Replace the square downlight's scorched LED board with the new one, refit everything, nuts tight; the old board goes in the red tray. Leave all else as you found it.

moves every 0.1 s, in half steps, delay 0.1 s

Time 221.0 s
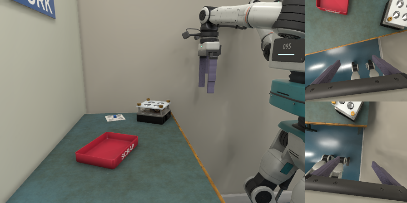C513 R580529537500600500501500600128e647437562 L551534440500600500501500600128e584480374

hold
B501500503
B504500510
B508500519
B512500529
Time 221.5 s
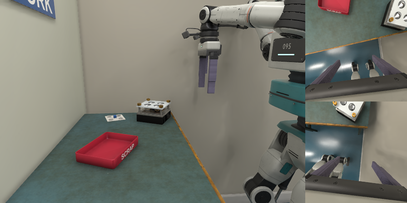C513 R578529535500600500499500600128e645437562 L550534438500600500499500600128e585480373

R498500498 B516501538
R498500498 L500500498 B519501546
B522501554
L500500498 B525501561
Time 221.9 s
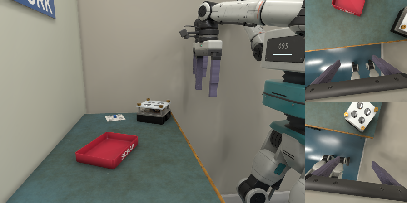C513 R560529522500600500486500599128e626437558 L546534422500600500486500599128e588480364

B528502566
R498500498 L500502498 B529502571
B530502574
B531502577
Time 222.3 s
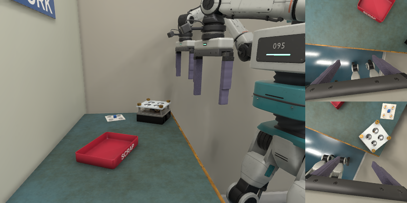C513 R536529496500600500466500594128e593437546 L543535395500600500466500594128e596480347

B532502579
L500500498 B533502579
B532503577
B531503575
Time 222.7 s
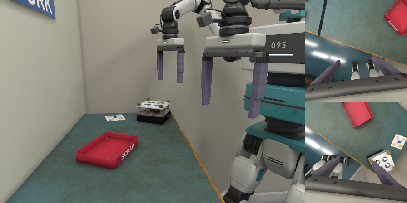C513 R515529461500600500444500583128e559437523 L546535364500600500444500583128e610480331

B529502572
R502500500 B528501567
B525501562
B523501555
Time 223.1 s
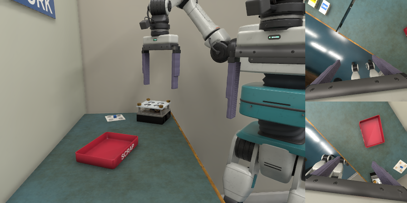C513 R505529426500600500427500569128e534437495 L556534338500600500427500569128e626480319

B520501548
R500498502 L500500502 B516501540
L498500502 B512501531
R500500504 B509500521
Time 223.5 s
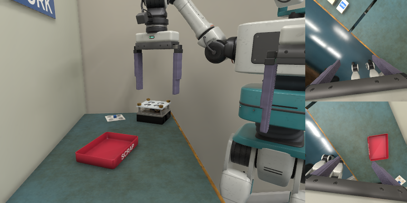C513 R502529402500600500418500558128e520437473 L565535323500600500418500558128e638480313

B505500512
L498498502
hold
hold
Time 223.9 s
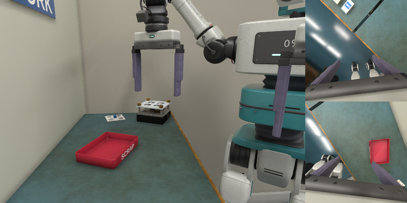C513 R502529397500600500417500555128e517437466 L567534320500600500416500555128e641480312

hold
hold
hold
hold
B500500497
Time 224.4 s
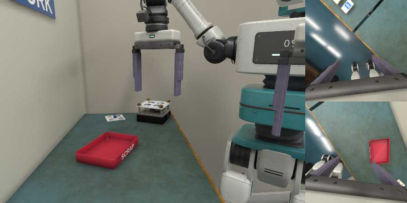C513 R502529397500600500417500555128e517437467 L567534320500600500417500555128e641480312

B501500490
B502500481
B504500472
R498500502 L498500500 B505500463
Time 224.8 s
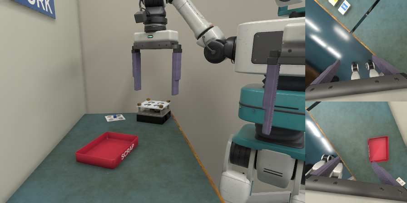C513 R501529402500600500419500559128e518437469 L563534322500600500419500558128e637480311

B505500456
L498500502 B505500450
B506499443
B507499437
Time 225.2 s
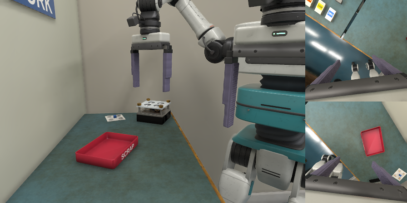C513 R497529418500600500428500570128e523437481 L546534329500600500428500569128e620480308

B508500432
R500500502 B509500428
B509499425
B509499422
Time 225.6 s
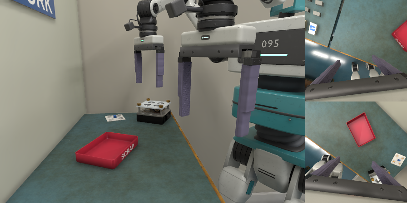C513 R495529442500600500445500584128e534437498 L525534345500600500445500583128e593480309

B509499420
B509499420
L500500500 B509500421
B509500422
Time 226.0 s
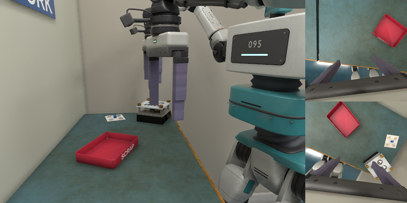C513 R500529469500600500467500595128e551437514 L504534368500600500467500594128e562480316

B509499424
B508499428
B508500432
B507500437
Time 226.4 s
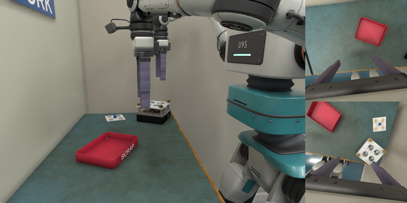C513 R510529493500600500490500599128e571437525 L491534394500600500490500599128e534480330

R500500498 B507499442
B506499448
B505500456
B504500464
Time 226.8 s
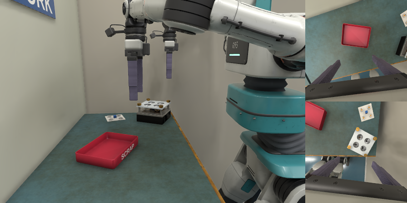C513 R521529509500600500507500600128e587437530 L485534415500600500507500600128e516480345

B503500471
L500500498 B502500479
R498500498 B502500488
hold
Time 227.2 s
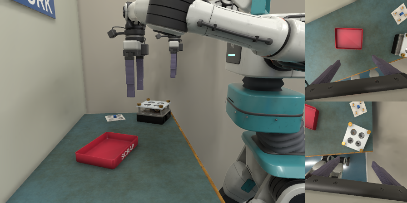C513 R527529516500600500515500599128e596437531 L484534424500600500515500599128e508480354

hold
L500500498
hold
L500500500
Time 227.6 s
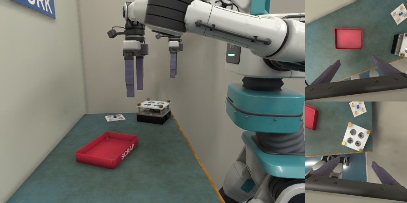C513 R527529516500600500516500599128e596437531 L484534424500600500515500599128e507480354

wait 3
R500498502
R502496506
R505494512498502502500
R507492517498504504500
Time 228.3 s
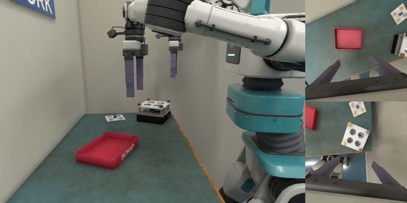C513 R527529517500600500516500599128e597437531 L484534424500600500515500599128e507480354

R510490523498504504500
R512488527498504504500
R516488529496504504500
R518488531496506506500
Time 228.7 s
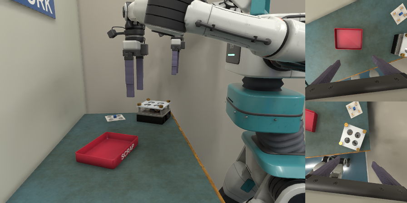C513 R530526522496600498519503598128e603439534 L484534424500600500515500599128e507480354

R521490533494506506500
R524492532492504507500
R524494530492502507500
R526498526492502505500e546542523
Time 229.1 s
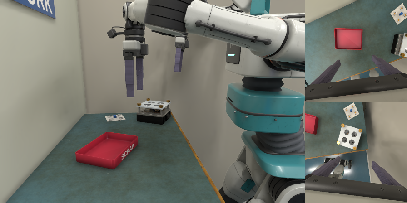C513 R535524529490599492522509597128e614445539 L484534424500600500515500599128e507480354

R526504522490500505500e542550527
R523510518488498507500e540556527
R521512512486496507500e534560526
R516516505486492505500e526564526
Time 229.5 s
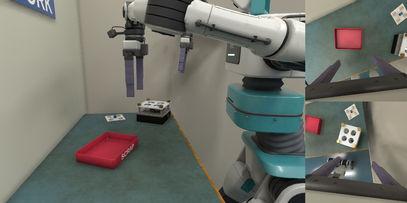C513 R540525534485598484521519596128e624456544 L484534424500600500515500599128e507480354

R512520497488488505500e516566527
R507522491488486505500e510570527
R503522486488482505500e500570526
R496520478490478505500e492566525
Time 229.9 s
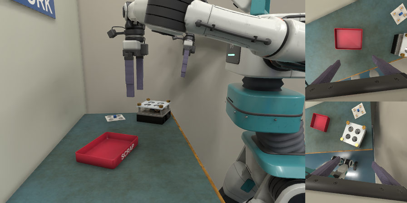C513 R542530533483595472510530595128e629471550 L484534424500600500515500599128e507480354

R492520475492476505500e482564523
R488518471492474505500e470560522
R483514467494472504500e461554521
R481510467498470504500e455548519
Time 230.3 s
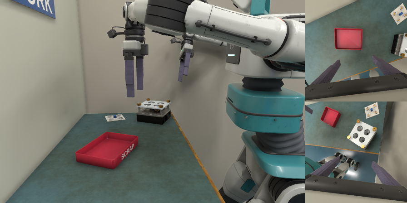C513 R540534527486592463491536593128e624486556 L484534424500600500515500599128e507480354

R481506467502468504500e449538518
R482502469506468504500e447526514
R482500471508468503500
R480498475510468503500
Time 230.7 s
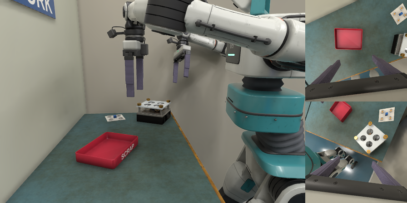C513 R536535520492592463467533588128e613494559 L484534424500600500515500599128e507480354

R480492479512470503500e444502504 Le502500500
R483490483512472503500e450492500
R483486485516470505500e450484498
R485486489518474503500e454478497 Le500498502
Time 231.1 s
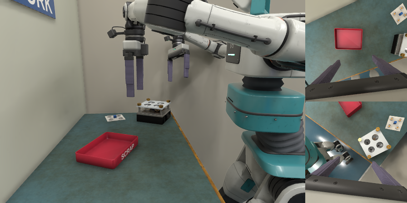C513 R532533515498595470446524581128e601495560 L484534424500600500515500599128e507480354

R486484495518478503500e460474495
R488482499518480503500e464478495
R490482501516482501500e469476494
R492482503516484501500e473476494
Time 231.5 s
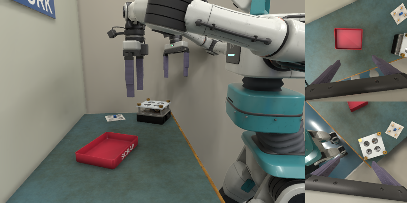C513 R529530514500599484433512573128e592490559 L484534424500600500515500599128e507479354

R492484505516488501500e477476494
R494486504514490501500e483476493
R494486504512492501500e488480495
R494488504508494501500e490484495
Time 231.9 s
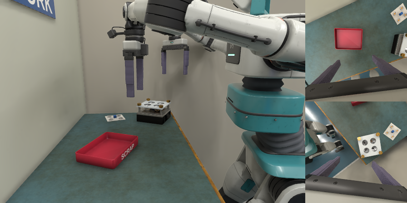C513 R528526515500600495426503567128e587485558 L484534424500600500515500599128e507480354

R496492502506496500500
R498496502504498500500
hold
hold
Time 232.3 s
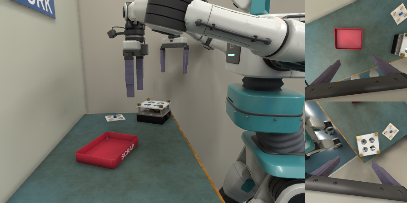C513 R527525516500600500424500565128e585482557 L484534424500600500515500599128e507479354

R494508500500526500500 L503508492500502500500
R484520499500556500460 L505518482500504500460
R472534500500578500460 L508532469500508500460
R462546503500592502460e484500495 L511542461500514500460
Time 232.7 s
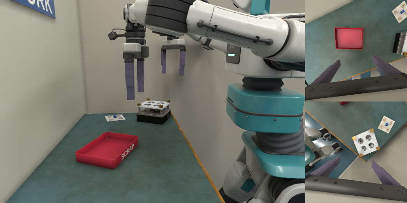C513 R524527516500600500446500584127e584482557 L485537421500600500517500598128e507481352

R456554503500598502460e482500495 L514550453500516500500
R450558504500598500472e469504492 L516556447500516498460
R448562502500598500500e467508492 L516558445500516498460
R448562502500598502500e467506490 L516556445500516500460
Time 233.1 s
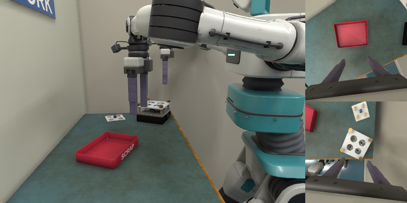C513 R514540517500600500518500598082e579483555 L488549411500600500529500596088e509487341

R454556501500598502500e469508490 L516550449500516500460
R460548503500596502500e471510490 L513544457500514500460
R470538502500584502500e481504493 L510536467500510498479
R480524502500566502500 L506522479500506498500
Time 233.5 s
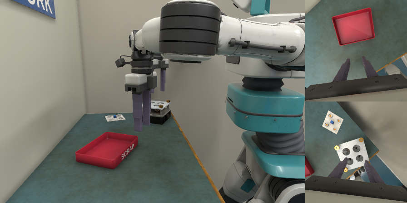C513 R505552517500600501579499561068e571485553 L491560400500600500540500592048e513492329

R490510501500538502500 L503510490
hold
R500500500
hold
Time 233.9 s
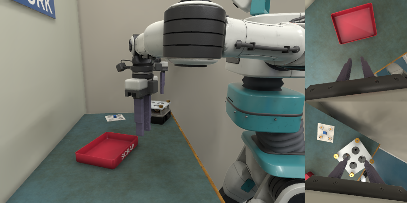C513 R503554517500600501591500540068e569485552 L492562398500600500542500591035e514494326

R500500500500500500500
hold
hold
R496520494
R489540489500502500500
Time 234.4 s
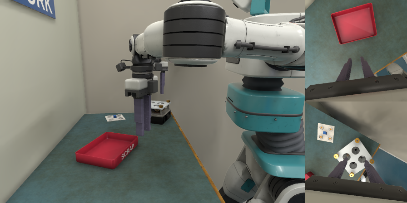C513 R502555517499600501591500540068e569485552 L492562398500600500542500591035e514494326

R491554491
R498556496
R500542500
R500526500
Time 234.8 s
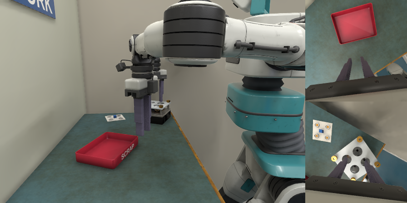C513 R501566515500600501592500540068e566488551 L492562398500600500542500591035e514494326

R500512500
hold
hold
R500500500500500500460
R500500500500500500460
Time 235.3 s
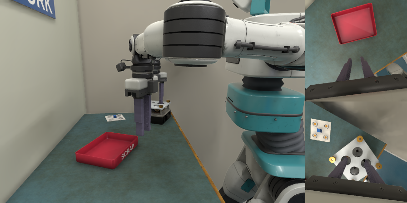C513 R501568515500600501592500540068e566490551 L492562398500600500542500591035e514494326

R500500500500500500460
R500500500500500500460
R500500500500500500490
R500500500500500500490
R500500500500500500490
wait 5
R500496500
R500492498
R501492492500498500500
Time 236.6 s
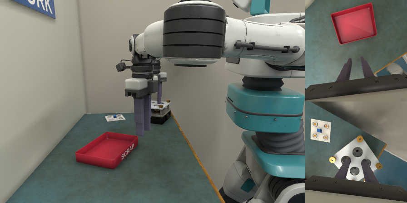C513 R501568515500600501592500539046e566490551 L492562398500600500542500591035e514494326

R502492480500496500500
R507492457500492500500e485490491 L502500498
R509492437498488500500e479490488
R513492427496486498500e477490486
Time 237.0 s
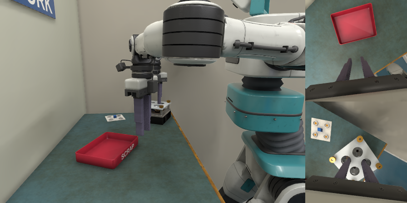C513 R502568513499600502591500541046e565489551 L492562399500600500542500591035e514494326

R511492429496486498500
R511492429496486498500
R511492429496484498500
R511492427496484498500
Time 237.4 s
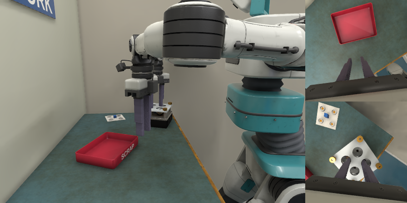C513 R504568499499600502587500549046e560488547 L492562398500600500542500591035e514494326

R511492427498486498500
R513492429498486498500
R513492431498484498500
R513492431498484498500e466490468
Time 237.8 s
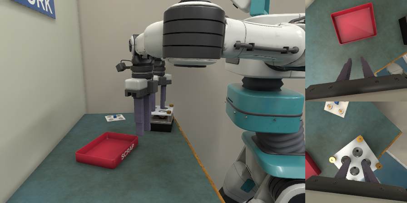C513 R506568485499600502582500557046e553487542 L492562398500600500542500591035e514494326

R511492429498486498500e463492465
R511492429498486498500e463496463
R513492429498486498500e465496463
R513492429498484498500e465494459
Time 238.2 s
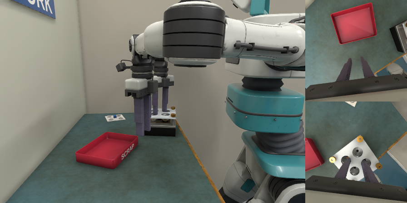C513 R508568472499600501576500565046e545486535 L492562398500600500542500591035e514494326

R513494429498484498500e467494458
R511494431498486498500e469496458
R511494437498488498500e473496460
R510494449498490498500
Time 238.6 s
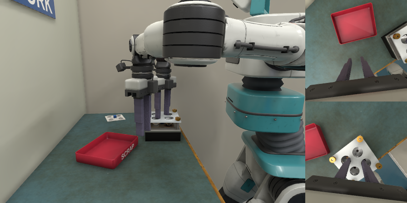C513 R510568459499600501570500572046e538486526 L492562398500600500542500591035e514494326

R507494465498492498500
R504498480
R503500488498496498500
hold
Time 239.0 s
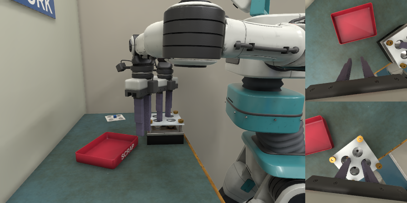C513 R511568452499600501567500574046e535485521 L492562398500600500542500591035e514494326

R503502490
hold
hold
hold
R503502490498496498518
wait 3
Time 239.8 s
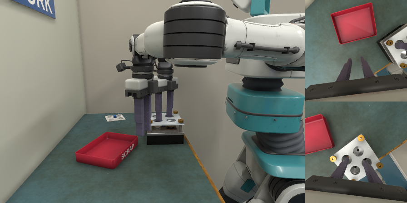C513 R511569451499600501566500575064e535486521 L492562398500600500542500591035e514494326

hold
hold
hold
hold
R502480504500504500500 L502498524500506500500
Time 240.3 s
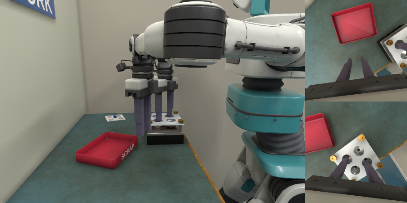C513 R511569451500600500565500576064e535486521 L492562398500600500542500591035e514494326

R509462509500510500500 L506498550500512500500
R524460530500528500500 L510496581500520500500
R540466549500548500471 L514496605500528500500
R549476563500558500500 L515494617500530502500
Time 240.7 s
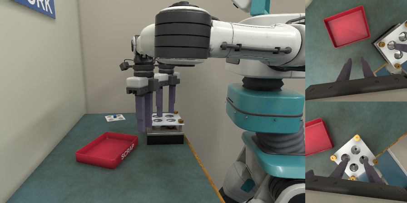C513 R514562454499600500573500568064e538483524 L493561408501600500550499587035e510494335

R551488562500560500500 L515494613500530502500
R540500549500550498500e546494549 L511496589500524500500
R526508532500536498500e530494528 L508498560502516500500
R513506515500518500500e515500513 L504500530
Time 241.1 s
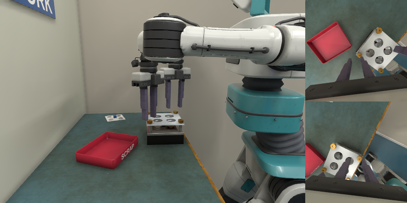C513 R524559467499600500595501532036e549481537 L496560432501600499567500574035e505494358

hold
hold
R500500500502500498500
R500500500
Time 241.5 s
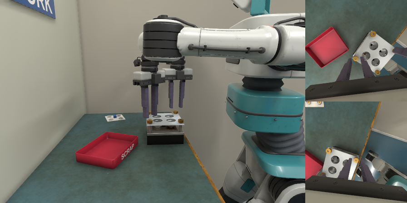C513 R526560469499600500597501524035e551481539 L496560436500600500569500572035e505494361

R500500500500500500500
hold
hold
R498512498 L498510498
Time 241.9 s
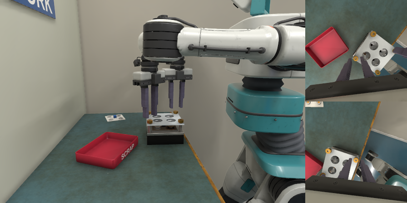C513 R526560469500600500597500524035e550481539 L496560436500600500569500572035e505494361

R498524498 L498522498
R500530498 L498530498
R500528500 L498528500
R500518500 L500516500
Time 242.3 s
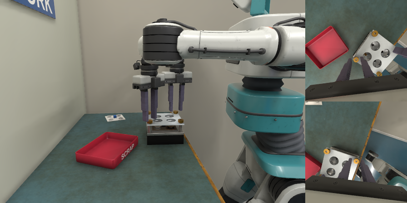C513 R525564468500600500597500524035e549483538 L496564436500600500569500572035e505496361

L500506500
hold
L500500500
R500498500500500500465 L502500500500500500465
hold
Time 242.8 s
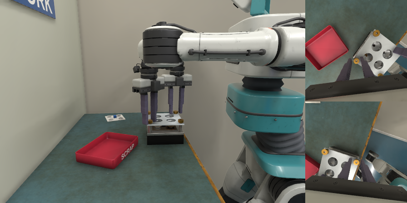C513 R525567468500600500597500524035e549484538 L496566436500600500569500572035e505497361

R500500500
hold
L498500500
hold
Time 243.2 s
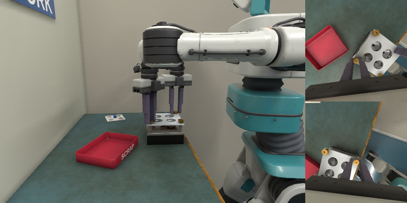C513 R526566469500600500597500524021e549484538 L496567436500600500569500572021e505497361

hold
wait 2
R498500500500454500500 L498500500500454500500
R498500500500408500500e500500500 L498500500498408500500
R498500500500392500500 L498500500498392500500
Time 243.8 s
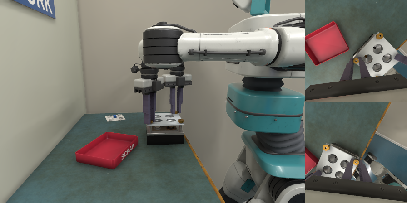C513 R526566469500600500589500546020e549484538 L496566436500600500550500586021e505497361

R498500500500390500500 L498500500500390500500
R498500500500390500500 L498500500500390500500
R498500500502390500500e498500498 L498500500498390500500
R498500500502392500500 L498500500498390500500
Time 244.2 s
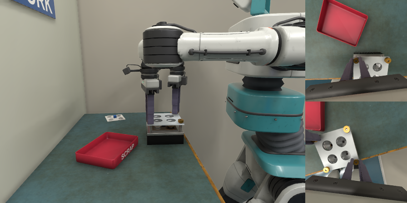C513 R526566469500600500525500597020e549485539 L496566436500600500470500595021e505497361

R498500500502392500500 L498500500500390500500
R498500500502390500500e498500498 L498498500500390500500e500492500
R498500498502390500500 L498498500500390500500
R498500498502392500500 L498498500500392500500
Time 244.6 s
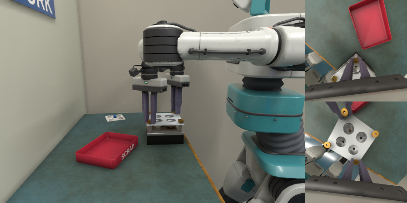C513 R526566469500600500445500584020e549486539 L496566436500600500409500541021e505496361

R498500498500392500500e498500498 L498498500500392500500
R498500498500390502500 L498498500500390498500
R498500498500390502500 L498498500500390498500
R498500498500392500500 L500498500500392500500
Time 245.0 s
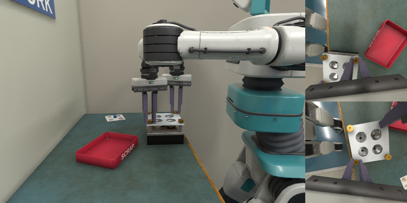C513 R526566469500600500401500515020e549486539 L496566436500600500408500460021e505496361

R498500498500392500500e500498500 L500498500500392500500
R498500498500390500500 L500498500500392500500
R498500498500390500500 L500498500500392500500
R498500498500392500500e500500502 L500498500500390498500
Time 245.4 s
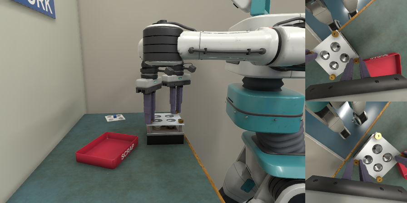C513 R525566469500600500422500437020e549487539 L496566436500600500467500405021e505496361

R498500498500392500500 L500498500500390498500
R498500498500390500500 L500498500500392500500
R498500498500390500500 L500498500500392500500e500492502
R498500500500392500500 L500498500500390500500
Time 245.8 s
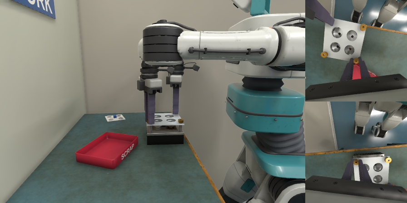C513 R525566469500600500495500400020e549488539 L496566436500600500548500412021e505496361

R498500500500400500510e500496498 L500498500500398498510
R498500500500438500509 L500498500500438498509
R498500500500478500500
L500500500498498500500
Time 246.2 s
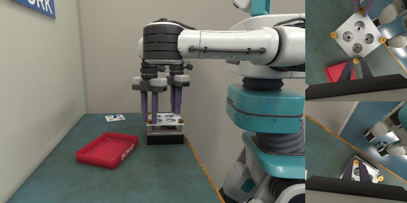C513 R525566469500600500551500414020e549487539 L496566436500600501589500454031e505495361

hold
L500502500500500500500
R502500498500508500500 L500500500500508500500
R502500498500546500500 L500500500500546500500
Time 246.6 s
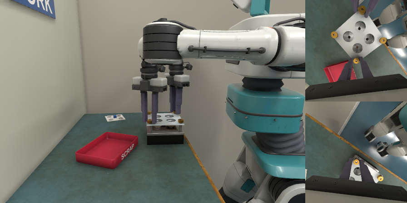C513 R525566469500600500550500414029e549487539 L496566436500600500589500454030e505495361

R500500500500588500500 L500500500500588500500
R500500502500606500500 L500500500500606500500
R500500500500608502500e500494500 L500500500500608500500
R500500500500608500500 L500500500500608500500
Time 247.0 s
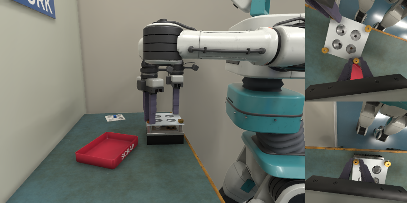C513 R525566469500600500487500401029e549488539 L496566436500600500542500409030e505495361

R500500500500608500500 L500500500500608500500
R500500500500610500500e500494500 L500500500502608500500
R500500500500610500500 L500500500502608500500
R500500500500608500500 L500500498500610500500
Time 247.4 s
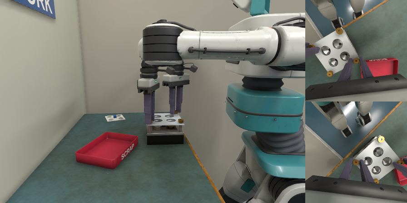C513 R525566468500600500418500443029e549487539 L496566436500600500462500408030e505496361

R500500500500608500500e500496500 L500500500500610500500
R500500500500608500500 L500500500500608500500
R500500500500608500500 L500500500500608500500
R500500500500610500500e500494500 L500500500500608500500
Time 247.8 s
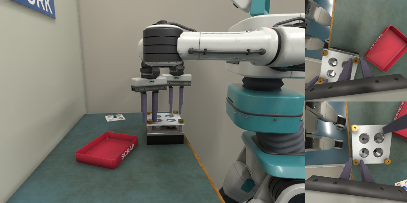C513 R525566468500600500402500522029e549486538 L496566436500600500406500466030e505496361

R500500500500610500500 L500500500500608500500
R500500500498608500500 L500500500500610500500
R500500500498608500500e502496500 L500500500500610500500
R502500500500608500500 L500500500500608500500
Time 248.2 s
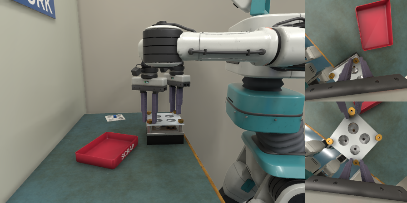C513 R525566469500600500451500587029e549486539 L496566436500600500412500548030e505497361

R500498500500608500500 L500500500500608500500
R500500500500608500500e500496500 L500502500500608500500
R500500500500610500500 L500500500500608500500
R500500500500610500500 L500500500500610500500
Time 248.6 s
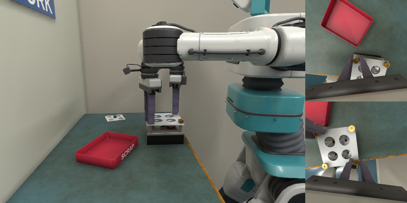C513 R525566469500600501531500595029e549485538 L496566436500600500476500597030e505497361

R500500500498608500500e502492498 L500500500500610500500
R500500500498608502500 L500500500500608500500
R500500500500602500500 L500500500500600500500
R500500500500562500500 L500500500500562500500
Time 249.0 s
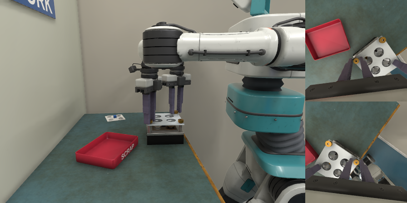C513 R525566468499600500591500541029e549483538 L496566436500600500555500583030e505497361

R500500500500520500500 L500500500500522500500
hold
R500500500500500500471 L500500500500500500470
hold
hold
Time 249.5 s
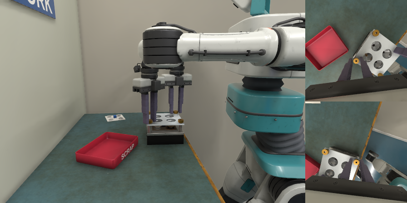C513 R525566468500600500597500523029e549484538 L496566436500600500570500571030e505497361

hold
hold
hold
R498500500500492502500 L500500500500492500500
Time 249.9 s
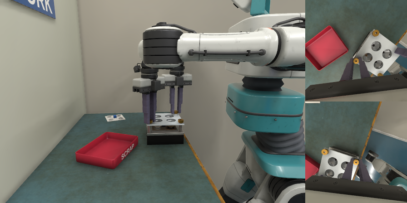C513 R526566469500600501597500524021e549484538 L496566436500600500570500572020e505497361

R498500500500454500500 L500500500500452500500
R498500500500412500500e500504500 L500500500500412500500e500492500
R498500500500394500500 L500500500500396500500
R498500500500392500500e500502500 L500500500500392500500
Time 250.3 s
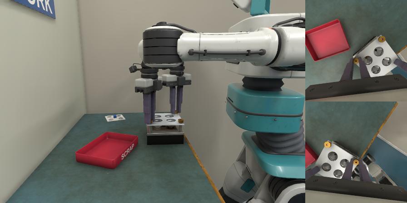C513 R526566469500600501583500555021e549484538 L496566436500600500541500591020e505496361

R498500500500392500500 L500500500500390500500
R498500500500390500500 L500500500500392500500
R498500500500390500500e500500500 L500500500500392498500
R498500500500390500500 L500498500500390498500
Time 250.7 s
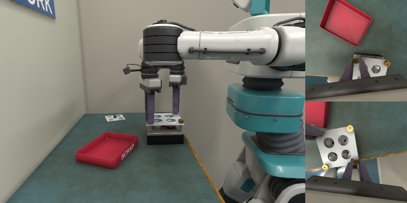C513 R526566469500600500515500599021e549485539 L496566436500600500460500592020e505496361

R498500498502390500500 L500498500500390500500
R498500498502390500500 L500498500500392500500
R498500498500392500500e500498500 L500498500500392500500
R498500498500392500500 L498498500500392500500
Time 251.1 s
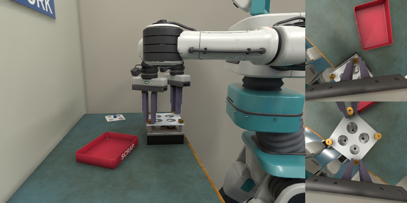C513 R526566469500600500437500577021e549486539 L496566436500600500405500532020e505496361

R498500498500390500500 L498498500500392500500
R498500498500390500500 L498498500500390498500
R498500498500390500500e500502502 L498498500500390498500
R498500498500390500500 L498498500500390500500
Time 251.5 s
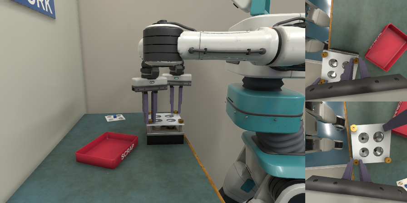C513 R526566469500600500400500505021e549487539 L496566436500600500413500451020e505496361

R498498498500392500500 L498498500500392500500
R498498498500392500500e500498500 L498498500500392500500
R498498498500390500500 L498498500500390500500
R498498498500390500500 L498498500500390500500e500492502
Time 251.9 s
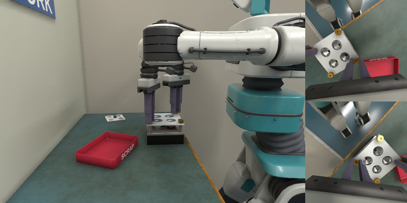C513 R526566469500600500429500430021e549487539 L496566436500600500478500403020e505496361

R498498498500392500500 L498498500500392500500
R498498500502392500500 L498498500500392500500
R498498500502390500500e498498496 L498498500500390500500
R498498500502398500510 L498498500500398500510
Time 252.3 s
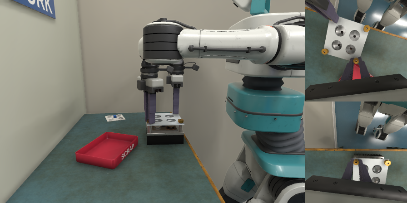C513 R525566469500600500504500400021e549488539 L496566436500600500557500418020e505495361

R498498500500438500509 L498498500500438500500
R498498500500478502500 L498498500500480500500
hold
L498498500500500500500
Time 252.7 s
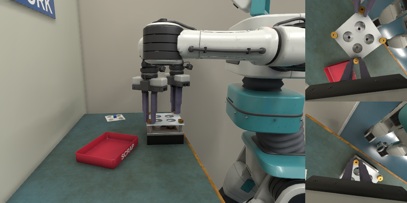C513 R525566469499600500552500414029e549488539 L496566436500600500589500455020e505495361

R502502500
hold
hold
hold
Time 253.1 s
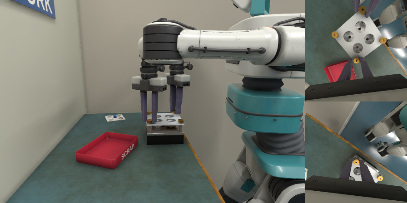C513 R525566469499600500551501414030e549488539 L496566436500600500589500455030e505495361

R500500500500548498500 L502502500500546500500
R500500500500594500500e498492496 L502502500500594500500
R500500500500606500500 L500500498500608500500
R500500500500608500500 L500500498500608500500
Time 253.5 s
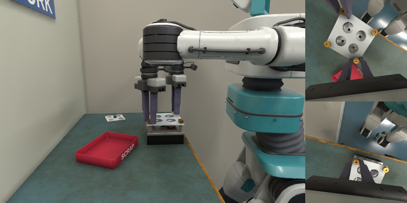C513 R525566469500600501508501400030e549487539 L496566436500600500560500420030e505496361

R500500500498610500500 L500500500500608500500
R500500500498608502500e502496500 L500500500500608500500
R500500500500608500500 L500500500500610500500
R500500500500608500500 L500500500502610500500
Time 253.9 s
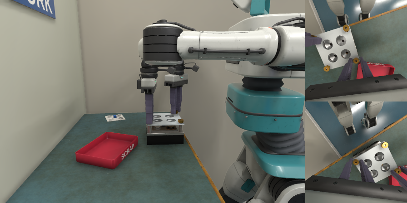C513 R525566469499600500432499427030e549487539 L496566436500600500482500402030e505496361

R500500500500610500500e500494500 L500500500502608500500
R500500500500610500500 L500500500500608500500
R500500500500608500500 L500500500500608500500
R500500500500608500500e500494500 L500502500500608500500e498494500
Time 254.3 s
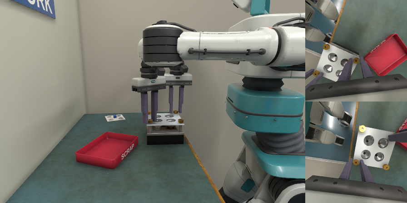C513 R525566468499600500400499502030e549486539 L496566436500600500415500448030e505496361

R500500500500608500500 L500502500500608500500
R502500500500608500500 L502500500500610500500
R502500500498610500500e502496500 L500498500502610500500
R500500500498610500500 L500500500502608500500
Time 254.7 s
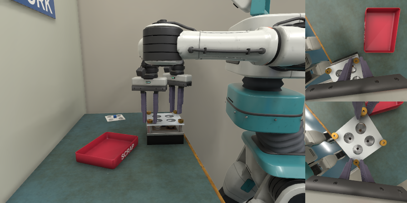C513 R526566468500600501434499575030e549486538 L496566436500600500404500528030e505496362

R500500500500608500500 L500500500500608500500
R500500500500608500500e500492500 L500500500500608500500
R500500500498608500500 L500500500500608500500
R500500500498608500500 L500500498500610500500
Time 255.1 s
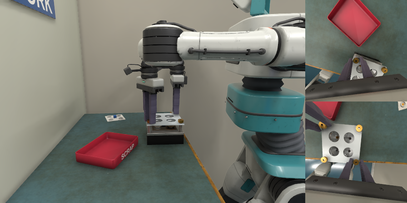C513 R525566469499600500511500599030e549485538 L496566436500600500456500590030e505496361

R500502500500608500500 L502500500500610500500
R500502500500610500500e498494496 L500502500500608500500
R500500498500610500500 L500502500500608500500
R502498500500600500500 L500500500500602500500
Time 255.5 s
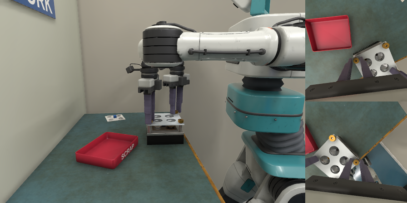C513 R526566469500600501581500558030e549484538 L496566436500600500537500593030e505497361

R500500500498562500500 L500500500500562500500
R500500500498522500500 L500500500500520500500
hold
R500500500500498500470 L500500500500500500470
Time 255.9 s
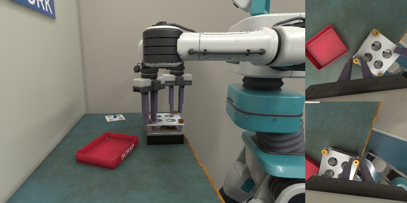C513 R526566468500600500597500523030e549484538 L496566436500600500570500572030e505497361

hold
hold
hold
hold
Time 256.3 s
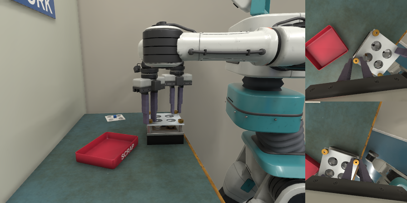C513 R526566468500600500597500524021e549484538 L496566436500600500570500572022e505497361

hold
R500500500500494500500 L500500500500492500500
R500500500502454500500e498496498 L500500500500454500500
R500500500502412500500 L500498500500412500500
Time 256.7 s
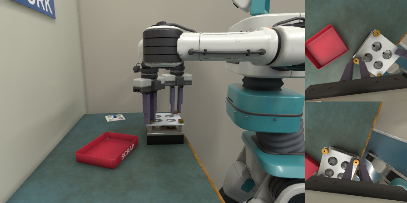C513 R526566468500600500595500530020e549484538 L496566436500600500564500577021e505497361

R500500500500396500500 L500498500500394500500
R500500500500392500500e500498498 L500498500500392500500
R500500500500390500500 L500498500500392500500
R500500500502392500500 L500498500500392500500
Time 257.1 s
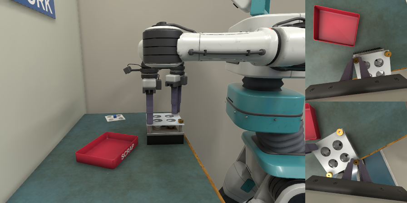C513 R526566469500600500545500589020e549484538 L496566436500600500490500600021e505497361

R500500500502392500500e496504496 L500498498500392500500e500492500
R500500500500390500500 L500498498500390500500
R500500500502390500500 L500498498500390500500
R500500500502392500500e498500498 L500498498500392500500
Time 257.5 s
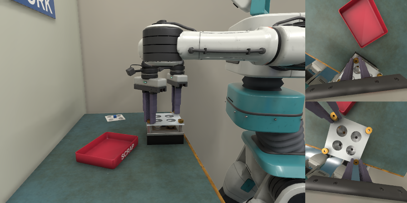C513 R526566469500600500464500593020e549485539 L496566436500600500419500559021e505496361

R500500500502392500500 L500498498500392498500
R500500498502390500500 L502498498500390498500
R500500498500390500500e500498500 L502498498498390498500
R500500498500392500500 L502498498498392498500
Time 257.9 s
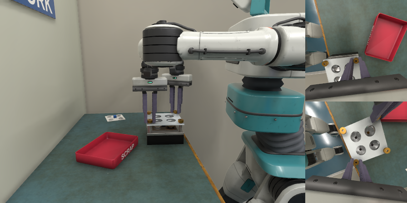C513 R526566469500600500406500535020e549486539 L496566436500600501402500480021e505496361

R500500498500392500500 L502498498500392498500
R500500498500392500500 L502498498500392498500
R502500498500390500500e500500500 L502498498500390498500
R502500498500390500500 L502498498500390498500
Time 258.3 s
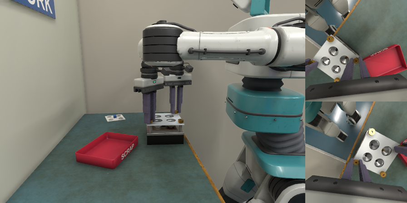C513 R525566469500600500411500455020e549487539 L496566436500600500449500414021e505496361

R502500498500392500500 L502498498500392498500
R502500498500392500500 L502498498500392498500e500492502
R502500498500390500500 L502498500500392498500
R502500500500390500500e502498502 L502498500500392498500
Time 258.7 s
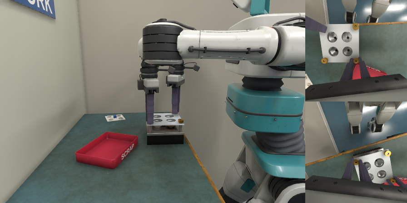C513 R525566469500600500474500404020e549487539 L496566436500600500529500404021e505495361

R502500500502392500500 L502498500500390500500
R502500500502400500510 L502498500500398500510
R502500500500438500509 L502498500500438498509
R502500500500478500500 L502498500500478498500
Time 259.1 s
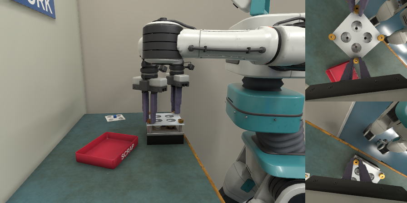C513 R525566469500600500547500412020e549488539 L496566436500600500587500451021e505495361

hold
hold
hold
hold
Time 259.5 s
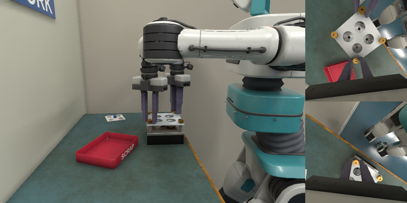C513 R526566468500600500551500414029e549488539 L496566436500600500589500455030e505495361

hold
R500498500500546500500 L500500500500548500500
R500498500500592500500e500490498 L500500500500594500500
R500500500500608500500 L500500500500608502500
R498500500500610500500 L500500500500608502500
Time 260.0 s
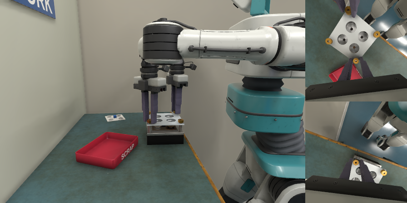C513 R526566469500600500519500402029e549487539 L496566436501600500568500427030e505495361

R498500500500608500500 L500500500500608500500
R500500500500608500500e500494500 L500500500500608500500
R500500500500610502500 L500500500500608500500
R500500498500608502500 L500500500500608500500
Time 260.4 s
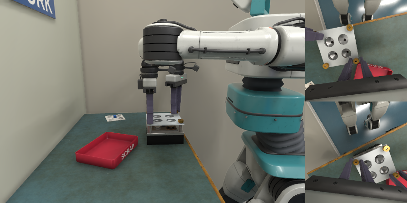C513 R526566469500600500440500420029e549487539 L496566436500600500492500400030e505496361

R500500500500608500500e500496500 L500500500502610500500
R500500500498610500500 L500500500502610500500
R500500500498608500500 L500500498500608500500
R500500500500608500500e498496498 L500500500500608500500
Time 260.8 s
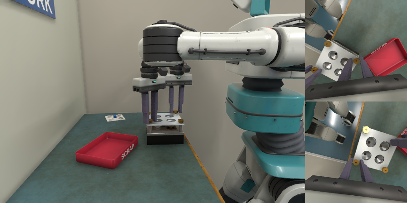C513 R526566468499600500400499491029e549486539 L496566436500600500420500439030e505496361

R500500500500610500500 L500502500500608500500
R500500500500608500500e500494500 L500502500500608500500
R500500500500608500500 L500500500500610500500
R500500500498608500500 L500498500500610500500
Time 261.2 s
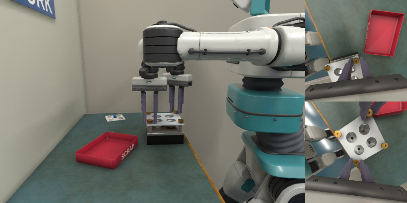C513 R526566468499600500426499568029e549486539 L496566435500600500402500518030e505496361

R500500500498608500500e502494500 L500500500500608500500
R500500500500610500500 L500500500500608500500
R500500500500610500500 L500500500500608500500
R502500500498608500500e502496500 L500500500500608500500
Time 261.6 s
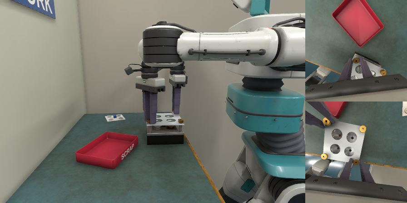C513 R526566469499600501501499600029e549485538 L496566436500600500447500585030e505497361

R500500500498608500500 L500500502500610500500
R500500500498608500500 L500500500500610500500
R500500500500608500500e500494500 L500500500500608500500e498494498
R500500500500602500500 L500500500500600500500
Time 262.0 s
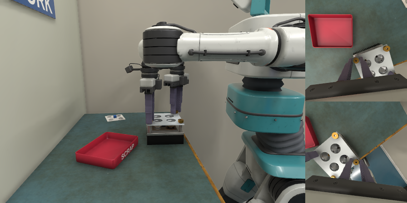C513 R526566468500600500575500567029e549484538 L496566436500600500528500596030e505497361

R500500500500564500500 L500500500500562500500
R500500500 L500500500500522500500
L500500500
R500500500500500500471 L500500498500498500470
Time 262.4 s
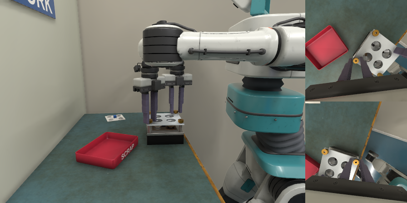C513 R526566468500600500597500523029e549484538 L496566436500600500570500572030e505496361

hold
L500500500
hold
hold
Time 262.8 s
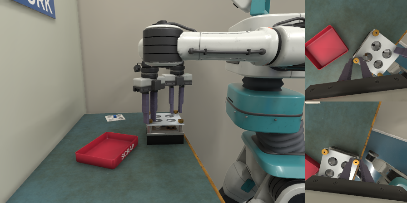C513 R526566468500600500597500523022e549484538 L496566435500600500569500572021e505496361

hold
R500500500500492500500 L500500500500494500500
R500500500500454500500 L500500500500454500500
R500500500500412500500e502500504 L500500500500412500500
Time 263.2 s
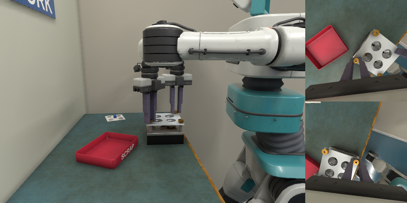C513 R526566468500600500597500526021e549484538 L496566435500600500568500573021e505496361

R500500500500394500500 L500500500500396500500
R500500500500392500500 L500500500500392500500
R500500500500392500500e500502500 L500500500500390498500
R500500500502392500500 L500500500500390498500
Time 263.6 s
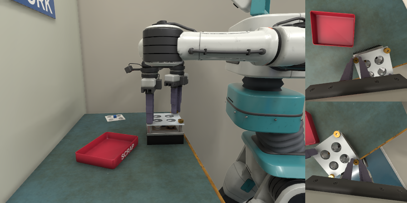C513 R526566469500600500554500584021e549485539 L496566436500600500501500600021e505496361

R500500500502390500500 L500500498500392500500
R500498500500390500500 L500500498500392500500
R500498500502392500500e500496500 L500500498498392498500
R500498500502392500500 L500500498498390500500
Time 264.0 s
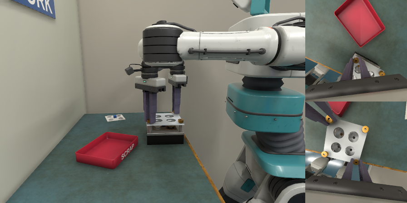C513 R526566469500600500474500596021e549486539 L496566436500600500426500568021e505496361

R500498500502390500500 L500500498500390500500
R500498498502390500500 L500500498500392498500e502494500
R500498498502392500500 L502500498500392500500
R500498498500392500500e500498500 L502500498500390500500
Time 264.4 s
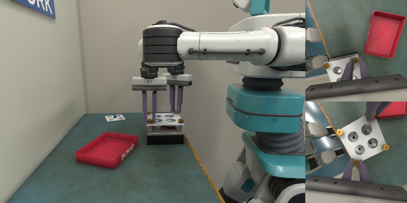C513 R526566469500600500411500545021e549486539 L496566436500600500400500491021e505496361

R500498498500390500500 L502500498500390498500
R500498498500390500500 L502500498498392498500
R500498498500392500500 L504500498500392498500
R502498498500392500500e500496498 L504500498500392498500
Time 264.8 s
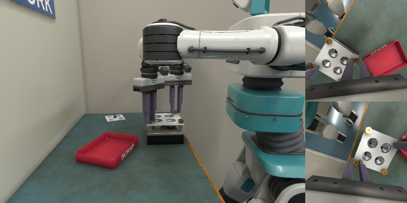C513 R525566469500600500407500464021e549487539 L496566436499600500440500420021e505495361

R502498498500392500500 L504500498500392498500
R502498498500390500500 L504500498500392498500
R502498500500390500500 L502500500500390498500
R502500500500392500500e500500500 L502500500500390498500e502492504
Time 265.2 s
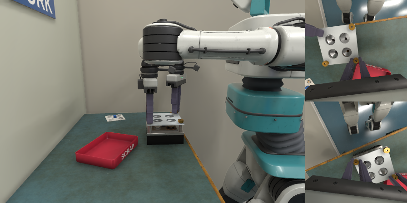C513 R525566469500600500464500407021e549487539 L496566436500600500519500402021e505496361

R502500500500392500500 L502500500498392500500
R500500500502398500500 L502498500500400500500
R500498500500438500500 L502496500500438500500
R500494500500480500500 L502492500500478498500
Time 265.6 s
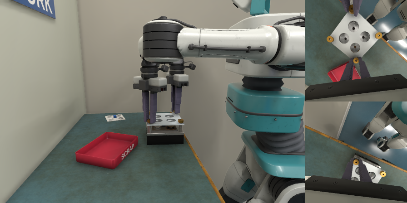C513 R526566468499600500543501410021e549488539 L496566435500600500584500446021e505494361

R502492500 L502492502
R500492500 L502492502
R500494500
hold
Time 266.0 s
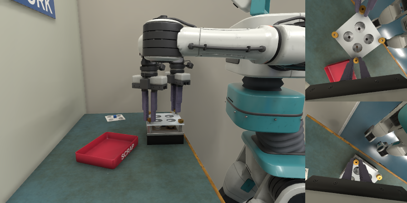C513 R526564468499600500551501414021e549487539 L496564436500600500589500455021e505494361

hold
hold
hold
R500490500500506500500 L500488498500506500500
R498480502500516500500 L500478496500518500500
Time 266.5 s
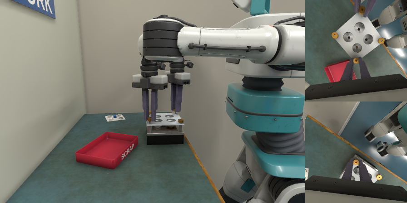C513 R526564468499600500550501414021e549487539 L497564436501600500589499454021e505494361

R491478511500548500500e508482503 L505480488500552502500
R482482521500580500500e513484507 L512488477500584500500
R474492528500596500500e515494513 L516498469500598500500
R468504532500600500500e513500511 L517508465500602500500
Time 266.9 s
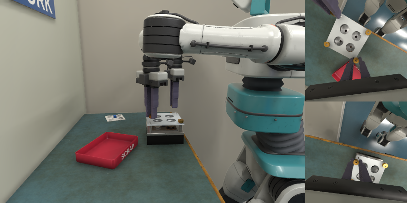C513 R523559472499600500508500400021e551484540 L498560432500600500559500419021e505492358

R468520532500600500500e511506511 L519522462500604500500
R470532530500600500500e509514511 L517534463500606498500
R474544526500600502500e505518508 L514546469500606498500
R478554524500600502500e502522506 L512554475500604500500
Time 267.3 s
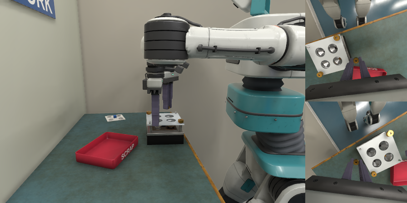C513 R516565478500600500436500423021e553486542 L502566424500600500482500402021e506495350

R483560517500600500500e496524500 L509556483500604500500
R489560511500602500500e494526498 L505556490500604500500
R494552504500602502500e496524500 L504548494502606500500
R498542502500598502500e496518498 L502540496502604500500
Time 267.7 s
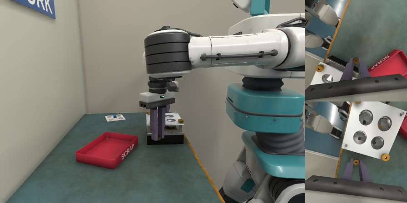C513 R513578482500600500400500491021e553491543 L504578420500600500417500445021e507501346

R500532502500584500500 L502530498500590500500
R500522500500568500500 L500520500500570500500
R498510500500540500500 L500508500500540500500
R500502500
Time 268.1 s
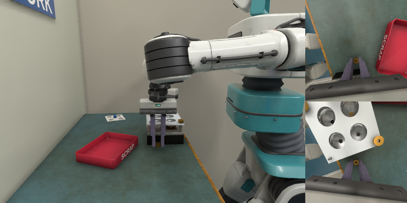C513 R512584482500600501412500547021e552495542 L504584420500600500400500503021e507503346

hold
hold
hold
R500510500 L500506502
R500520500 L500514502
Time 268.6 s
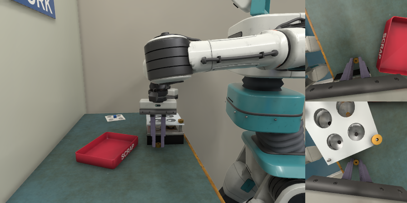C513 R512584482500600501413500549021e552496542 L504584420500600500400500505021e507503346

R500522500 L502520500
R500516500 L500520500
R502508500 L500514500
R502502500498500502510 L500504500500502502510
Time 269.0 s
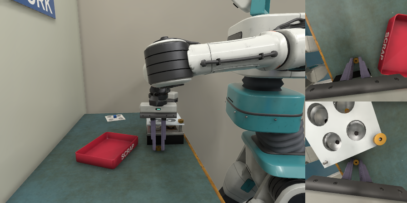C513 R512588482500600501413500549021e551498542 L504588420501600500400501505021e507506347

R500500500
R500500500500500500500 L500502500500500500500
hold
hold
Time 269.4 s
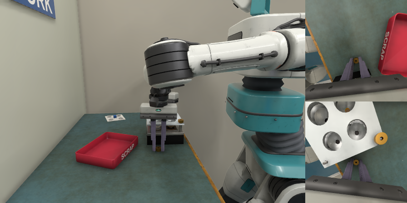C513 R513589482499600500413499549029e552498542 L504588420500600500400500505021e507506347

hold
hold
hold
R500482500500504500500 L500482500500504500500
R500464500500514500504 L500462500500514500504
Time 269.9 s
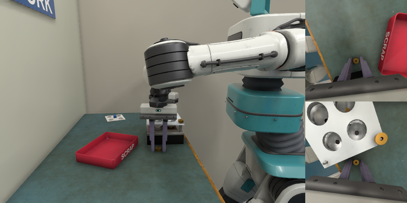C513 R513588482500600500413499549031e552498542 L504588420500600500400500506031e507506347

R500452500500546500500 L502448502500544500500
R500446500500578500500e504474502 L504442504500578500500
R498440498500596500500e504466502 L508436505500596500500
R496436494500602498500 L515434511500604498500
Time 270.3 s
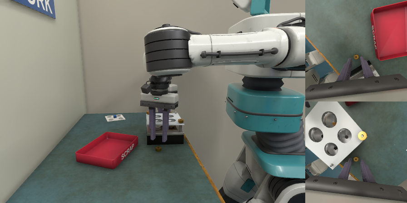C513 R512577482499600500441499581035e553494543 L505576421500600500412500547035e507500346

R487438489498604498500 L521436516500606498500e497464518
R479444484498606500500 L528442522500606500500e498462520
R472454476500606500500 L538454527500604500500
R466464468500604500500 L547464533500604500500
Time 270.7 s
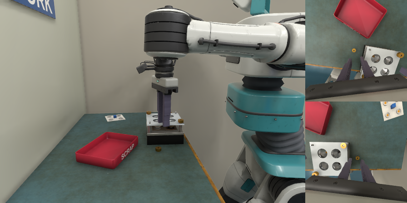C513 R509564479500600500518500598035e552487541 L510563425500600500473500596035e506492349

R457476465500604500500e463480461 L549476538500606500500
R455488463500604500500e463480457 L551490540500606500500
R459498465498606502500 L549502534500604500500
R466504468498602502500 L540508529500602500500
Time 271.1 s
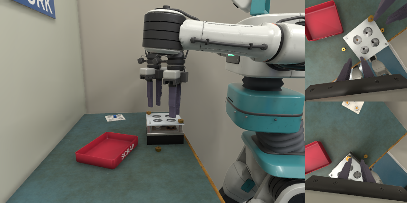C513 R500559471500600501583500556035e544483533 L521559433500600500551500586035e505490359

R474506478498588500500 L528508522500590500500
R483506485500570500500 L519506515500570498500
R492504495500540502500e495490490 L511504507500540498500
R498500498500514502500e500492498
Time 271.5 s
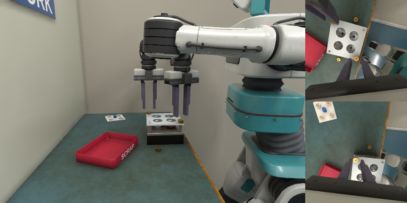C513 R495560467500600500600500498035e539483527 L527560438500600500591500541035e505492366

R500498500
hold
hold
hold
hold
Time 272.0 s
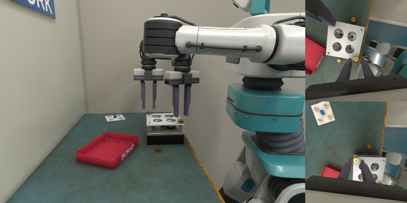C513 R495560467500600500600500495035e539482526 L527560438500600500592500539035e505492366

R498512500 L498510498
R498524502 L498520498
R498530502 L498528498
R500528500 L500528500
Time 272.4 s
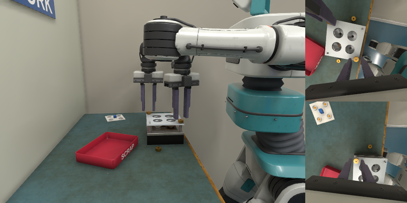C513 R494564467500600500600500495035e539484526 L527563437500600500592500539035e505493366

R500516500 L500518500
R500504500
R500500500 L500500500
R500500500500500500465 L500500500500500500465
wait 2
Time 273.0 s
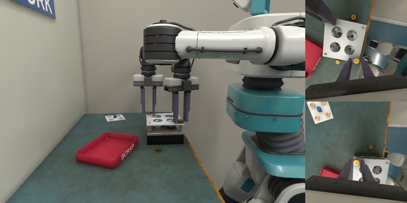C513 R494567467499600500600501495035e538485526 L527566437500600500592500539035e505495366

hold
hold
hold
hold
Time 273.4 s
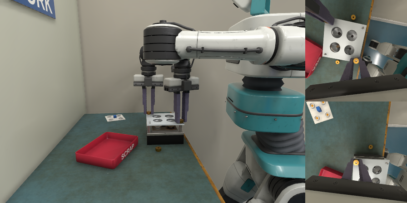C513 R495567467500600500600500495021e538485526 L527566437501600500592500539020e505495366

hold
R498500500500454500500 L500498500500454502500
R498500500500406500500e500502500 L498498500500408502500
R498500500500392500500 L498498500500392500500
R498500500500390500500 L498498500500390500500
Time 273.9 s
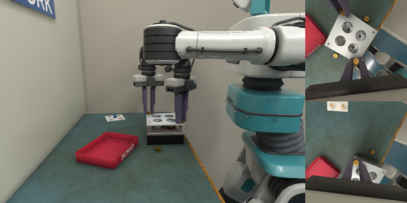C513 R495567467500600500592500539021e538486526 L527566437500600500566500575020e505495366

R500500500500390500500 L498498498500390500500e500494498
R500500500502392500500 L498498498500392500500
R500500500502392500500 L498498498500392500500
R500500500502392500500 L498498498498390500500
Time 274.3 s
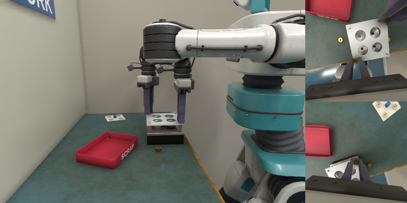C513 R494567467499600500532500595021e538487527 L527566437500600500489500599020e505495365

R500500500502390500500e500502498 L498498498498390500500e500492502
R500500500502390500500 L498498498500392500500
R500500500502392500500 L498498498500392500500
R500500502502392500500e500500500 L498498498498390500500
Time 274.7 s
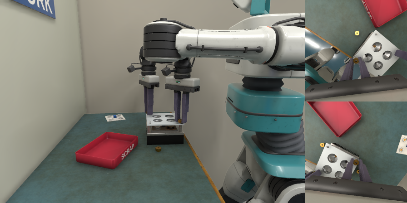C513 R494567467500600500452500587021e538489527 L527566437500600501419500558020e505494365

R500500502502390500500 L500498498498390500500
R500500502502390500500 L500498498500392500500
R498500502502392502500 L500498498500392498500
R498500502502392502500e500498500 L500498498498390498500
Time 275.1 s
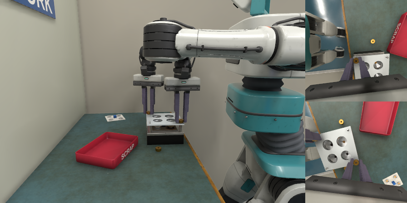C513 R495566467500600499403500523021e538490527 L527566437500600501402500479020e505494366

R498500502502392502500 L500498498498390498500
R498500502502392502500 L500498498500392500500
R498500502502392502500 L500498498500392500500
R498500502502390502500e500498500 L500498498498392500500e500492500
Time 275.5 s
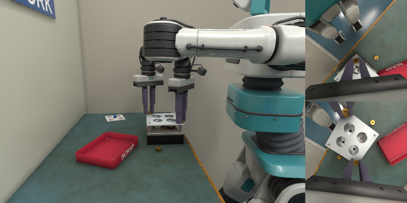C513 R495566467500600500418500443021e538491527 L527566437500600500450500413020e505494366

R498500502500390502500 L500498498498392498500
R498500502500392500500 L500498498500390498500
R498498502500392500500e500500500 L500498498500390500500
R498498500500398502510 L500498498498398500510
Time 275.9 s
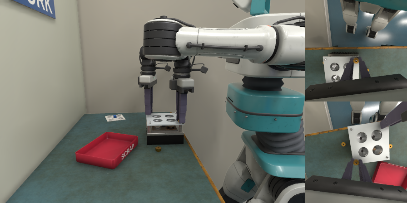C513 R495566467500600500487500401021e538492527 L527566437500600501531501405020e505493365

R498500500500438502509 L500498500498438500509
R498500500500480500500 L500498500500480500500
hold
R500500500500500500500
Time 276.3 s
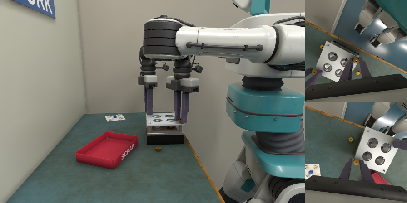C513 R494566467500600500525500403030e538492528 L527566437500600501564500424029e505493365

R500500500 L500500500498500500500
R500500500500508500500 L500500500498508500500
R500500500500546500500 L500500500500546500500
R500500498500588500500e498494496 L500500500500588500500
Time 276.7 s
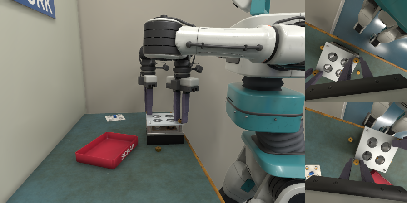C513 R494566467500600500518500402030e538492528 L527566437500600500559500419029e505493366

R500500498500606500500 L500500500500606500500
R500498500500608500500 L500500500500608500500
R500500502500608500500e502494502 L500500500500608500500
R500500502500608502500 L500500500502608500500
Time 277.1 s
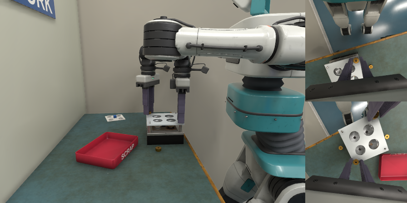C513 R494566467500600500442500418030e538491527 L527566437500600500483500401029e505493366

R500500500500608500500 L500500500502608500500
R500500498500608500500e500496498 L500500500500610500500e498496498
R500500498500610500500 L500500500500610500500
R500500500500610500500 L500500500500608500500
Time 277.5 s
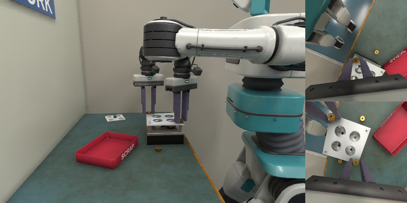C513 R494566467500600501401500488030e538490527 L527566437500600500415500447029e505494366

R500500500498608500500e502494502 L500500500500608500500
R500500500498608500500 L500500500500608500500
R500500500500608500500 L500500500500608500500
R500500500500608500500e500492498 L500500500500610500500
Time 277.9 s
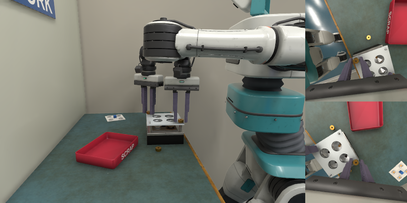C513 R494566467500600500424500566030e538489527 L527566437500600500404500526029e505494366

R500500500500610500500 L500500500500610500500
R502500500500610500500 L500500500500608500500
R500500500500608500500e502492502 L500500500500608500500
R500500500498608500500 L500500500500608500500
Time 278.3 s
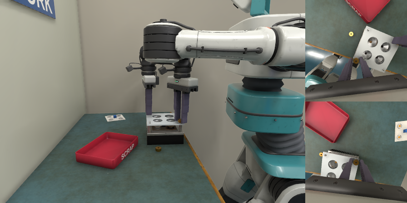C513 R494566467500600501498499600030e538489527 L527566437500600500455500589029e505495366

R500498500498608500500 L500500500500608500500
R500500500500608500500e500492498 L500500500500608500500
R500500500500610500500 L500500500500610500500
R500500500500610500500 L500500500500610500500
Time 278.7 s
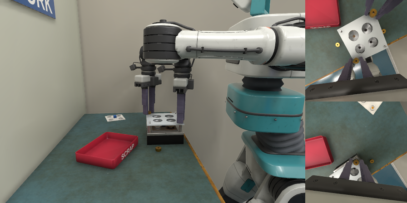C513 R494566467500600500573500569030e538487527 L527566437500600500536500593029e505495366

R500500500500608500500e500492498 L500500500500608500500
R500500500498600500500 L500500500500600500500
R500500500498562500500 L500500500500562500500
R500500500500522500500 L500500500500522500500
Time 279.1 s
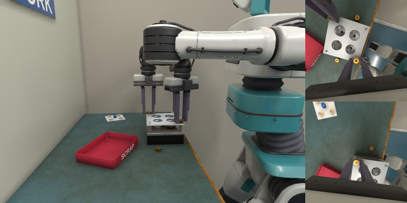C513 R494566467500600500600500499030e538486526 L527566437500600500590500543029e505495365

hold
R500500500500498500470 L500500500500500500471
L500500500
hold
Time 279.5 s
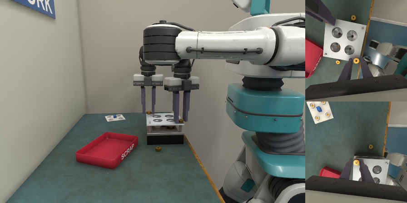C513 R494566467500600500600500496030e538486526 L527566437500600500592500539029e505496365

hold
hold
hold
R498500500500494502500 L500500500500492500500
R498500500500454502500 L500500500500452500500
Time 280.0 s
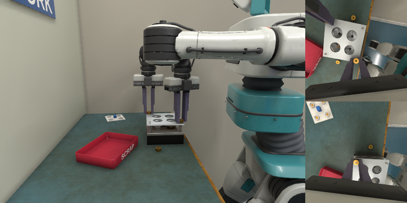C513 R495566467500600500600500496020e538486526 L527566437500600500592500539021e505496365

R498500500500412502500e500500500 L500500498500412500500e500492500
R498500500500396502500 L500500498500396500500
R498500500500392502500 L500500498500392500500
R498500500500390502500 L500500500500390500500
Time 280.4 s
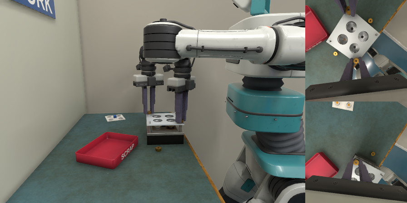C513 R495566467500600500587500549020e538486527 L527566437500600500558500582021e505495365

R498500500500392500500e500502500 L500500500500392498500
R500500500500392500500 L500500500500392498500
R500500500500390502500 L500500498500390500500
R500500500500390502500e500500500 L500500498500390500500
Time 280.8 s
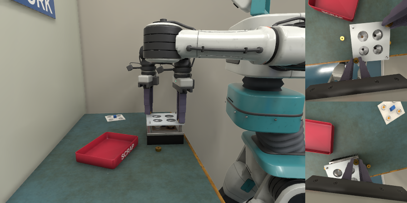C513 R494566467500600500523500597020e538488527 L527566437500600500478500598021e505495365

R500500500500392500500 L500500500500392500500
R500500500502392500500 L500500500500392498500
R500500502502392500500 L500500500500392498500e500494498
R500500502502392500500 L500500500498390500500
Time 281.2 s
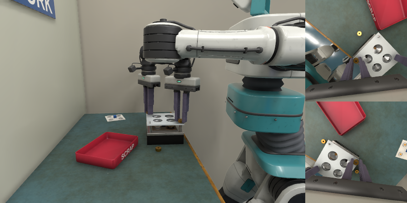C513 R494566467500600500443500582020e538489527 L527566437500600500413500549021e505495365

R498500502502390500500 L500500500498390500500
R498500502502390500500e498500496 L500500498500392498500
R498500502502392500500 L500500498500392500500
R498500502502392502500 L500500500500392500500
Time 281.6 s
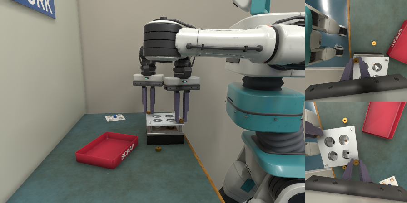C513 R495566467500600500401500512020e538490527 L527566437500600500405500469021e505494366

R498500502502392502500 L500500500500390498500e500494498
R498498502502392502500 L500500500500390498500
R498498502500390502500 L500500500500392500500
R498498502500390500500e502498502 L500500500500392500500
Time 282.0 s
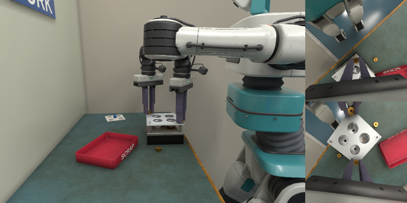C513 R495566467500600500424500435020e538491527 L527566437500600500460500408021e505493366

R498498502502392500500 L500500500500392500500
R498498500502392502500 L500500498500390498500e502492502
R498498500500398502510e500500500 L500500498500398498510
R498498500500438500509 L500500500498438500509
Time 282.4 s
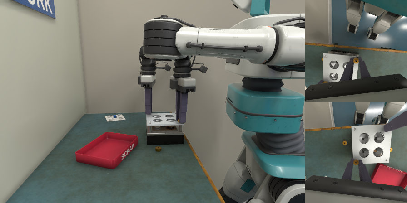C513 R495566467500600500497500400020e538492528 L527566437500600500541500409021e505492366

R498498500500478500500 L500500500498480500500
hold
hold
L500500500500500500500
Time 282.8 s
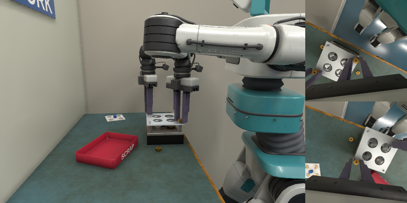C513 R494566467500600500526500403029e538492528 L527566437500600500564500423030e505491366

hold
hold
R500502500500548500500 L500500500500546500500
R500502500500594500500 L500500500500592500500
R500500500500608500500e498494496 L500500500500608500500
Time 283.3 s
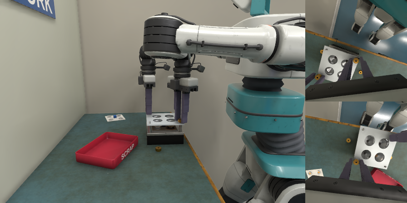C513 R494566467500600500500500400029e538492528 L527566437500600500544500410030e505492366

R500498500500608500500 L500500500500608500500
R500500500500608500500 L500500500500608500500
R500502500500608500500e502494502 L500500500502610500500
R500500500500608500500 L500500500502610500500
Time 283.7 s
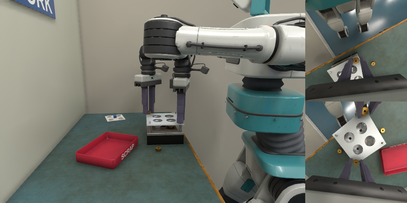C513 R494566467500600500427500432029e538491527 L527566437500600500463500407030e505493366

R500498500500608500500 L500500500500608500500
R500500500500610500500e500496500 L500500500500608500500
R500500500500610500500 L500500500500608500500
R500500500500608500500 L500500500500608500500
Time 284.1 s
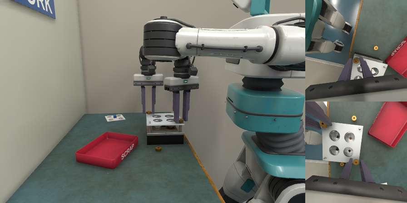C513 R494566467500600500400500509029e538490527 L527566437500600500406500465030e505493366

R500500500500608500500e500492498 L500500500500610500500
R500500500500608500500 L500500500500610500500
R500500500500608500500 L500500500500608500500
R502500500500610500500e502494502 L500500500500608500500
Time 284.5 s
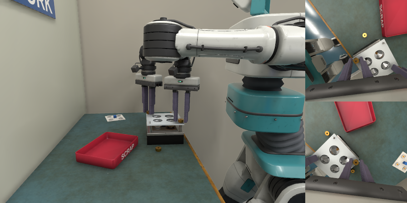C513 R494566467500600500439500580029e538489527 L527566437500600500411500546030e505494366

R500500500500610502500 L500500500500608500500
R500500500500608500500 L500500500500608500500
R500500500498608500500e500492498 L500500500500610500500
R500500500498608500500 L500500500500610500500
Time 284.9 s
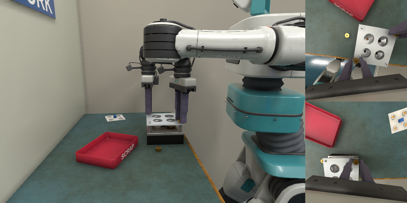C513 R494566467500600501519499598029e538488527 L527566437500600500474500597030e505495366

R500500500498608500500 L500500500500608500500
R500500500500610500500e500492498 L500500500500608500500
R500500500500610500500 L500500500500608500500
R500500500500608500500 L500500500500608500500
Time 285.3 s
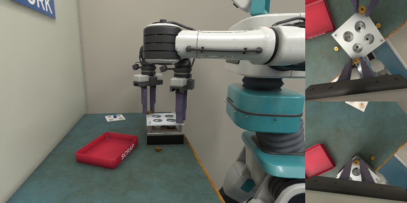C513 R494566467500600500585500552029e538486527 L527566437500600500554500584030e505495366

R500500500500600500500e502490500 L500500500500602500500
R500500500500562500500 L500500500500562500500
R500498498500522502500 L500500500500520500500
hold
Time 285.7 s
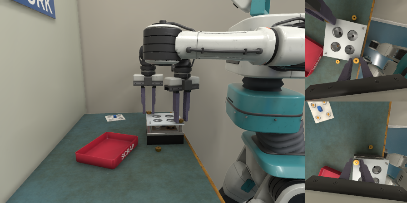C513 R494566467500600501600500496029e538485526 L527566437500600500592500540030e505496365

R500500500500498500471 L500500500500500500470
hold
hold
hold
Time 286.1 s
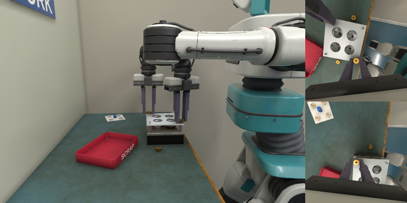C513 R494566467500600501600500496029e538485526 L527566437500600500592500539021e505496365

hold
hold
R500500500500494500500 L500500500500492500500
R500500500500454500500 L500500500500454500500
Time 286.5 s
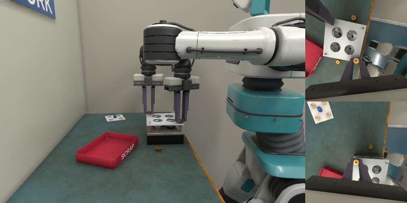C513 R495566467500600501600500497021e538485526 L527566437500600500592500540020e505496365

R500500500500412500500 L500500500500412500500
R500500500500396500500e500506502 L500500500500396500500e500492500
R500500500500392500500 L498498500500392500500
R500500500500390500500 L498498500500390498500
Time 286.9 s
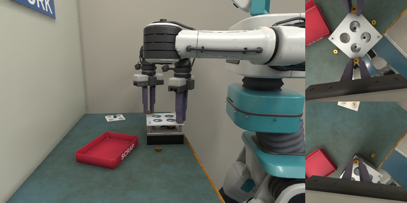C513 R495566467500600500582500558021e538486527 L527566437500600500549500587020e505495365

R500500500500392500500e500502500 L498498500500392498500
R500500500502392500500 L498498500500392500500
R500500500502390500500 L498498500498390500500
R500500500502390500500 L498498498498390500500
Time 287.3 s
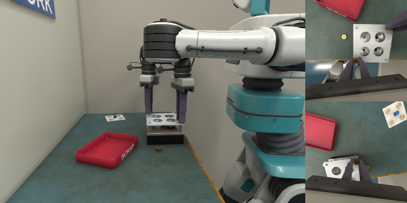C513 R495566467499600500512500599021e539487527 L527566437500600500468500595020e505495365

R500500500502392500500e498504498 L498498498500392500500
R500500500502392500500 L498498498498392500500
R500500500502392500500e500500500 L500498498498390500500
R500500500502392500500 L500498498498390500500
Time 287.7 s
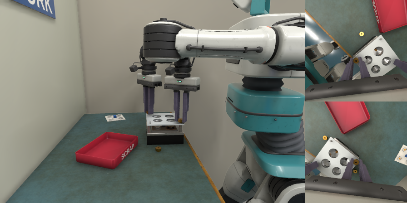C513 R495566467500600500435500576021e539489528 L527566437500600500408500540020e505494366

R500500500502390500500 L500498498500392500500
R500500500502390500500e498504498 L500498498500392500500
R500500500502392502500 L500498498498392500500
R500500500502392502500e500502500 L500498498498392498500
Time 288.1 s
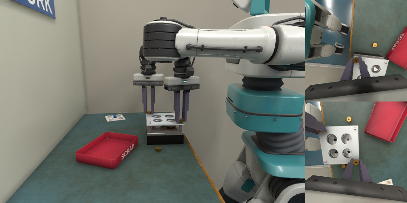C513 R495566467500600500400500502021e538490527 L527566437500600500409500459020e505494365

R500500500500390500500 L500498498500390498500e502492502
R500500500500390500500e500500500 L500498498500390500500
R500500500500392500500 L500498498498392500500
R500500500500392500500 L500498498498392500500
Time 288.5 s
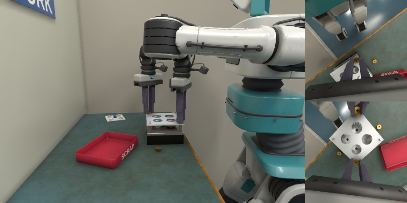C513 R495566467500600500431500427021e538491527 L527566437500600500469500405020e505492365

R500500500500392500500e500502500 L500498500500390500500
R500500500502390500500 L500498500500390500500
R500500500502398500510 L500498500498400500510
R500500500500438500509 L500498500500438500509
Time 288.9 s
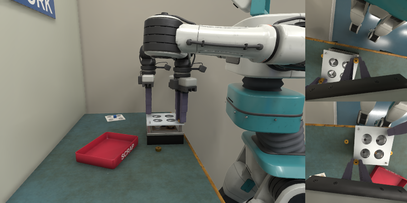C513 R494566467500600500507500400021e538491528 L527566437500600500549500413020e505491366

R500500500500480500500 L500498500500478500500
hold
hold
hold
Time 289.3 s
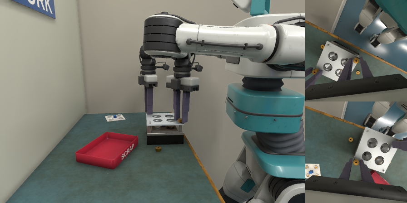C513 R495566467500600500525500403030e538492528 L527565437500600500565500424029e505491366

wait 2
R500500500500546500500e498492496 L500500500500546500500
R500500500500592500500 L500500500500592500500
R500500500500606500500 L500502500500608500500
R502500500500608500500e502496502 L500502500500610500500
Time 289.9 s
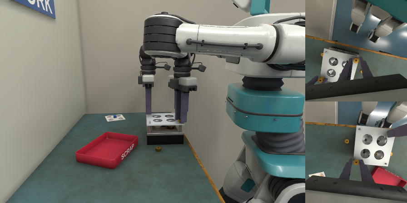C513 R494566467500600500490500400030e538491527 L527565437500600500535500406029e505491366

R500500500500610500500 L500500500500610500500
R500500500500608500500 L500500500500608500500
R500500500500608500500e500496500 L500500500500608498500
R500500500500610500500 L500500500500608498500
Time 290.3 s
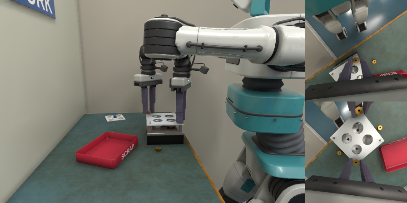C513 R494566467500600500420500440030e538491527 L527565437500600500454500411029e505493366

R500500500500610500500e502492502 L500500500502608500500
R500500500500608500500 L500500498502610500500
R500498500500608502500 L500500498500610500500
R500500500500608502500e500490498 L500500500500608500500
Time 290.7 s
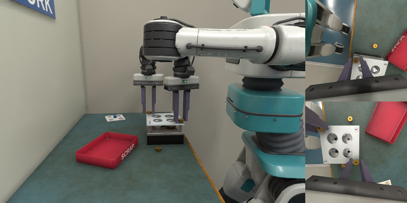C513 R495566467500600500402500519030e538490527 L527565437500600500403500475029e505494365

R500500500498608500500 L502500502500608500500
R500500500498608500500 L500500500500608500500
R500500502500610500500 L500500500502608500500
R500500500500610500500e500492498 L500500500502608500500
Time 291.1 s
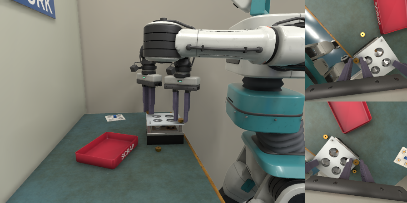C513 R495566467499600500448499585030e539489527 L527565437500600500416500555029e505494366

R500500498498608500500 L500502500500610500500
R500500500498608500500 L500502500500610500500
R500500500498608500500e500492498 L500500502500608500500
R500500500500608500500 L500500500500608500500
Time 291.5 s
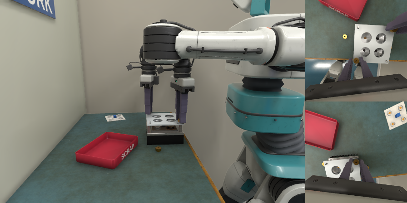C513 R495566467499600500529500596030e538488527 L527566437500600500485500599029e505495365

R500500500500610500500 L500500500500608500500e500494502
R500500500498610500500 L500500500500608500500
R500500500498608500500e500492498 L500500500500610500500
R500500500500600500500 L500500500500602500500
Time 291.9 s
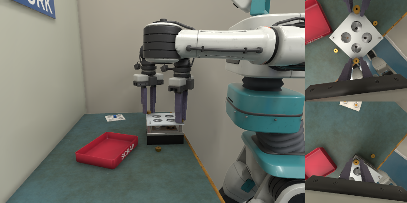C513 R494566467499600500590500543030e538486527 L527566437500600500563500578029e505495366

R500498500500562500500 L500500500502562500500
R500500500500522500500 L500500500
L500500500500502500500
R500500500500498500470 L500500500500500502471
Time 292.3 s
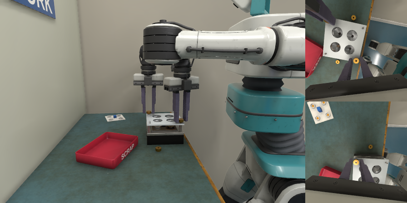C513 R495566467500600500600500495030e538485526 L527566437501600500592499539029e505495365

hold
hold
hold
hold
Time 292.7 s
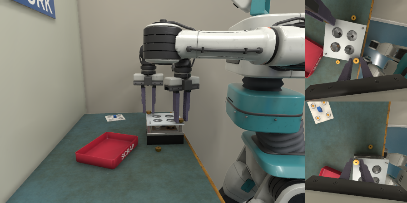C513 R495566467500600500600500496021e538485526 L527566437500600500592500539023e505495365

hold
R500500500500494500500 L500500500500492498500
R500500500500454500500 L500500500500454498500
R500500500500412500500e500500500 L500500500498412500500
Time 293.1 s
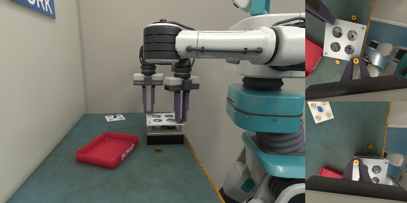C513 R495566467500600500600500498021e538485526 L527566437500600500591500541021e505495365

R500500500500396500500 L498500500498396500500
R500500500500392500500 L498500500500392500500
R500500500500390500500 L498500500500390500500
R500500500500392500500e500502500 L498500500500392500500
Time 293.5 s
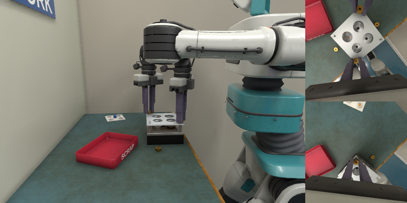C513 R495566467500600500575500566021e539487527 L527566437500600500539500592020e505495366

R500500500502392500500 L498500500500392500500
R500500500502390500500 L498500498500390500500e500494498
R500500500500390500500 L498500498500390500500
R500500500502392500500 L498500498500392500500
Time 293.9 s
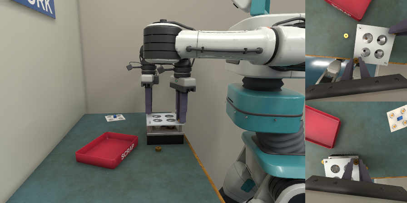C513 R495566467500600500502500600021e539487527 L527566437500600500458500591020e505495365

R500500500502392500500 L498500498498392500500
R500500500502392500500e500504500 L498500498500390500500
R500500500502390500500 L500500498500390500500e500494496
R500500500502390500500 L500500498500392498500
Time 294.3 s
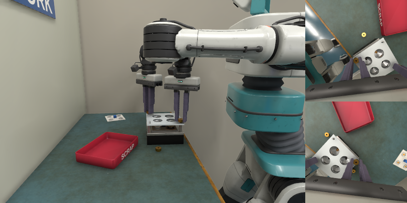C513 R495565467500600500427500569021e538489527 L527566437500600500405500530020e505495365

R500500500502392500500e500500500 L500500498500392498500
R500500500500392500500 L500500498498392500500
R500500500500390500500 L500498498498392498500
R500500500502390500500e500500500 L500498498500390498500
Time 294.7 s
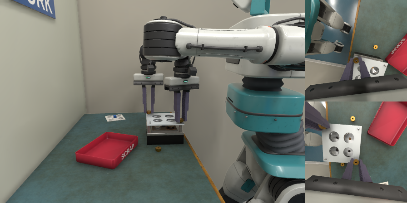C513 R495565467500600500400500492021e538490527 L527566437500600500414500450020e505493366

R500500500502392500500 L500498498500390500500
R500500500500392500500 L500498498500392500500
R500500500500392500500e500500500 L500500500500392500500
R500500500500392500500 L500500500498392498500
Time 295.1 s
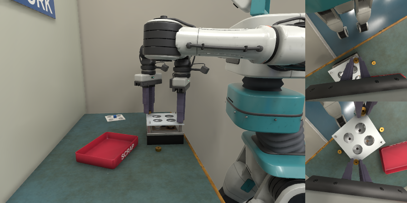C513 R495565467500600500439500421021e538491528 L527565437500600501479501402020e505493365

R500500498500390500500 L500500500498392498500
R500500500500398500500 L500498500500398500500e502488504
R500496500500438500500e500498500 L500496500500436502500
R500492500500480500500 L500494500
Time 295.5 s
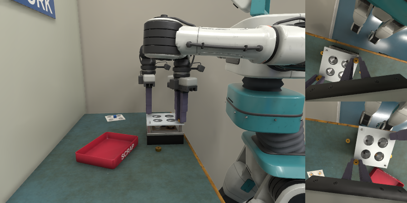C513 R494565467500600500516500401021e538492528 L527565437500600500557500418020e505492366

R500492500 L500492500
R500494500500500500500 L500494500
L500494500
hold
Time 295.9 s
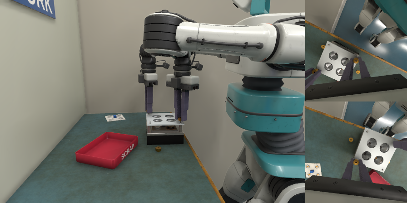C513 R495564467500600500525500403021e539491528 L527564437500600500564500423020e505490366

hold
hold
hold
R502486504500504500500 L498486496
R505476512500514500500 L495476488500502498500
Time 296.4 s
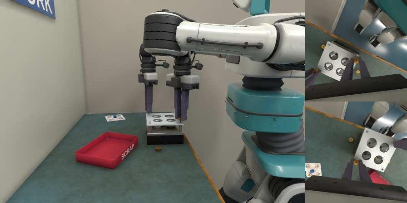C513 R495563467500600500525500403021e539491528 L527563437500600500564500423020e505490366

R508484529500542500500 L486486469500512498500
R514504547500570500500 L474508450500522500500
R516536549500584500500e529508534 L469538440500528500500
R513564541500586500500 L470564442498532500500
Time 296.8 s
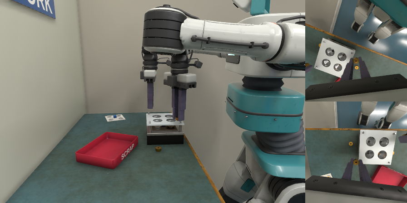C513 R497562475499600500486500401021e543490533 L523563429500600501555500416020e505489358

R508580525500586500500 L477580456498534500500
R503586512500584500500 L486582471500532502500
R500570506500574500500 L493566486500524502500
R500546502500560500500e498516498 L498546496500516500500
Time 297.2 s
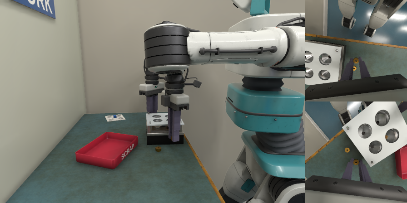C513 R498580479500600500429500430021e545497536 L519580420500600500533500406020e506498348

R500524500500534500500 L500524500500508500500
L500506500
hold
hold
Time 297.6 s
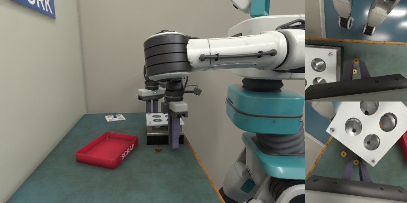C513 R498584479500600500416500446021e545499536 L518584420500600500528500404020e507502348

hold
R500510500 L500510500
R502520500 L500520500
R502522500 L500520500
R500516500 L500516500
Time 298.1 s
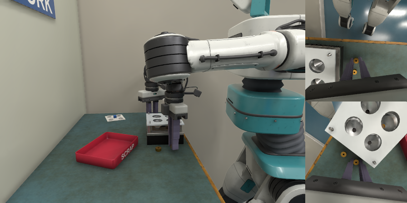C513 R499586479500600500416500446021e545500535 L518586420500600500528500404020e507503348

R500508500
R498504500500500502510 L500502500500500500511
hold
hold
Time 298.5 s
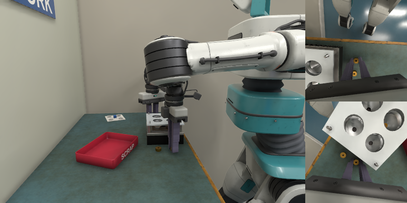C513 R499588479500600500416500446021e545501535 L518588420500600500528500404020e507505348

hold
hold
hold
hold
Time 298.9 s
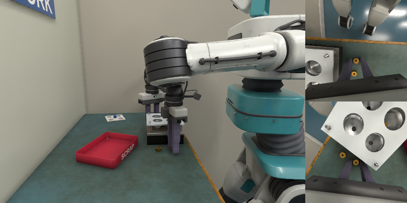C513 R498589479499600500416500446031e545502535 L518588420500600500528499404031e507505348

hold
R500476500 L498480498
R502450500 L492460495502498500525
R502422500500496500500 L475450484500490500500
R502404498500492498500 L458448471500482500500
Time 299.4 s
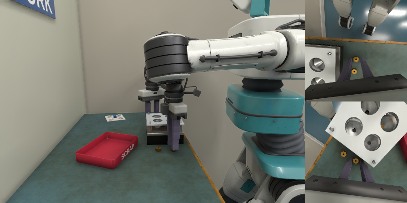C513 R498583479499600500416499446031e545499536 L518584420500600500529500404031e507502346

R503404492500486498500e502452500 L443448462500474500500
R508416479500484500500 L435452457500466500500
R520444452500482500500 L430456455500462500500
R534472425500482498537 L428460453498462500500
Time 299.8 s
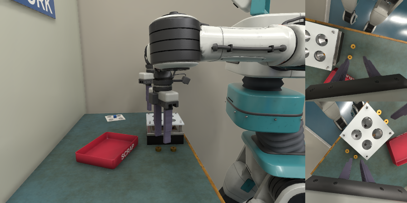C513 R499563477499600500421499438031e546490536 L506573412500600501547500412056e509496337

R541496409502482498500 L432464453498464500500
R541512407500484500500e460496449 L439468458500468500500
R533516427500488500500 L454476469500476500500
R522514452500494500500 L468486478498484500500
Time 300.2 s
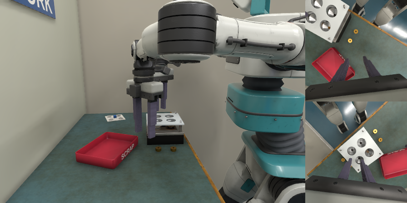C513 R508561459499600501430500428045e538488527 L491564402501600501569500428056e513492330

R512508475498496500500 L483494491
hold
R500500500 L500500500500500502500
hold
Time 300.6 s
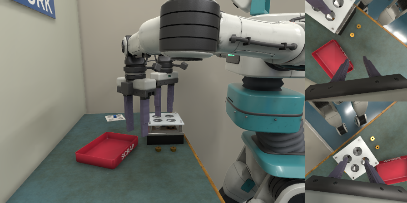C513 R511562452499600501433500426068e536488523 L487562399501600500574499433056e513492329

hold
hold
R498514500
R496528502
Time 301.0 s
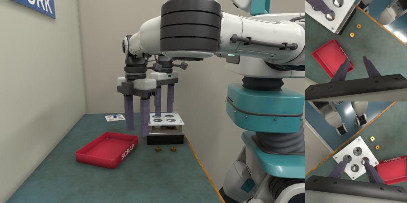C513 R511562452499600500433500426068e536488523 L487562399500600500574500433056e513492329

R496530502
R498522500
R502512500
hold
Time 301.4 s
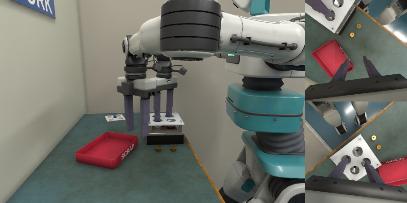C513 R511568452499600500433500426068e535492523 L487562399500600500574500433056e513492329

R500500500
R498500500500500500460
R498500500500500500460
R500500500500500500460
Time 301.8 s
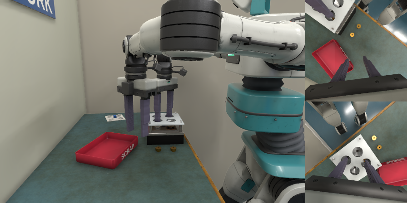C513 R511569452499600500433500426068e535492523 L487562399500600500574500433056e513492329

hold
R500498500500500500460
R500500500500500500460
R500500500500500500490
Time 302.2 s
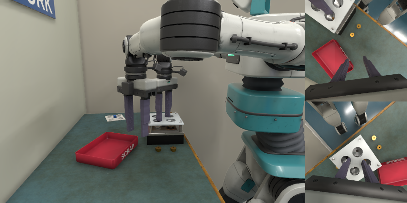C513 R511569452499600500433500426046e535492523 L487562399500600500574500433056e513492329

R500498500500500500490
R500498500500500500490
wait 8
R500484498 L505498512
R500472500 L510498527
R499464510 L517498545
R496458528 L522498558e482492548
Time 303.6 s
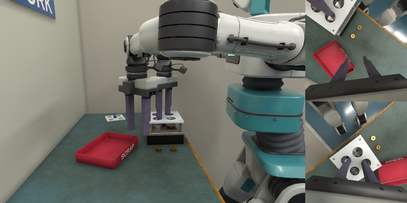C513 R511566452500600500433500426046e535491523 L488562401500600500574500433056e512492331

R489460561 L527496570e480490558
R483468594e549484561 L530496576e483494563
R480480610e559492566 L530498578e483496567
R479492616e561504562 L530498578
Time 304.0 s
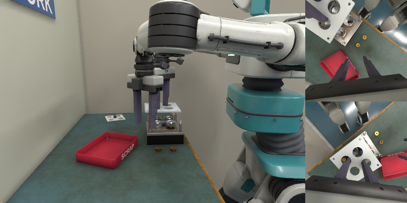C513 R508558465500600500433500426046e543487532 L493562416500600500574500433056e508490343

R479510616e558512554 L532498578
R478524614e553514544 L532498576
R480544606502498500500 L527500572
R483560594 L525502562
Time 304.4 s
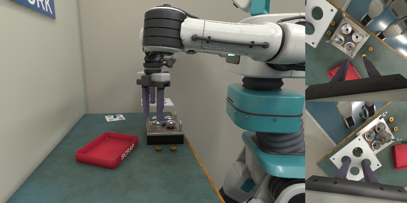C513 R503559491500600500433499426046e556489545 L500561434500600500574500433056e505489359

R486580575 L520506547
R490590553 L512506529
R494578529 L505504514
R497556510
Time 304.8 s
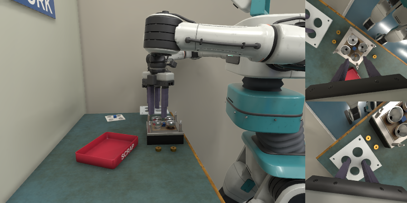C513 R500577508500600500434500425046e562497549 L504562445500600500574500433056e505490370

R500528500
hold
hold
hold
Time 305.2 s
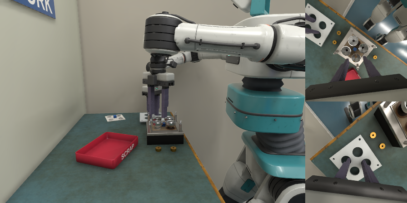C513 R500585509500600500434500425046e561500549 L504562445500600500574500433056e506490370

hold
R500504500 L498520498
R502512500500498500500 L498538496500498500500
R502520500e498504498 L498540496
R500522500e494500496 L500532498
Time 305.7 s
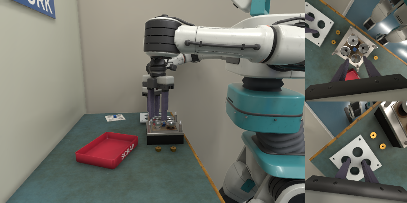C513 R500586509500600500434500425046e561501549 L504566445500600500575500433056e505492370

R500514500 L500518500
R500504502
hold
hold
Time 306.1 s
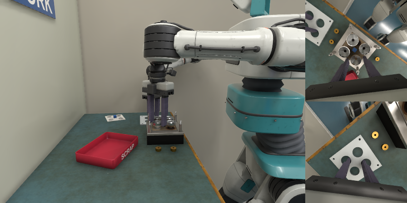C513 R500589509500600500435500424046e561501548 L504571444500600500575500434056e505495370

hold
R500500500500500500518 L500500500500500500484
hold
hold
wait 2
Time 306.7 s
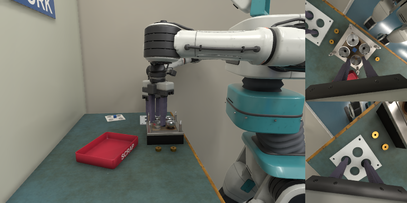C513 R500589509500600500435500424064e561501548 L504571444500600500575500434043e505495370

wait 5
R500502500
hold
hold
R500484500 L500488500
R500464496 L500474500
R501442486 L500466500
R502430474500500500492 L498464496500502500500
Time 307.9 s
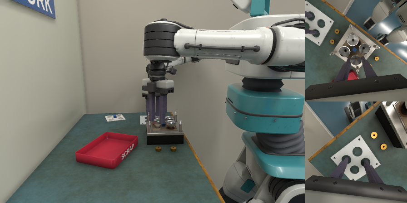C513 R500585509500600500435500424064e561500549 L504568444500600500575500434043e505493370

R503428458 L493454484500506500500
R503436440 L486444469500512500500
R505446429 L473460438500522498500
R506456421500502498500e462478473 L459484411500532500500
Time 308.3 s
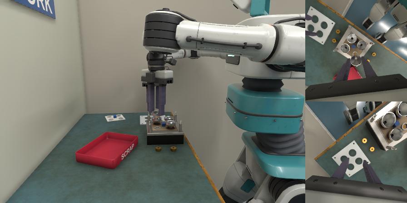C513 R501570500499600500435500424056e559495547 L502558441500600500571500430043e505488366

R504466415e457476467 L454510399500538500500
R506476413e453484459 L454528395500542500500
R505484411e453490455 L452540397498542500500
R505488409e454488453 L454544399498542500500
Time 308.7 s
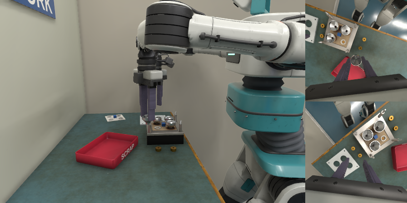C513 R502562482500600501434500425056e549490540 L493559420500600501549501413043e507490345

R506496415 L454550401500542500500
R504504425 L455552403500542500500
R502510446498502500500 L457554405498538500500
R501512466 L459554411500532502500
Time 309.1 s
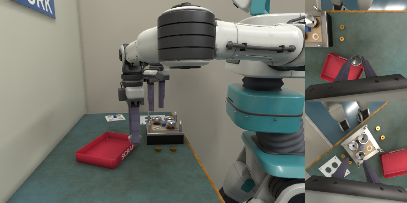C513 R503561463500600501434501425056e539489528 L483569397501600501519500402043e513496329

R501508484 L469544430500522502500
L478530451498512500500
L490514477498506500500
hold
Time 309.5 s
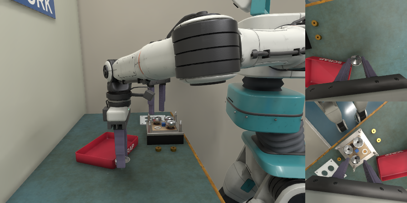C513 R503563458500600500433500426056e537490525 L476579381501600500502500400043e518500320

L500500500
hold
hold
R500520504 L500506502
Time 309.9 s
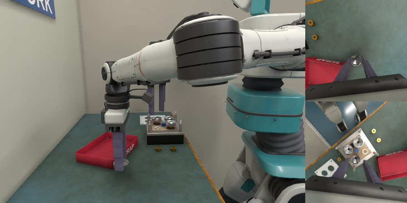C513 R503563458500600500433500426056e537490525 L476580380500600500501500400043e518500320

R500538506 L498514502
R500540502 L498520502
R500530500 L500522502
R502518500 L500514500
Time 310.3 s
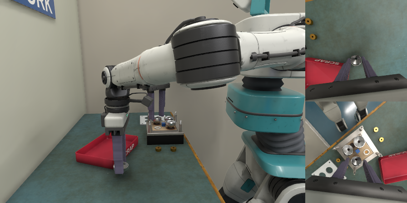C513 R503570459500600500433500426056e537493526 L476583381500600500501500400043e518501321

hold
hold
R498498500500500500485 L500502498500500500512
hold
R500500500
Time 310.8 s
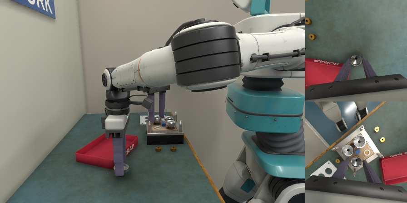C513 R503571459500600500433500426056e537494526 L476584381500600500501500400043e518502321

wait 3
R500500500500500500497
hold
hold
R500488500 L500478504500504500500
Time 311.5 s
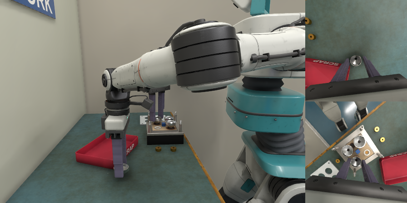C513 R504571459500600500433500426043e537494526 L476584381500600500501500400055e518502321

R500474500 L505454510500510500500
R500468500 L519442535502534500500e493470509
R500468500e502476500 L535440562500560500500
R494456506 L544446581500572500500
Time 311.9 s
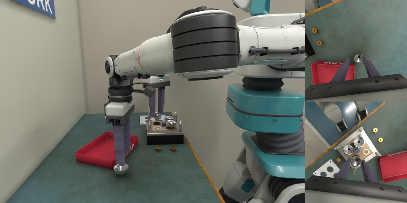C513 R504566459500600500433500426043e537492526 L478574386500600500482500402055e517498321

R487446515500502500500 L549456591500576500500
R474454532500506500500 L551466596500578500500
R460470551500508500500 L554472600500578498500
R447492566500510500500 L554476600500578498500
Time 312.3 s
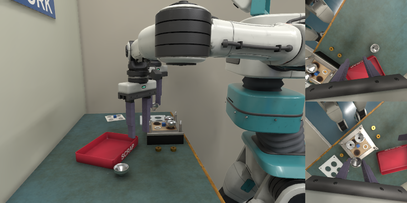C513 R499556464500600500431500428043e539487528 L489565407500600500430500429055e511494333

R441514573500510500500 L554480600502578500500
R441532573502510500500 L554484600502576500500
R441542571502510500500e502518506 L554486600500576500500
R443550568500512502500e500522504 L554490600500578500500
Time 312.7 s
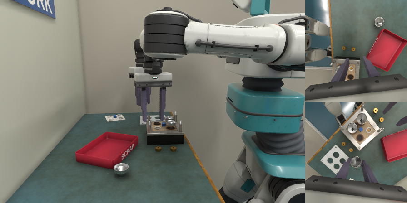C513 R486560480500600500426500433043e541489531 L501561429500600500402500481055e506492352

R449556566500512502500e498526500 L554494600502578498500
R454564558500510502500e494530494 L554500598502576498500
R461564545500506502500 L551504592502574500500
R474552530502504502500 L537510571502566502500
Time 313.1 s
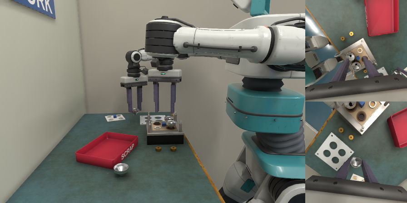C513 R475573494500600500421500439043e540495530 L513560451500600499408501540055e506492374

R487540515 L525516544502552500500
R494522504500502502500 L511512519502530500500
L502504506
hold
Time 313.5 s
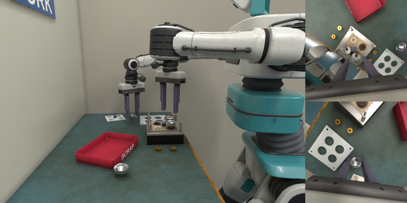C513 R472580497500600500419500441043e539500529 L518562460500600500426500567055e508493386

hold
hold
R500512500 L498520500
R500522500 L498538498
R500522500 L498540498
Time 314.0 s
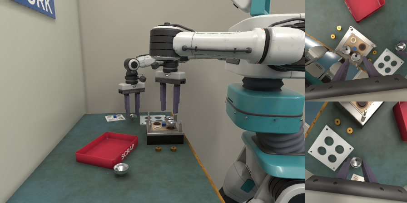C513 R473581497499600500419500441043e539500529 L517564460500600500426500567055e508494385

R500516500 L498532500
L500520500
hold
R500502500
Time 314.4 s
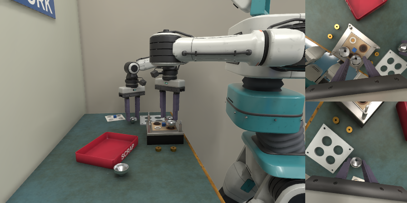C513 R473584497499600500419500441043e539502529 L517571460500600500426500567055e508498385

R500502500500500500512 L500498500500500500486
hold
hold
hold
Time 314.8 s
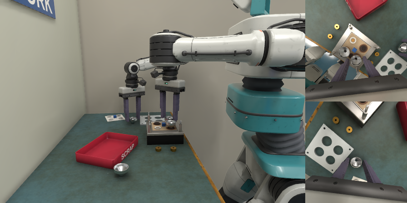C513 R473585497500600500419500441055e539502529 L517571460500600500426500567054e508498385

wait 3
L500500500500500500497
hold
hold
R500480500 L500488500
R502460498 L500476500
R509442489500498500500e503466508 L500468500
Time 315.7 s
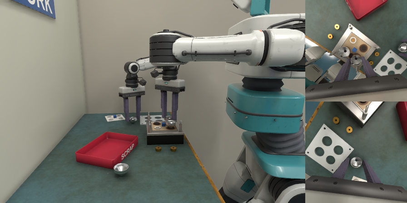C513 R473583497500600500419500441055e539502529 L517570460500600500426500567043e508497385

R518434479 L498468494
R532438466500496500500 L490468471500498500500
R541446455500494498500 L482470441500496500500
R548456446500494498500 L469480414500492500500
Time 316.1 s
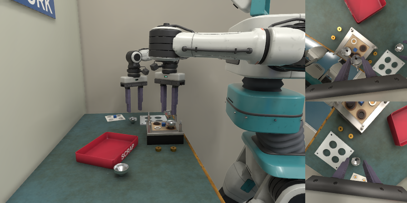C513 R477570492499600500421499439055e541495531 L516563457500600500425500566043e507494382

R552466440500494498500 L464492396500490498500
R553474438500492500500 L462502391498488498500e496492390
R555480438500492500500 L462510391498486500500e504498393
R555486438500492498500 L464512390498484500500e512508395
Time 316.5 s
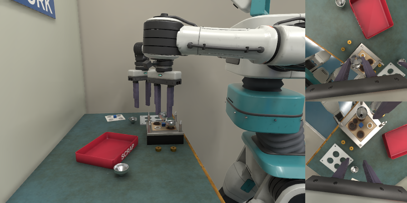C513 R488561479499600500424499435055e542490532 L509560435500600501420500561043e505492360

R555492436500492498500 L464516390498484498500e520508396
R557496436500492498500 L462518391498484500500
R557498436500492498500 L464520390498482500500
R557502436498492498500e482492473 L464522392500482500500
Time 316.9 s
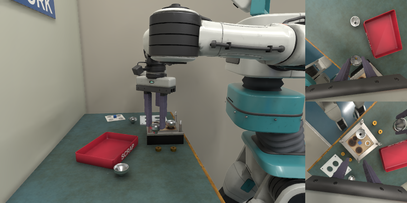C513 R501559465499600501428500431055e540488529 L501564411500600500414500550043e510494336

R555504438498494498500 L462524393500484500500
R552508442500494500500 L464528394498484500500
R544512449500494500500 L464532394498486500500
R533514461 L464536396498488500500
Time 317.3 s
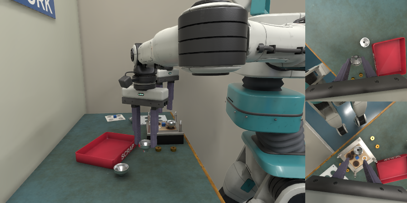C513 R513560452499600501432500427055e536487523 L493569387500600501408500538043e520497317

R520514476 L467538406498490500500
R509510489 L477536432498494500500
L485532459500496500500
L493520481
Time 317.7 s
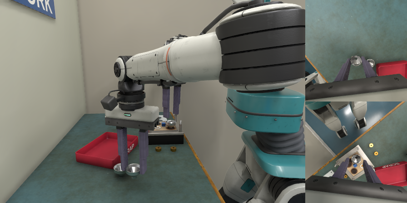C513 R518563446499600501433500426055e533489519 L486577367500600500405500532043e530500307

hold
L500500500498500502500
hold
hold
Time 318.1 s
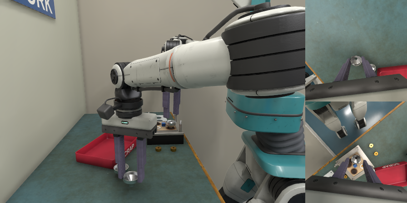C513 R518563446499600500433500426055e533489519 L485580364500600500405500531043e531501306

hold
R500522500500498500500 L500510502
R498540500 L500518502
R498540500 L500520500
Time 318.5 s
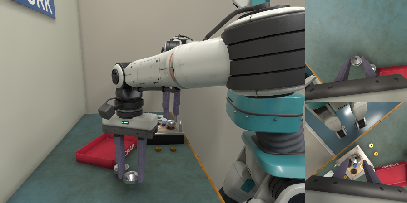C513 R518565446499600500433500426055e533490519 L485581365500600500405500531043e530501306

R500528500 L500516500e498500502
R500514500 Le498498502
R500504500
hold
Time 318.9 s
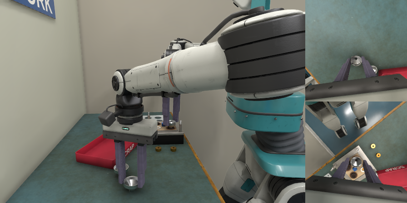C513 R518571446500600500433500425055e533493519 L485584365500600500405500531043e530501306

R500500500500500500486 L500502500500500500512
hold
hold
hold
hold
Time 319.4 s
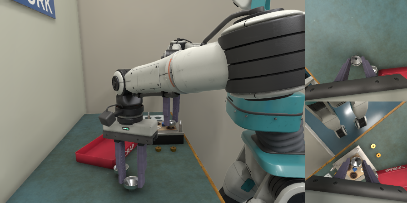C513 R518571446500600500433500425043e533493519 L485584365500600500405500531053e530501306

hold
hold
R500500500500500500497
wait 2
R500486500 L500480506
R500474500 L505460518
R500468500 L514452547500498500500
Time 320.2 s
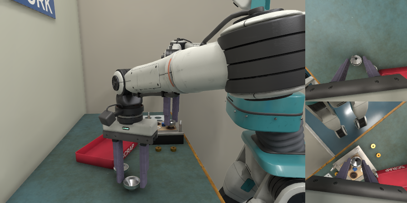C513 R518570446500600500433500425043e533492519 L485582365500600500405500531055e530501306

R496468504 L522456577500494498477
R473462518500504500500 L527460596500492498500
R446456534500508500500 L530464604500488500500e448482560
R424462550500514500500e516482521 L532468606500486500500e449478568
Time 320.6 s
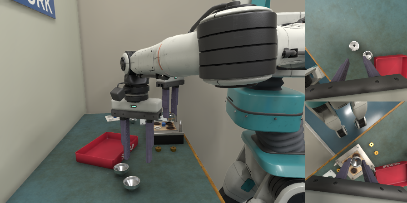C513 R516562448499600500432500426043e534489520 L490572380500600500404500527055e523499314

R408474561500520500500e511484513 L532470606502486500500
R400486564500524500500 L532472608502484500500
R400496564500526500500 L532474608500484500500
R401508566500526502500 L532476608500484500500
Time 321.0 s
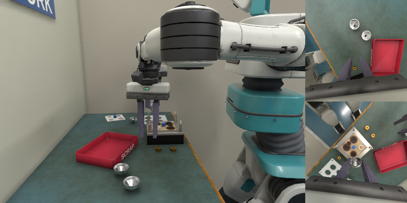C513 R496556460500600500423500437043e536486523 L497566404500600500401500516032e512495331

R400518564500526502500 L532478608502484500500
R402534562500526502500e482516473 L532482610502484500500
R408550559502526502500 L532486610502484500500
R422568550502524502500 L532490608502488500500
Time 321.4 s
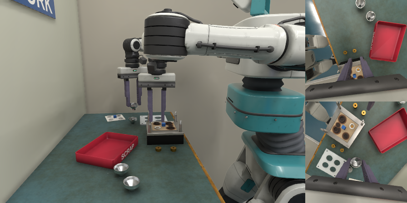C513 R474560474501600499412500453043e534490520 L504561428500600499400500504032e506493354

R439584537502520502500 L530496600502490500500
R464578523502512504500 L524508576502492500500
R485560509500508504500 L516518547
R494532500 L506514522
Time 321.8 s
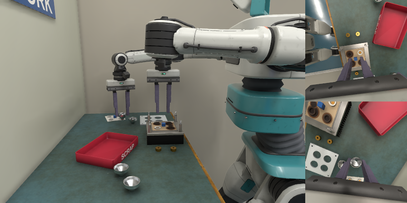C513 R461575483501600500406501467043e529499512 L510560450500600500400500495032e506492375

L500504506
R500502498
hold
L500500500500500500500
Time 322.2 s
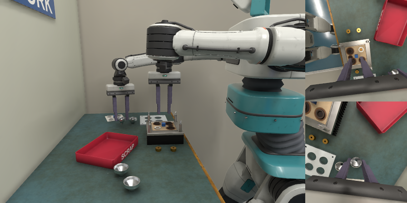C513 R460579483500600500405500469043e529501511 L511562452500600500400500495032e506493378

hold
hold
R500510500 L498518498500498500500
R500522500 L498538496
R500524500 L498550498
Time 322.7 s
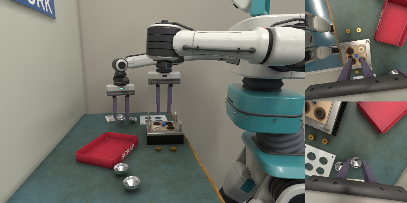C513 R460580483499600500405499469043e529502511 L511563452500600500400500494032e506494377

R500518500 L500552500
R500508500 L500540500
L500524500
L500510500
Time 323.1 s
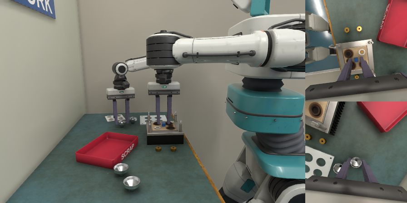C513 R460584483500600500405500469043e529504511 L511574452500600500400500494032e506500377

hold
hold
R500502500500500500512 L500500500500500500468
hold
hold
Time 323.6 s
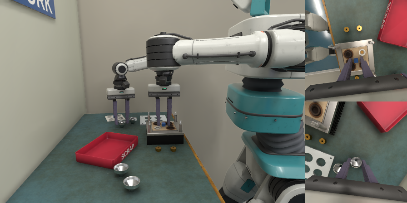C513 R460584483499600500405499469043e529504511 L511575452500600500400500494032e506500377

R500500500
hold
hold
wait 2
R500484502 L500488500
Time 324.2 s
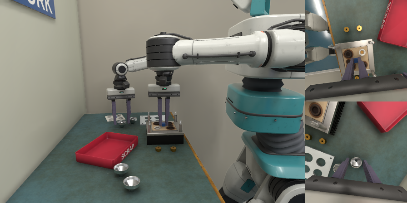C513 R460584483499600500405500469055e529504511 L511575452500600500400500494015e506500377

R498468506500504500500e502478506 L500474500
R495468516498514498500e502478504 L500468500
R492480529494526498477 L500468500
R485490541490544499500 L500470500
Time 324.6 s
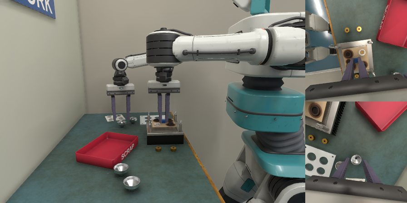C513 R460579485500600499404500473055e529501512 L511571452500600500400500494015e506498377

R480492552486558499500 L498468498
R478498554484568501500 L489462493
R476502558482574503500 L473458482
R474504560482574505500 L445466464
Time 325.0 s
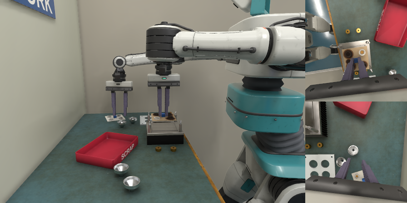C513 R456577495498599490401499515034e531502515 L510563451500600500400500494015e506494376

R472506560485574509500e521504541 L420474448500502500500
R472508560487576511500e526502546 L409486439500508500500
R472508560489574513500e530504546 L407498439500514500500
R476508554491564513500 L407508439498520500500
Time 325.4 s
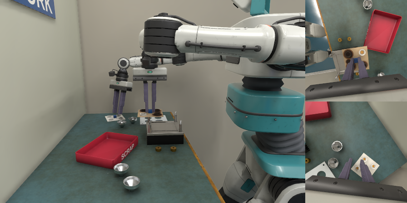C513 R450579509483597483426499567032e536504523 L494557441500600500400500497015e505491366

R479506546493552511500 L407516439498524502500
R484504533495538508500 L409526441500526502500
R492502521496522504500 L413534442500528502500
R497502510498510502500 L422550450500526502500
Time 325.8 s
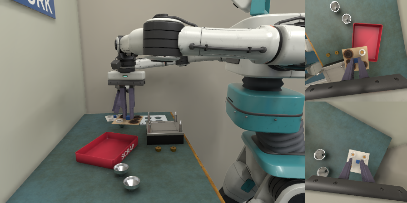C513 R445580519469594487459500591032e540505530 L474561427501600500401501514015e505494359

L437562459500522502500
L460560475500516502500
R500500500 L481548489500510502500
L496526498500506500500
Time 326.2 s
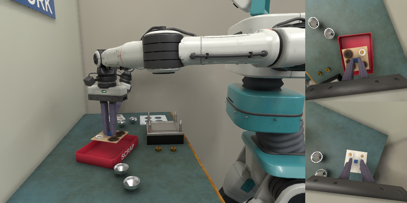C513 R445580520468594487463500593032e541505530 L460573418501600500405500530015e505500358

hold
hold
hold
hold
R500516500 L500514500
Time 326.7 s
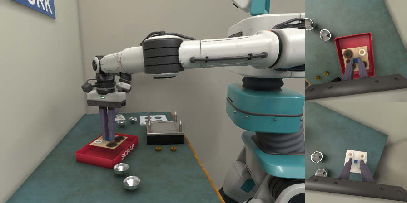C513 R445580520468594487463500593032e541505530 L459576418501600500405500533015e505502359

R500532500 L500530500
R498532500 L500540500
R498522500 L500540500
L500530500500500502500
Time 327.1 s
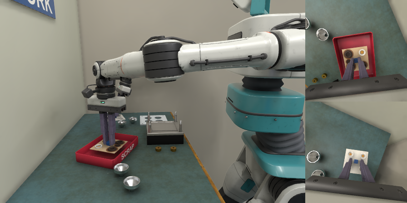C513 R445585520468594487463500593032e540508529 L459582418501600500405501533015e505505359

R500502500 L500518500
L500508500
hold
L500500500
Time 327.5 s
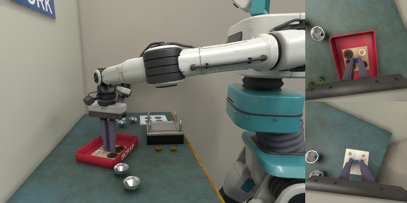C513 R445587520468594487463500593032e540509529 L459587418500600500405500533015e506507360

hold
R500500500502500500468 L500500500500500500513
hold
R500500500
hold
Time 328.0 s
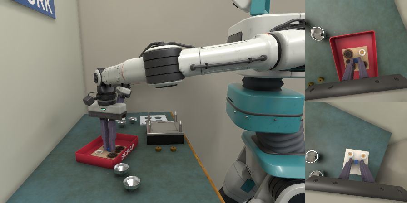C513 R445587520468594488463499593032e540508529 L459587418500600500405500533021e506507360

hold
hold
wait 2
R502482498 L500478500
R506458494 L500456498
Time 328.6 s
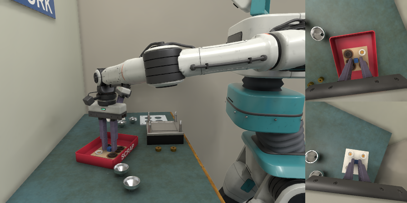C513 R445587520468594488463499593015e540508529 L459587418500600500405500533028e506507360

R522436478e521458533 L505450492
R541426459 L510458479
R556430442498502498500 L519472460500502500500
R563442433498504498500 L528484444500504500528
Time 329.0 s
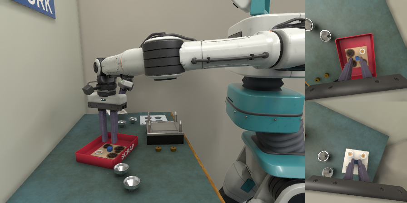C513 R449574515467594488463499593015e545501536 L460577415500600500406500533028e505502356

R569456427500506498500 L535492431500508498500
R573464424500508498500 L536496425500510498500
R574470422498512498500e521474516 L536500423500510498500e526488418
R576476422498514498500e513474509 L538504423500510498500e528492424
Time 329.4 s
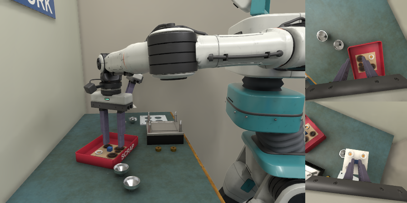C513 R464563500467594490468499595015e552494542 L467575401499600500407499538056e509500338

R576482422500514498500e504480502 L538506425500510498500
R576484420500514500500e493484492 L536508425500510500500
R576488420498512500500e489486489 L536508425498508500500
R576492420498512498500 L536508425498508498500
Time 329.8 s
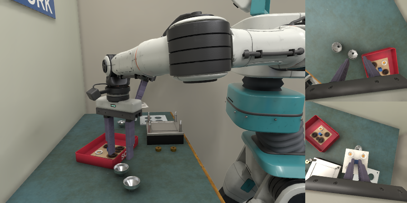C513 R481559482466594494479499598015e554489543 L476576384499600501411499545056e517499321

R576496422500514498500 L533508429500508498500
R574498420500514498500 L529508438500508498500
R572502422498512498500 L523506454
R569508429498508498500e458490453 L516504471
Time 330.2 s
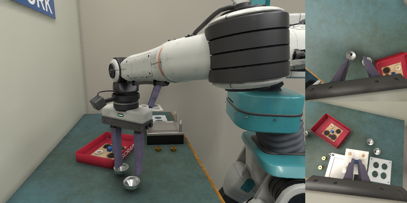C513 R498557465465594497489499599015e547487537 L483577369500600501414500550056e528500308

R552516448500506500500 L507502485
R532516466 L502502496500502500500
R515512483
R504504496498500498500
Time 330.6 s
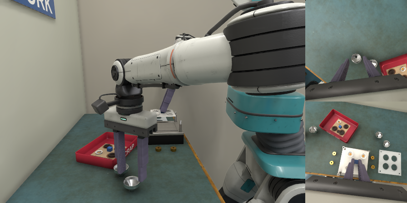C513 R510560453465594499494499600015e539486528 L486578364500600500414500551056e531500305

hold
R500500500
hold
hold
hold
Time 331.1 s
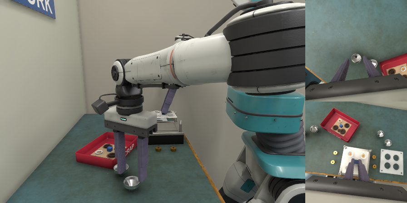C513 R511561452466594498494500600015e539487528 L486578365500600500414500551056e531500305

R500522500 L498514500
R500544500 L498528500
R500552502 L500530498
R500548500 L500520500
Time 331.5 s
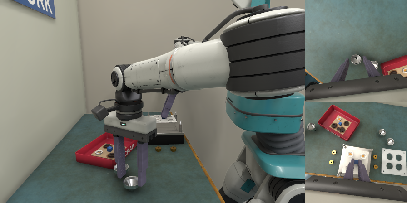C513 R511567452466594498494500600015e539490528 L485582365500600500414500551056e530501306

R500536500 L500510500
R500524500
R500512500
hold
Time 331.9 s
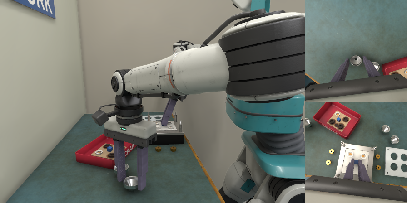C513 R511574452465594498494500600015e538495527 L485584365500600500414500551056e530502306

hold
hold
hold
R500502500500502500513 L500500500500500500485
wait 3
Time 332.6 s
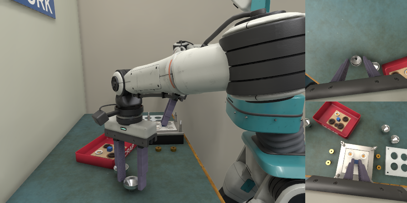C513 R511574452466594498494500600015e538495527 L485584364500600500414500551056e530502306

hold
hold
L500500500500500500497
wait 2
R498480502e502478502 L502484504
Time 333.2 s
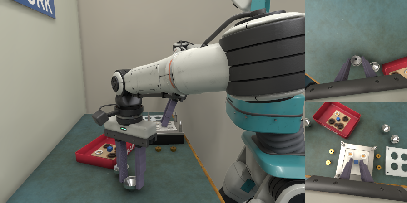C513 R511575452466594498494500600028e538495527 L485584364500600500414500551043e530502306

R496458504 L505466514
R483446509500500498500 L513454541
R467444519500502496528 L523450570498502500500
R448454532501506492500 L531456588498504500500e455482547
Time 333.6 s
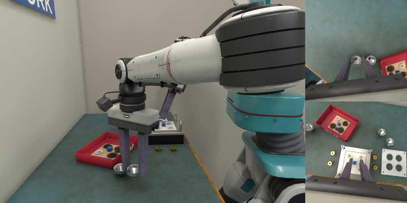C513 R508565454467594498495500600028e539490528 L487576371500600500414500552043e529500307

R433468543501506490500 L533462598500506498500e452482554
R425480546501508488500 L536470600502506498500e451486564
R425492548499510486500e500496498 L536474602502506500500e453488572
R425502546499508484500e491510491 L536476604500508500500
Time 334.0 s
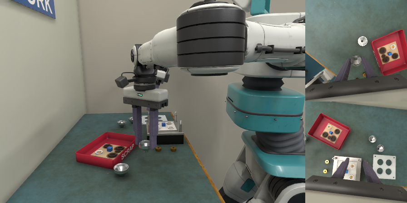C513 R493559463475597500500500600056e541486531 L495568393500600500417500555043e519497319

R425510546501508486500e485514483 L536478604500508500500
R425516546501510486500 L536480604502508500500
R425524546499510486500 L536482604502508500500
R427532544499510488500 L536482604502506500500
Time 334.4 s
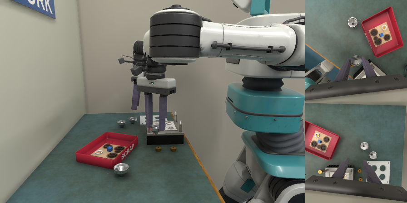C513 R476561473488599501507500600056e538488527 L503563416500600500420500560043e509494338

R433540543499510488500 L536484604500506500500
R445550536499508490500 L536484604502508500500
R454556528499506492500 L536486604502508500500
R471550516502504496500 L536488602
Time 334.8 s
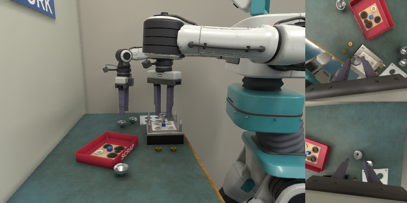C513 R463571481498600500514500599056e532495517 L511560439500600500423500564043e505492362

R486538507502502498500 L533488596502504500500
R496520502 L526490574
L516494549
L508498525
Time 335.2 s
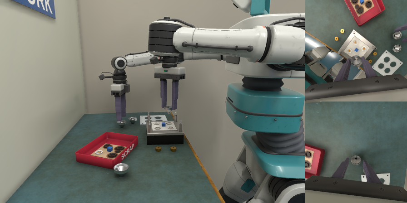C513 R460578483500600500515500599056e529501511 L517557458500600499425501566043e507491382

hold
hold
hold
hold
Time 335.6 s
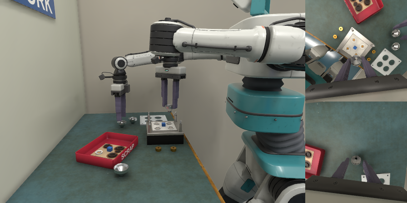C513 R460578483500600500515500599056e529501511 L518557460500600500425500566043e508491385

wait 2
R500512502 L498520498
R502524502 L498540498500502500500
R502530500 L500550498
R500528500 L500550500
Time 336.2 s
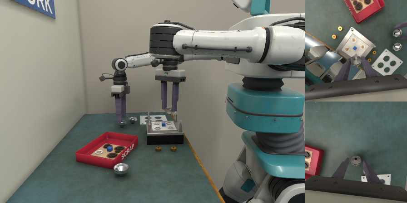C513 R460580483500600500515500599056e529502511 L517562459500600500425500567043e508493385

R500518500 L500540500
L500526500
L500512498
L500504500
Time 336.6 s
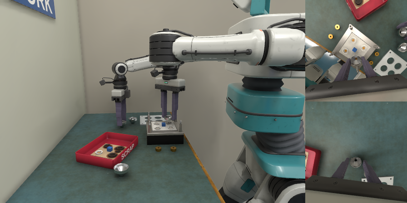C513 R460584483500600500515500599056e529504510 L517570459500600500426500567043e508498385

hold
hold
R500500500500500500485 L500500500500500500512
hold
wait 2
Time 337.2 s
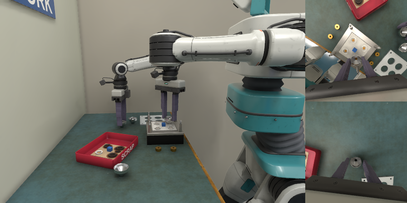C513 R460584483500600500515500599056e529504510 L517571459500600500426500567052e508498385

hold
hold
R500500500500500500497
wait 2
R500484498e500486502 L498480496
R502466498500502500500e500476506 L493460488500498500500
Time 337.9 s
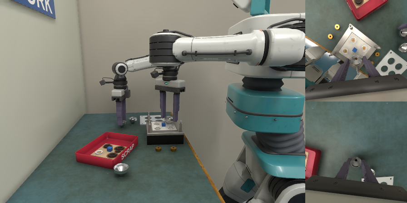C513 R461584483500600500515500599043e529504510 L517571459500600500426500567055e508498385

R510442493500506500500 L479456459500494500500
R523426486500510500500 L463464431500492500500
R538424475500514500500 L453476411500486500500
R553430464500518500500e519454533 L446486402498480500500
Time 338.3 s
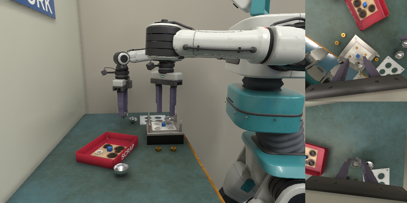C513 R464570481499600501520500598043e530497514 L511562448500600501422499563055e506493375

R567442455498522500500 L444494398498476498500
R574456450498524498500 L446500398500474498500
R578468448500526498500 L446506398500474500500
R582476446500526498500 L444510398498474500500
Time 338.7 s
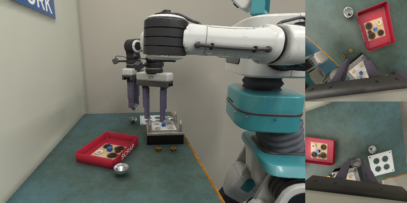C513 R479558471499600500537500593043e535489521 L499561425500600501412500547055e506493353

R584486446500524498500e509478507 L444514398498472500500
R584492446500524498500 L444518400498472500500e526500424
R584496444498524498500 L446524400498474500500
R584500444498524498500 L446528402498474500500
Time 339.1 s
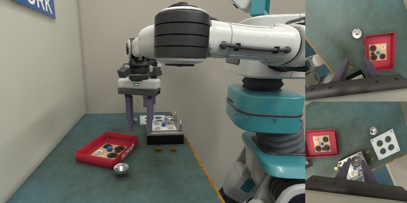C513 R498555459499600501554500584043e537484523 L487564403500600501404500528055e511494333

R580506446498520498500 L449540408498478500500
R574510450500516498500 L456548417500482500500
R557512464500510498500 L470548442500488502500
R536510475498506498500 L484542469498494502500
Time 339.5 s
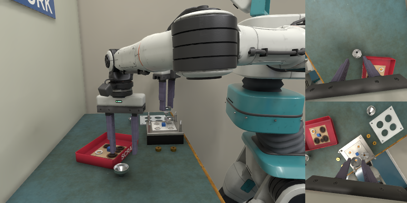C513 R515557448499600501565500576043e535483520 L477573383501600501401501512055e517498321

R517508489 L493524490
L498508500500498500500
L500500500
hold
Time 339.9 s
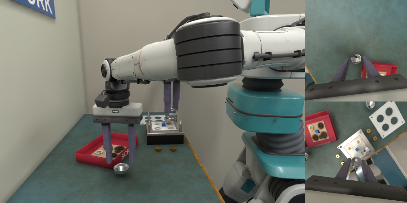C513 R518558446499600500566500575043e534484519 L476578381500600500400500510055e518500320

hold
hold
hold
R500522500500502500500 L500510502
R500544500e493516492 L500520504
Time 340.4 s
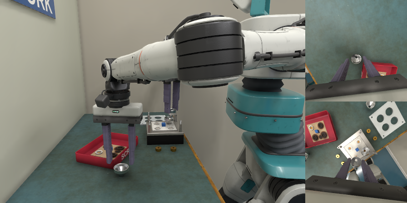C513 R518558446499600500567501575043e534484519 L476578381500600500400500510055e518500320

R500550500e493518492 L500528504
R498546500 L502528502
R500536500 L502518500
R500522500
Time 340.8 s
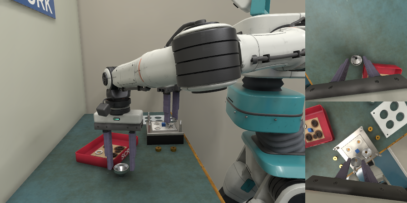C513 R518569446500600500567500574043e533488518 L476584381500600500400500510055e518502321

R500510500
hold
hold
R500500500500500500512 L500500500500500500485
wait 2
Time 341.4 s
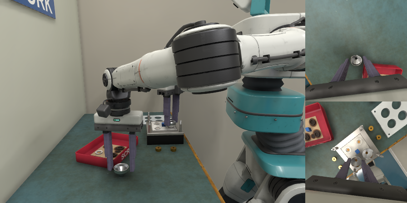C513 R518571446500600500567500574043e533490518 L476584381500600500400500510055e518503321

hold
hold
hold
R498480502 L500482502500502500500
R491460509 L503462508500504500500
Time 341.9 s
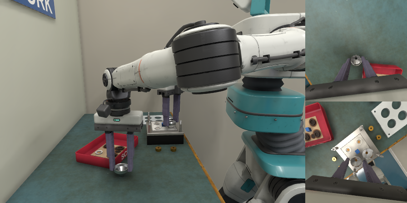C513 R518571446500600500567500574055e533490518 L476584381500600500400500510043e518503321

R472456532 L512442527500508500500
R452460556 L524432550500514500500
R437470571 L531434570498520500500
R430480579 L538442583500524500500
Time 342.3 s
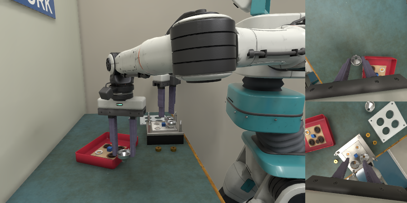C513 R512562452500600500567500574055e536486523 L479572387500600500401500516043e516498322

R426490584e520498527 L541454589500528498500
R426498582e518500523 L543462593500530498500
R426506582e511506515 L545466597500532500500e474476576
R428514582 L545470597500532500500
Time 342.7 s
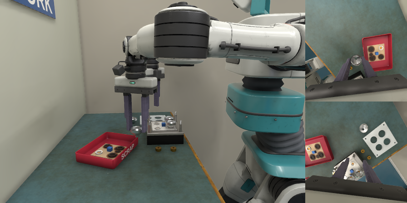C513 R496559470500600499567500574055e541486530 L487561407500600500407500536043e510494336

R430524581 L543478597500530500500
R432534577 L544484599502528500500
R437550567 L545488597502526500500
R448562554502500502500 L543494591502522500500
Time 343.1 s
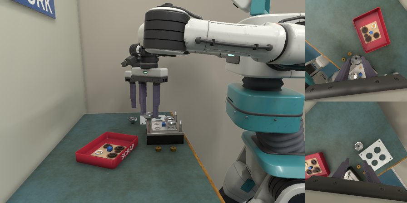C513 R480564488501600499567500574055e541491531 L497556429500600500418500557043e506490355

R468560534 L531506568502514500500
R485548513 L519514543500508498500
R496526502 L509512519
R500508500 L502504506502502500500
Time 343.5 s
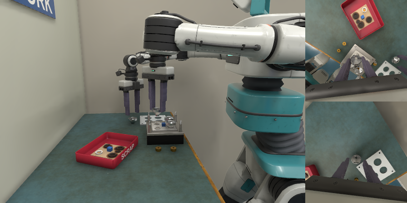C513 R472577496500600500567500574055e539498529 L504557444500600499426501567043e505490370

hold
R500500498
hold
hold
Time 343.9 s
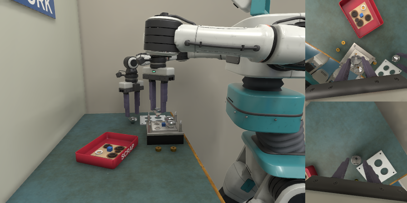C513 R472578496500600500567500574055e539498529 L505557445500600500426500568043e505491370

hold
R502512500e500498500 L498520498500498500500
R502524500 L498540498500496500500
R500528500 L498552498
R500528500 L500554500
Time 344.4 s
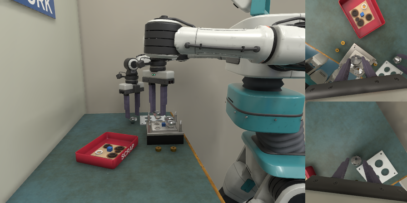C513 R473580496500600500567500574055e539498529 L504562445500600500425500566043e505493370

R500516500 L500544500
L500526500
R500500500 L500512500
hold
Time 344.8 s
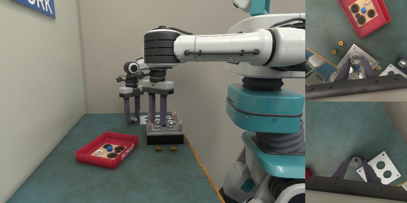C513 R473584496500600500567500574055e539500528 L504571445500600500425500566043e505498370

L500502500
hold
R500500500500500500486 L500502500500500500512
hold
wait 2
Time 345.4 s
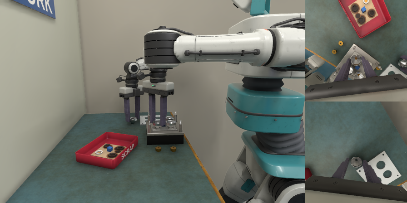C513 R473584496500600500567500574053e539500528 L504571445500600500425500566043e505498370

hold
hold
R500500500500500500497
hold
R500500500 L500500500
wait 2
R502480500 L500476500
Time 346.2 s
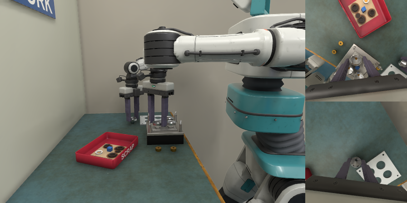C513 R473584496500600500567500574043e539500528 L504571445500600500425500566055e505498370

R504456496 L498454496
R516430479 L492452477
R531414462e511450511 L482460451500500500480
R546414442 L470476418
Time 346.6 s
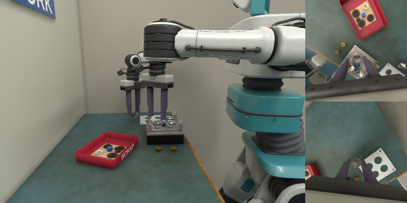C513 R475573493499600500567500574043e540496530 L503563441500600500425500566055e505494367

R559426427 L460494395
R568444417 L455510387
R574460412 L455522387e521506402
R575476408 L458534391e525508412
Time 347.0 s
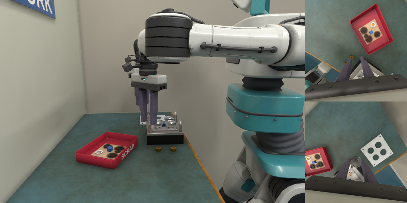C513 R489558477499600501567500574043e542487531 L494562418500600501425500566035e507494347

R571488410 L462544401
R555506432 L475548432
R535518457 L485544463
R517516481 L493526486
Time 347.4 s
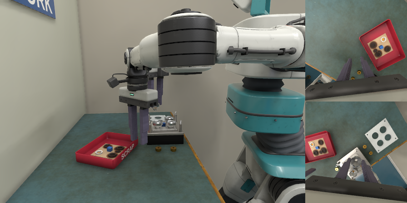C513 R503556460499600501567500574043e539484526 L488572400501600501425500566035e512497330

hold
L500500500
hold
L500500500
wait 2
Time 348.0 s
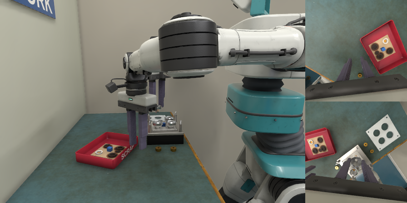C513 R504558459500600500567500574043e538485526 L487574399500600500425500566035e513499329

R500522500e500502502
R500544502500498500500
R500552500
R500548500
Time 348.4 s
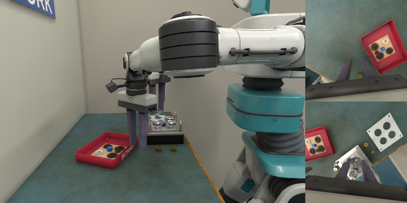C513 R504564459500600500567500575043e538487525 L487574399500600500425500566035e513498329

R500536500
R500524500
hold
R500504500
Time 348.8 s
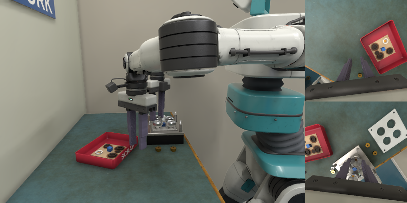C513 R504571459500600500566500575043e537491525 L487574399500600500425500566035e513498329

hold
hold
R500500500500500500512
hold
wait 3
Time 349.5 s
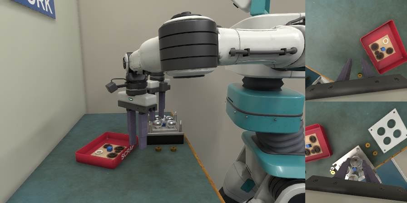C513 R504571459500600500566500575055e537491525 L487574399500600500425500566035e513498329

hold
R500478502
R500454506500500500513
R497440518
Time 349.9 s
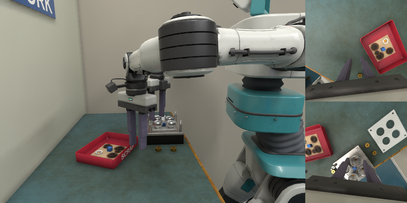C513 R504568459500600500566500575065e537490525 L487574399500600500425500566035e513498329

R497440538
R495466567e537482543
R495498589e546498553
R493526599e553516558
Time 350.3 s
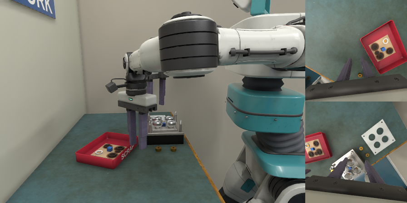C513 R503558470499600500566500575068e542485532 L487574399500600500425500566035e513498329

R492546601e548526549
R491558599e547530545
R493564595502498500500e543532537
R495568589e538528529
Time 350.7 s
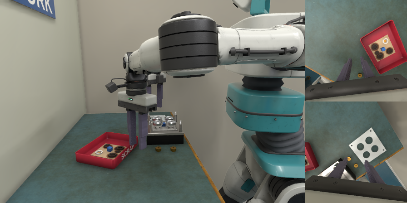C513 R501569492500600500566500575068e554490543 L487574399500600500425500566035e513498329

R494568581e534526524
R495554563e521520514
R497538540
R497520518
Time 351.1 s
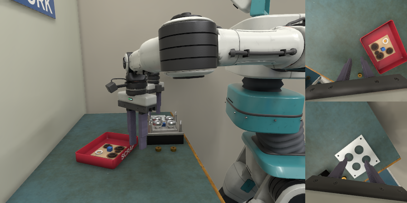C513 R500582508500600500566500575068e560496548 L487574399500600500425500566035e513499329

hold
hold
hold
hold
R502510498
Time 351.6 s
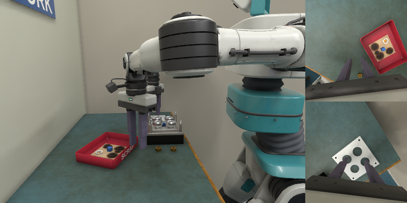C513 R500584510500600501566500575068e561497549 L487574399500600500425500566035e513498329

R502520498
R502524498500498500500
R500520500
R500512500
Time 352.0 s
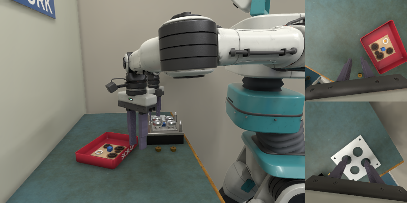C513 R500588509500600501565500576068e560499548 L487574399500600500425500566035e513498329

hold
hold
R500500500500500500460
R500500500500500500460
R500500500500500500460
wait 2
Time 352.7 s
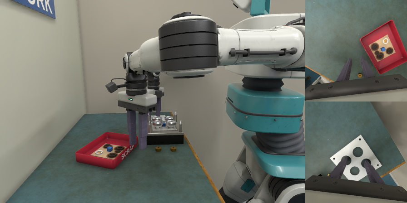C513 R500589509500600501565500576068e560499548 L487574399500600500425500566035e513498329

R500500500500500500460
R500500500500500500490
R500500500500500500490
R500500500500500500490
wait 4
R500480500
R500456498
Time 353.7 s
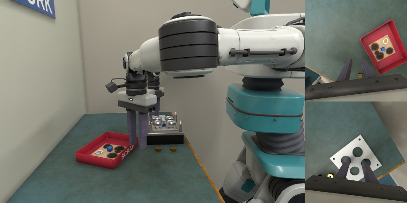C513 R500589509500600501565500576046e560499548 L487574399500600500425500566035e513498329

R501422486
R506400471e502456500
R510398449500502500500
R512410425
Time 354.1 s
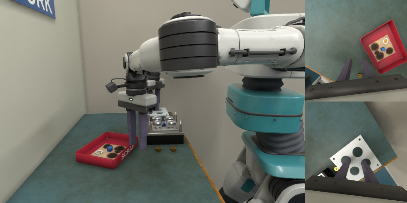C513 R501574506499600501565500576046e561493549 L487574399500600500425500566035e513498329

R517434404
R520456390
R523480384498502500500e446480454
R523496382e442484444
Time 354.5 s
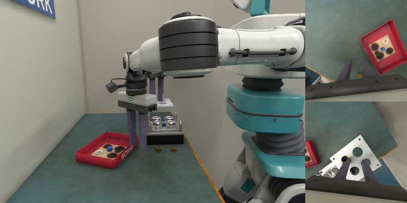C513 R504558486500600501566499575046e553487543 L487574399500600500425500566035e513498329

R523510382e437492433
R522518388498502500500
R515518413
R512514441
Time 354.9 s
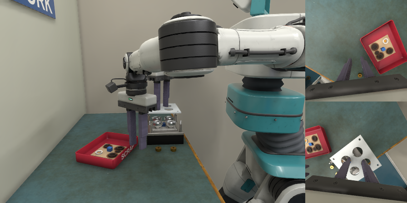C513 R510560460499600501567500574046e540485528 L487574399500600500425500566035e513498329

R506508469
hold
hold
hold
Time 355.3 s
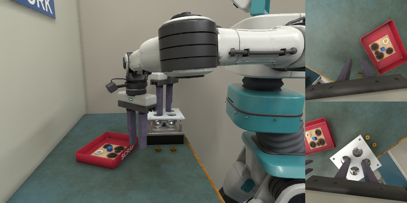C513 R511562452499600500567500574046e536486523 L487574399500600500425500566035e513498329

hold
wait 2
R498506500
R496512500
R498518500
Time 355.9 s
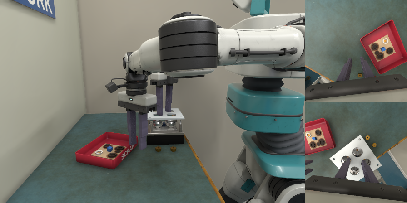C513 R511563452499600500567501574046e536486523 L487574399500600500425500566035e513498329

R500520502
R500520502
R500514500
R500508500
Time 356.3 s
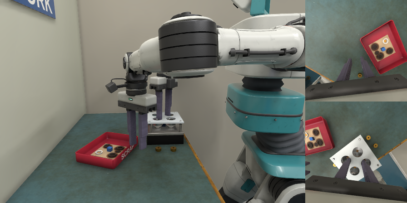C513 R511567452499600500567501574046e536489523 L487574399500600500425500566035e513498329

hold
R500500500500500500500
hold
hold
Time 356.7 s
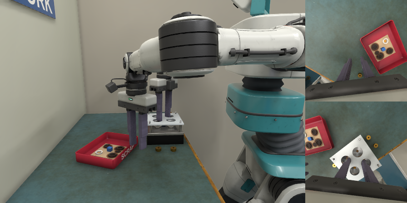C513 R511568452500600501567500574046e535489522 L487574399500600500425500566035e513498329

R500500500500500500518
hold
hold
hold
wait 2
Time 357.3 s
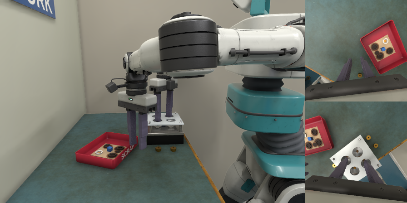C513 R511568452500600501567500574064e535489522 L487574399500600500425500566035e513498329

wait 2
R500484504500492500500 L504502506500492500500
R501466512500478500500 L509504511500480500500
R503460536500448500500 L515506517500460500500
R505464560500420500471e538484549 L520508525500442500500
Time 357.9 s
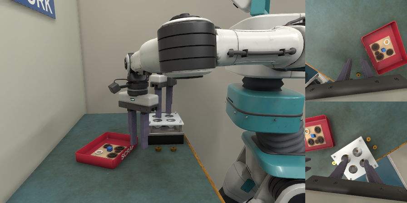C513 R511564455499600501557500582064e536487523 L488575400500600500418500557035e513499329

R506476578500406498500e549494561 L524512532500428500500
R504490586502402498500e555504564 L529516536500418500500
R504510582502402500500e552512554 L533516540500412500500
R504526574502402500500 L533514542500410500500
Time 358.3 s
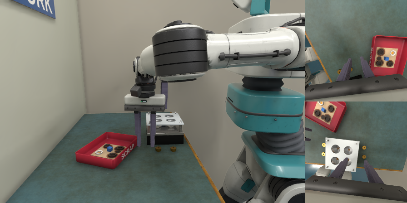C513 R512559472500600500489500599058e546486536 L494577408500600500400500503035e511501334

R504546554502400500500 L533516542500410500500
R502562532502400500500 L533516540500412500500
R501572514502402500500e502528504 L526512532500422500500
R498574504502404500500e494526498 L522510526500434500500
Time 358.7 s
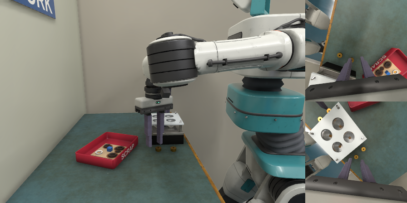C513 R512571482500600500423500564035e554493544 L501581417500600500420500440035e508504342

R498558500500416500500e494524496 L515506519500454500500
R500538498500434502500e496512496 L509506513500472500500
R500518500500462502500 L504504506
hold
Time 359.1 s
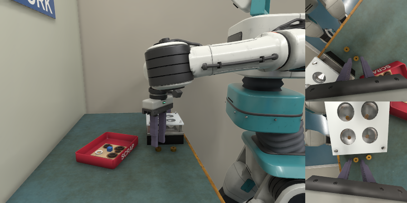C513 R512582482500600500401500513035e553497543 L504582420500600500442500419035e507506346

hold
hold
hold
R502516500 L502510498
R502530500 L502520496500498500500
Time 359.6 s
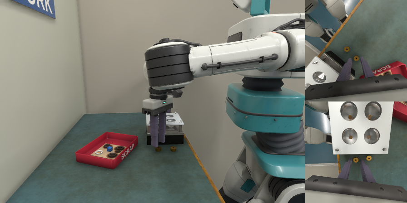C513 R512582482500600500401500511035e553497543 L504582420500600500441500419035e507506346

R500530500 L500526498
R500520500 L498528500
R500510500 L500518500
R500504500
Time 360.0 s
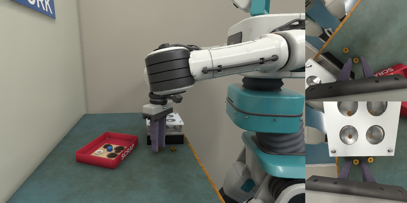C513 R513588482500600500401500511035e553500543 L504588420500600500442500418035e508509346

hold
R500500500500500500465 L500500500500500500465
hold
hold
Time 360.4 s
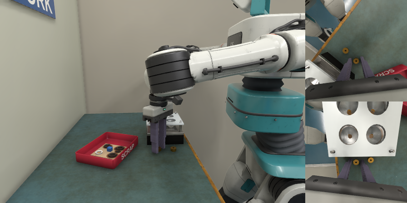C513 R513589482500600500401500511035e553500543 L504588420500600500442500418035e508509346

hold
hold
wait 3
R500488500500490500500 L500488500500492500500
R500474500500474500500 L500474500500482500500
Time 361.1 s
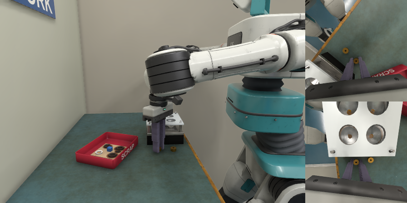C513 R513588482500600500401500511020e553500543 L504588420500600500442500418021e508509346

R502460500502444500500 L498460502500458500500
R502448498502418500500 L498450502500436500500
R506438496500406500500e504466502 L498438504500426500500e496470502
R509430491500402498500e504462502 L497430510500424500500e495464508
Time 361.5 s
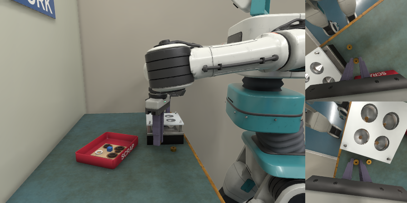C513 R513580482499600501404500471020e553497543 L504580420500600500470500405021e507506346

R515430485500402498500e500466498 L491430519500424498500e491464519
R520436476500402500500 L488436525500426498500e494472525
R526450470500402500500 L484450533500426500500e493476535
R532466466502402500500 L481466540500424500500
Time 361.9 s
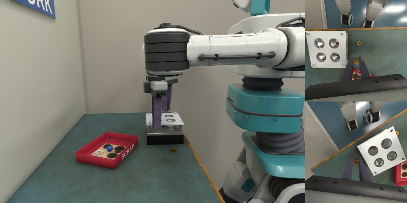C513 R516565479499600500450500413020e554489543 L502565424500600500527500404021e506499349

R533486463502402500500 L479484542498424500500
R531500464500406498500 L479498542500426500500
R526508472500418498500e485502487 L482508533500436502500
R519508481500434498500e489500491 L488510523500450502500
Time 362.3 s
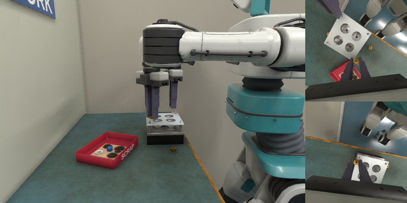C513 R523561471499600501522501403020e551488540 L498560433501600500576499434021e505496359

R509506491498462500500e498500496 L495506512502472500500
Re504502504 L498502504502490500500
hold
hold
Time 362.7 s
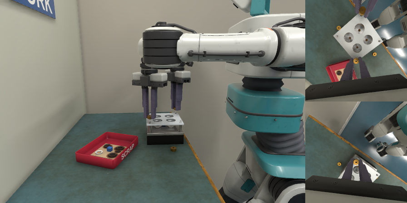C513 R526562468499600500552500414020e550488540 L496562436500600500589500455021e505497362

hold
R500500500
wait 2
R498506500 L500506498
R498514500 L500514496
R498520500 L500516498
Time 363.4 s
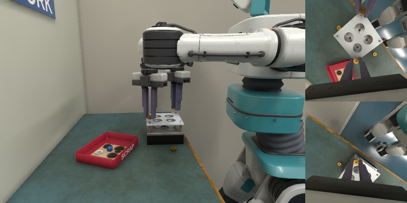C513 R525562468499600500551500414020e550488540 L496562436500600500589500455021e505497361

R500520500 L500512500
R500512500 L500512500
L500512500
hold
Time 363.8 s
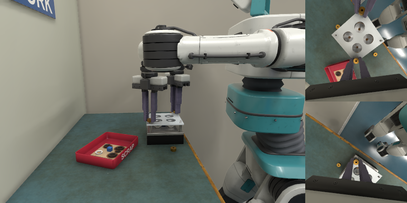C513 R525566468499600500551500414020e549490539 L496565436500600501589500455021e505499361

hold
hold
R500504500500546500500 L500506500498546500500
R500504500500592500500 L500504500500592500500
R500504500500608500500e498496498 L500504500500608500500
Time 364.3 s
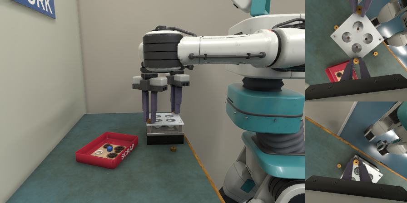C513 R525566468499600500539500408020e549490539 L496566436500600500582500443021e505499361

R500504500500610500500 L500504500500610500500
R500504498500610500500 L500504500500610500500
R500504498498610500500e500498500 L500504500500610500500
R500504498498610500500 L500504500500610500500
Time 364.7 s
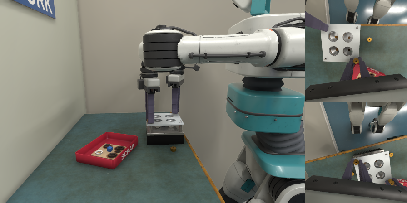C513 R525566469500600501459500409020e549490539 L496566436500600500513500401021e505499361

R500504498500610500500 L500504502500610500500
R500502498498610500500 L500504502500610500500
R500502498498610500500e500498498 L500504502500610500500
R500502498498610500500 L500504502500610500500
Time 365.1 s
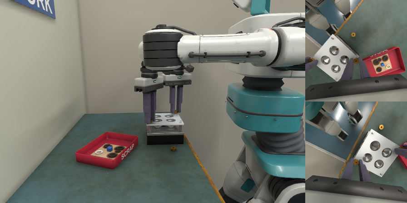C513 R525566469500600501405500470020e549490539 L496566436500600500436500423021e505498361

R498502498498610502500 L500504502500612500500
R498502498498610502500e500496498 L500504502500612500500
R498502498498610502500 L500502502502610500500
R498502498498610502500 L500502502502610500500
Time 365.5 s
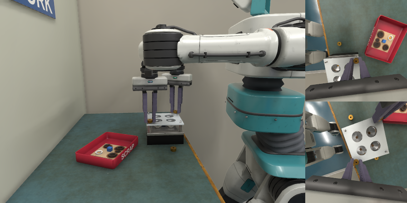C513 R526566469500600501414500550020e549489539 L496566435500600500400500497021e505498361

R498502498498610502500e500498498 L500502502500610500500
R498502498500610502500 L500502502500610500500
R496502498500610500500 L502502502500610500500
R496502498498610502500e500494498 L502502502500610500500
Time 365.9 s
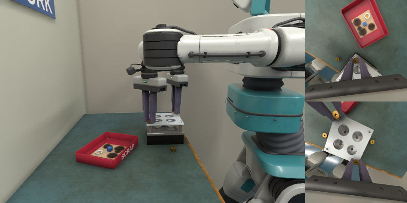C513 R526566469500600501479499598020e549489539 L496566436500600500431500572021e505498361

R496502498498610502500 L502502502500610498500
R496500500498610502500 L502502502500608498500
R496500500500610502500 L502502502500608500500
R498500500500610502500e500496500 L502502500500610500500
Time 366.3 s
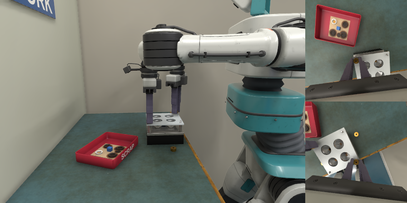C513 R526566468500600500558500581020e549488539 L496566436500600500507500600021e505498361

R498500500498602502510 L502502500500602498510
R498500500500564502509 L502502500500564498509
R498500500500522502500 L502502500500522500500
hold
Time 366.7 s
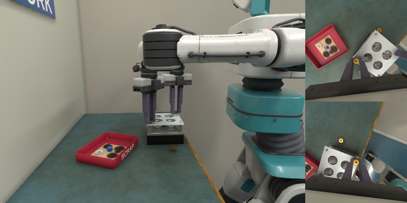C513 R526566468500600501597500525020e549488539 L496566436500600500569500573021e505498361

hold
hold
R500500500500492500500 L498500500500492500500
R500500500500454500500 L498500500500454500500
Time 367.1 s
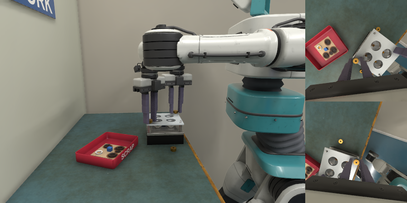C513 R525566468499600500597500524029e549488539 L496566436500600500570500572030e505498361

R500500500500412500500e500496498 L500500500500412500500
R500502500500394500500 L500498500500394500500
R500500500500392500500 L500500500500392500500
R500500500502392500500 L500500500500392500500
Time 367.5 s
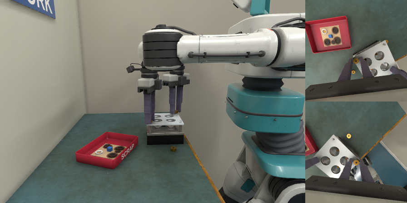C513 R525566468499600500570500572029e549488539 L496566436500600500521500598030e505498361

R500500500502392500500e498500498 L500500500500390500500
R500500500502390498500 L500500500500390500500
R500500500500390498500 L500500500500392500500
R502502500500392500500e502498502 L500500500500392500500
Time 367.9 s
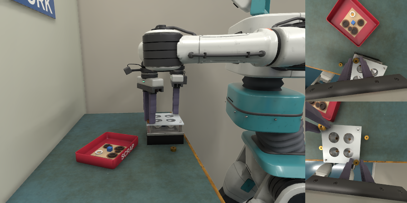C513 R525566468500600500493500600029e549488539 L496566436500600500442500581030e505498361

R500500500500392502500 L500500500500392500500
R500498500502392500500 L502500500500392500500e500496498
R500500500502392500500 L500500502500390500500
R500500500500390500500 L500500500500390500500
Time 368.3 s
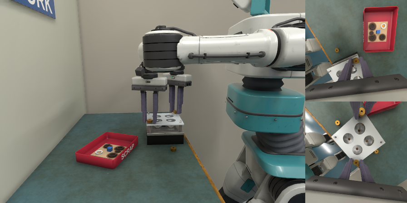C513 R525566468500600500422500562029e549489539 L496566436500600500401500512030e505498361

R500500500500390500500e500498498 L500500500500392500500
R500500500500392500500 L500500500500392500500
R500500500500392500500 L500500500500392500500
R500500502502392500500 L500500500500392500500
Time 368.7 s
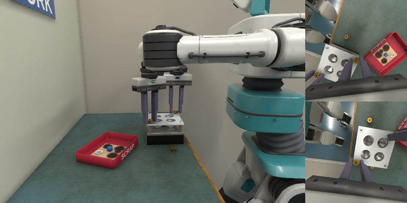C513 R525566468500600500401500484029e549489539 L496566436500600500425500434030e505499361

R500500500502392500500e498496498 L500500500500390500500
R500502500500392500500 L500500500500390500500
R500500500500392500500 L500500500500392500500
R500500500500390500500 L500500500500392500500
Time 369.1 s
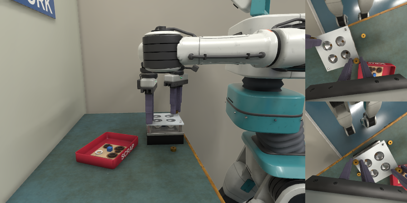C513 R525566468500600500446500416029e549489539 L496566436500600500499500400030e505499361

R500500500500390500500e500498498 L500500500498392500500
R500500500500392500500 L500500500498392500500
R500500500500400500500 L500500500500398500500
R500500500500438500500 L500500500500438500500
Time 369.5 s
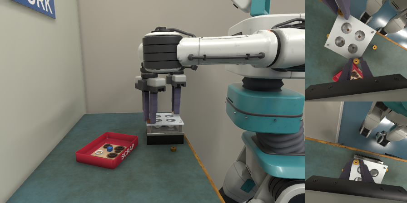C513 R525566468500600500526500403029e549490539 L496566436500600500573500432030e505499361

R500500500500478500500 L500500500500480500500
hold
R500500500500502500471 L500500500500500500470
hold
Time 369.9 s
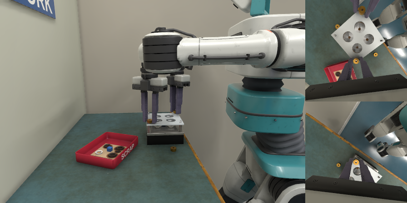C513 R525566468500600500552500415029e549490539 L496566436500600500589500455030e505500361

R500500500500500500500
hold
R500500500500508500500 L500500500500508500500
R500500500500546500500 L500500500500546500500
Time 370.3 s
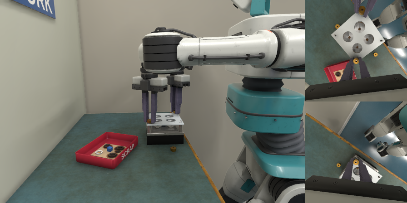C513 R525566468500600500552500414021e549491539 L496566436500600500589500455020e505500361

R500500500500588500500e498492496 L500502500500588500500
R500500500500606500500 L500502500500606500500
R500500500500608500500 L500502500500608500500
R500500500500608500500 L500502500500608500500
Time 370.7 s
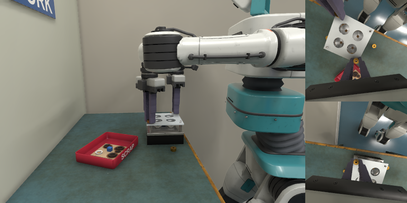C513 R525566469500600500498500400021e549490539 L496566436500600500552500414020e505499361

R500500498500608500500e500494502 L500502500500608500500
R500500498498608500500 L500502500500608500500
R500500498498608502500 L500502500500610500500
R500500498498610502500 L500502502500610500500
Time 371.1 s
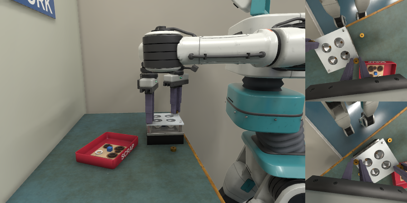C513 R525566469500600501425500434021e549489539 L496566436500600500472500404020e505499361

R500500498498610500500e502496502 L500502502500608500500
R498500498498608500500 L500502502500608500500
R498500498498608502500 L500502502500610500500
R498500498498610502500e500500498 L500502502500610500500
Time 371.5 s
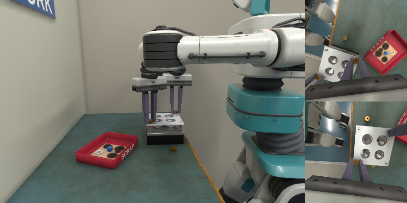C513 R526566469500600501401500511021e549489539 L496566435500600500410500457020e505499361

R498500498498610502500 L500502502500608500500
R498500498498608502500e502496502 L500502502500608500500
R498500498500608502500 L500502502500610500500
R498502498500608502500 L502502502500610500500
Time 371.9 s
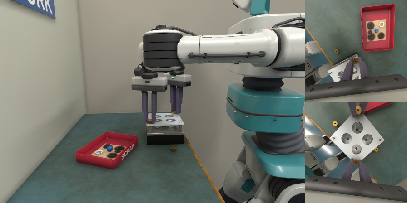C513 R526566469500600500442500581021e549489539 L496566435500600500407500538020e505499361

R498502498500608502500e500498502 L502502502500608500500
R498502498500610502500 L502502502500608500500
R496502498500610502500e500496502 L502502502500610500500
R496502500498608502500 L502502502500610498500
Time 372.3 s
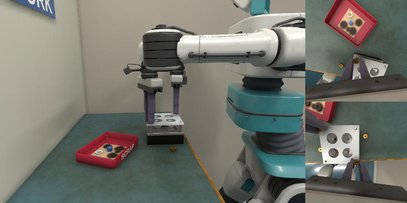C513 R526566469500600501521499598021e549489539 L496566436500600500466500594020e505498361

R498502500500608502500 L502502502500610498500
R498502500500610502500e500494500 L502502500500610500500
R498502500498602502510 L502502500500602500510
R498502500500562502509 L502502500500562500509
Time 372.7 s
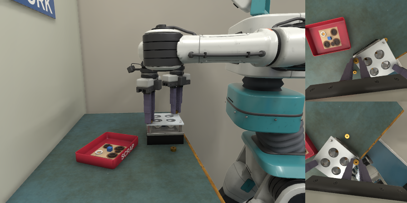C513 R526566468500600501587500550021e549488539 L496566436500600500547500588020e505498361

R498502500500520502500
hold
R500500500500500500500 L502502500500500500500
hold
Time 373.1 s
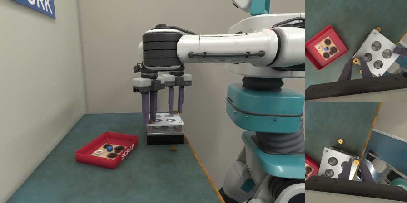C513 R525566468500600501597500524030e549488539 L496566436500600500569500572030e505498361

hold
hold
R500500500500454500500 L500500500500454500500
R500500500500408500500 L500500500500406500500
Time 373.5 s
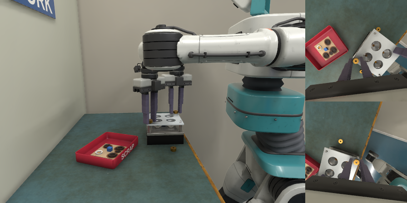C513 R525566468500600501596500529030e549488539 L496566436500600500566500575029e505498361

R502500502500392500500e502500500 L500500500500392500500
R502500502500390500500 L500500500500392498500
R500500500500392500500 L500500500500392498500
R500500500502392500500e498500498 L500500500500392500500
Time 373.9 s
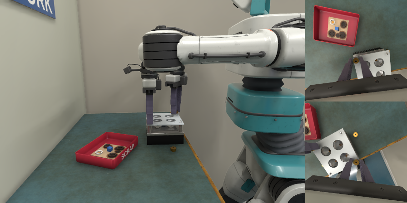C513 R525566468499600500544500590030e549488539 L496566436500600500490500600029e505499361

R500500500502392500500 L500500500500392500500
R500500500500390500500 L500500500500390500500
R500500502500390500500e502498500 L500500500500390500500e498494498
R500500500502392500500 L500500502500392500500
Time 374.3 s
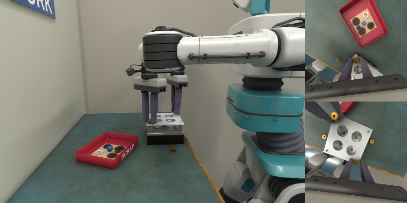C513 R525566468500600500463500593030e549489539 L496566436500600500419500559029e505499361

R500498500502392500500 L500500500500392500500
R500500500500392500500 L500500500500392500500
R498500500500392500500e500500500 L500500500500392500500
R500500500502392500500 L500500500500390500500
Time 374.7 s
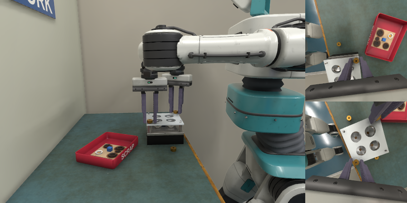C513 R526566468500600500406500535030e549490539 L496566436500600500402500481029e505498361

R500500500502390500500 L500500498500390500500
R500500500500390500500 L500500500500392500500
R500500500500392500500e502496502 L500500500500392498500
R500500500500392500500 L500500500500392498500
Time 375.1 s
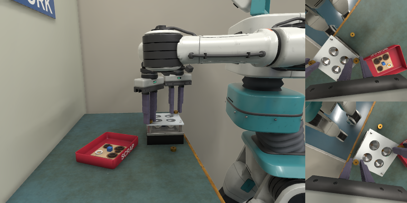C513 R525566469500600500411500454030e549490539 L496566436500600500449500414029e505499361

R500500500500392500500 L500500500498392500500
R500500500500392500500 L500500500498392500500
R502500500502390500500e498500500 L500500500500390500500
R500500500502390500500 L500500500500390500500
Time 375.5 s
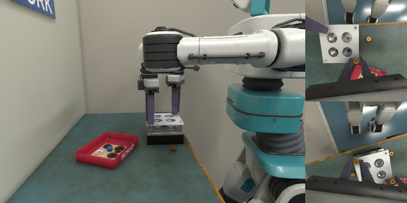C513 R526566469500600500474500403030e549490539 L496566436500600500529500404029e505499361

R500500500500392500500 L500500500500392500500
R500500502500400500500e502496500 L500500500500400500500
R500500502500438500500 L500500500500438500500
R500498498500478500500 L500500500500478500500
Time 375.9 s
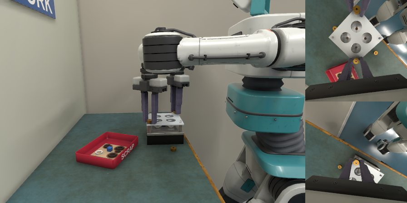C513 R526566469499600501548501412030e549490539 L496566436500600500587500451029e505500361

hold
R500500500500502500470 L500500500500500500471
L500500500
R500500500500500500500
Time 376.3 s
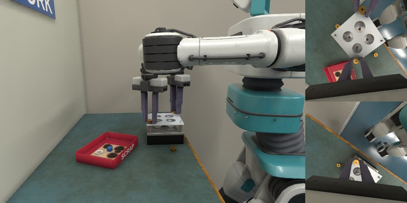C513 R526566469499600500551501414030e549490539 L496566436500600500589500455029e505500361

hold
hold
hold
R500500500500508500500 L500500500500508500500
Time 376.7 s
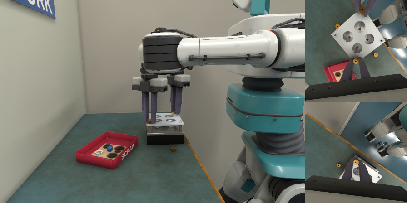C513 R526566469499600500552501414020e549490539 L496566436500600500589500455021e505500361

R500502500500546500500 L500500500500548500500
R500502500498588500500 L500500500500588500500
R500502500498606500500 L500500500500604500500
R500502500500608500500e500496502 L500500500500608500500
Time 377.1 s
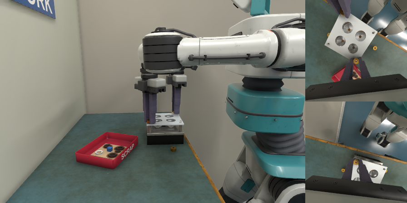C513 R526566469499600500509500400020e549490539 L496566436500600500560500420021e505500361

R500502500500608500500 L500500500500610500500
R500502500498610500500 L500500500500610500500
R500502500498610500500e502494500 L500500500500608500500
R500502500500608500500 L500500500500608500500
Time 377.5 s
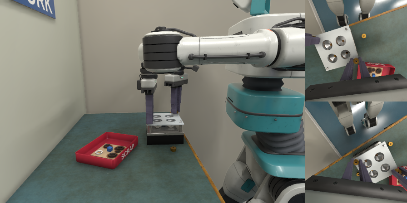C513 R526566469500600500432500427020e549490539 L496566436500600500481500402021e505499361

R500502500500608500500 L500500502500608500500
R500502500500608502500 L500500502502608500500
R500502500500608502500 L500500502502610500500
R500502500498608500500e502498502 L500500502502610500500
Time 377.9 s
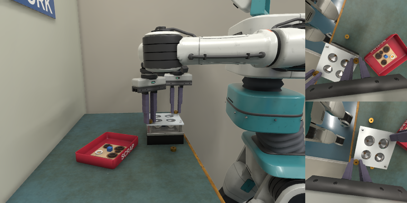C513 R526566469500600501400500501020e549489539 L496566436500600500415500448021e505499361

R500502500498610500500 L500500502502608500500
R500502500500610502500 L500500502502608500500
R500502500500608500500e500496500 L500500502502610500500
R500502500500608500500 L500500502502610500500
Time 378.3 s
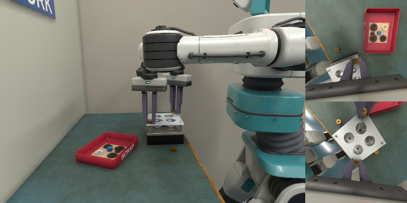C513 R525566469500600500434500575020e549489539 L496566436500600500404500528021e505499361

R500502500500610500500 L500500502502608500500
R500502500498610502500 L502500502502608500500
R500502500500608502500e500496500 L502500502500608500500
R500502500500608500500 L502500502500610500500
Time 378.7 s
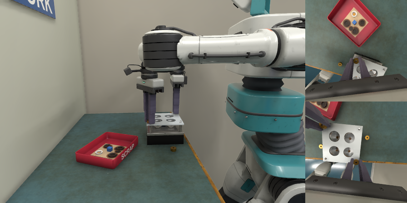C513 R525566469499600500511500599020e549489539 L496566436500600500456500590021e505499361

R500502500498608500500 L502500502500610500500
R500502500498608500500e502498502 L502500502500608498500
R500502500498610500500 L502500500500608498500
R500502500498602500510 L502500500500602500510
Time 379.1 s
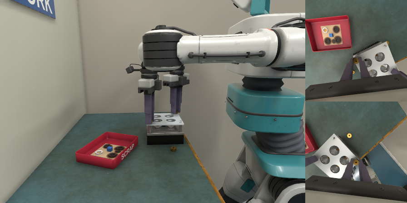C513 R525566469500600501581500559020e549488539 L496566436500600500537500593021e505499361

R500502500498562500509 L502500500500564500509
R500502500500522502500
hold
L500500500500500500500
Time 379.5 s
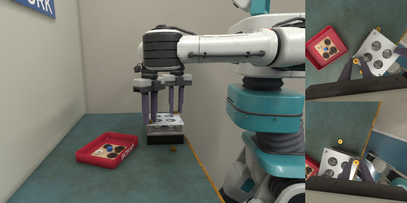C513 R526566469499600501597500524029e549488539 L496566436500600500570500572030e505498361

hold
hold
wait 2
R500500500500454498500e500496500 L500500500500454500500
R500500500500406498500 L500500500500406500500
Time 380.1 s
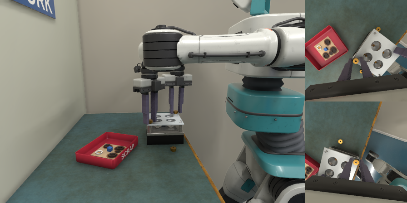C513 R526566469499600501596500529029e549488539 L496566436500600500566500575030e505498361

R500500500500392500500 L498500498500392500500
R500500500500392500500e500500498 L500502498500392500500
R500498500500392500500 L500500500500392500500e500496498
R500498500500392500500 L500500500500392500500
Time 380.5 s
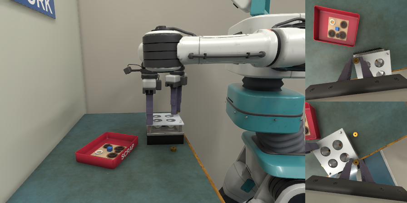C513 R526566469500600500544500590029e549488539 L496567436500600500490500600030e505499361

R500500500500390500500 L500500500500390500500
R500502500502390500500 L500500500500390500500
R500500500502392500500e498496498 L498500500500392500500
R500498500500392500500 L500500500500392500500
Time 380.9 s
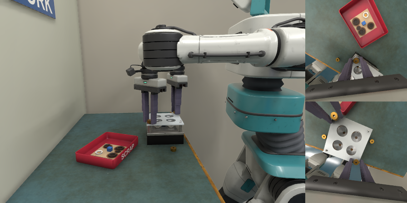C513 R526566469500600500463500593029e549489539 L496566436500600500419500559030e505498361

R500498500500392500500 L500500500500392500500
R500500500500392500500 L500500500500392500500
R500500500500390500500e500500500 L500500500500390500500
R500500500502390500500 L500500500500390500500
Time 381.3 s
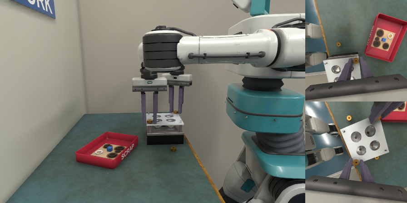C513 R526566468500600500406500535029e549490539 L496567436500600500402500480030e505499361

R500500500502392500500 L500500500500392500500
R500500500500392500500e500498498 L500500500500392500500
R500500500500392500500 L500500500500392500500
R500500500500392500500 L500500500500392500500
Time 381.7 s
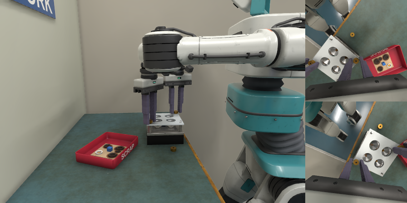C513 R526566469500600500411500454029e549489539 L496567436500600500449500414030e505499361

R500500500500390500500 L500500500500390500500
R500500500500390500500e500498498 L500500500500390500500
R500500500500392500500 L500500500500392500500
R500500500500392500500 L500500500498392500500
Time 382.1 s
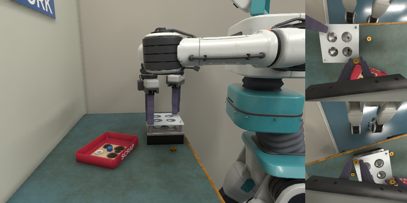C513 R526566469500600500475500403029e549490539 L496567436500600500530500404030e505500361

R500500500500392500500 L500500500498392500500e500496502
R500500500500400500500 L500500502500400500500
R500500500500438500500 L500500500500438500500
R498500502500478500500 L498500500500478500500
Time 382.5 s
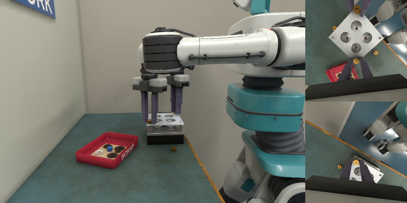C513 R526566468500600500548500412029e549490539 L496567436500600500587500451030e505500361

hold
R500500500500500500471 L500500500500500500470
hold
hold
hold
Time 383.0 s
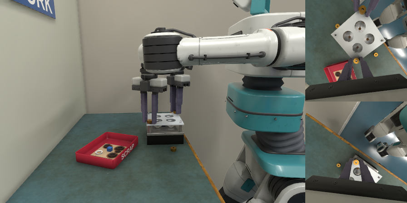C513 R526566469500600500552500415029e549491540 L496566436500600500589500455030e505500361

hold
hold
R500500500500508500500 L498500500500508500500
R500500500500548500500 L498500500500546500500
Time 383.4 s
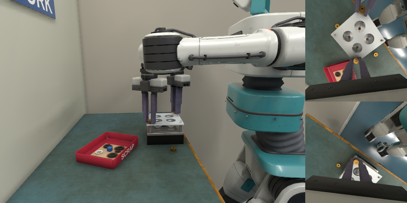C513 R526566469500600500552500415020e549491540 L496566436500600500589500455021e505500361

R500500500500588500500e500492498 L498500500500588500500
R500500500500604500500 L498500500500606500500
R500500500500608500500 L500500500500608500500
R500500500500610500500 L500500500502608500500
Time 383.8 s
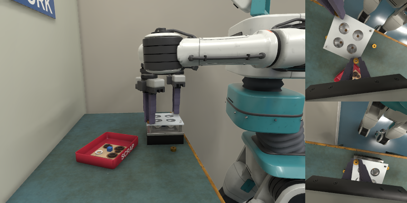C513 R526566469500600500499500400020e549490539 L496567436500600500552500414021e505500361

R500500500500610500500e500494500 L500500500502610500500
R500500500500608500500 L500500500500610500500
R500500500500608502500 L500500500500608500500
R500500500500608502500 L500500500502608500500
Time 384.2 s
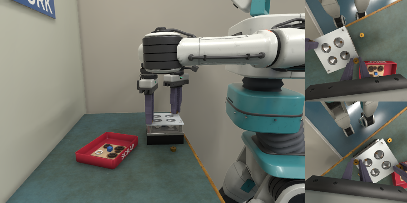C513 R526566468500600500425500434020e549489539 L496567436500600500471500404021e505500361

R500500500498608500500e502494500 L500500500502608500500
R500500500498610500500 L500500500500610500500
R500500502500610502500 L498500500500610500500
R500500502500608502500 L498500500500608500500
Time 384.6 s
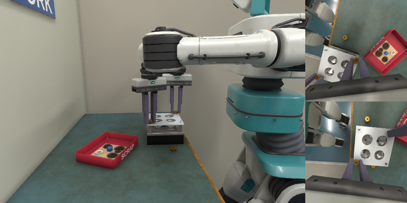C513 R526566468500600500401500511020e549489539 L496567436500600500410500457021e505499361

R500500500500608500500 L498500500500608500500
R500500500500610500500e500492500 L498500500500608500500
R500500500500610500500 L498500500500608500500
R500500500500608500500 L498500500500610500500
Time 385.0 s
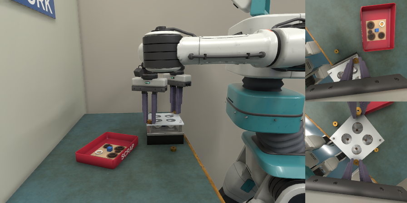C513 R525566468500600500442500581020e549489539 L496567436500600500407500538021e505499361

R502500500500608500500 L498502500500610500500
R502500500500608502500e502494504 L498502500500608500500
R502500500500608502500 L498502500500608500500
R500500500498610500500 L498502500500610500500
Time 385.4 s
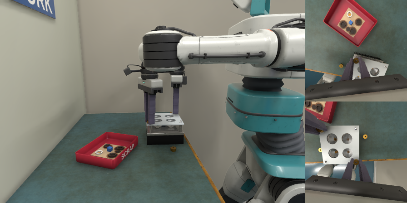C513 R525566469499600501521500598020e549488539 L496567436500600500466500594021e505499361

R500502500498610500500 L498502500500610500500
R500502500498612500500e502494502 L500502500500612500500
R500500500500604500510 L502502500500604500510
R500500500500566500508 L500502498500564500508
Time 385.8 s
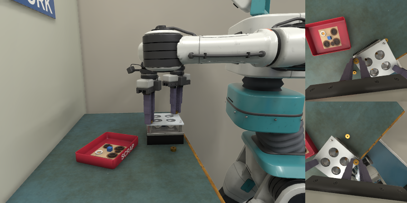C513 R526566468499600500586500551021e549488539 L496567436500600500546500589021e505499361

L500500498500524500500
L500500500
R500500500500502500500
hold
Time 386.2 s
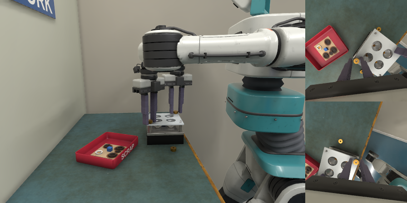C513 R526566469499600500597500525029e549488539 L496567436500600500570500572030e505499361

hold
hold
R498482502500496500500 L502482500500496500500
R494466502500488500500 L506466498500488500500
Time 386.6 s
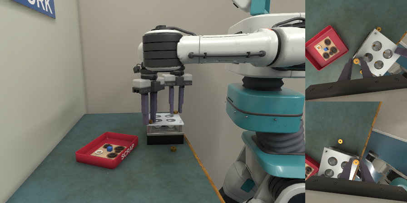C513 R526566469500600501597500524029e549488539 L496567436500600500569500572029e505499361

R479466510500458500500 L515466489500462500500
R463476515500426500506 L525476482500432500506
R448488522500410500500 L538486473500416498500e502488474
R434496527500404500500 L548496466500412498500e503486466
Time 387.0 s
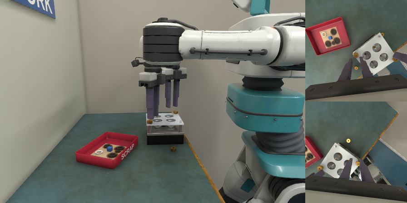C513 R520559471500600500580500560029e550486540 L500560433500600500538500592029e505495358

R430508529502400500500e489504491 L551508462498410500500e505496465
R432518527502400500500 L551522464500410498500
R438528525500400502500 L546536468500410498500
R449540520500400502500 L540546471500410498500
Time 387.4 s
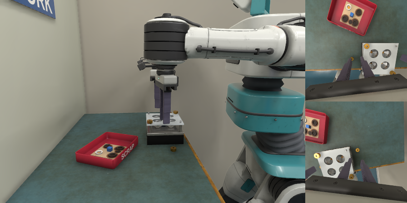C513 R504562477500600500517500599035e548488538 L512563425500600501471499596035e506495351

R469550512502402502500 L530554478500408498500
R484556505502402502500e491520493 L523558484500408500500
R494560502500400502500e494520494 L513554491498410500500
R498556502500402500500 L508546495500412498500
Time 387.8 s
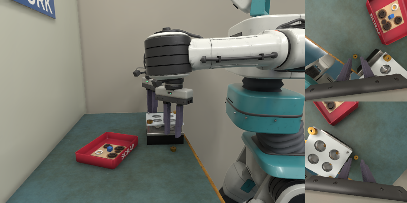C513 R498573479500600500444500583035e546494536 L518575420500600500416500555035e507502346

R500544502500416500500 L502534500500422500500
R500530500500434502500 L502524498500440500500
R500514500500462502500 L502512500500466500500
hold
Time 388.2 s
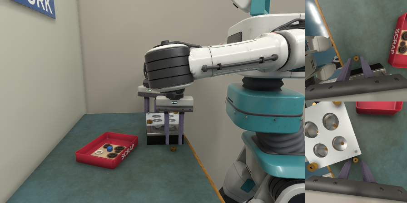C513 R498582480500600500408500539035e545498536 L519582420500600500400500505035e507507346

R500500500
hold
hold
R502510498 L498516500
R504520498 L498530500
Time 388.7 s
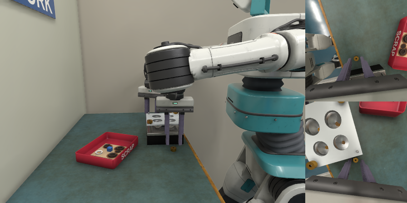C513 R498582480499600500407499538035e545499536 L519582420500600500400500504035e507508346

R502528500 L500530500
R500528500 L500522502
R500518500 L500512500
hold
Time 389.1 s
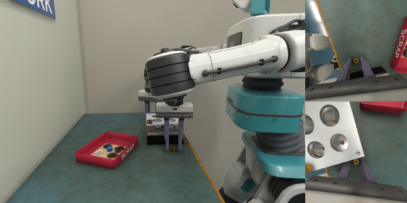C513 R499588479500600500407500538035e545501536 L518588420500600500400500504035e508511347

L500500500
R500500500500500500465 L500500500500500500465
hold
L500500500
hold
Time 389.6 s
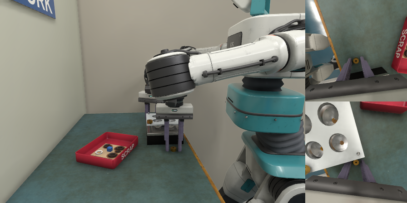C513 R499588479499600500407500538035e545502536 L518588420500600500400500504035e508511346

hold
hold
hold
hold
R500488500500490500500 L500488500500490500500
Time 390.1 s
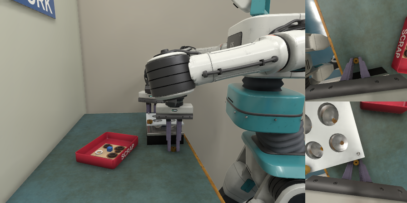C513 R499588479500600500407500538020e545502536 L518588420500600500400500504021e508511347

R500474500500474500500e500478502 L500474500500474500500
R500462500500446500500 L500460502500442500500
R500452500502418500500 L500450504500414500500e496480504
R500440498502406500500 L503440508500402500500
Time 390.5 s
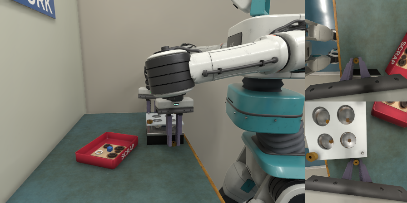C513 R499582479499600500400499507020e545498536 L518582420500600500404500471021e508510346

R498434494500404498500 L507434512500398500500
R497432490500402498500e498470496 L511432517498398500500
R495434484500402500500e493468490 L514438525498398498500
R494446476500402500500e489472485 L517452537500398498500
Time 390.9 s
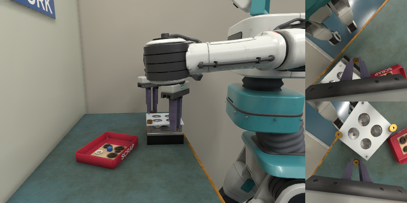C513 R498567478500600500422500438020e545492536 L520567424500600500452500413021e506504349

R492462471502402500500 L521466543500398500500
R487480467500402500500 L523482544500398500500
R489496465500404500500 L523496544500400500500
R492508471500418500500 L517504535500412500500
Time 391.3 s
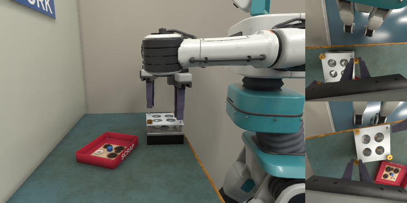C513 R496560471500600500485500401020e542489531 L525561433500600500527500404021e505500360

R493510481500436500500e489506487 L510506521500430500500
R495506490500462502500e496500494 L505506510500460500500
Re500500500 L502502504
hold
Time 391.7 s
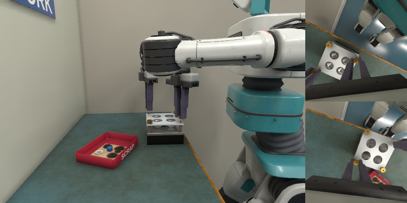C513 R495562467499600501525501403020e539490528 L527562437500600500565500424021e505501366

hold
hold
R500500500500500498500
hold
hold
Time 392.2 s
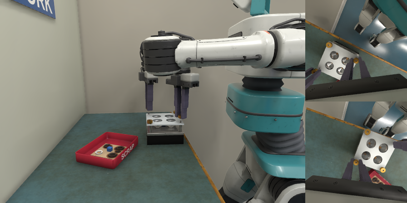C513 R495562467500600500525501403020e539490528 L527562437500600500564500424021e505501366

hold
R500510498 L500508498
R500520498 L500514498
R500522500 L500518498
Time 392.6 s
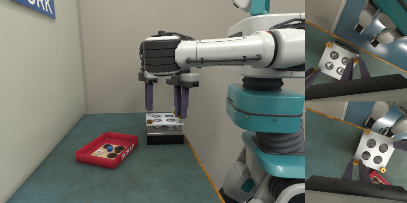C513 R495563467500600500525500403020e539491528 L527562437500600500564500424021e505501366

R500516500 L500520500
R502508500 L500514500
hold
R502504502500500500500
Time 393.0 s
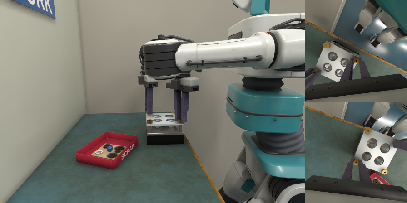C513 R495566467500600500525500403020e538492528 L527566437500600500564500423021e505503366

hold
hold
R502504500500546500500e500496500 L500504500500546500500
R502504500500592500500 L500504500500592500500
R502504502500608500500 L500504498500608500500
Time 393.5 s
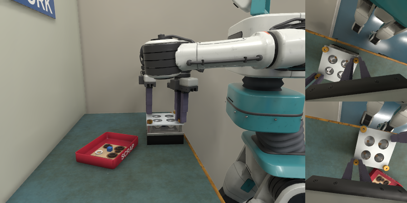C513 R495566467499600500501500400020e539492528 L527566437500600500544500410021e505503366

R502504502500610500500e502496502 L500504498500610500500
R502504502500610500500 L500504498500610500500
R502504502500610500500e500498500 L500504498500610500500
R502504502498610500500 L500504498500610500500
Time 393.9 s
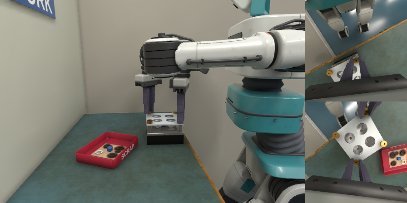C513 R495566467499600501427500431020e538491528 L527566437500600500464500407021e505502366

R502504502498610500500e502492502 L500504498500610500500
R502504502498612500500 L500504498500610500500
R502504502500612500500 L500504498500610500500
R502504502500610500500 L500504498500610500500
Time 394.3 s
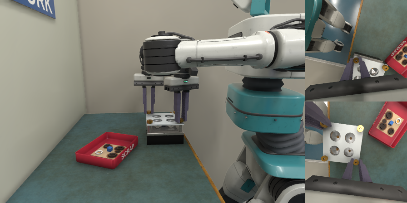C513 R495566467499600500400499508020e538490527 L527566438500600500407500464021e505501366

R502504502500610500500e502492502 L498504496500610500500
R502504502500610500500 L498504496500610500500
R504504502500610500500 L498504496500610500500
R504504502500610500500 L498502496498610500500
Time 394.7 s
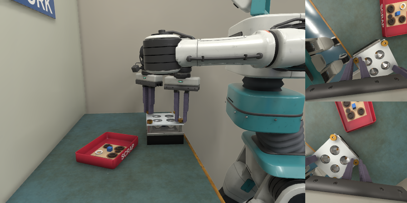C513 R494566467499600500439499579020e538489527 L527566438500600501411500545021e505501365

R504504502500610500500e502494502 L498502498498610500500
R504504502500610500500 L498502498500610500500
R504504502498610498500 L498502498500610502500
R504504502498610498500e502494502 L498502498500610502500
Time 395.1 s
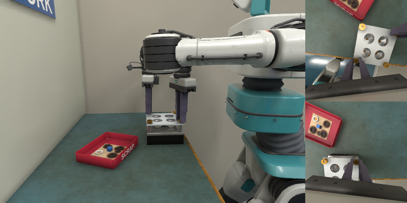C513 R494566467499600500518500598020e539488527 L527566437501600500473500596021e505500365

R504502502500610498500 L498502498500610502500
R504502502500610498500 L496502498500610502500
R504502500498610500500e502494502 L498502498500610500500
R504502500498612500500 L498502498500610500500
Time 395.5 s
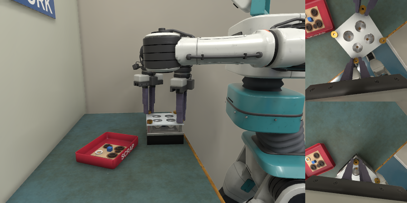C513 R495566467499600501585500553020e538487527 L527566437500600500554500584021e505500365

R504502500498604500510 L498502500500604502510
R502502500498564500509 L498502500500564500509
L498502500502522500500
hold
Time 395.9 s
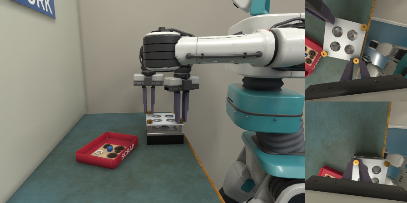C513 R495566467500600501600500496021e538487527 L527566437500600500592500540023e505499366

hold
L500500500
R500500500500494500500e500492498 L500500500500492500500
R500500500500454500500e502496502 L500500500498454500500
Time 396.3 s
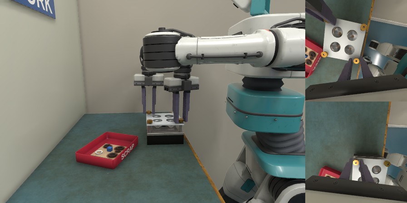C513 R495566467500600500600500497029e539487527 L527566437500600500592500540030e505499365

R500500500500412500500 L500500500498414500500
R500500502500396500500 L500500500500396500500
R500500500502392500500e500500500 L500500500500392500500
R500500500502392500500 L500500500500390500500
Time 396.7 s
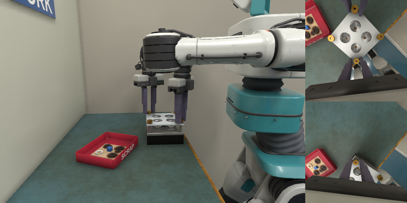C513 R495566467499600500582500558029e539487527 L527566437500600500549500587030e505500365

R500500498500392500500 L500500500500390500500
R500502500500390500500 L500500500500392500500
R500500500502390500500e498504498 L500500500500392500500
R500500500502392500500 L500500500500390500500
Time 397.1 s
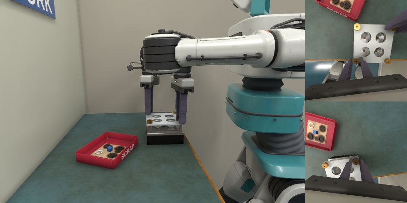C513 R495566467499600500512500599029e539489528 L527566437500600500468500595030e505500365

R500500500502392500500e500500500 L500500500500390500500
R500502502500392500500 L500500500500392500500
R500500500500392500500 L500500500500392500500
R500500500502392500500e498504498 L500500500500392500500
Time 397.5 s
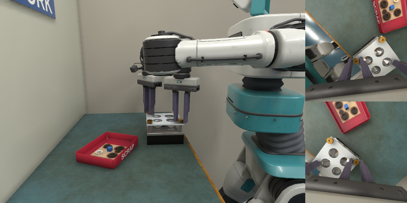C513 R495566467499600500435500576029e539489528 L527566437500600500408500540030e505501365

R500500500502390500500 L500500500500392500500
R500500500502390500500 L500502500500392500500
R500500500500392500500e500500500 L500502500500392500500e500500502
R500500500500392500500 L500500500500390500500
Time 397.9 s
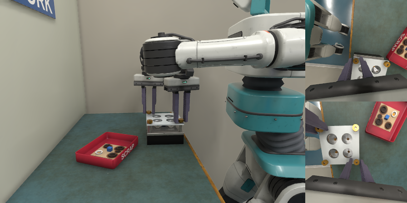C513 R495566467499600500400499502029e539491528 L527566437500600500409500459030e505502365

R500500500500392500500 L500498500500390500500
R500500500502392500500e500500500 L500500500498392500500
R500500500502390500500 L500500500498392500500
R500500498500390500500 L500500500500392500500
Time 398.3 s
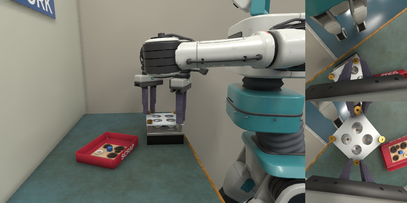C513 R495566467499600501431500427029e539491528 L527566437500600500470500405030e505502365

R500500500500392500500e500502500 L500500500500392500500
R500500502500392500500 L500500500500390500500
R500500500500398500500 L500500500500398500500
R500500500500438500500 L500500500500438500500
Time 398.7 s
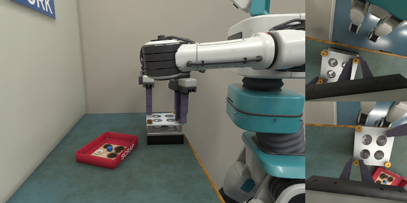C513 R495566467500600500507500400029e539492528 L527566437500600500550500413030e505503365

R498500500500480500500
L500500500500498500500
R500500500500500500471 L500500500500500500470
hold
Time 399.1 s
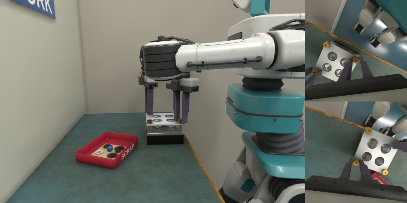C513 R495566467500600500525500403029e539493528 L527566437500600500565500424030e505504365

hold
hold
hold
hold
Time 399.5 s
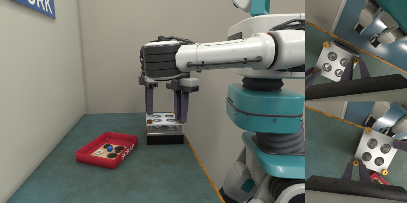C513 R495566467500600500525500403021e539493528 L527566437500600500565500424021e505504365

R500500500500508500500 L500500500500508500500
R500500500500546500500e498492496 L500500500500546500500
R500500500500588500500 L500500500500588500500
R500500502500606500500 L500502500500606500500
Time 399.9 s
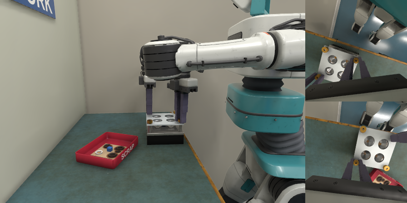C513 R495566467500600500501500400021e539492528 L527566437500600500544500410021e505503365

R500500502500608500500e500498500 L500502500500608500500
R500500502500608500500 L500502498500608500500
R500500502500610500500e502494502 L500502498500608500500
R500500504500610500500 L500502498500608500500
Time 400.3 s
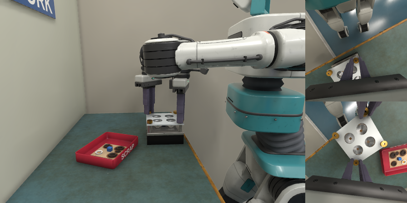C513 R495566467500600500427500432021e538492528 L527566437500600500463500407021e505502366

R500500504500608500500 L500502498500610500500
R500500504500608500500e502492502 L500502496500610500500
R502500504500610500500 L500502496500608500500
R502500504500610500500 L500502496500608500500
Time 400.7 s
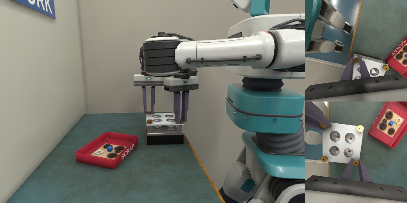C513 R495566467500600500400500508021e538491527 L527566438500600500406500465021e505502366

R502500504500608500500e502492502 L500502496500608500500
R504500504500608500500 L498502496500608500500
R504500504500610500500 L498502496500610500500
R504500504500610498500 L498502496500610500500
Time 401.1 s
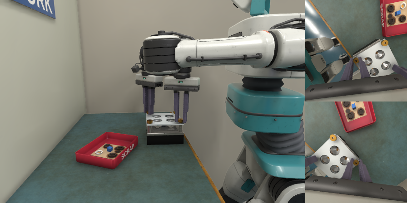C513 R494566467499600500439500580021e539489527 L527566438500600500411500546021e505501366

R504500504500608498500e498494496 L498502496500608500500
R504500502500608498500 L496502496500608502500
R506500502500610498500 L496502496500608502500
R506500502498608498500e502496502 L496502498500608502500
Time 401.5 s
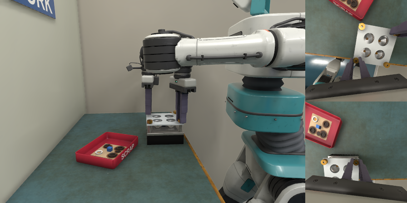C513 R494566467499600501519500598021e538489527 L527566437501600500474500597021e505500366

R506500500498608498500 L496502498500608502500
R504500500498610500500e500492498 L496502498502608500500
R504502500498608500500 L496502498502608500500
R504502500498608500500 L496502500502608502500
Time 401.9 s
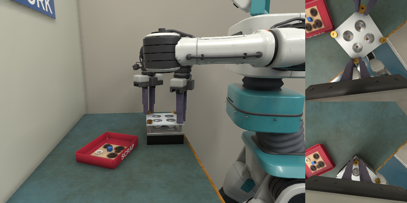C513 R494566467499600501585500552021e538487527 L527566437501600500554500584021e505500366

R504502500498602500510e502494502 L496502500502602502510
R504500498498562500509 L496502500500564502509
R502500498498520500500
hold
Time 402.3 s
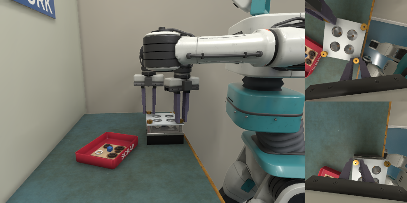C513 R495566467500600501600500496031e538486527 L527566437500600499592500539030e505499366

L500500500502500500500
R502500500500500500500
hold
hold
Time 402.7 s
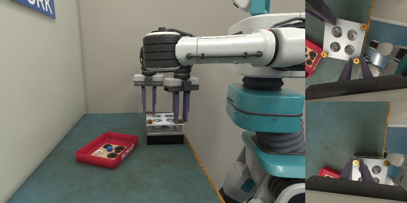C513 R495566467500600500600500496030e539486527 L527567437500600500592500539030e505499365

hold
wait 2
R498500500500454500500 L500500500500454500500
R498500500500408500500 L500500500500406500500
R500502500500392500500e500502500 L500500500500392500500
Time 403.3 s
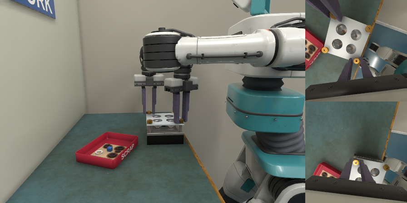C513 R495566467500600500598500520030e539487527 L527567437500600500580500560030e505499365

R500500500500390500500 L500500502500392498500
R500498500502392500500 L500498502500392498500
R500500500502392500500 L500498500498392500500
R500500498500390500500e500502500 L502500500498392500500
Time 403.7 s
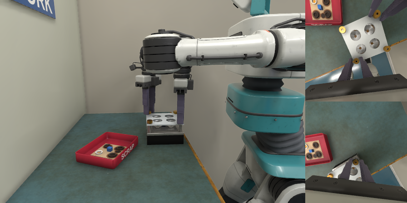C513 R495566467500600500551500586030e539488527 L527566437500600500509500600030e505500365

R500500500500392500500 L502500500500390500500e500496500
R500500500500392500500 L500500500500390500500
R500500500502390500500 L500500500500392500500
R500502502502392500500 L500500500500392500500
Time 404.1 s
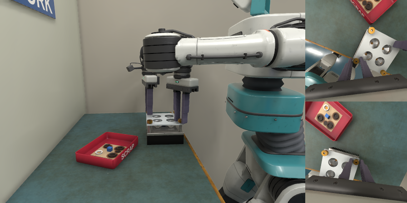C513 R495566467499600500471500596030e539489528 L527566437500600500432500573030e505500366

R500500500502392500500e500500500 L500498500500392500500
R500500500500392500500 L500498500500392500500
R500498498500390500500 L500500500500390500500
R498500500502390500500e500500500 L500500502500390500500
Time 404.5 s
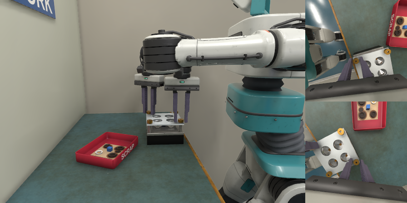C513 R495566467500600500409500542030e539490528 L527566437500600500400500499030e505500365

R500500500502392500500 L500500500500392500500
R500500500500392500500 L500500500498392500500
R500500500500392500500e500500500 L500500500498392500500
R500500500500392500500 L500500500500392500500
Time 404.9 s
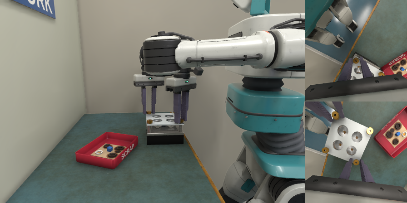C513 R495566467500600500408500461030e539491528 L527566437500600500434500425030e505501366

R500498500500390500500 L500500500500390500500
R500500500502392500500 L500500500500390500500
R500500500502392500500e500500500 L500500502500392500500
R498500500500390500500 L500500500498392500500
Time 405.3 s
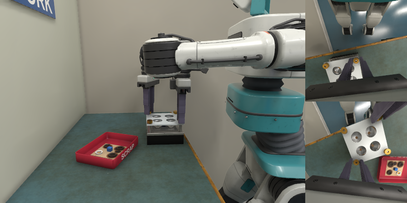C513 R495566467500600500467500406030e539492528 L527566437500600500511500401030e505502365

R498500500500398500500 L500498500498400500500
R500500500500438500500 L500498500500438500500
L502500500500478500500
R500500500500498500500
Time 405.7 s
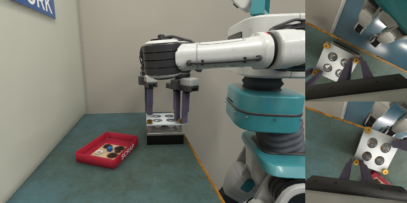C513 R495566467500600500525500403030e538493528 L527566437500600500565500424030e505503366

R500502500500500500470 L500500500500500500471
hold
R500500500
hold
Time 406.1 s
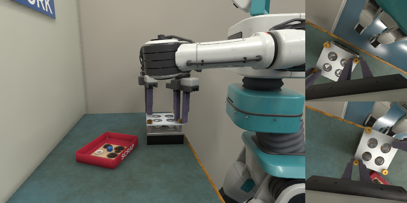C513 R495566467500600500525500403021e538493528 L527566437500600500565500424030e505503366

hold
hold
R500500500500508500500 L500500500500508500500
R500500500500546500500e498492496 L500502500500548500500
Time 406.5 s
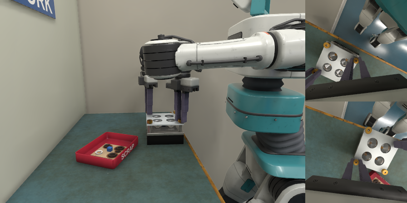C513 R495566467500600500525500403020e538493528 L527566437500600500564500423020e505503366

R500500500500588500500 L500502500500588500500
R500500500500606500500 L500502500500604500500
R500500500500608500500e502494502 L500502500500608500500
R500500500500608500500 L500502500500610500500
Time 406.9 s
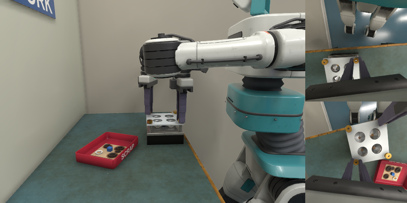C513 R495566467500600500460500408020e538492528 L527566437500600500505500400020e505502366

R500500500500608500500 L500502500500610500500
R500500500498608500500e502492502 L500502500500608500500
R500500500498610502500 L500502500502608500500
R500500500500610502500 L500502500502610500500
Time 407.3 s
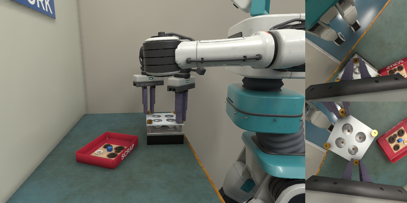C513 R495566467500600500405500467020e538491527 L527566437500600500429500430020e505502366

R500500500500608500500 L500502500500610500500
R500500500500608500500e500496500 L500502500500608500500
R500500500500608500500 L500502500500608500500
R500500500500610502500 L500502500500608500500
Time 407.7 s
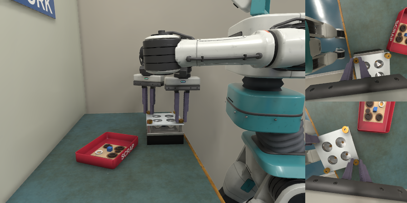C513 R495566467500600500412500548020e538490527 L527566437500600500400500506020e505501366

R500500500500610502500e500492498 L500502500500608500500
R500500500500608500500 L500502500500610498500
R500500500500608500500 L500502500500610498500
R500500500500608502500e502494502 L500502500500608500500
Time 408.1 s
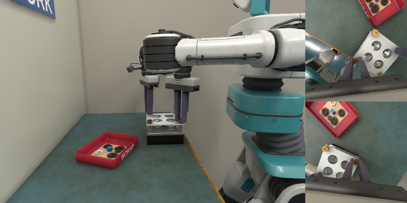C513 R495566467500600501477500597020e538489527 L527566437500600500437500578020e505500366

R500500500500610502500 L500502500500608500500
R500500500498610500500e502492502 L500502500500608498500
R500500500498608500500 L500502500500610498500
R500500500500608500500 L500502500500610500500
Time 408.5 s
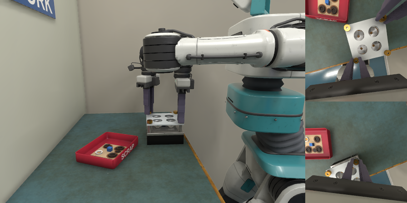C513 R495567467500600500557500582020e538488527 L527566437500600500515500599020e505500366

R500500500500610500500e502496502 L500502500500608500500
R500500500498610502500 L500502500500608500500
R500500502500600502510e502488500 L500502500502602500510
R500500502500562500509 L500502500502562500509
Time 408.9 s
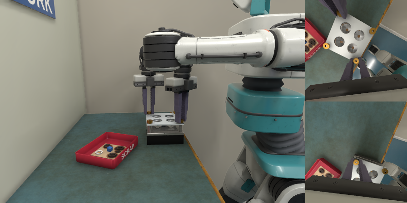C513 R495567467500600500599500514020e538487527 L527566437500600500583500555020e505499366

R500500502500522500500 L500502500500520500500
hold
L500502500500500500500
hold
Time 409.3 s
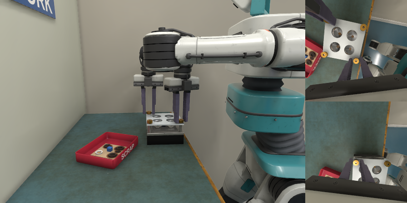C513 R495567467500600500600500495030e538486527 L527566437500600500592500539029e505499366

hold
hold
R500500498500454500500 L500500500500454500500
R500500498500408500500 L500500500500408500500
R500500500500392500500 L500500500500392500500
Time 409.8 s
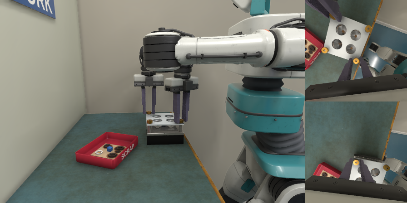C513 R495566467500600500598500520029e538487527 L527566437500600500580500560029e505499366

R500500502500390500500e500500500 L500500500500390500500
R500500500500392500500 L500500500500390500500
R500500498500392500500 L500498500500392500500
R500500500502390500500 L500498500500392500500
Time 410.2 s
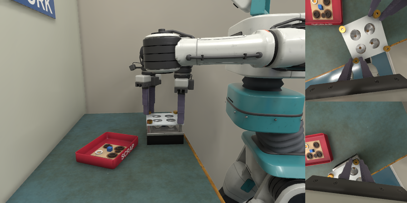C513 R495566467500600500551500586029e539488527 L527566437500600500509500600029e505500366

R498500500502392500500e500500500 L500500500500392500500
R500500500500392500500 L500500500500392500500e500498500
R500500500500392500500 L500500500500390500500
R500500500502392500500 L500500500500390500500
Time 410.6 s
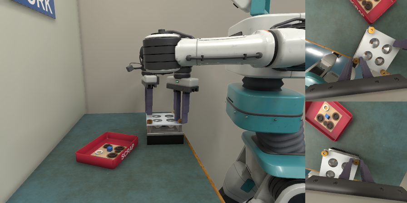C513 R494566467499600500471500596029e538489527 L527566437500600500432500573029e505500366

R500500500502390500500 L500500500500392500500
R500500500500390500500e500500500 L500500500500392500500
R500500500500392500500 L500500500500392500500
R500500500502392500500 L500500500500392500500
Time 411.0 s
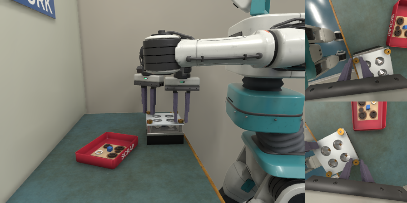C513 R495566467500600500409500542029e538490527 L527566437500600500400500499029e505501366

R500500500502392500500 L500502500500392500500
R500500500500392500500e500500500 L500502500500390500500
R500500500500390500500 L500500500500390500500
R500500500500390500500 L500500500500392500500
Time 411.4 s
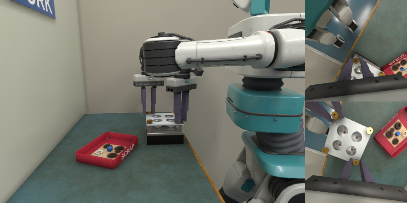C513 R495566467500600500408500461029e538491527 L527566437500600500434500425029e505502365

R500500500500392500500e500502500 L500500500498392500500
R500500500502392500500 L500500500498392500500
R500498500502392500500 L500500500500392500500
R500500500500392500500e500500500 L500500500500392500500
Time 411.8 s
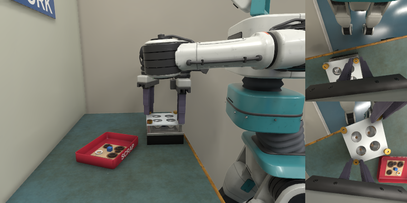C513 R495566467500600501467501406029e538492527 L527566437500600500511500401029e505503366

R500500500500398500500 L500500500500398500500
R500500500500436500500 L500500500500436500500
L500500500
hold
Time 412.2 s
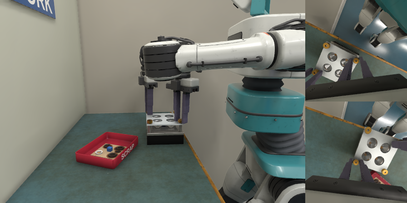C513 R495566467500600500525501403029e538492528 L527566437500600500565500424029e505504365

R500500500500500500471 L500500500500500500471
hold
hold
hold
hold
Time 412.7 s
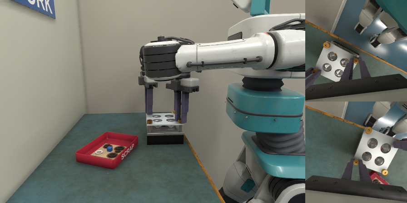C513 R495566467500600500526501403021e538492528 L527566437500600500565500424021e505504365

hold
R500500498500508500500 L500500500500508500500
R500500498500546500500 L500500500500548500500
R500500500498588500500e500498500 L500500500500588500500
R500500500498606500500 L500500500500604500500
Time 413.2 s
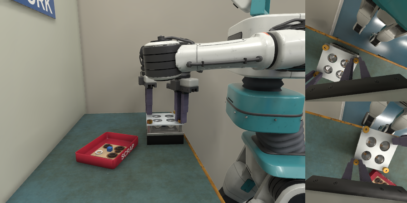C513 R495566467500600501510501401020e538492527 L527566437500600500552500415021e505504365

R500500500500608500500e502494502 L500500500500608500500
R500500498500608500500 L500500500500610500500
R500500498498610500500 L500500500500610500500
R500500498498610502500e500494502 L500500500500608500500e498488502
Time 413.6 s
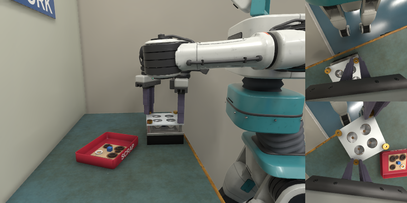C513 R495566467500600501434500425020e538491527 L527566437500600500473500404021e505503366

R500500500500608502500 L500500500500608500500
R500500500500608502500 L500500500502608500500
R500500498498608500500e502496502 L500500500502608500500
R500500498498608502500 L500500500500610500500
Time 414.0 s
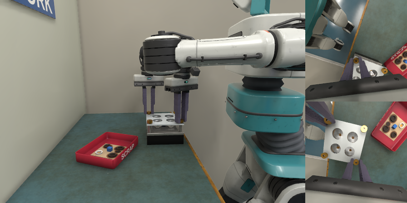C513 R495566467500600501400500498020e538491527 L527566437500600500411500455021e505501366

R500500498500610502500 L500500500500610500500
R500500500500610500500e500496500 L500500500500608500500
R500500498498608500500 L500500500500608500500
R500500498498608502500e500490498 L500500500500610500500
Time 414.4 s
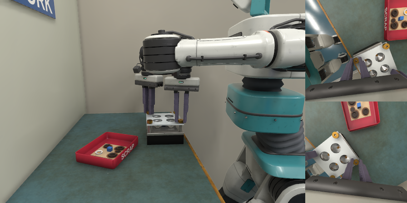C513 R495566467500600501432500573020e538490527 L527566437500600500407500536021e505500366

R500500498500608502500 L500500500500610500500
R500500498500608500500 L500500500500608500500
R500500500498610500500 L500500500500608500500
R500500500498610500500e502494502 L500500500500608498500
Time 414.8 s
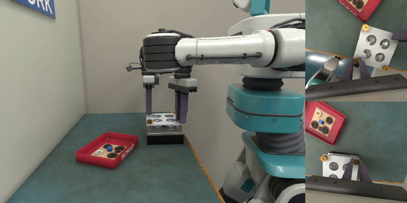C513 R495566467500600501508499600020e538489527 L527566437500600500464500593021e505500366

R500500498498608500500 L500500500500608498500
R500500498498608502500 L500500500500610500500
R500500498498610502500e500492498 L500500500502610500500
R498500500498612500500 L500500500502610500500
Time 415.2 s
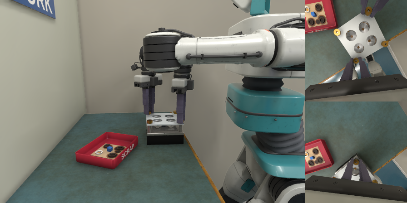C513 R495566467500600501579500562021e538488527 L527566437500600500545500590021e505499366

R498500502500604500510 L500502500500604500510
R500500500500566500508 L500502500500566500509
R500500500 L500500500500524500500
hold
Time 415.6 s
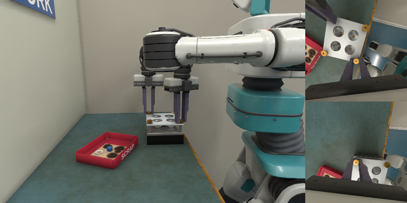C513 R495566467500600501600500498021e538487526 L527566437500600500591500542021e505499365

R500500500500502500500
hold
hold
hold
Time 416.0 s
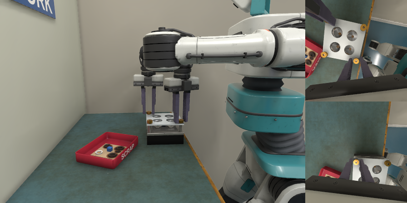C513 R495566467500600500600500495029e538487526 L527566437500600500592500540030e505499366

R502484500500498500500 L502480496
R506468496500494500500 L503456486
R517470485500478500500 L505442456
R528480474500458500539e500482494 L508440423500500500540
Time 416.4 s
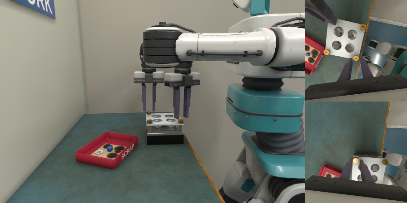C513 R496562466500600500600500500029e539485527 L527560435500600500592500539030e505497364

R541490461500442500500 L511444403500500500540
R551496454500432500500 L512448393498500500540
R549504456500428500500 L514454391498500498540
R541508463500430500500 L514460395498500498522e538478393
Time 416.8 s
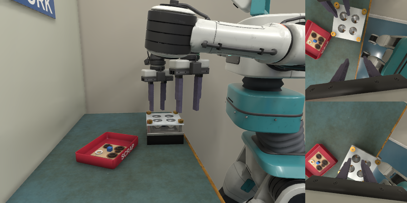C513 R505560457499600500589501545051e538483525 L530548413499600501592500539068e507491345

R528510474500446498500 L510470415
R519512483500466498500 L508480441
R510508493500484500500 L504490472
R502502500500496500500 L501498490
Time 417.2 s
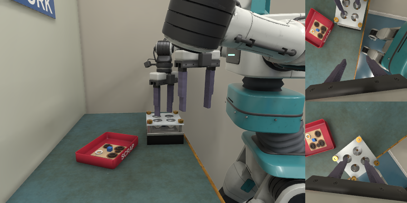C513 R511563452500600500568500573068e536485522 L532542397500600501592500540080e515488325

L500500498
hold
hold
R498516500500500500500
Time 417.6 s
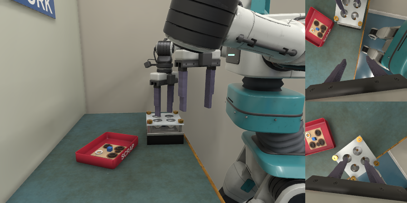C513 R511563452500600500567500574068e536485522 L532542397500600500592500539080e516488325

R498528500
R500528500
R500520500
R500510500
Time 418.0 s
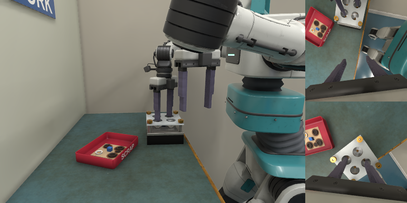C513 R511568452500600500567500574068e535488522 L532542397500600500592500540080e516488325

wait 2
R500500500500500500460
R500500500500500500460
R500500500500500500460
R500500500500500500460
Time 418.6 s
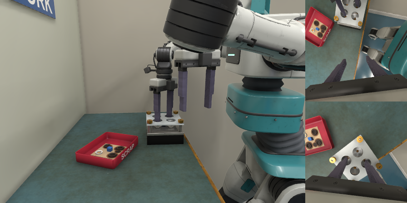C513 R511568452500600500567500574060e535488522 L532542397500600500592500539080e516488325

R500500500500500500490
R500500500500500500490
R500500500500500500490
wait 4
R500496500
R500492500
R499492508500502500500
R497492518500504500500e509490511
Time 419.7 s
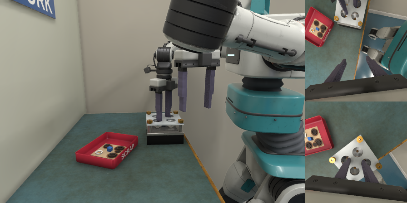C513 R511568452500600500567500574046e535488522 L532542397500600500592500540080e516488325

R495492536500508500500e518488525
R492492553500510500500
R489492561500512500500
R489492563500512500500
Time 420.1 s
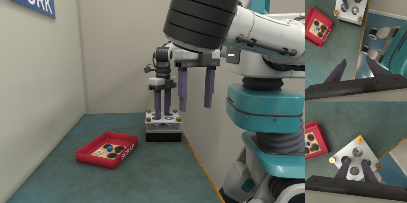C513 R510568460500600500571500570046e538487527 L532542397500600500592500540080e516488325

R491492563500512500500
R491492561500514500500
R489492563500514500500
R489492563500512500500
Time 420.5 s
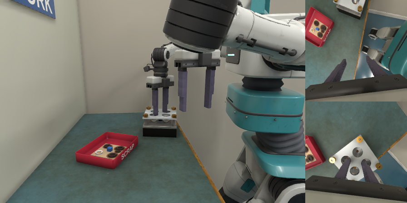C513 R508568473500600500577500563046e545488535 L532542397500600500592500539080e516488325

R491492563502512500500
R491492563502514500500e534496530
R489490565502514500500e534494528
R489490565502514500500e532496524
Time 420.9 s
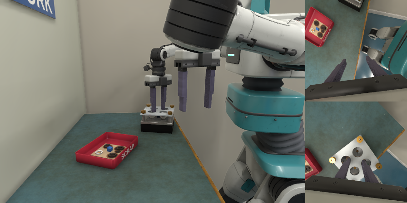C513 R506568485500600500583500556046e552489542 L532542397500600500592500540080e516488325

R489490563502514500500e530498522
R489490561502514502500e530498520
R489490563502514502500e529496518
R489490563502512502500
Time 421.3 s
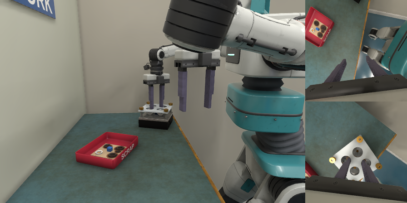C513 R504568498500600500588500548046e559489547 L532542397500600500592500539080e516488325

R489490563502512502500
R490490557502512502500
R491490543502510502500
R492490531502506502500
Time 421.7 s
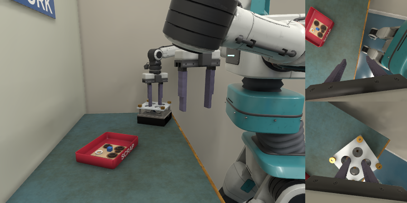C513 R502568509500600500591500541046e564490550 L532542397500600500592500540080e516488325

R495494516
R497498510
hold
hold
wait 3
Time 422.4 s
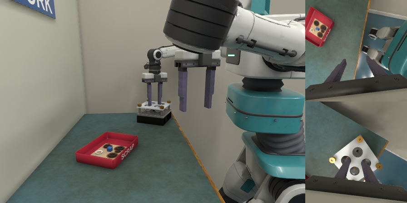C513 R502568511500600500592500540046e565491551 L532542397500600500592500539080e516488325

R496498506502502502518
hold
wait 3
R500500502
R500500500500500500500
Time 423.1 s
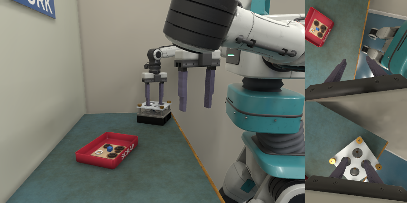C513 R501568512499600500592500539064e565490551 L532542397500600500592500539080e516488325

R500500500
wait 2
R500480504500498500500
R499460512500490500516
R496442532500468500500
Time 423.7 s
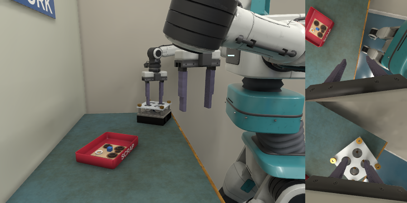C513 R501565513499600500591501541064e566490551 L532542397500600500592500539080e516488325

R496432552500446498500
R495428565500430498500e521478506
R493430571502418500500e516480505
R493434571502414500500e512484503
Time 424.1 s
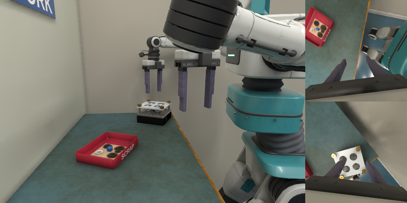C513 R500550525500600500565501576080e570486552 L532542397500600500592500539080e516488325

R495442567502420500500e508486501
R496456552502438500500
R497470536502460500500
R497486518502480500500
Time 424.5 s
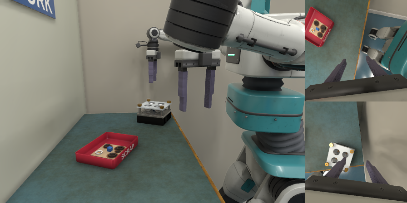C513 R499539538499600500517500598080e572483553 L532542397500600500592500539080e516488325

hold
hold
hold
R500500500
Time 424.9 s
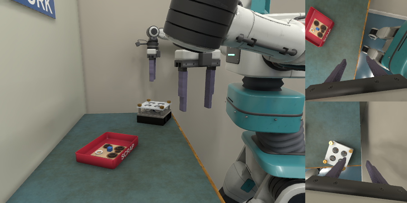C513 R499538539500600500512500599080e572483553 L532542397500600500592500539080e516488325

hold
hold
hold
hold
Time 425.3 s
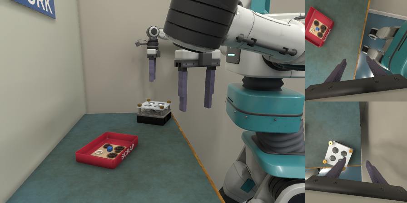C513 R499538539500600501512499599080e572483553 L532542397500600500592500540080e516488325

hold
hold
hold
hold
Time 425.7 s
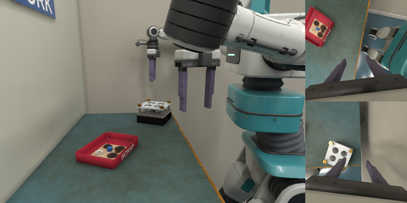C513 R499538539500600501512499599080e572483553 L532542397500600500592500540080e516488325

done
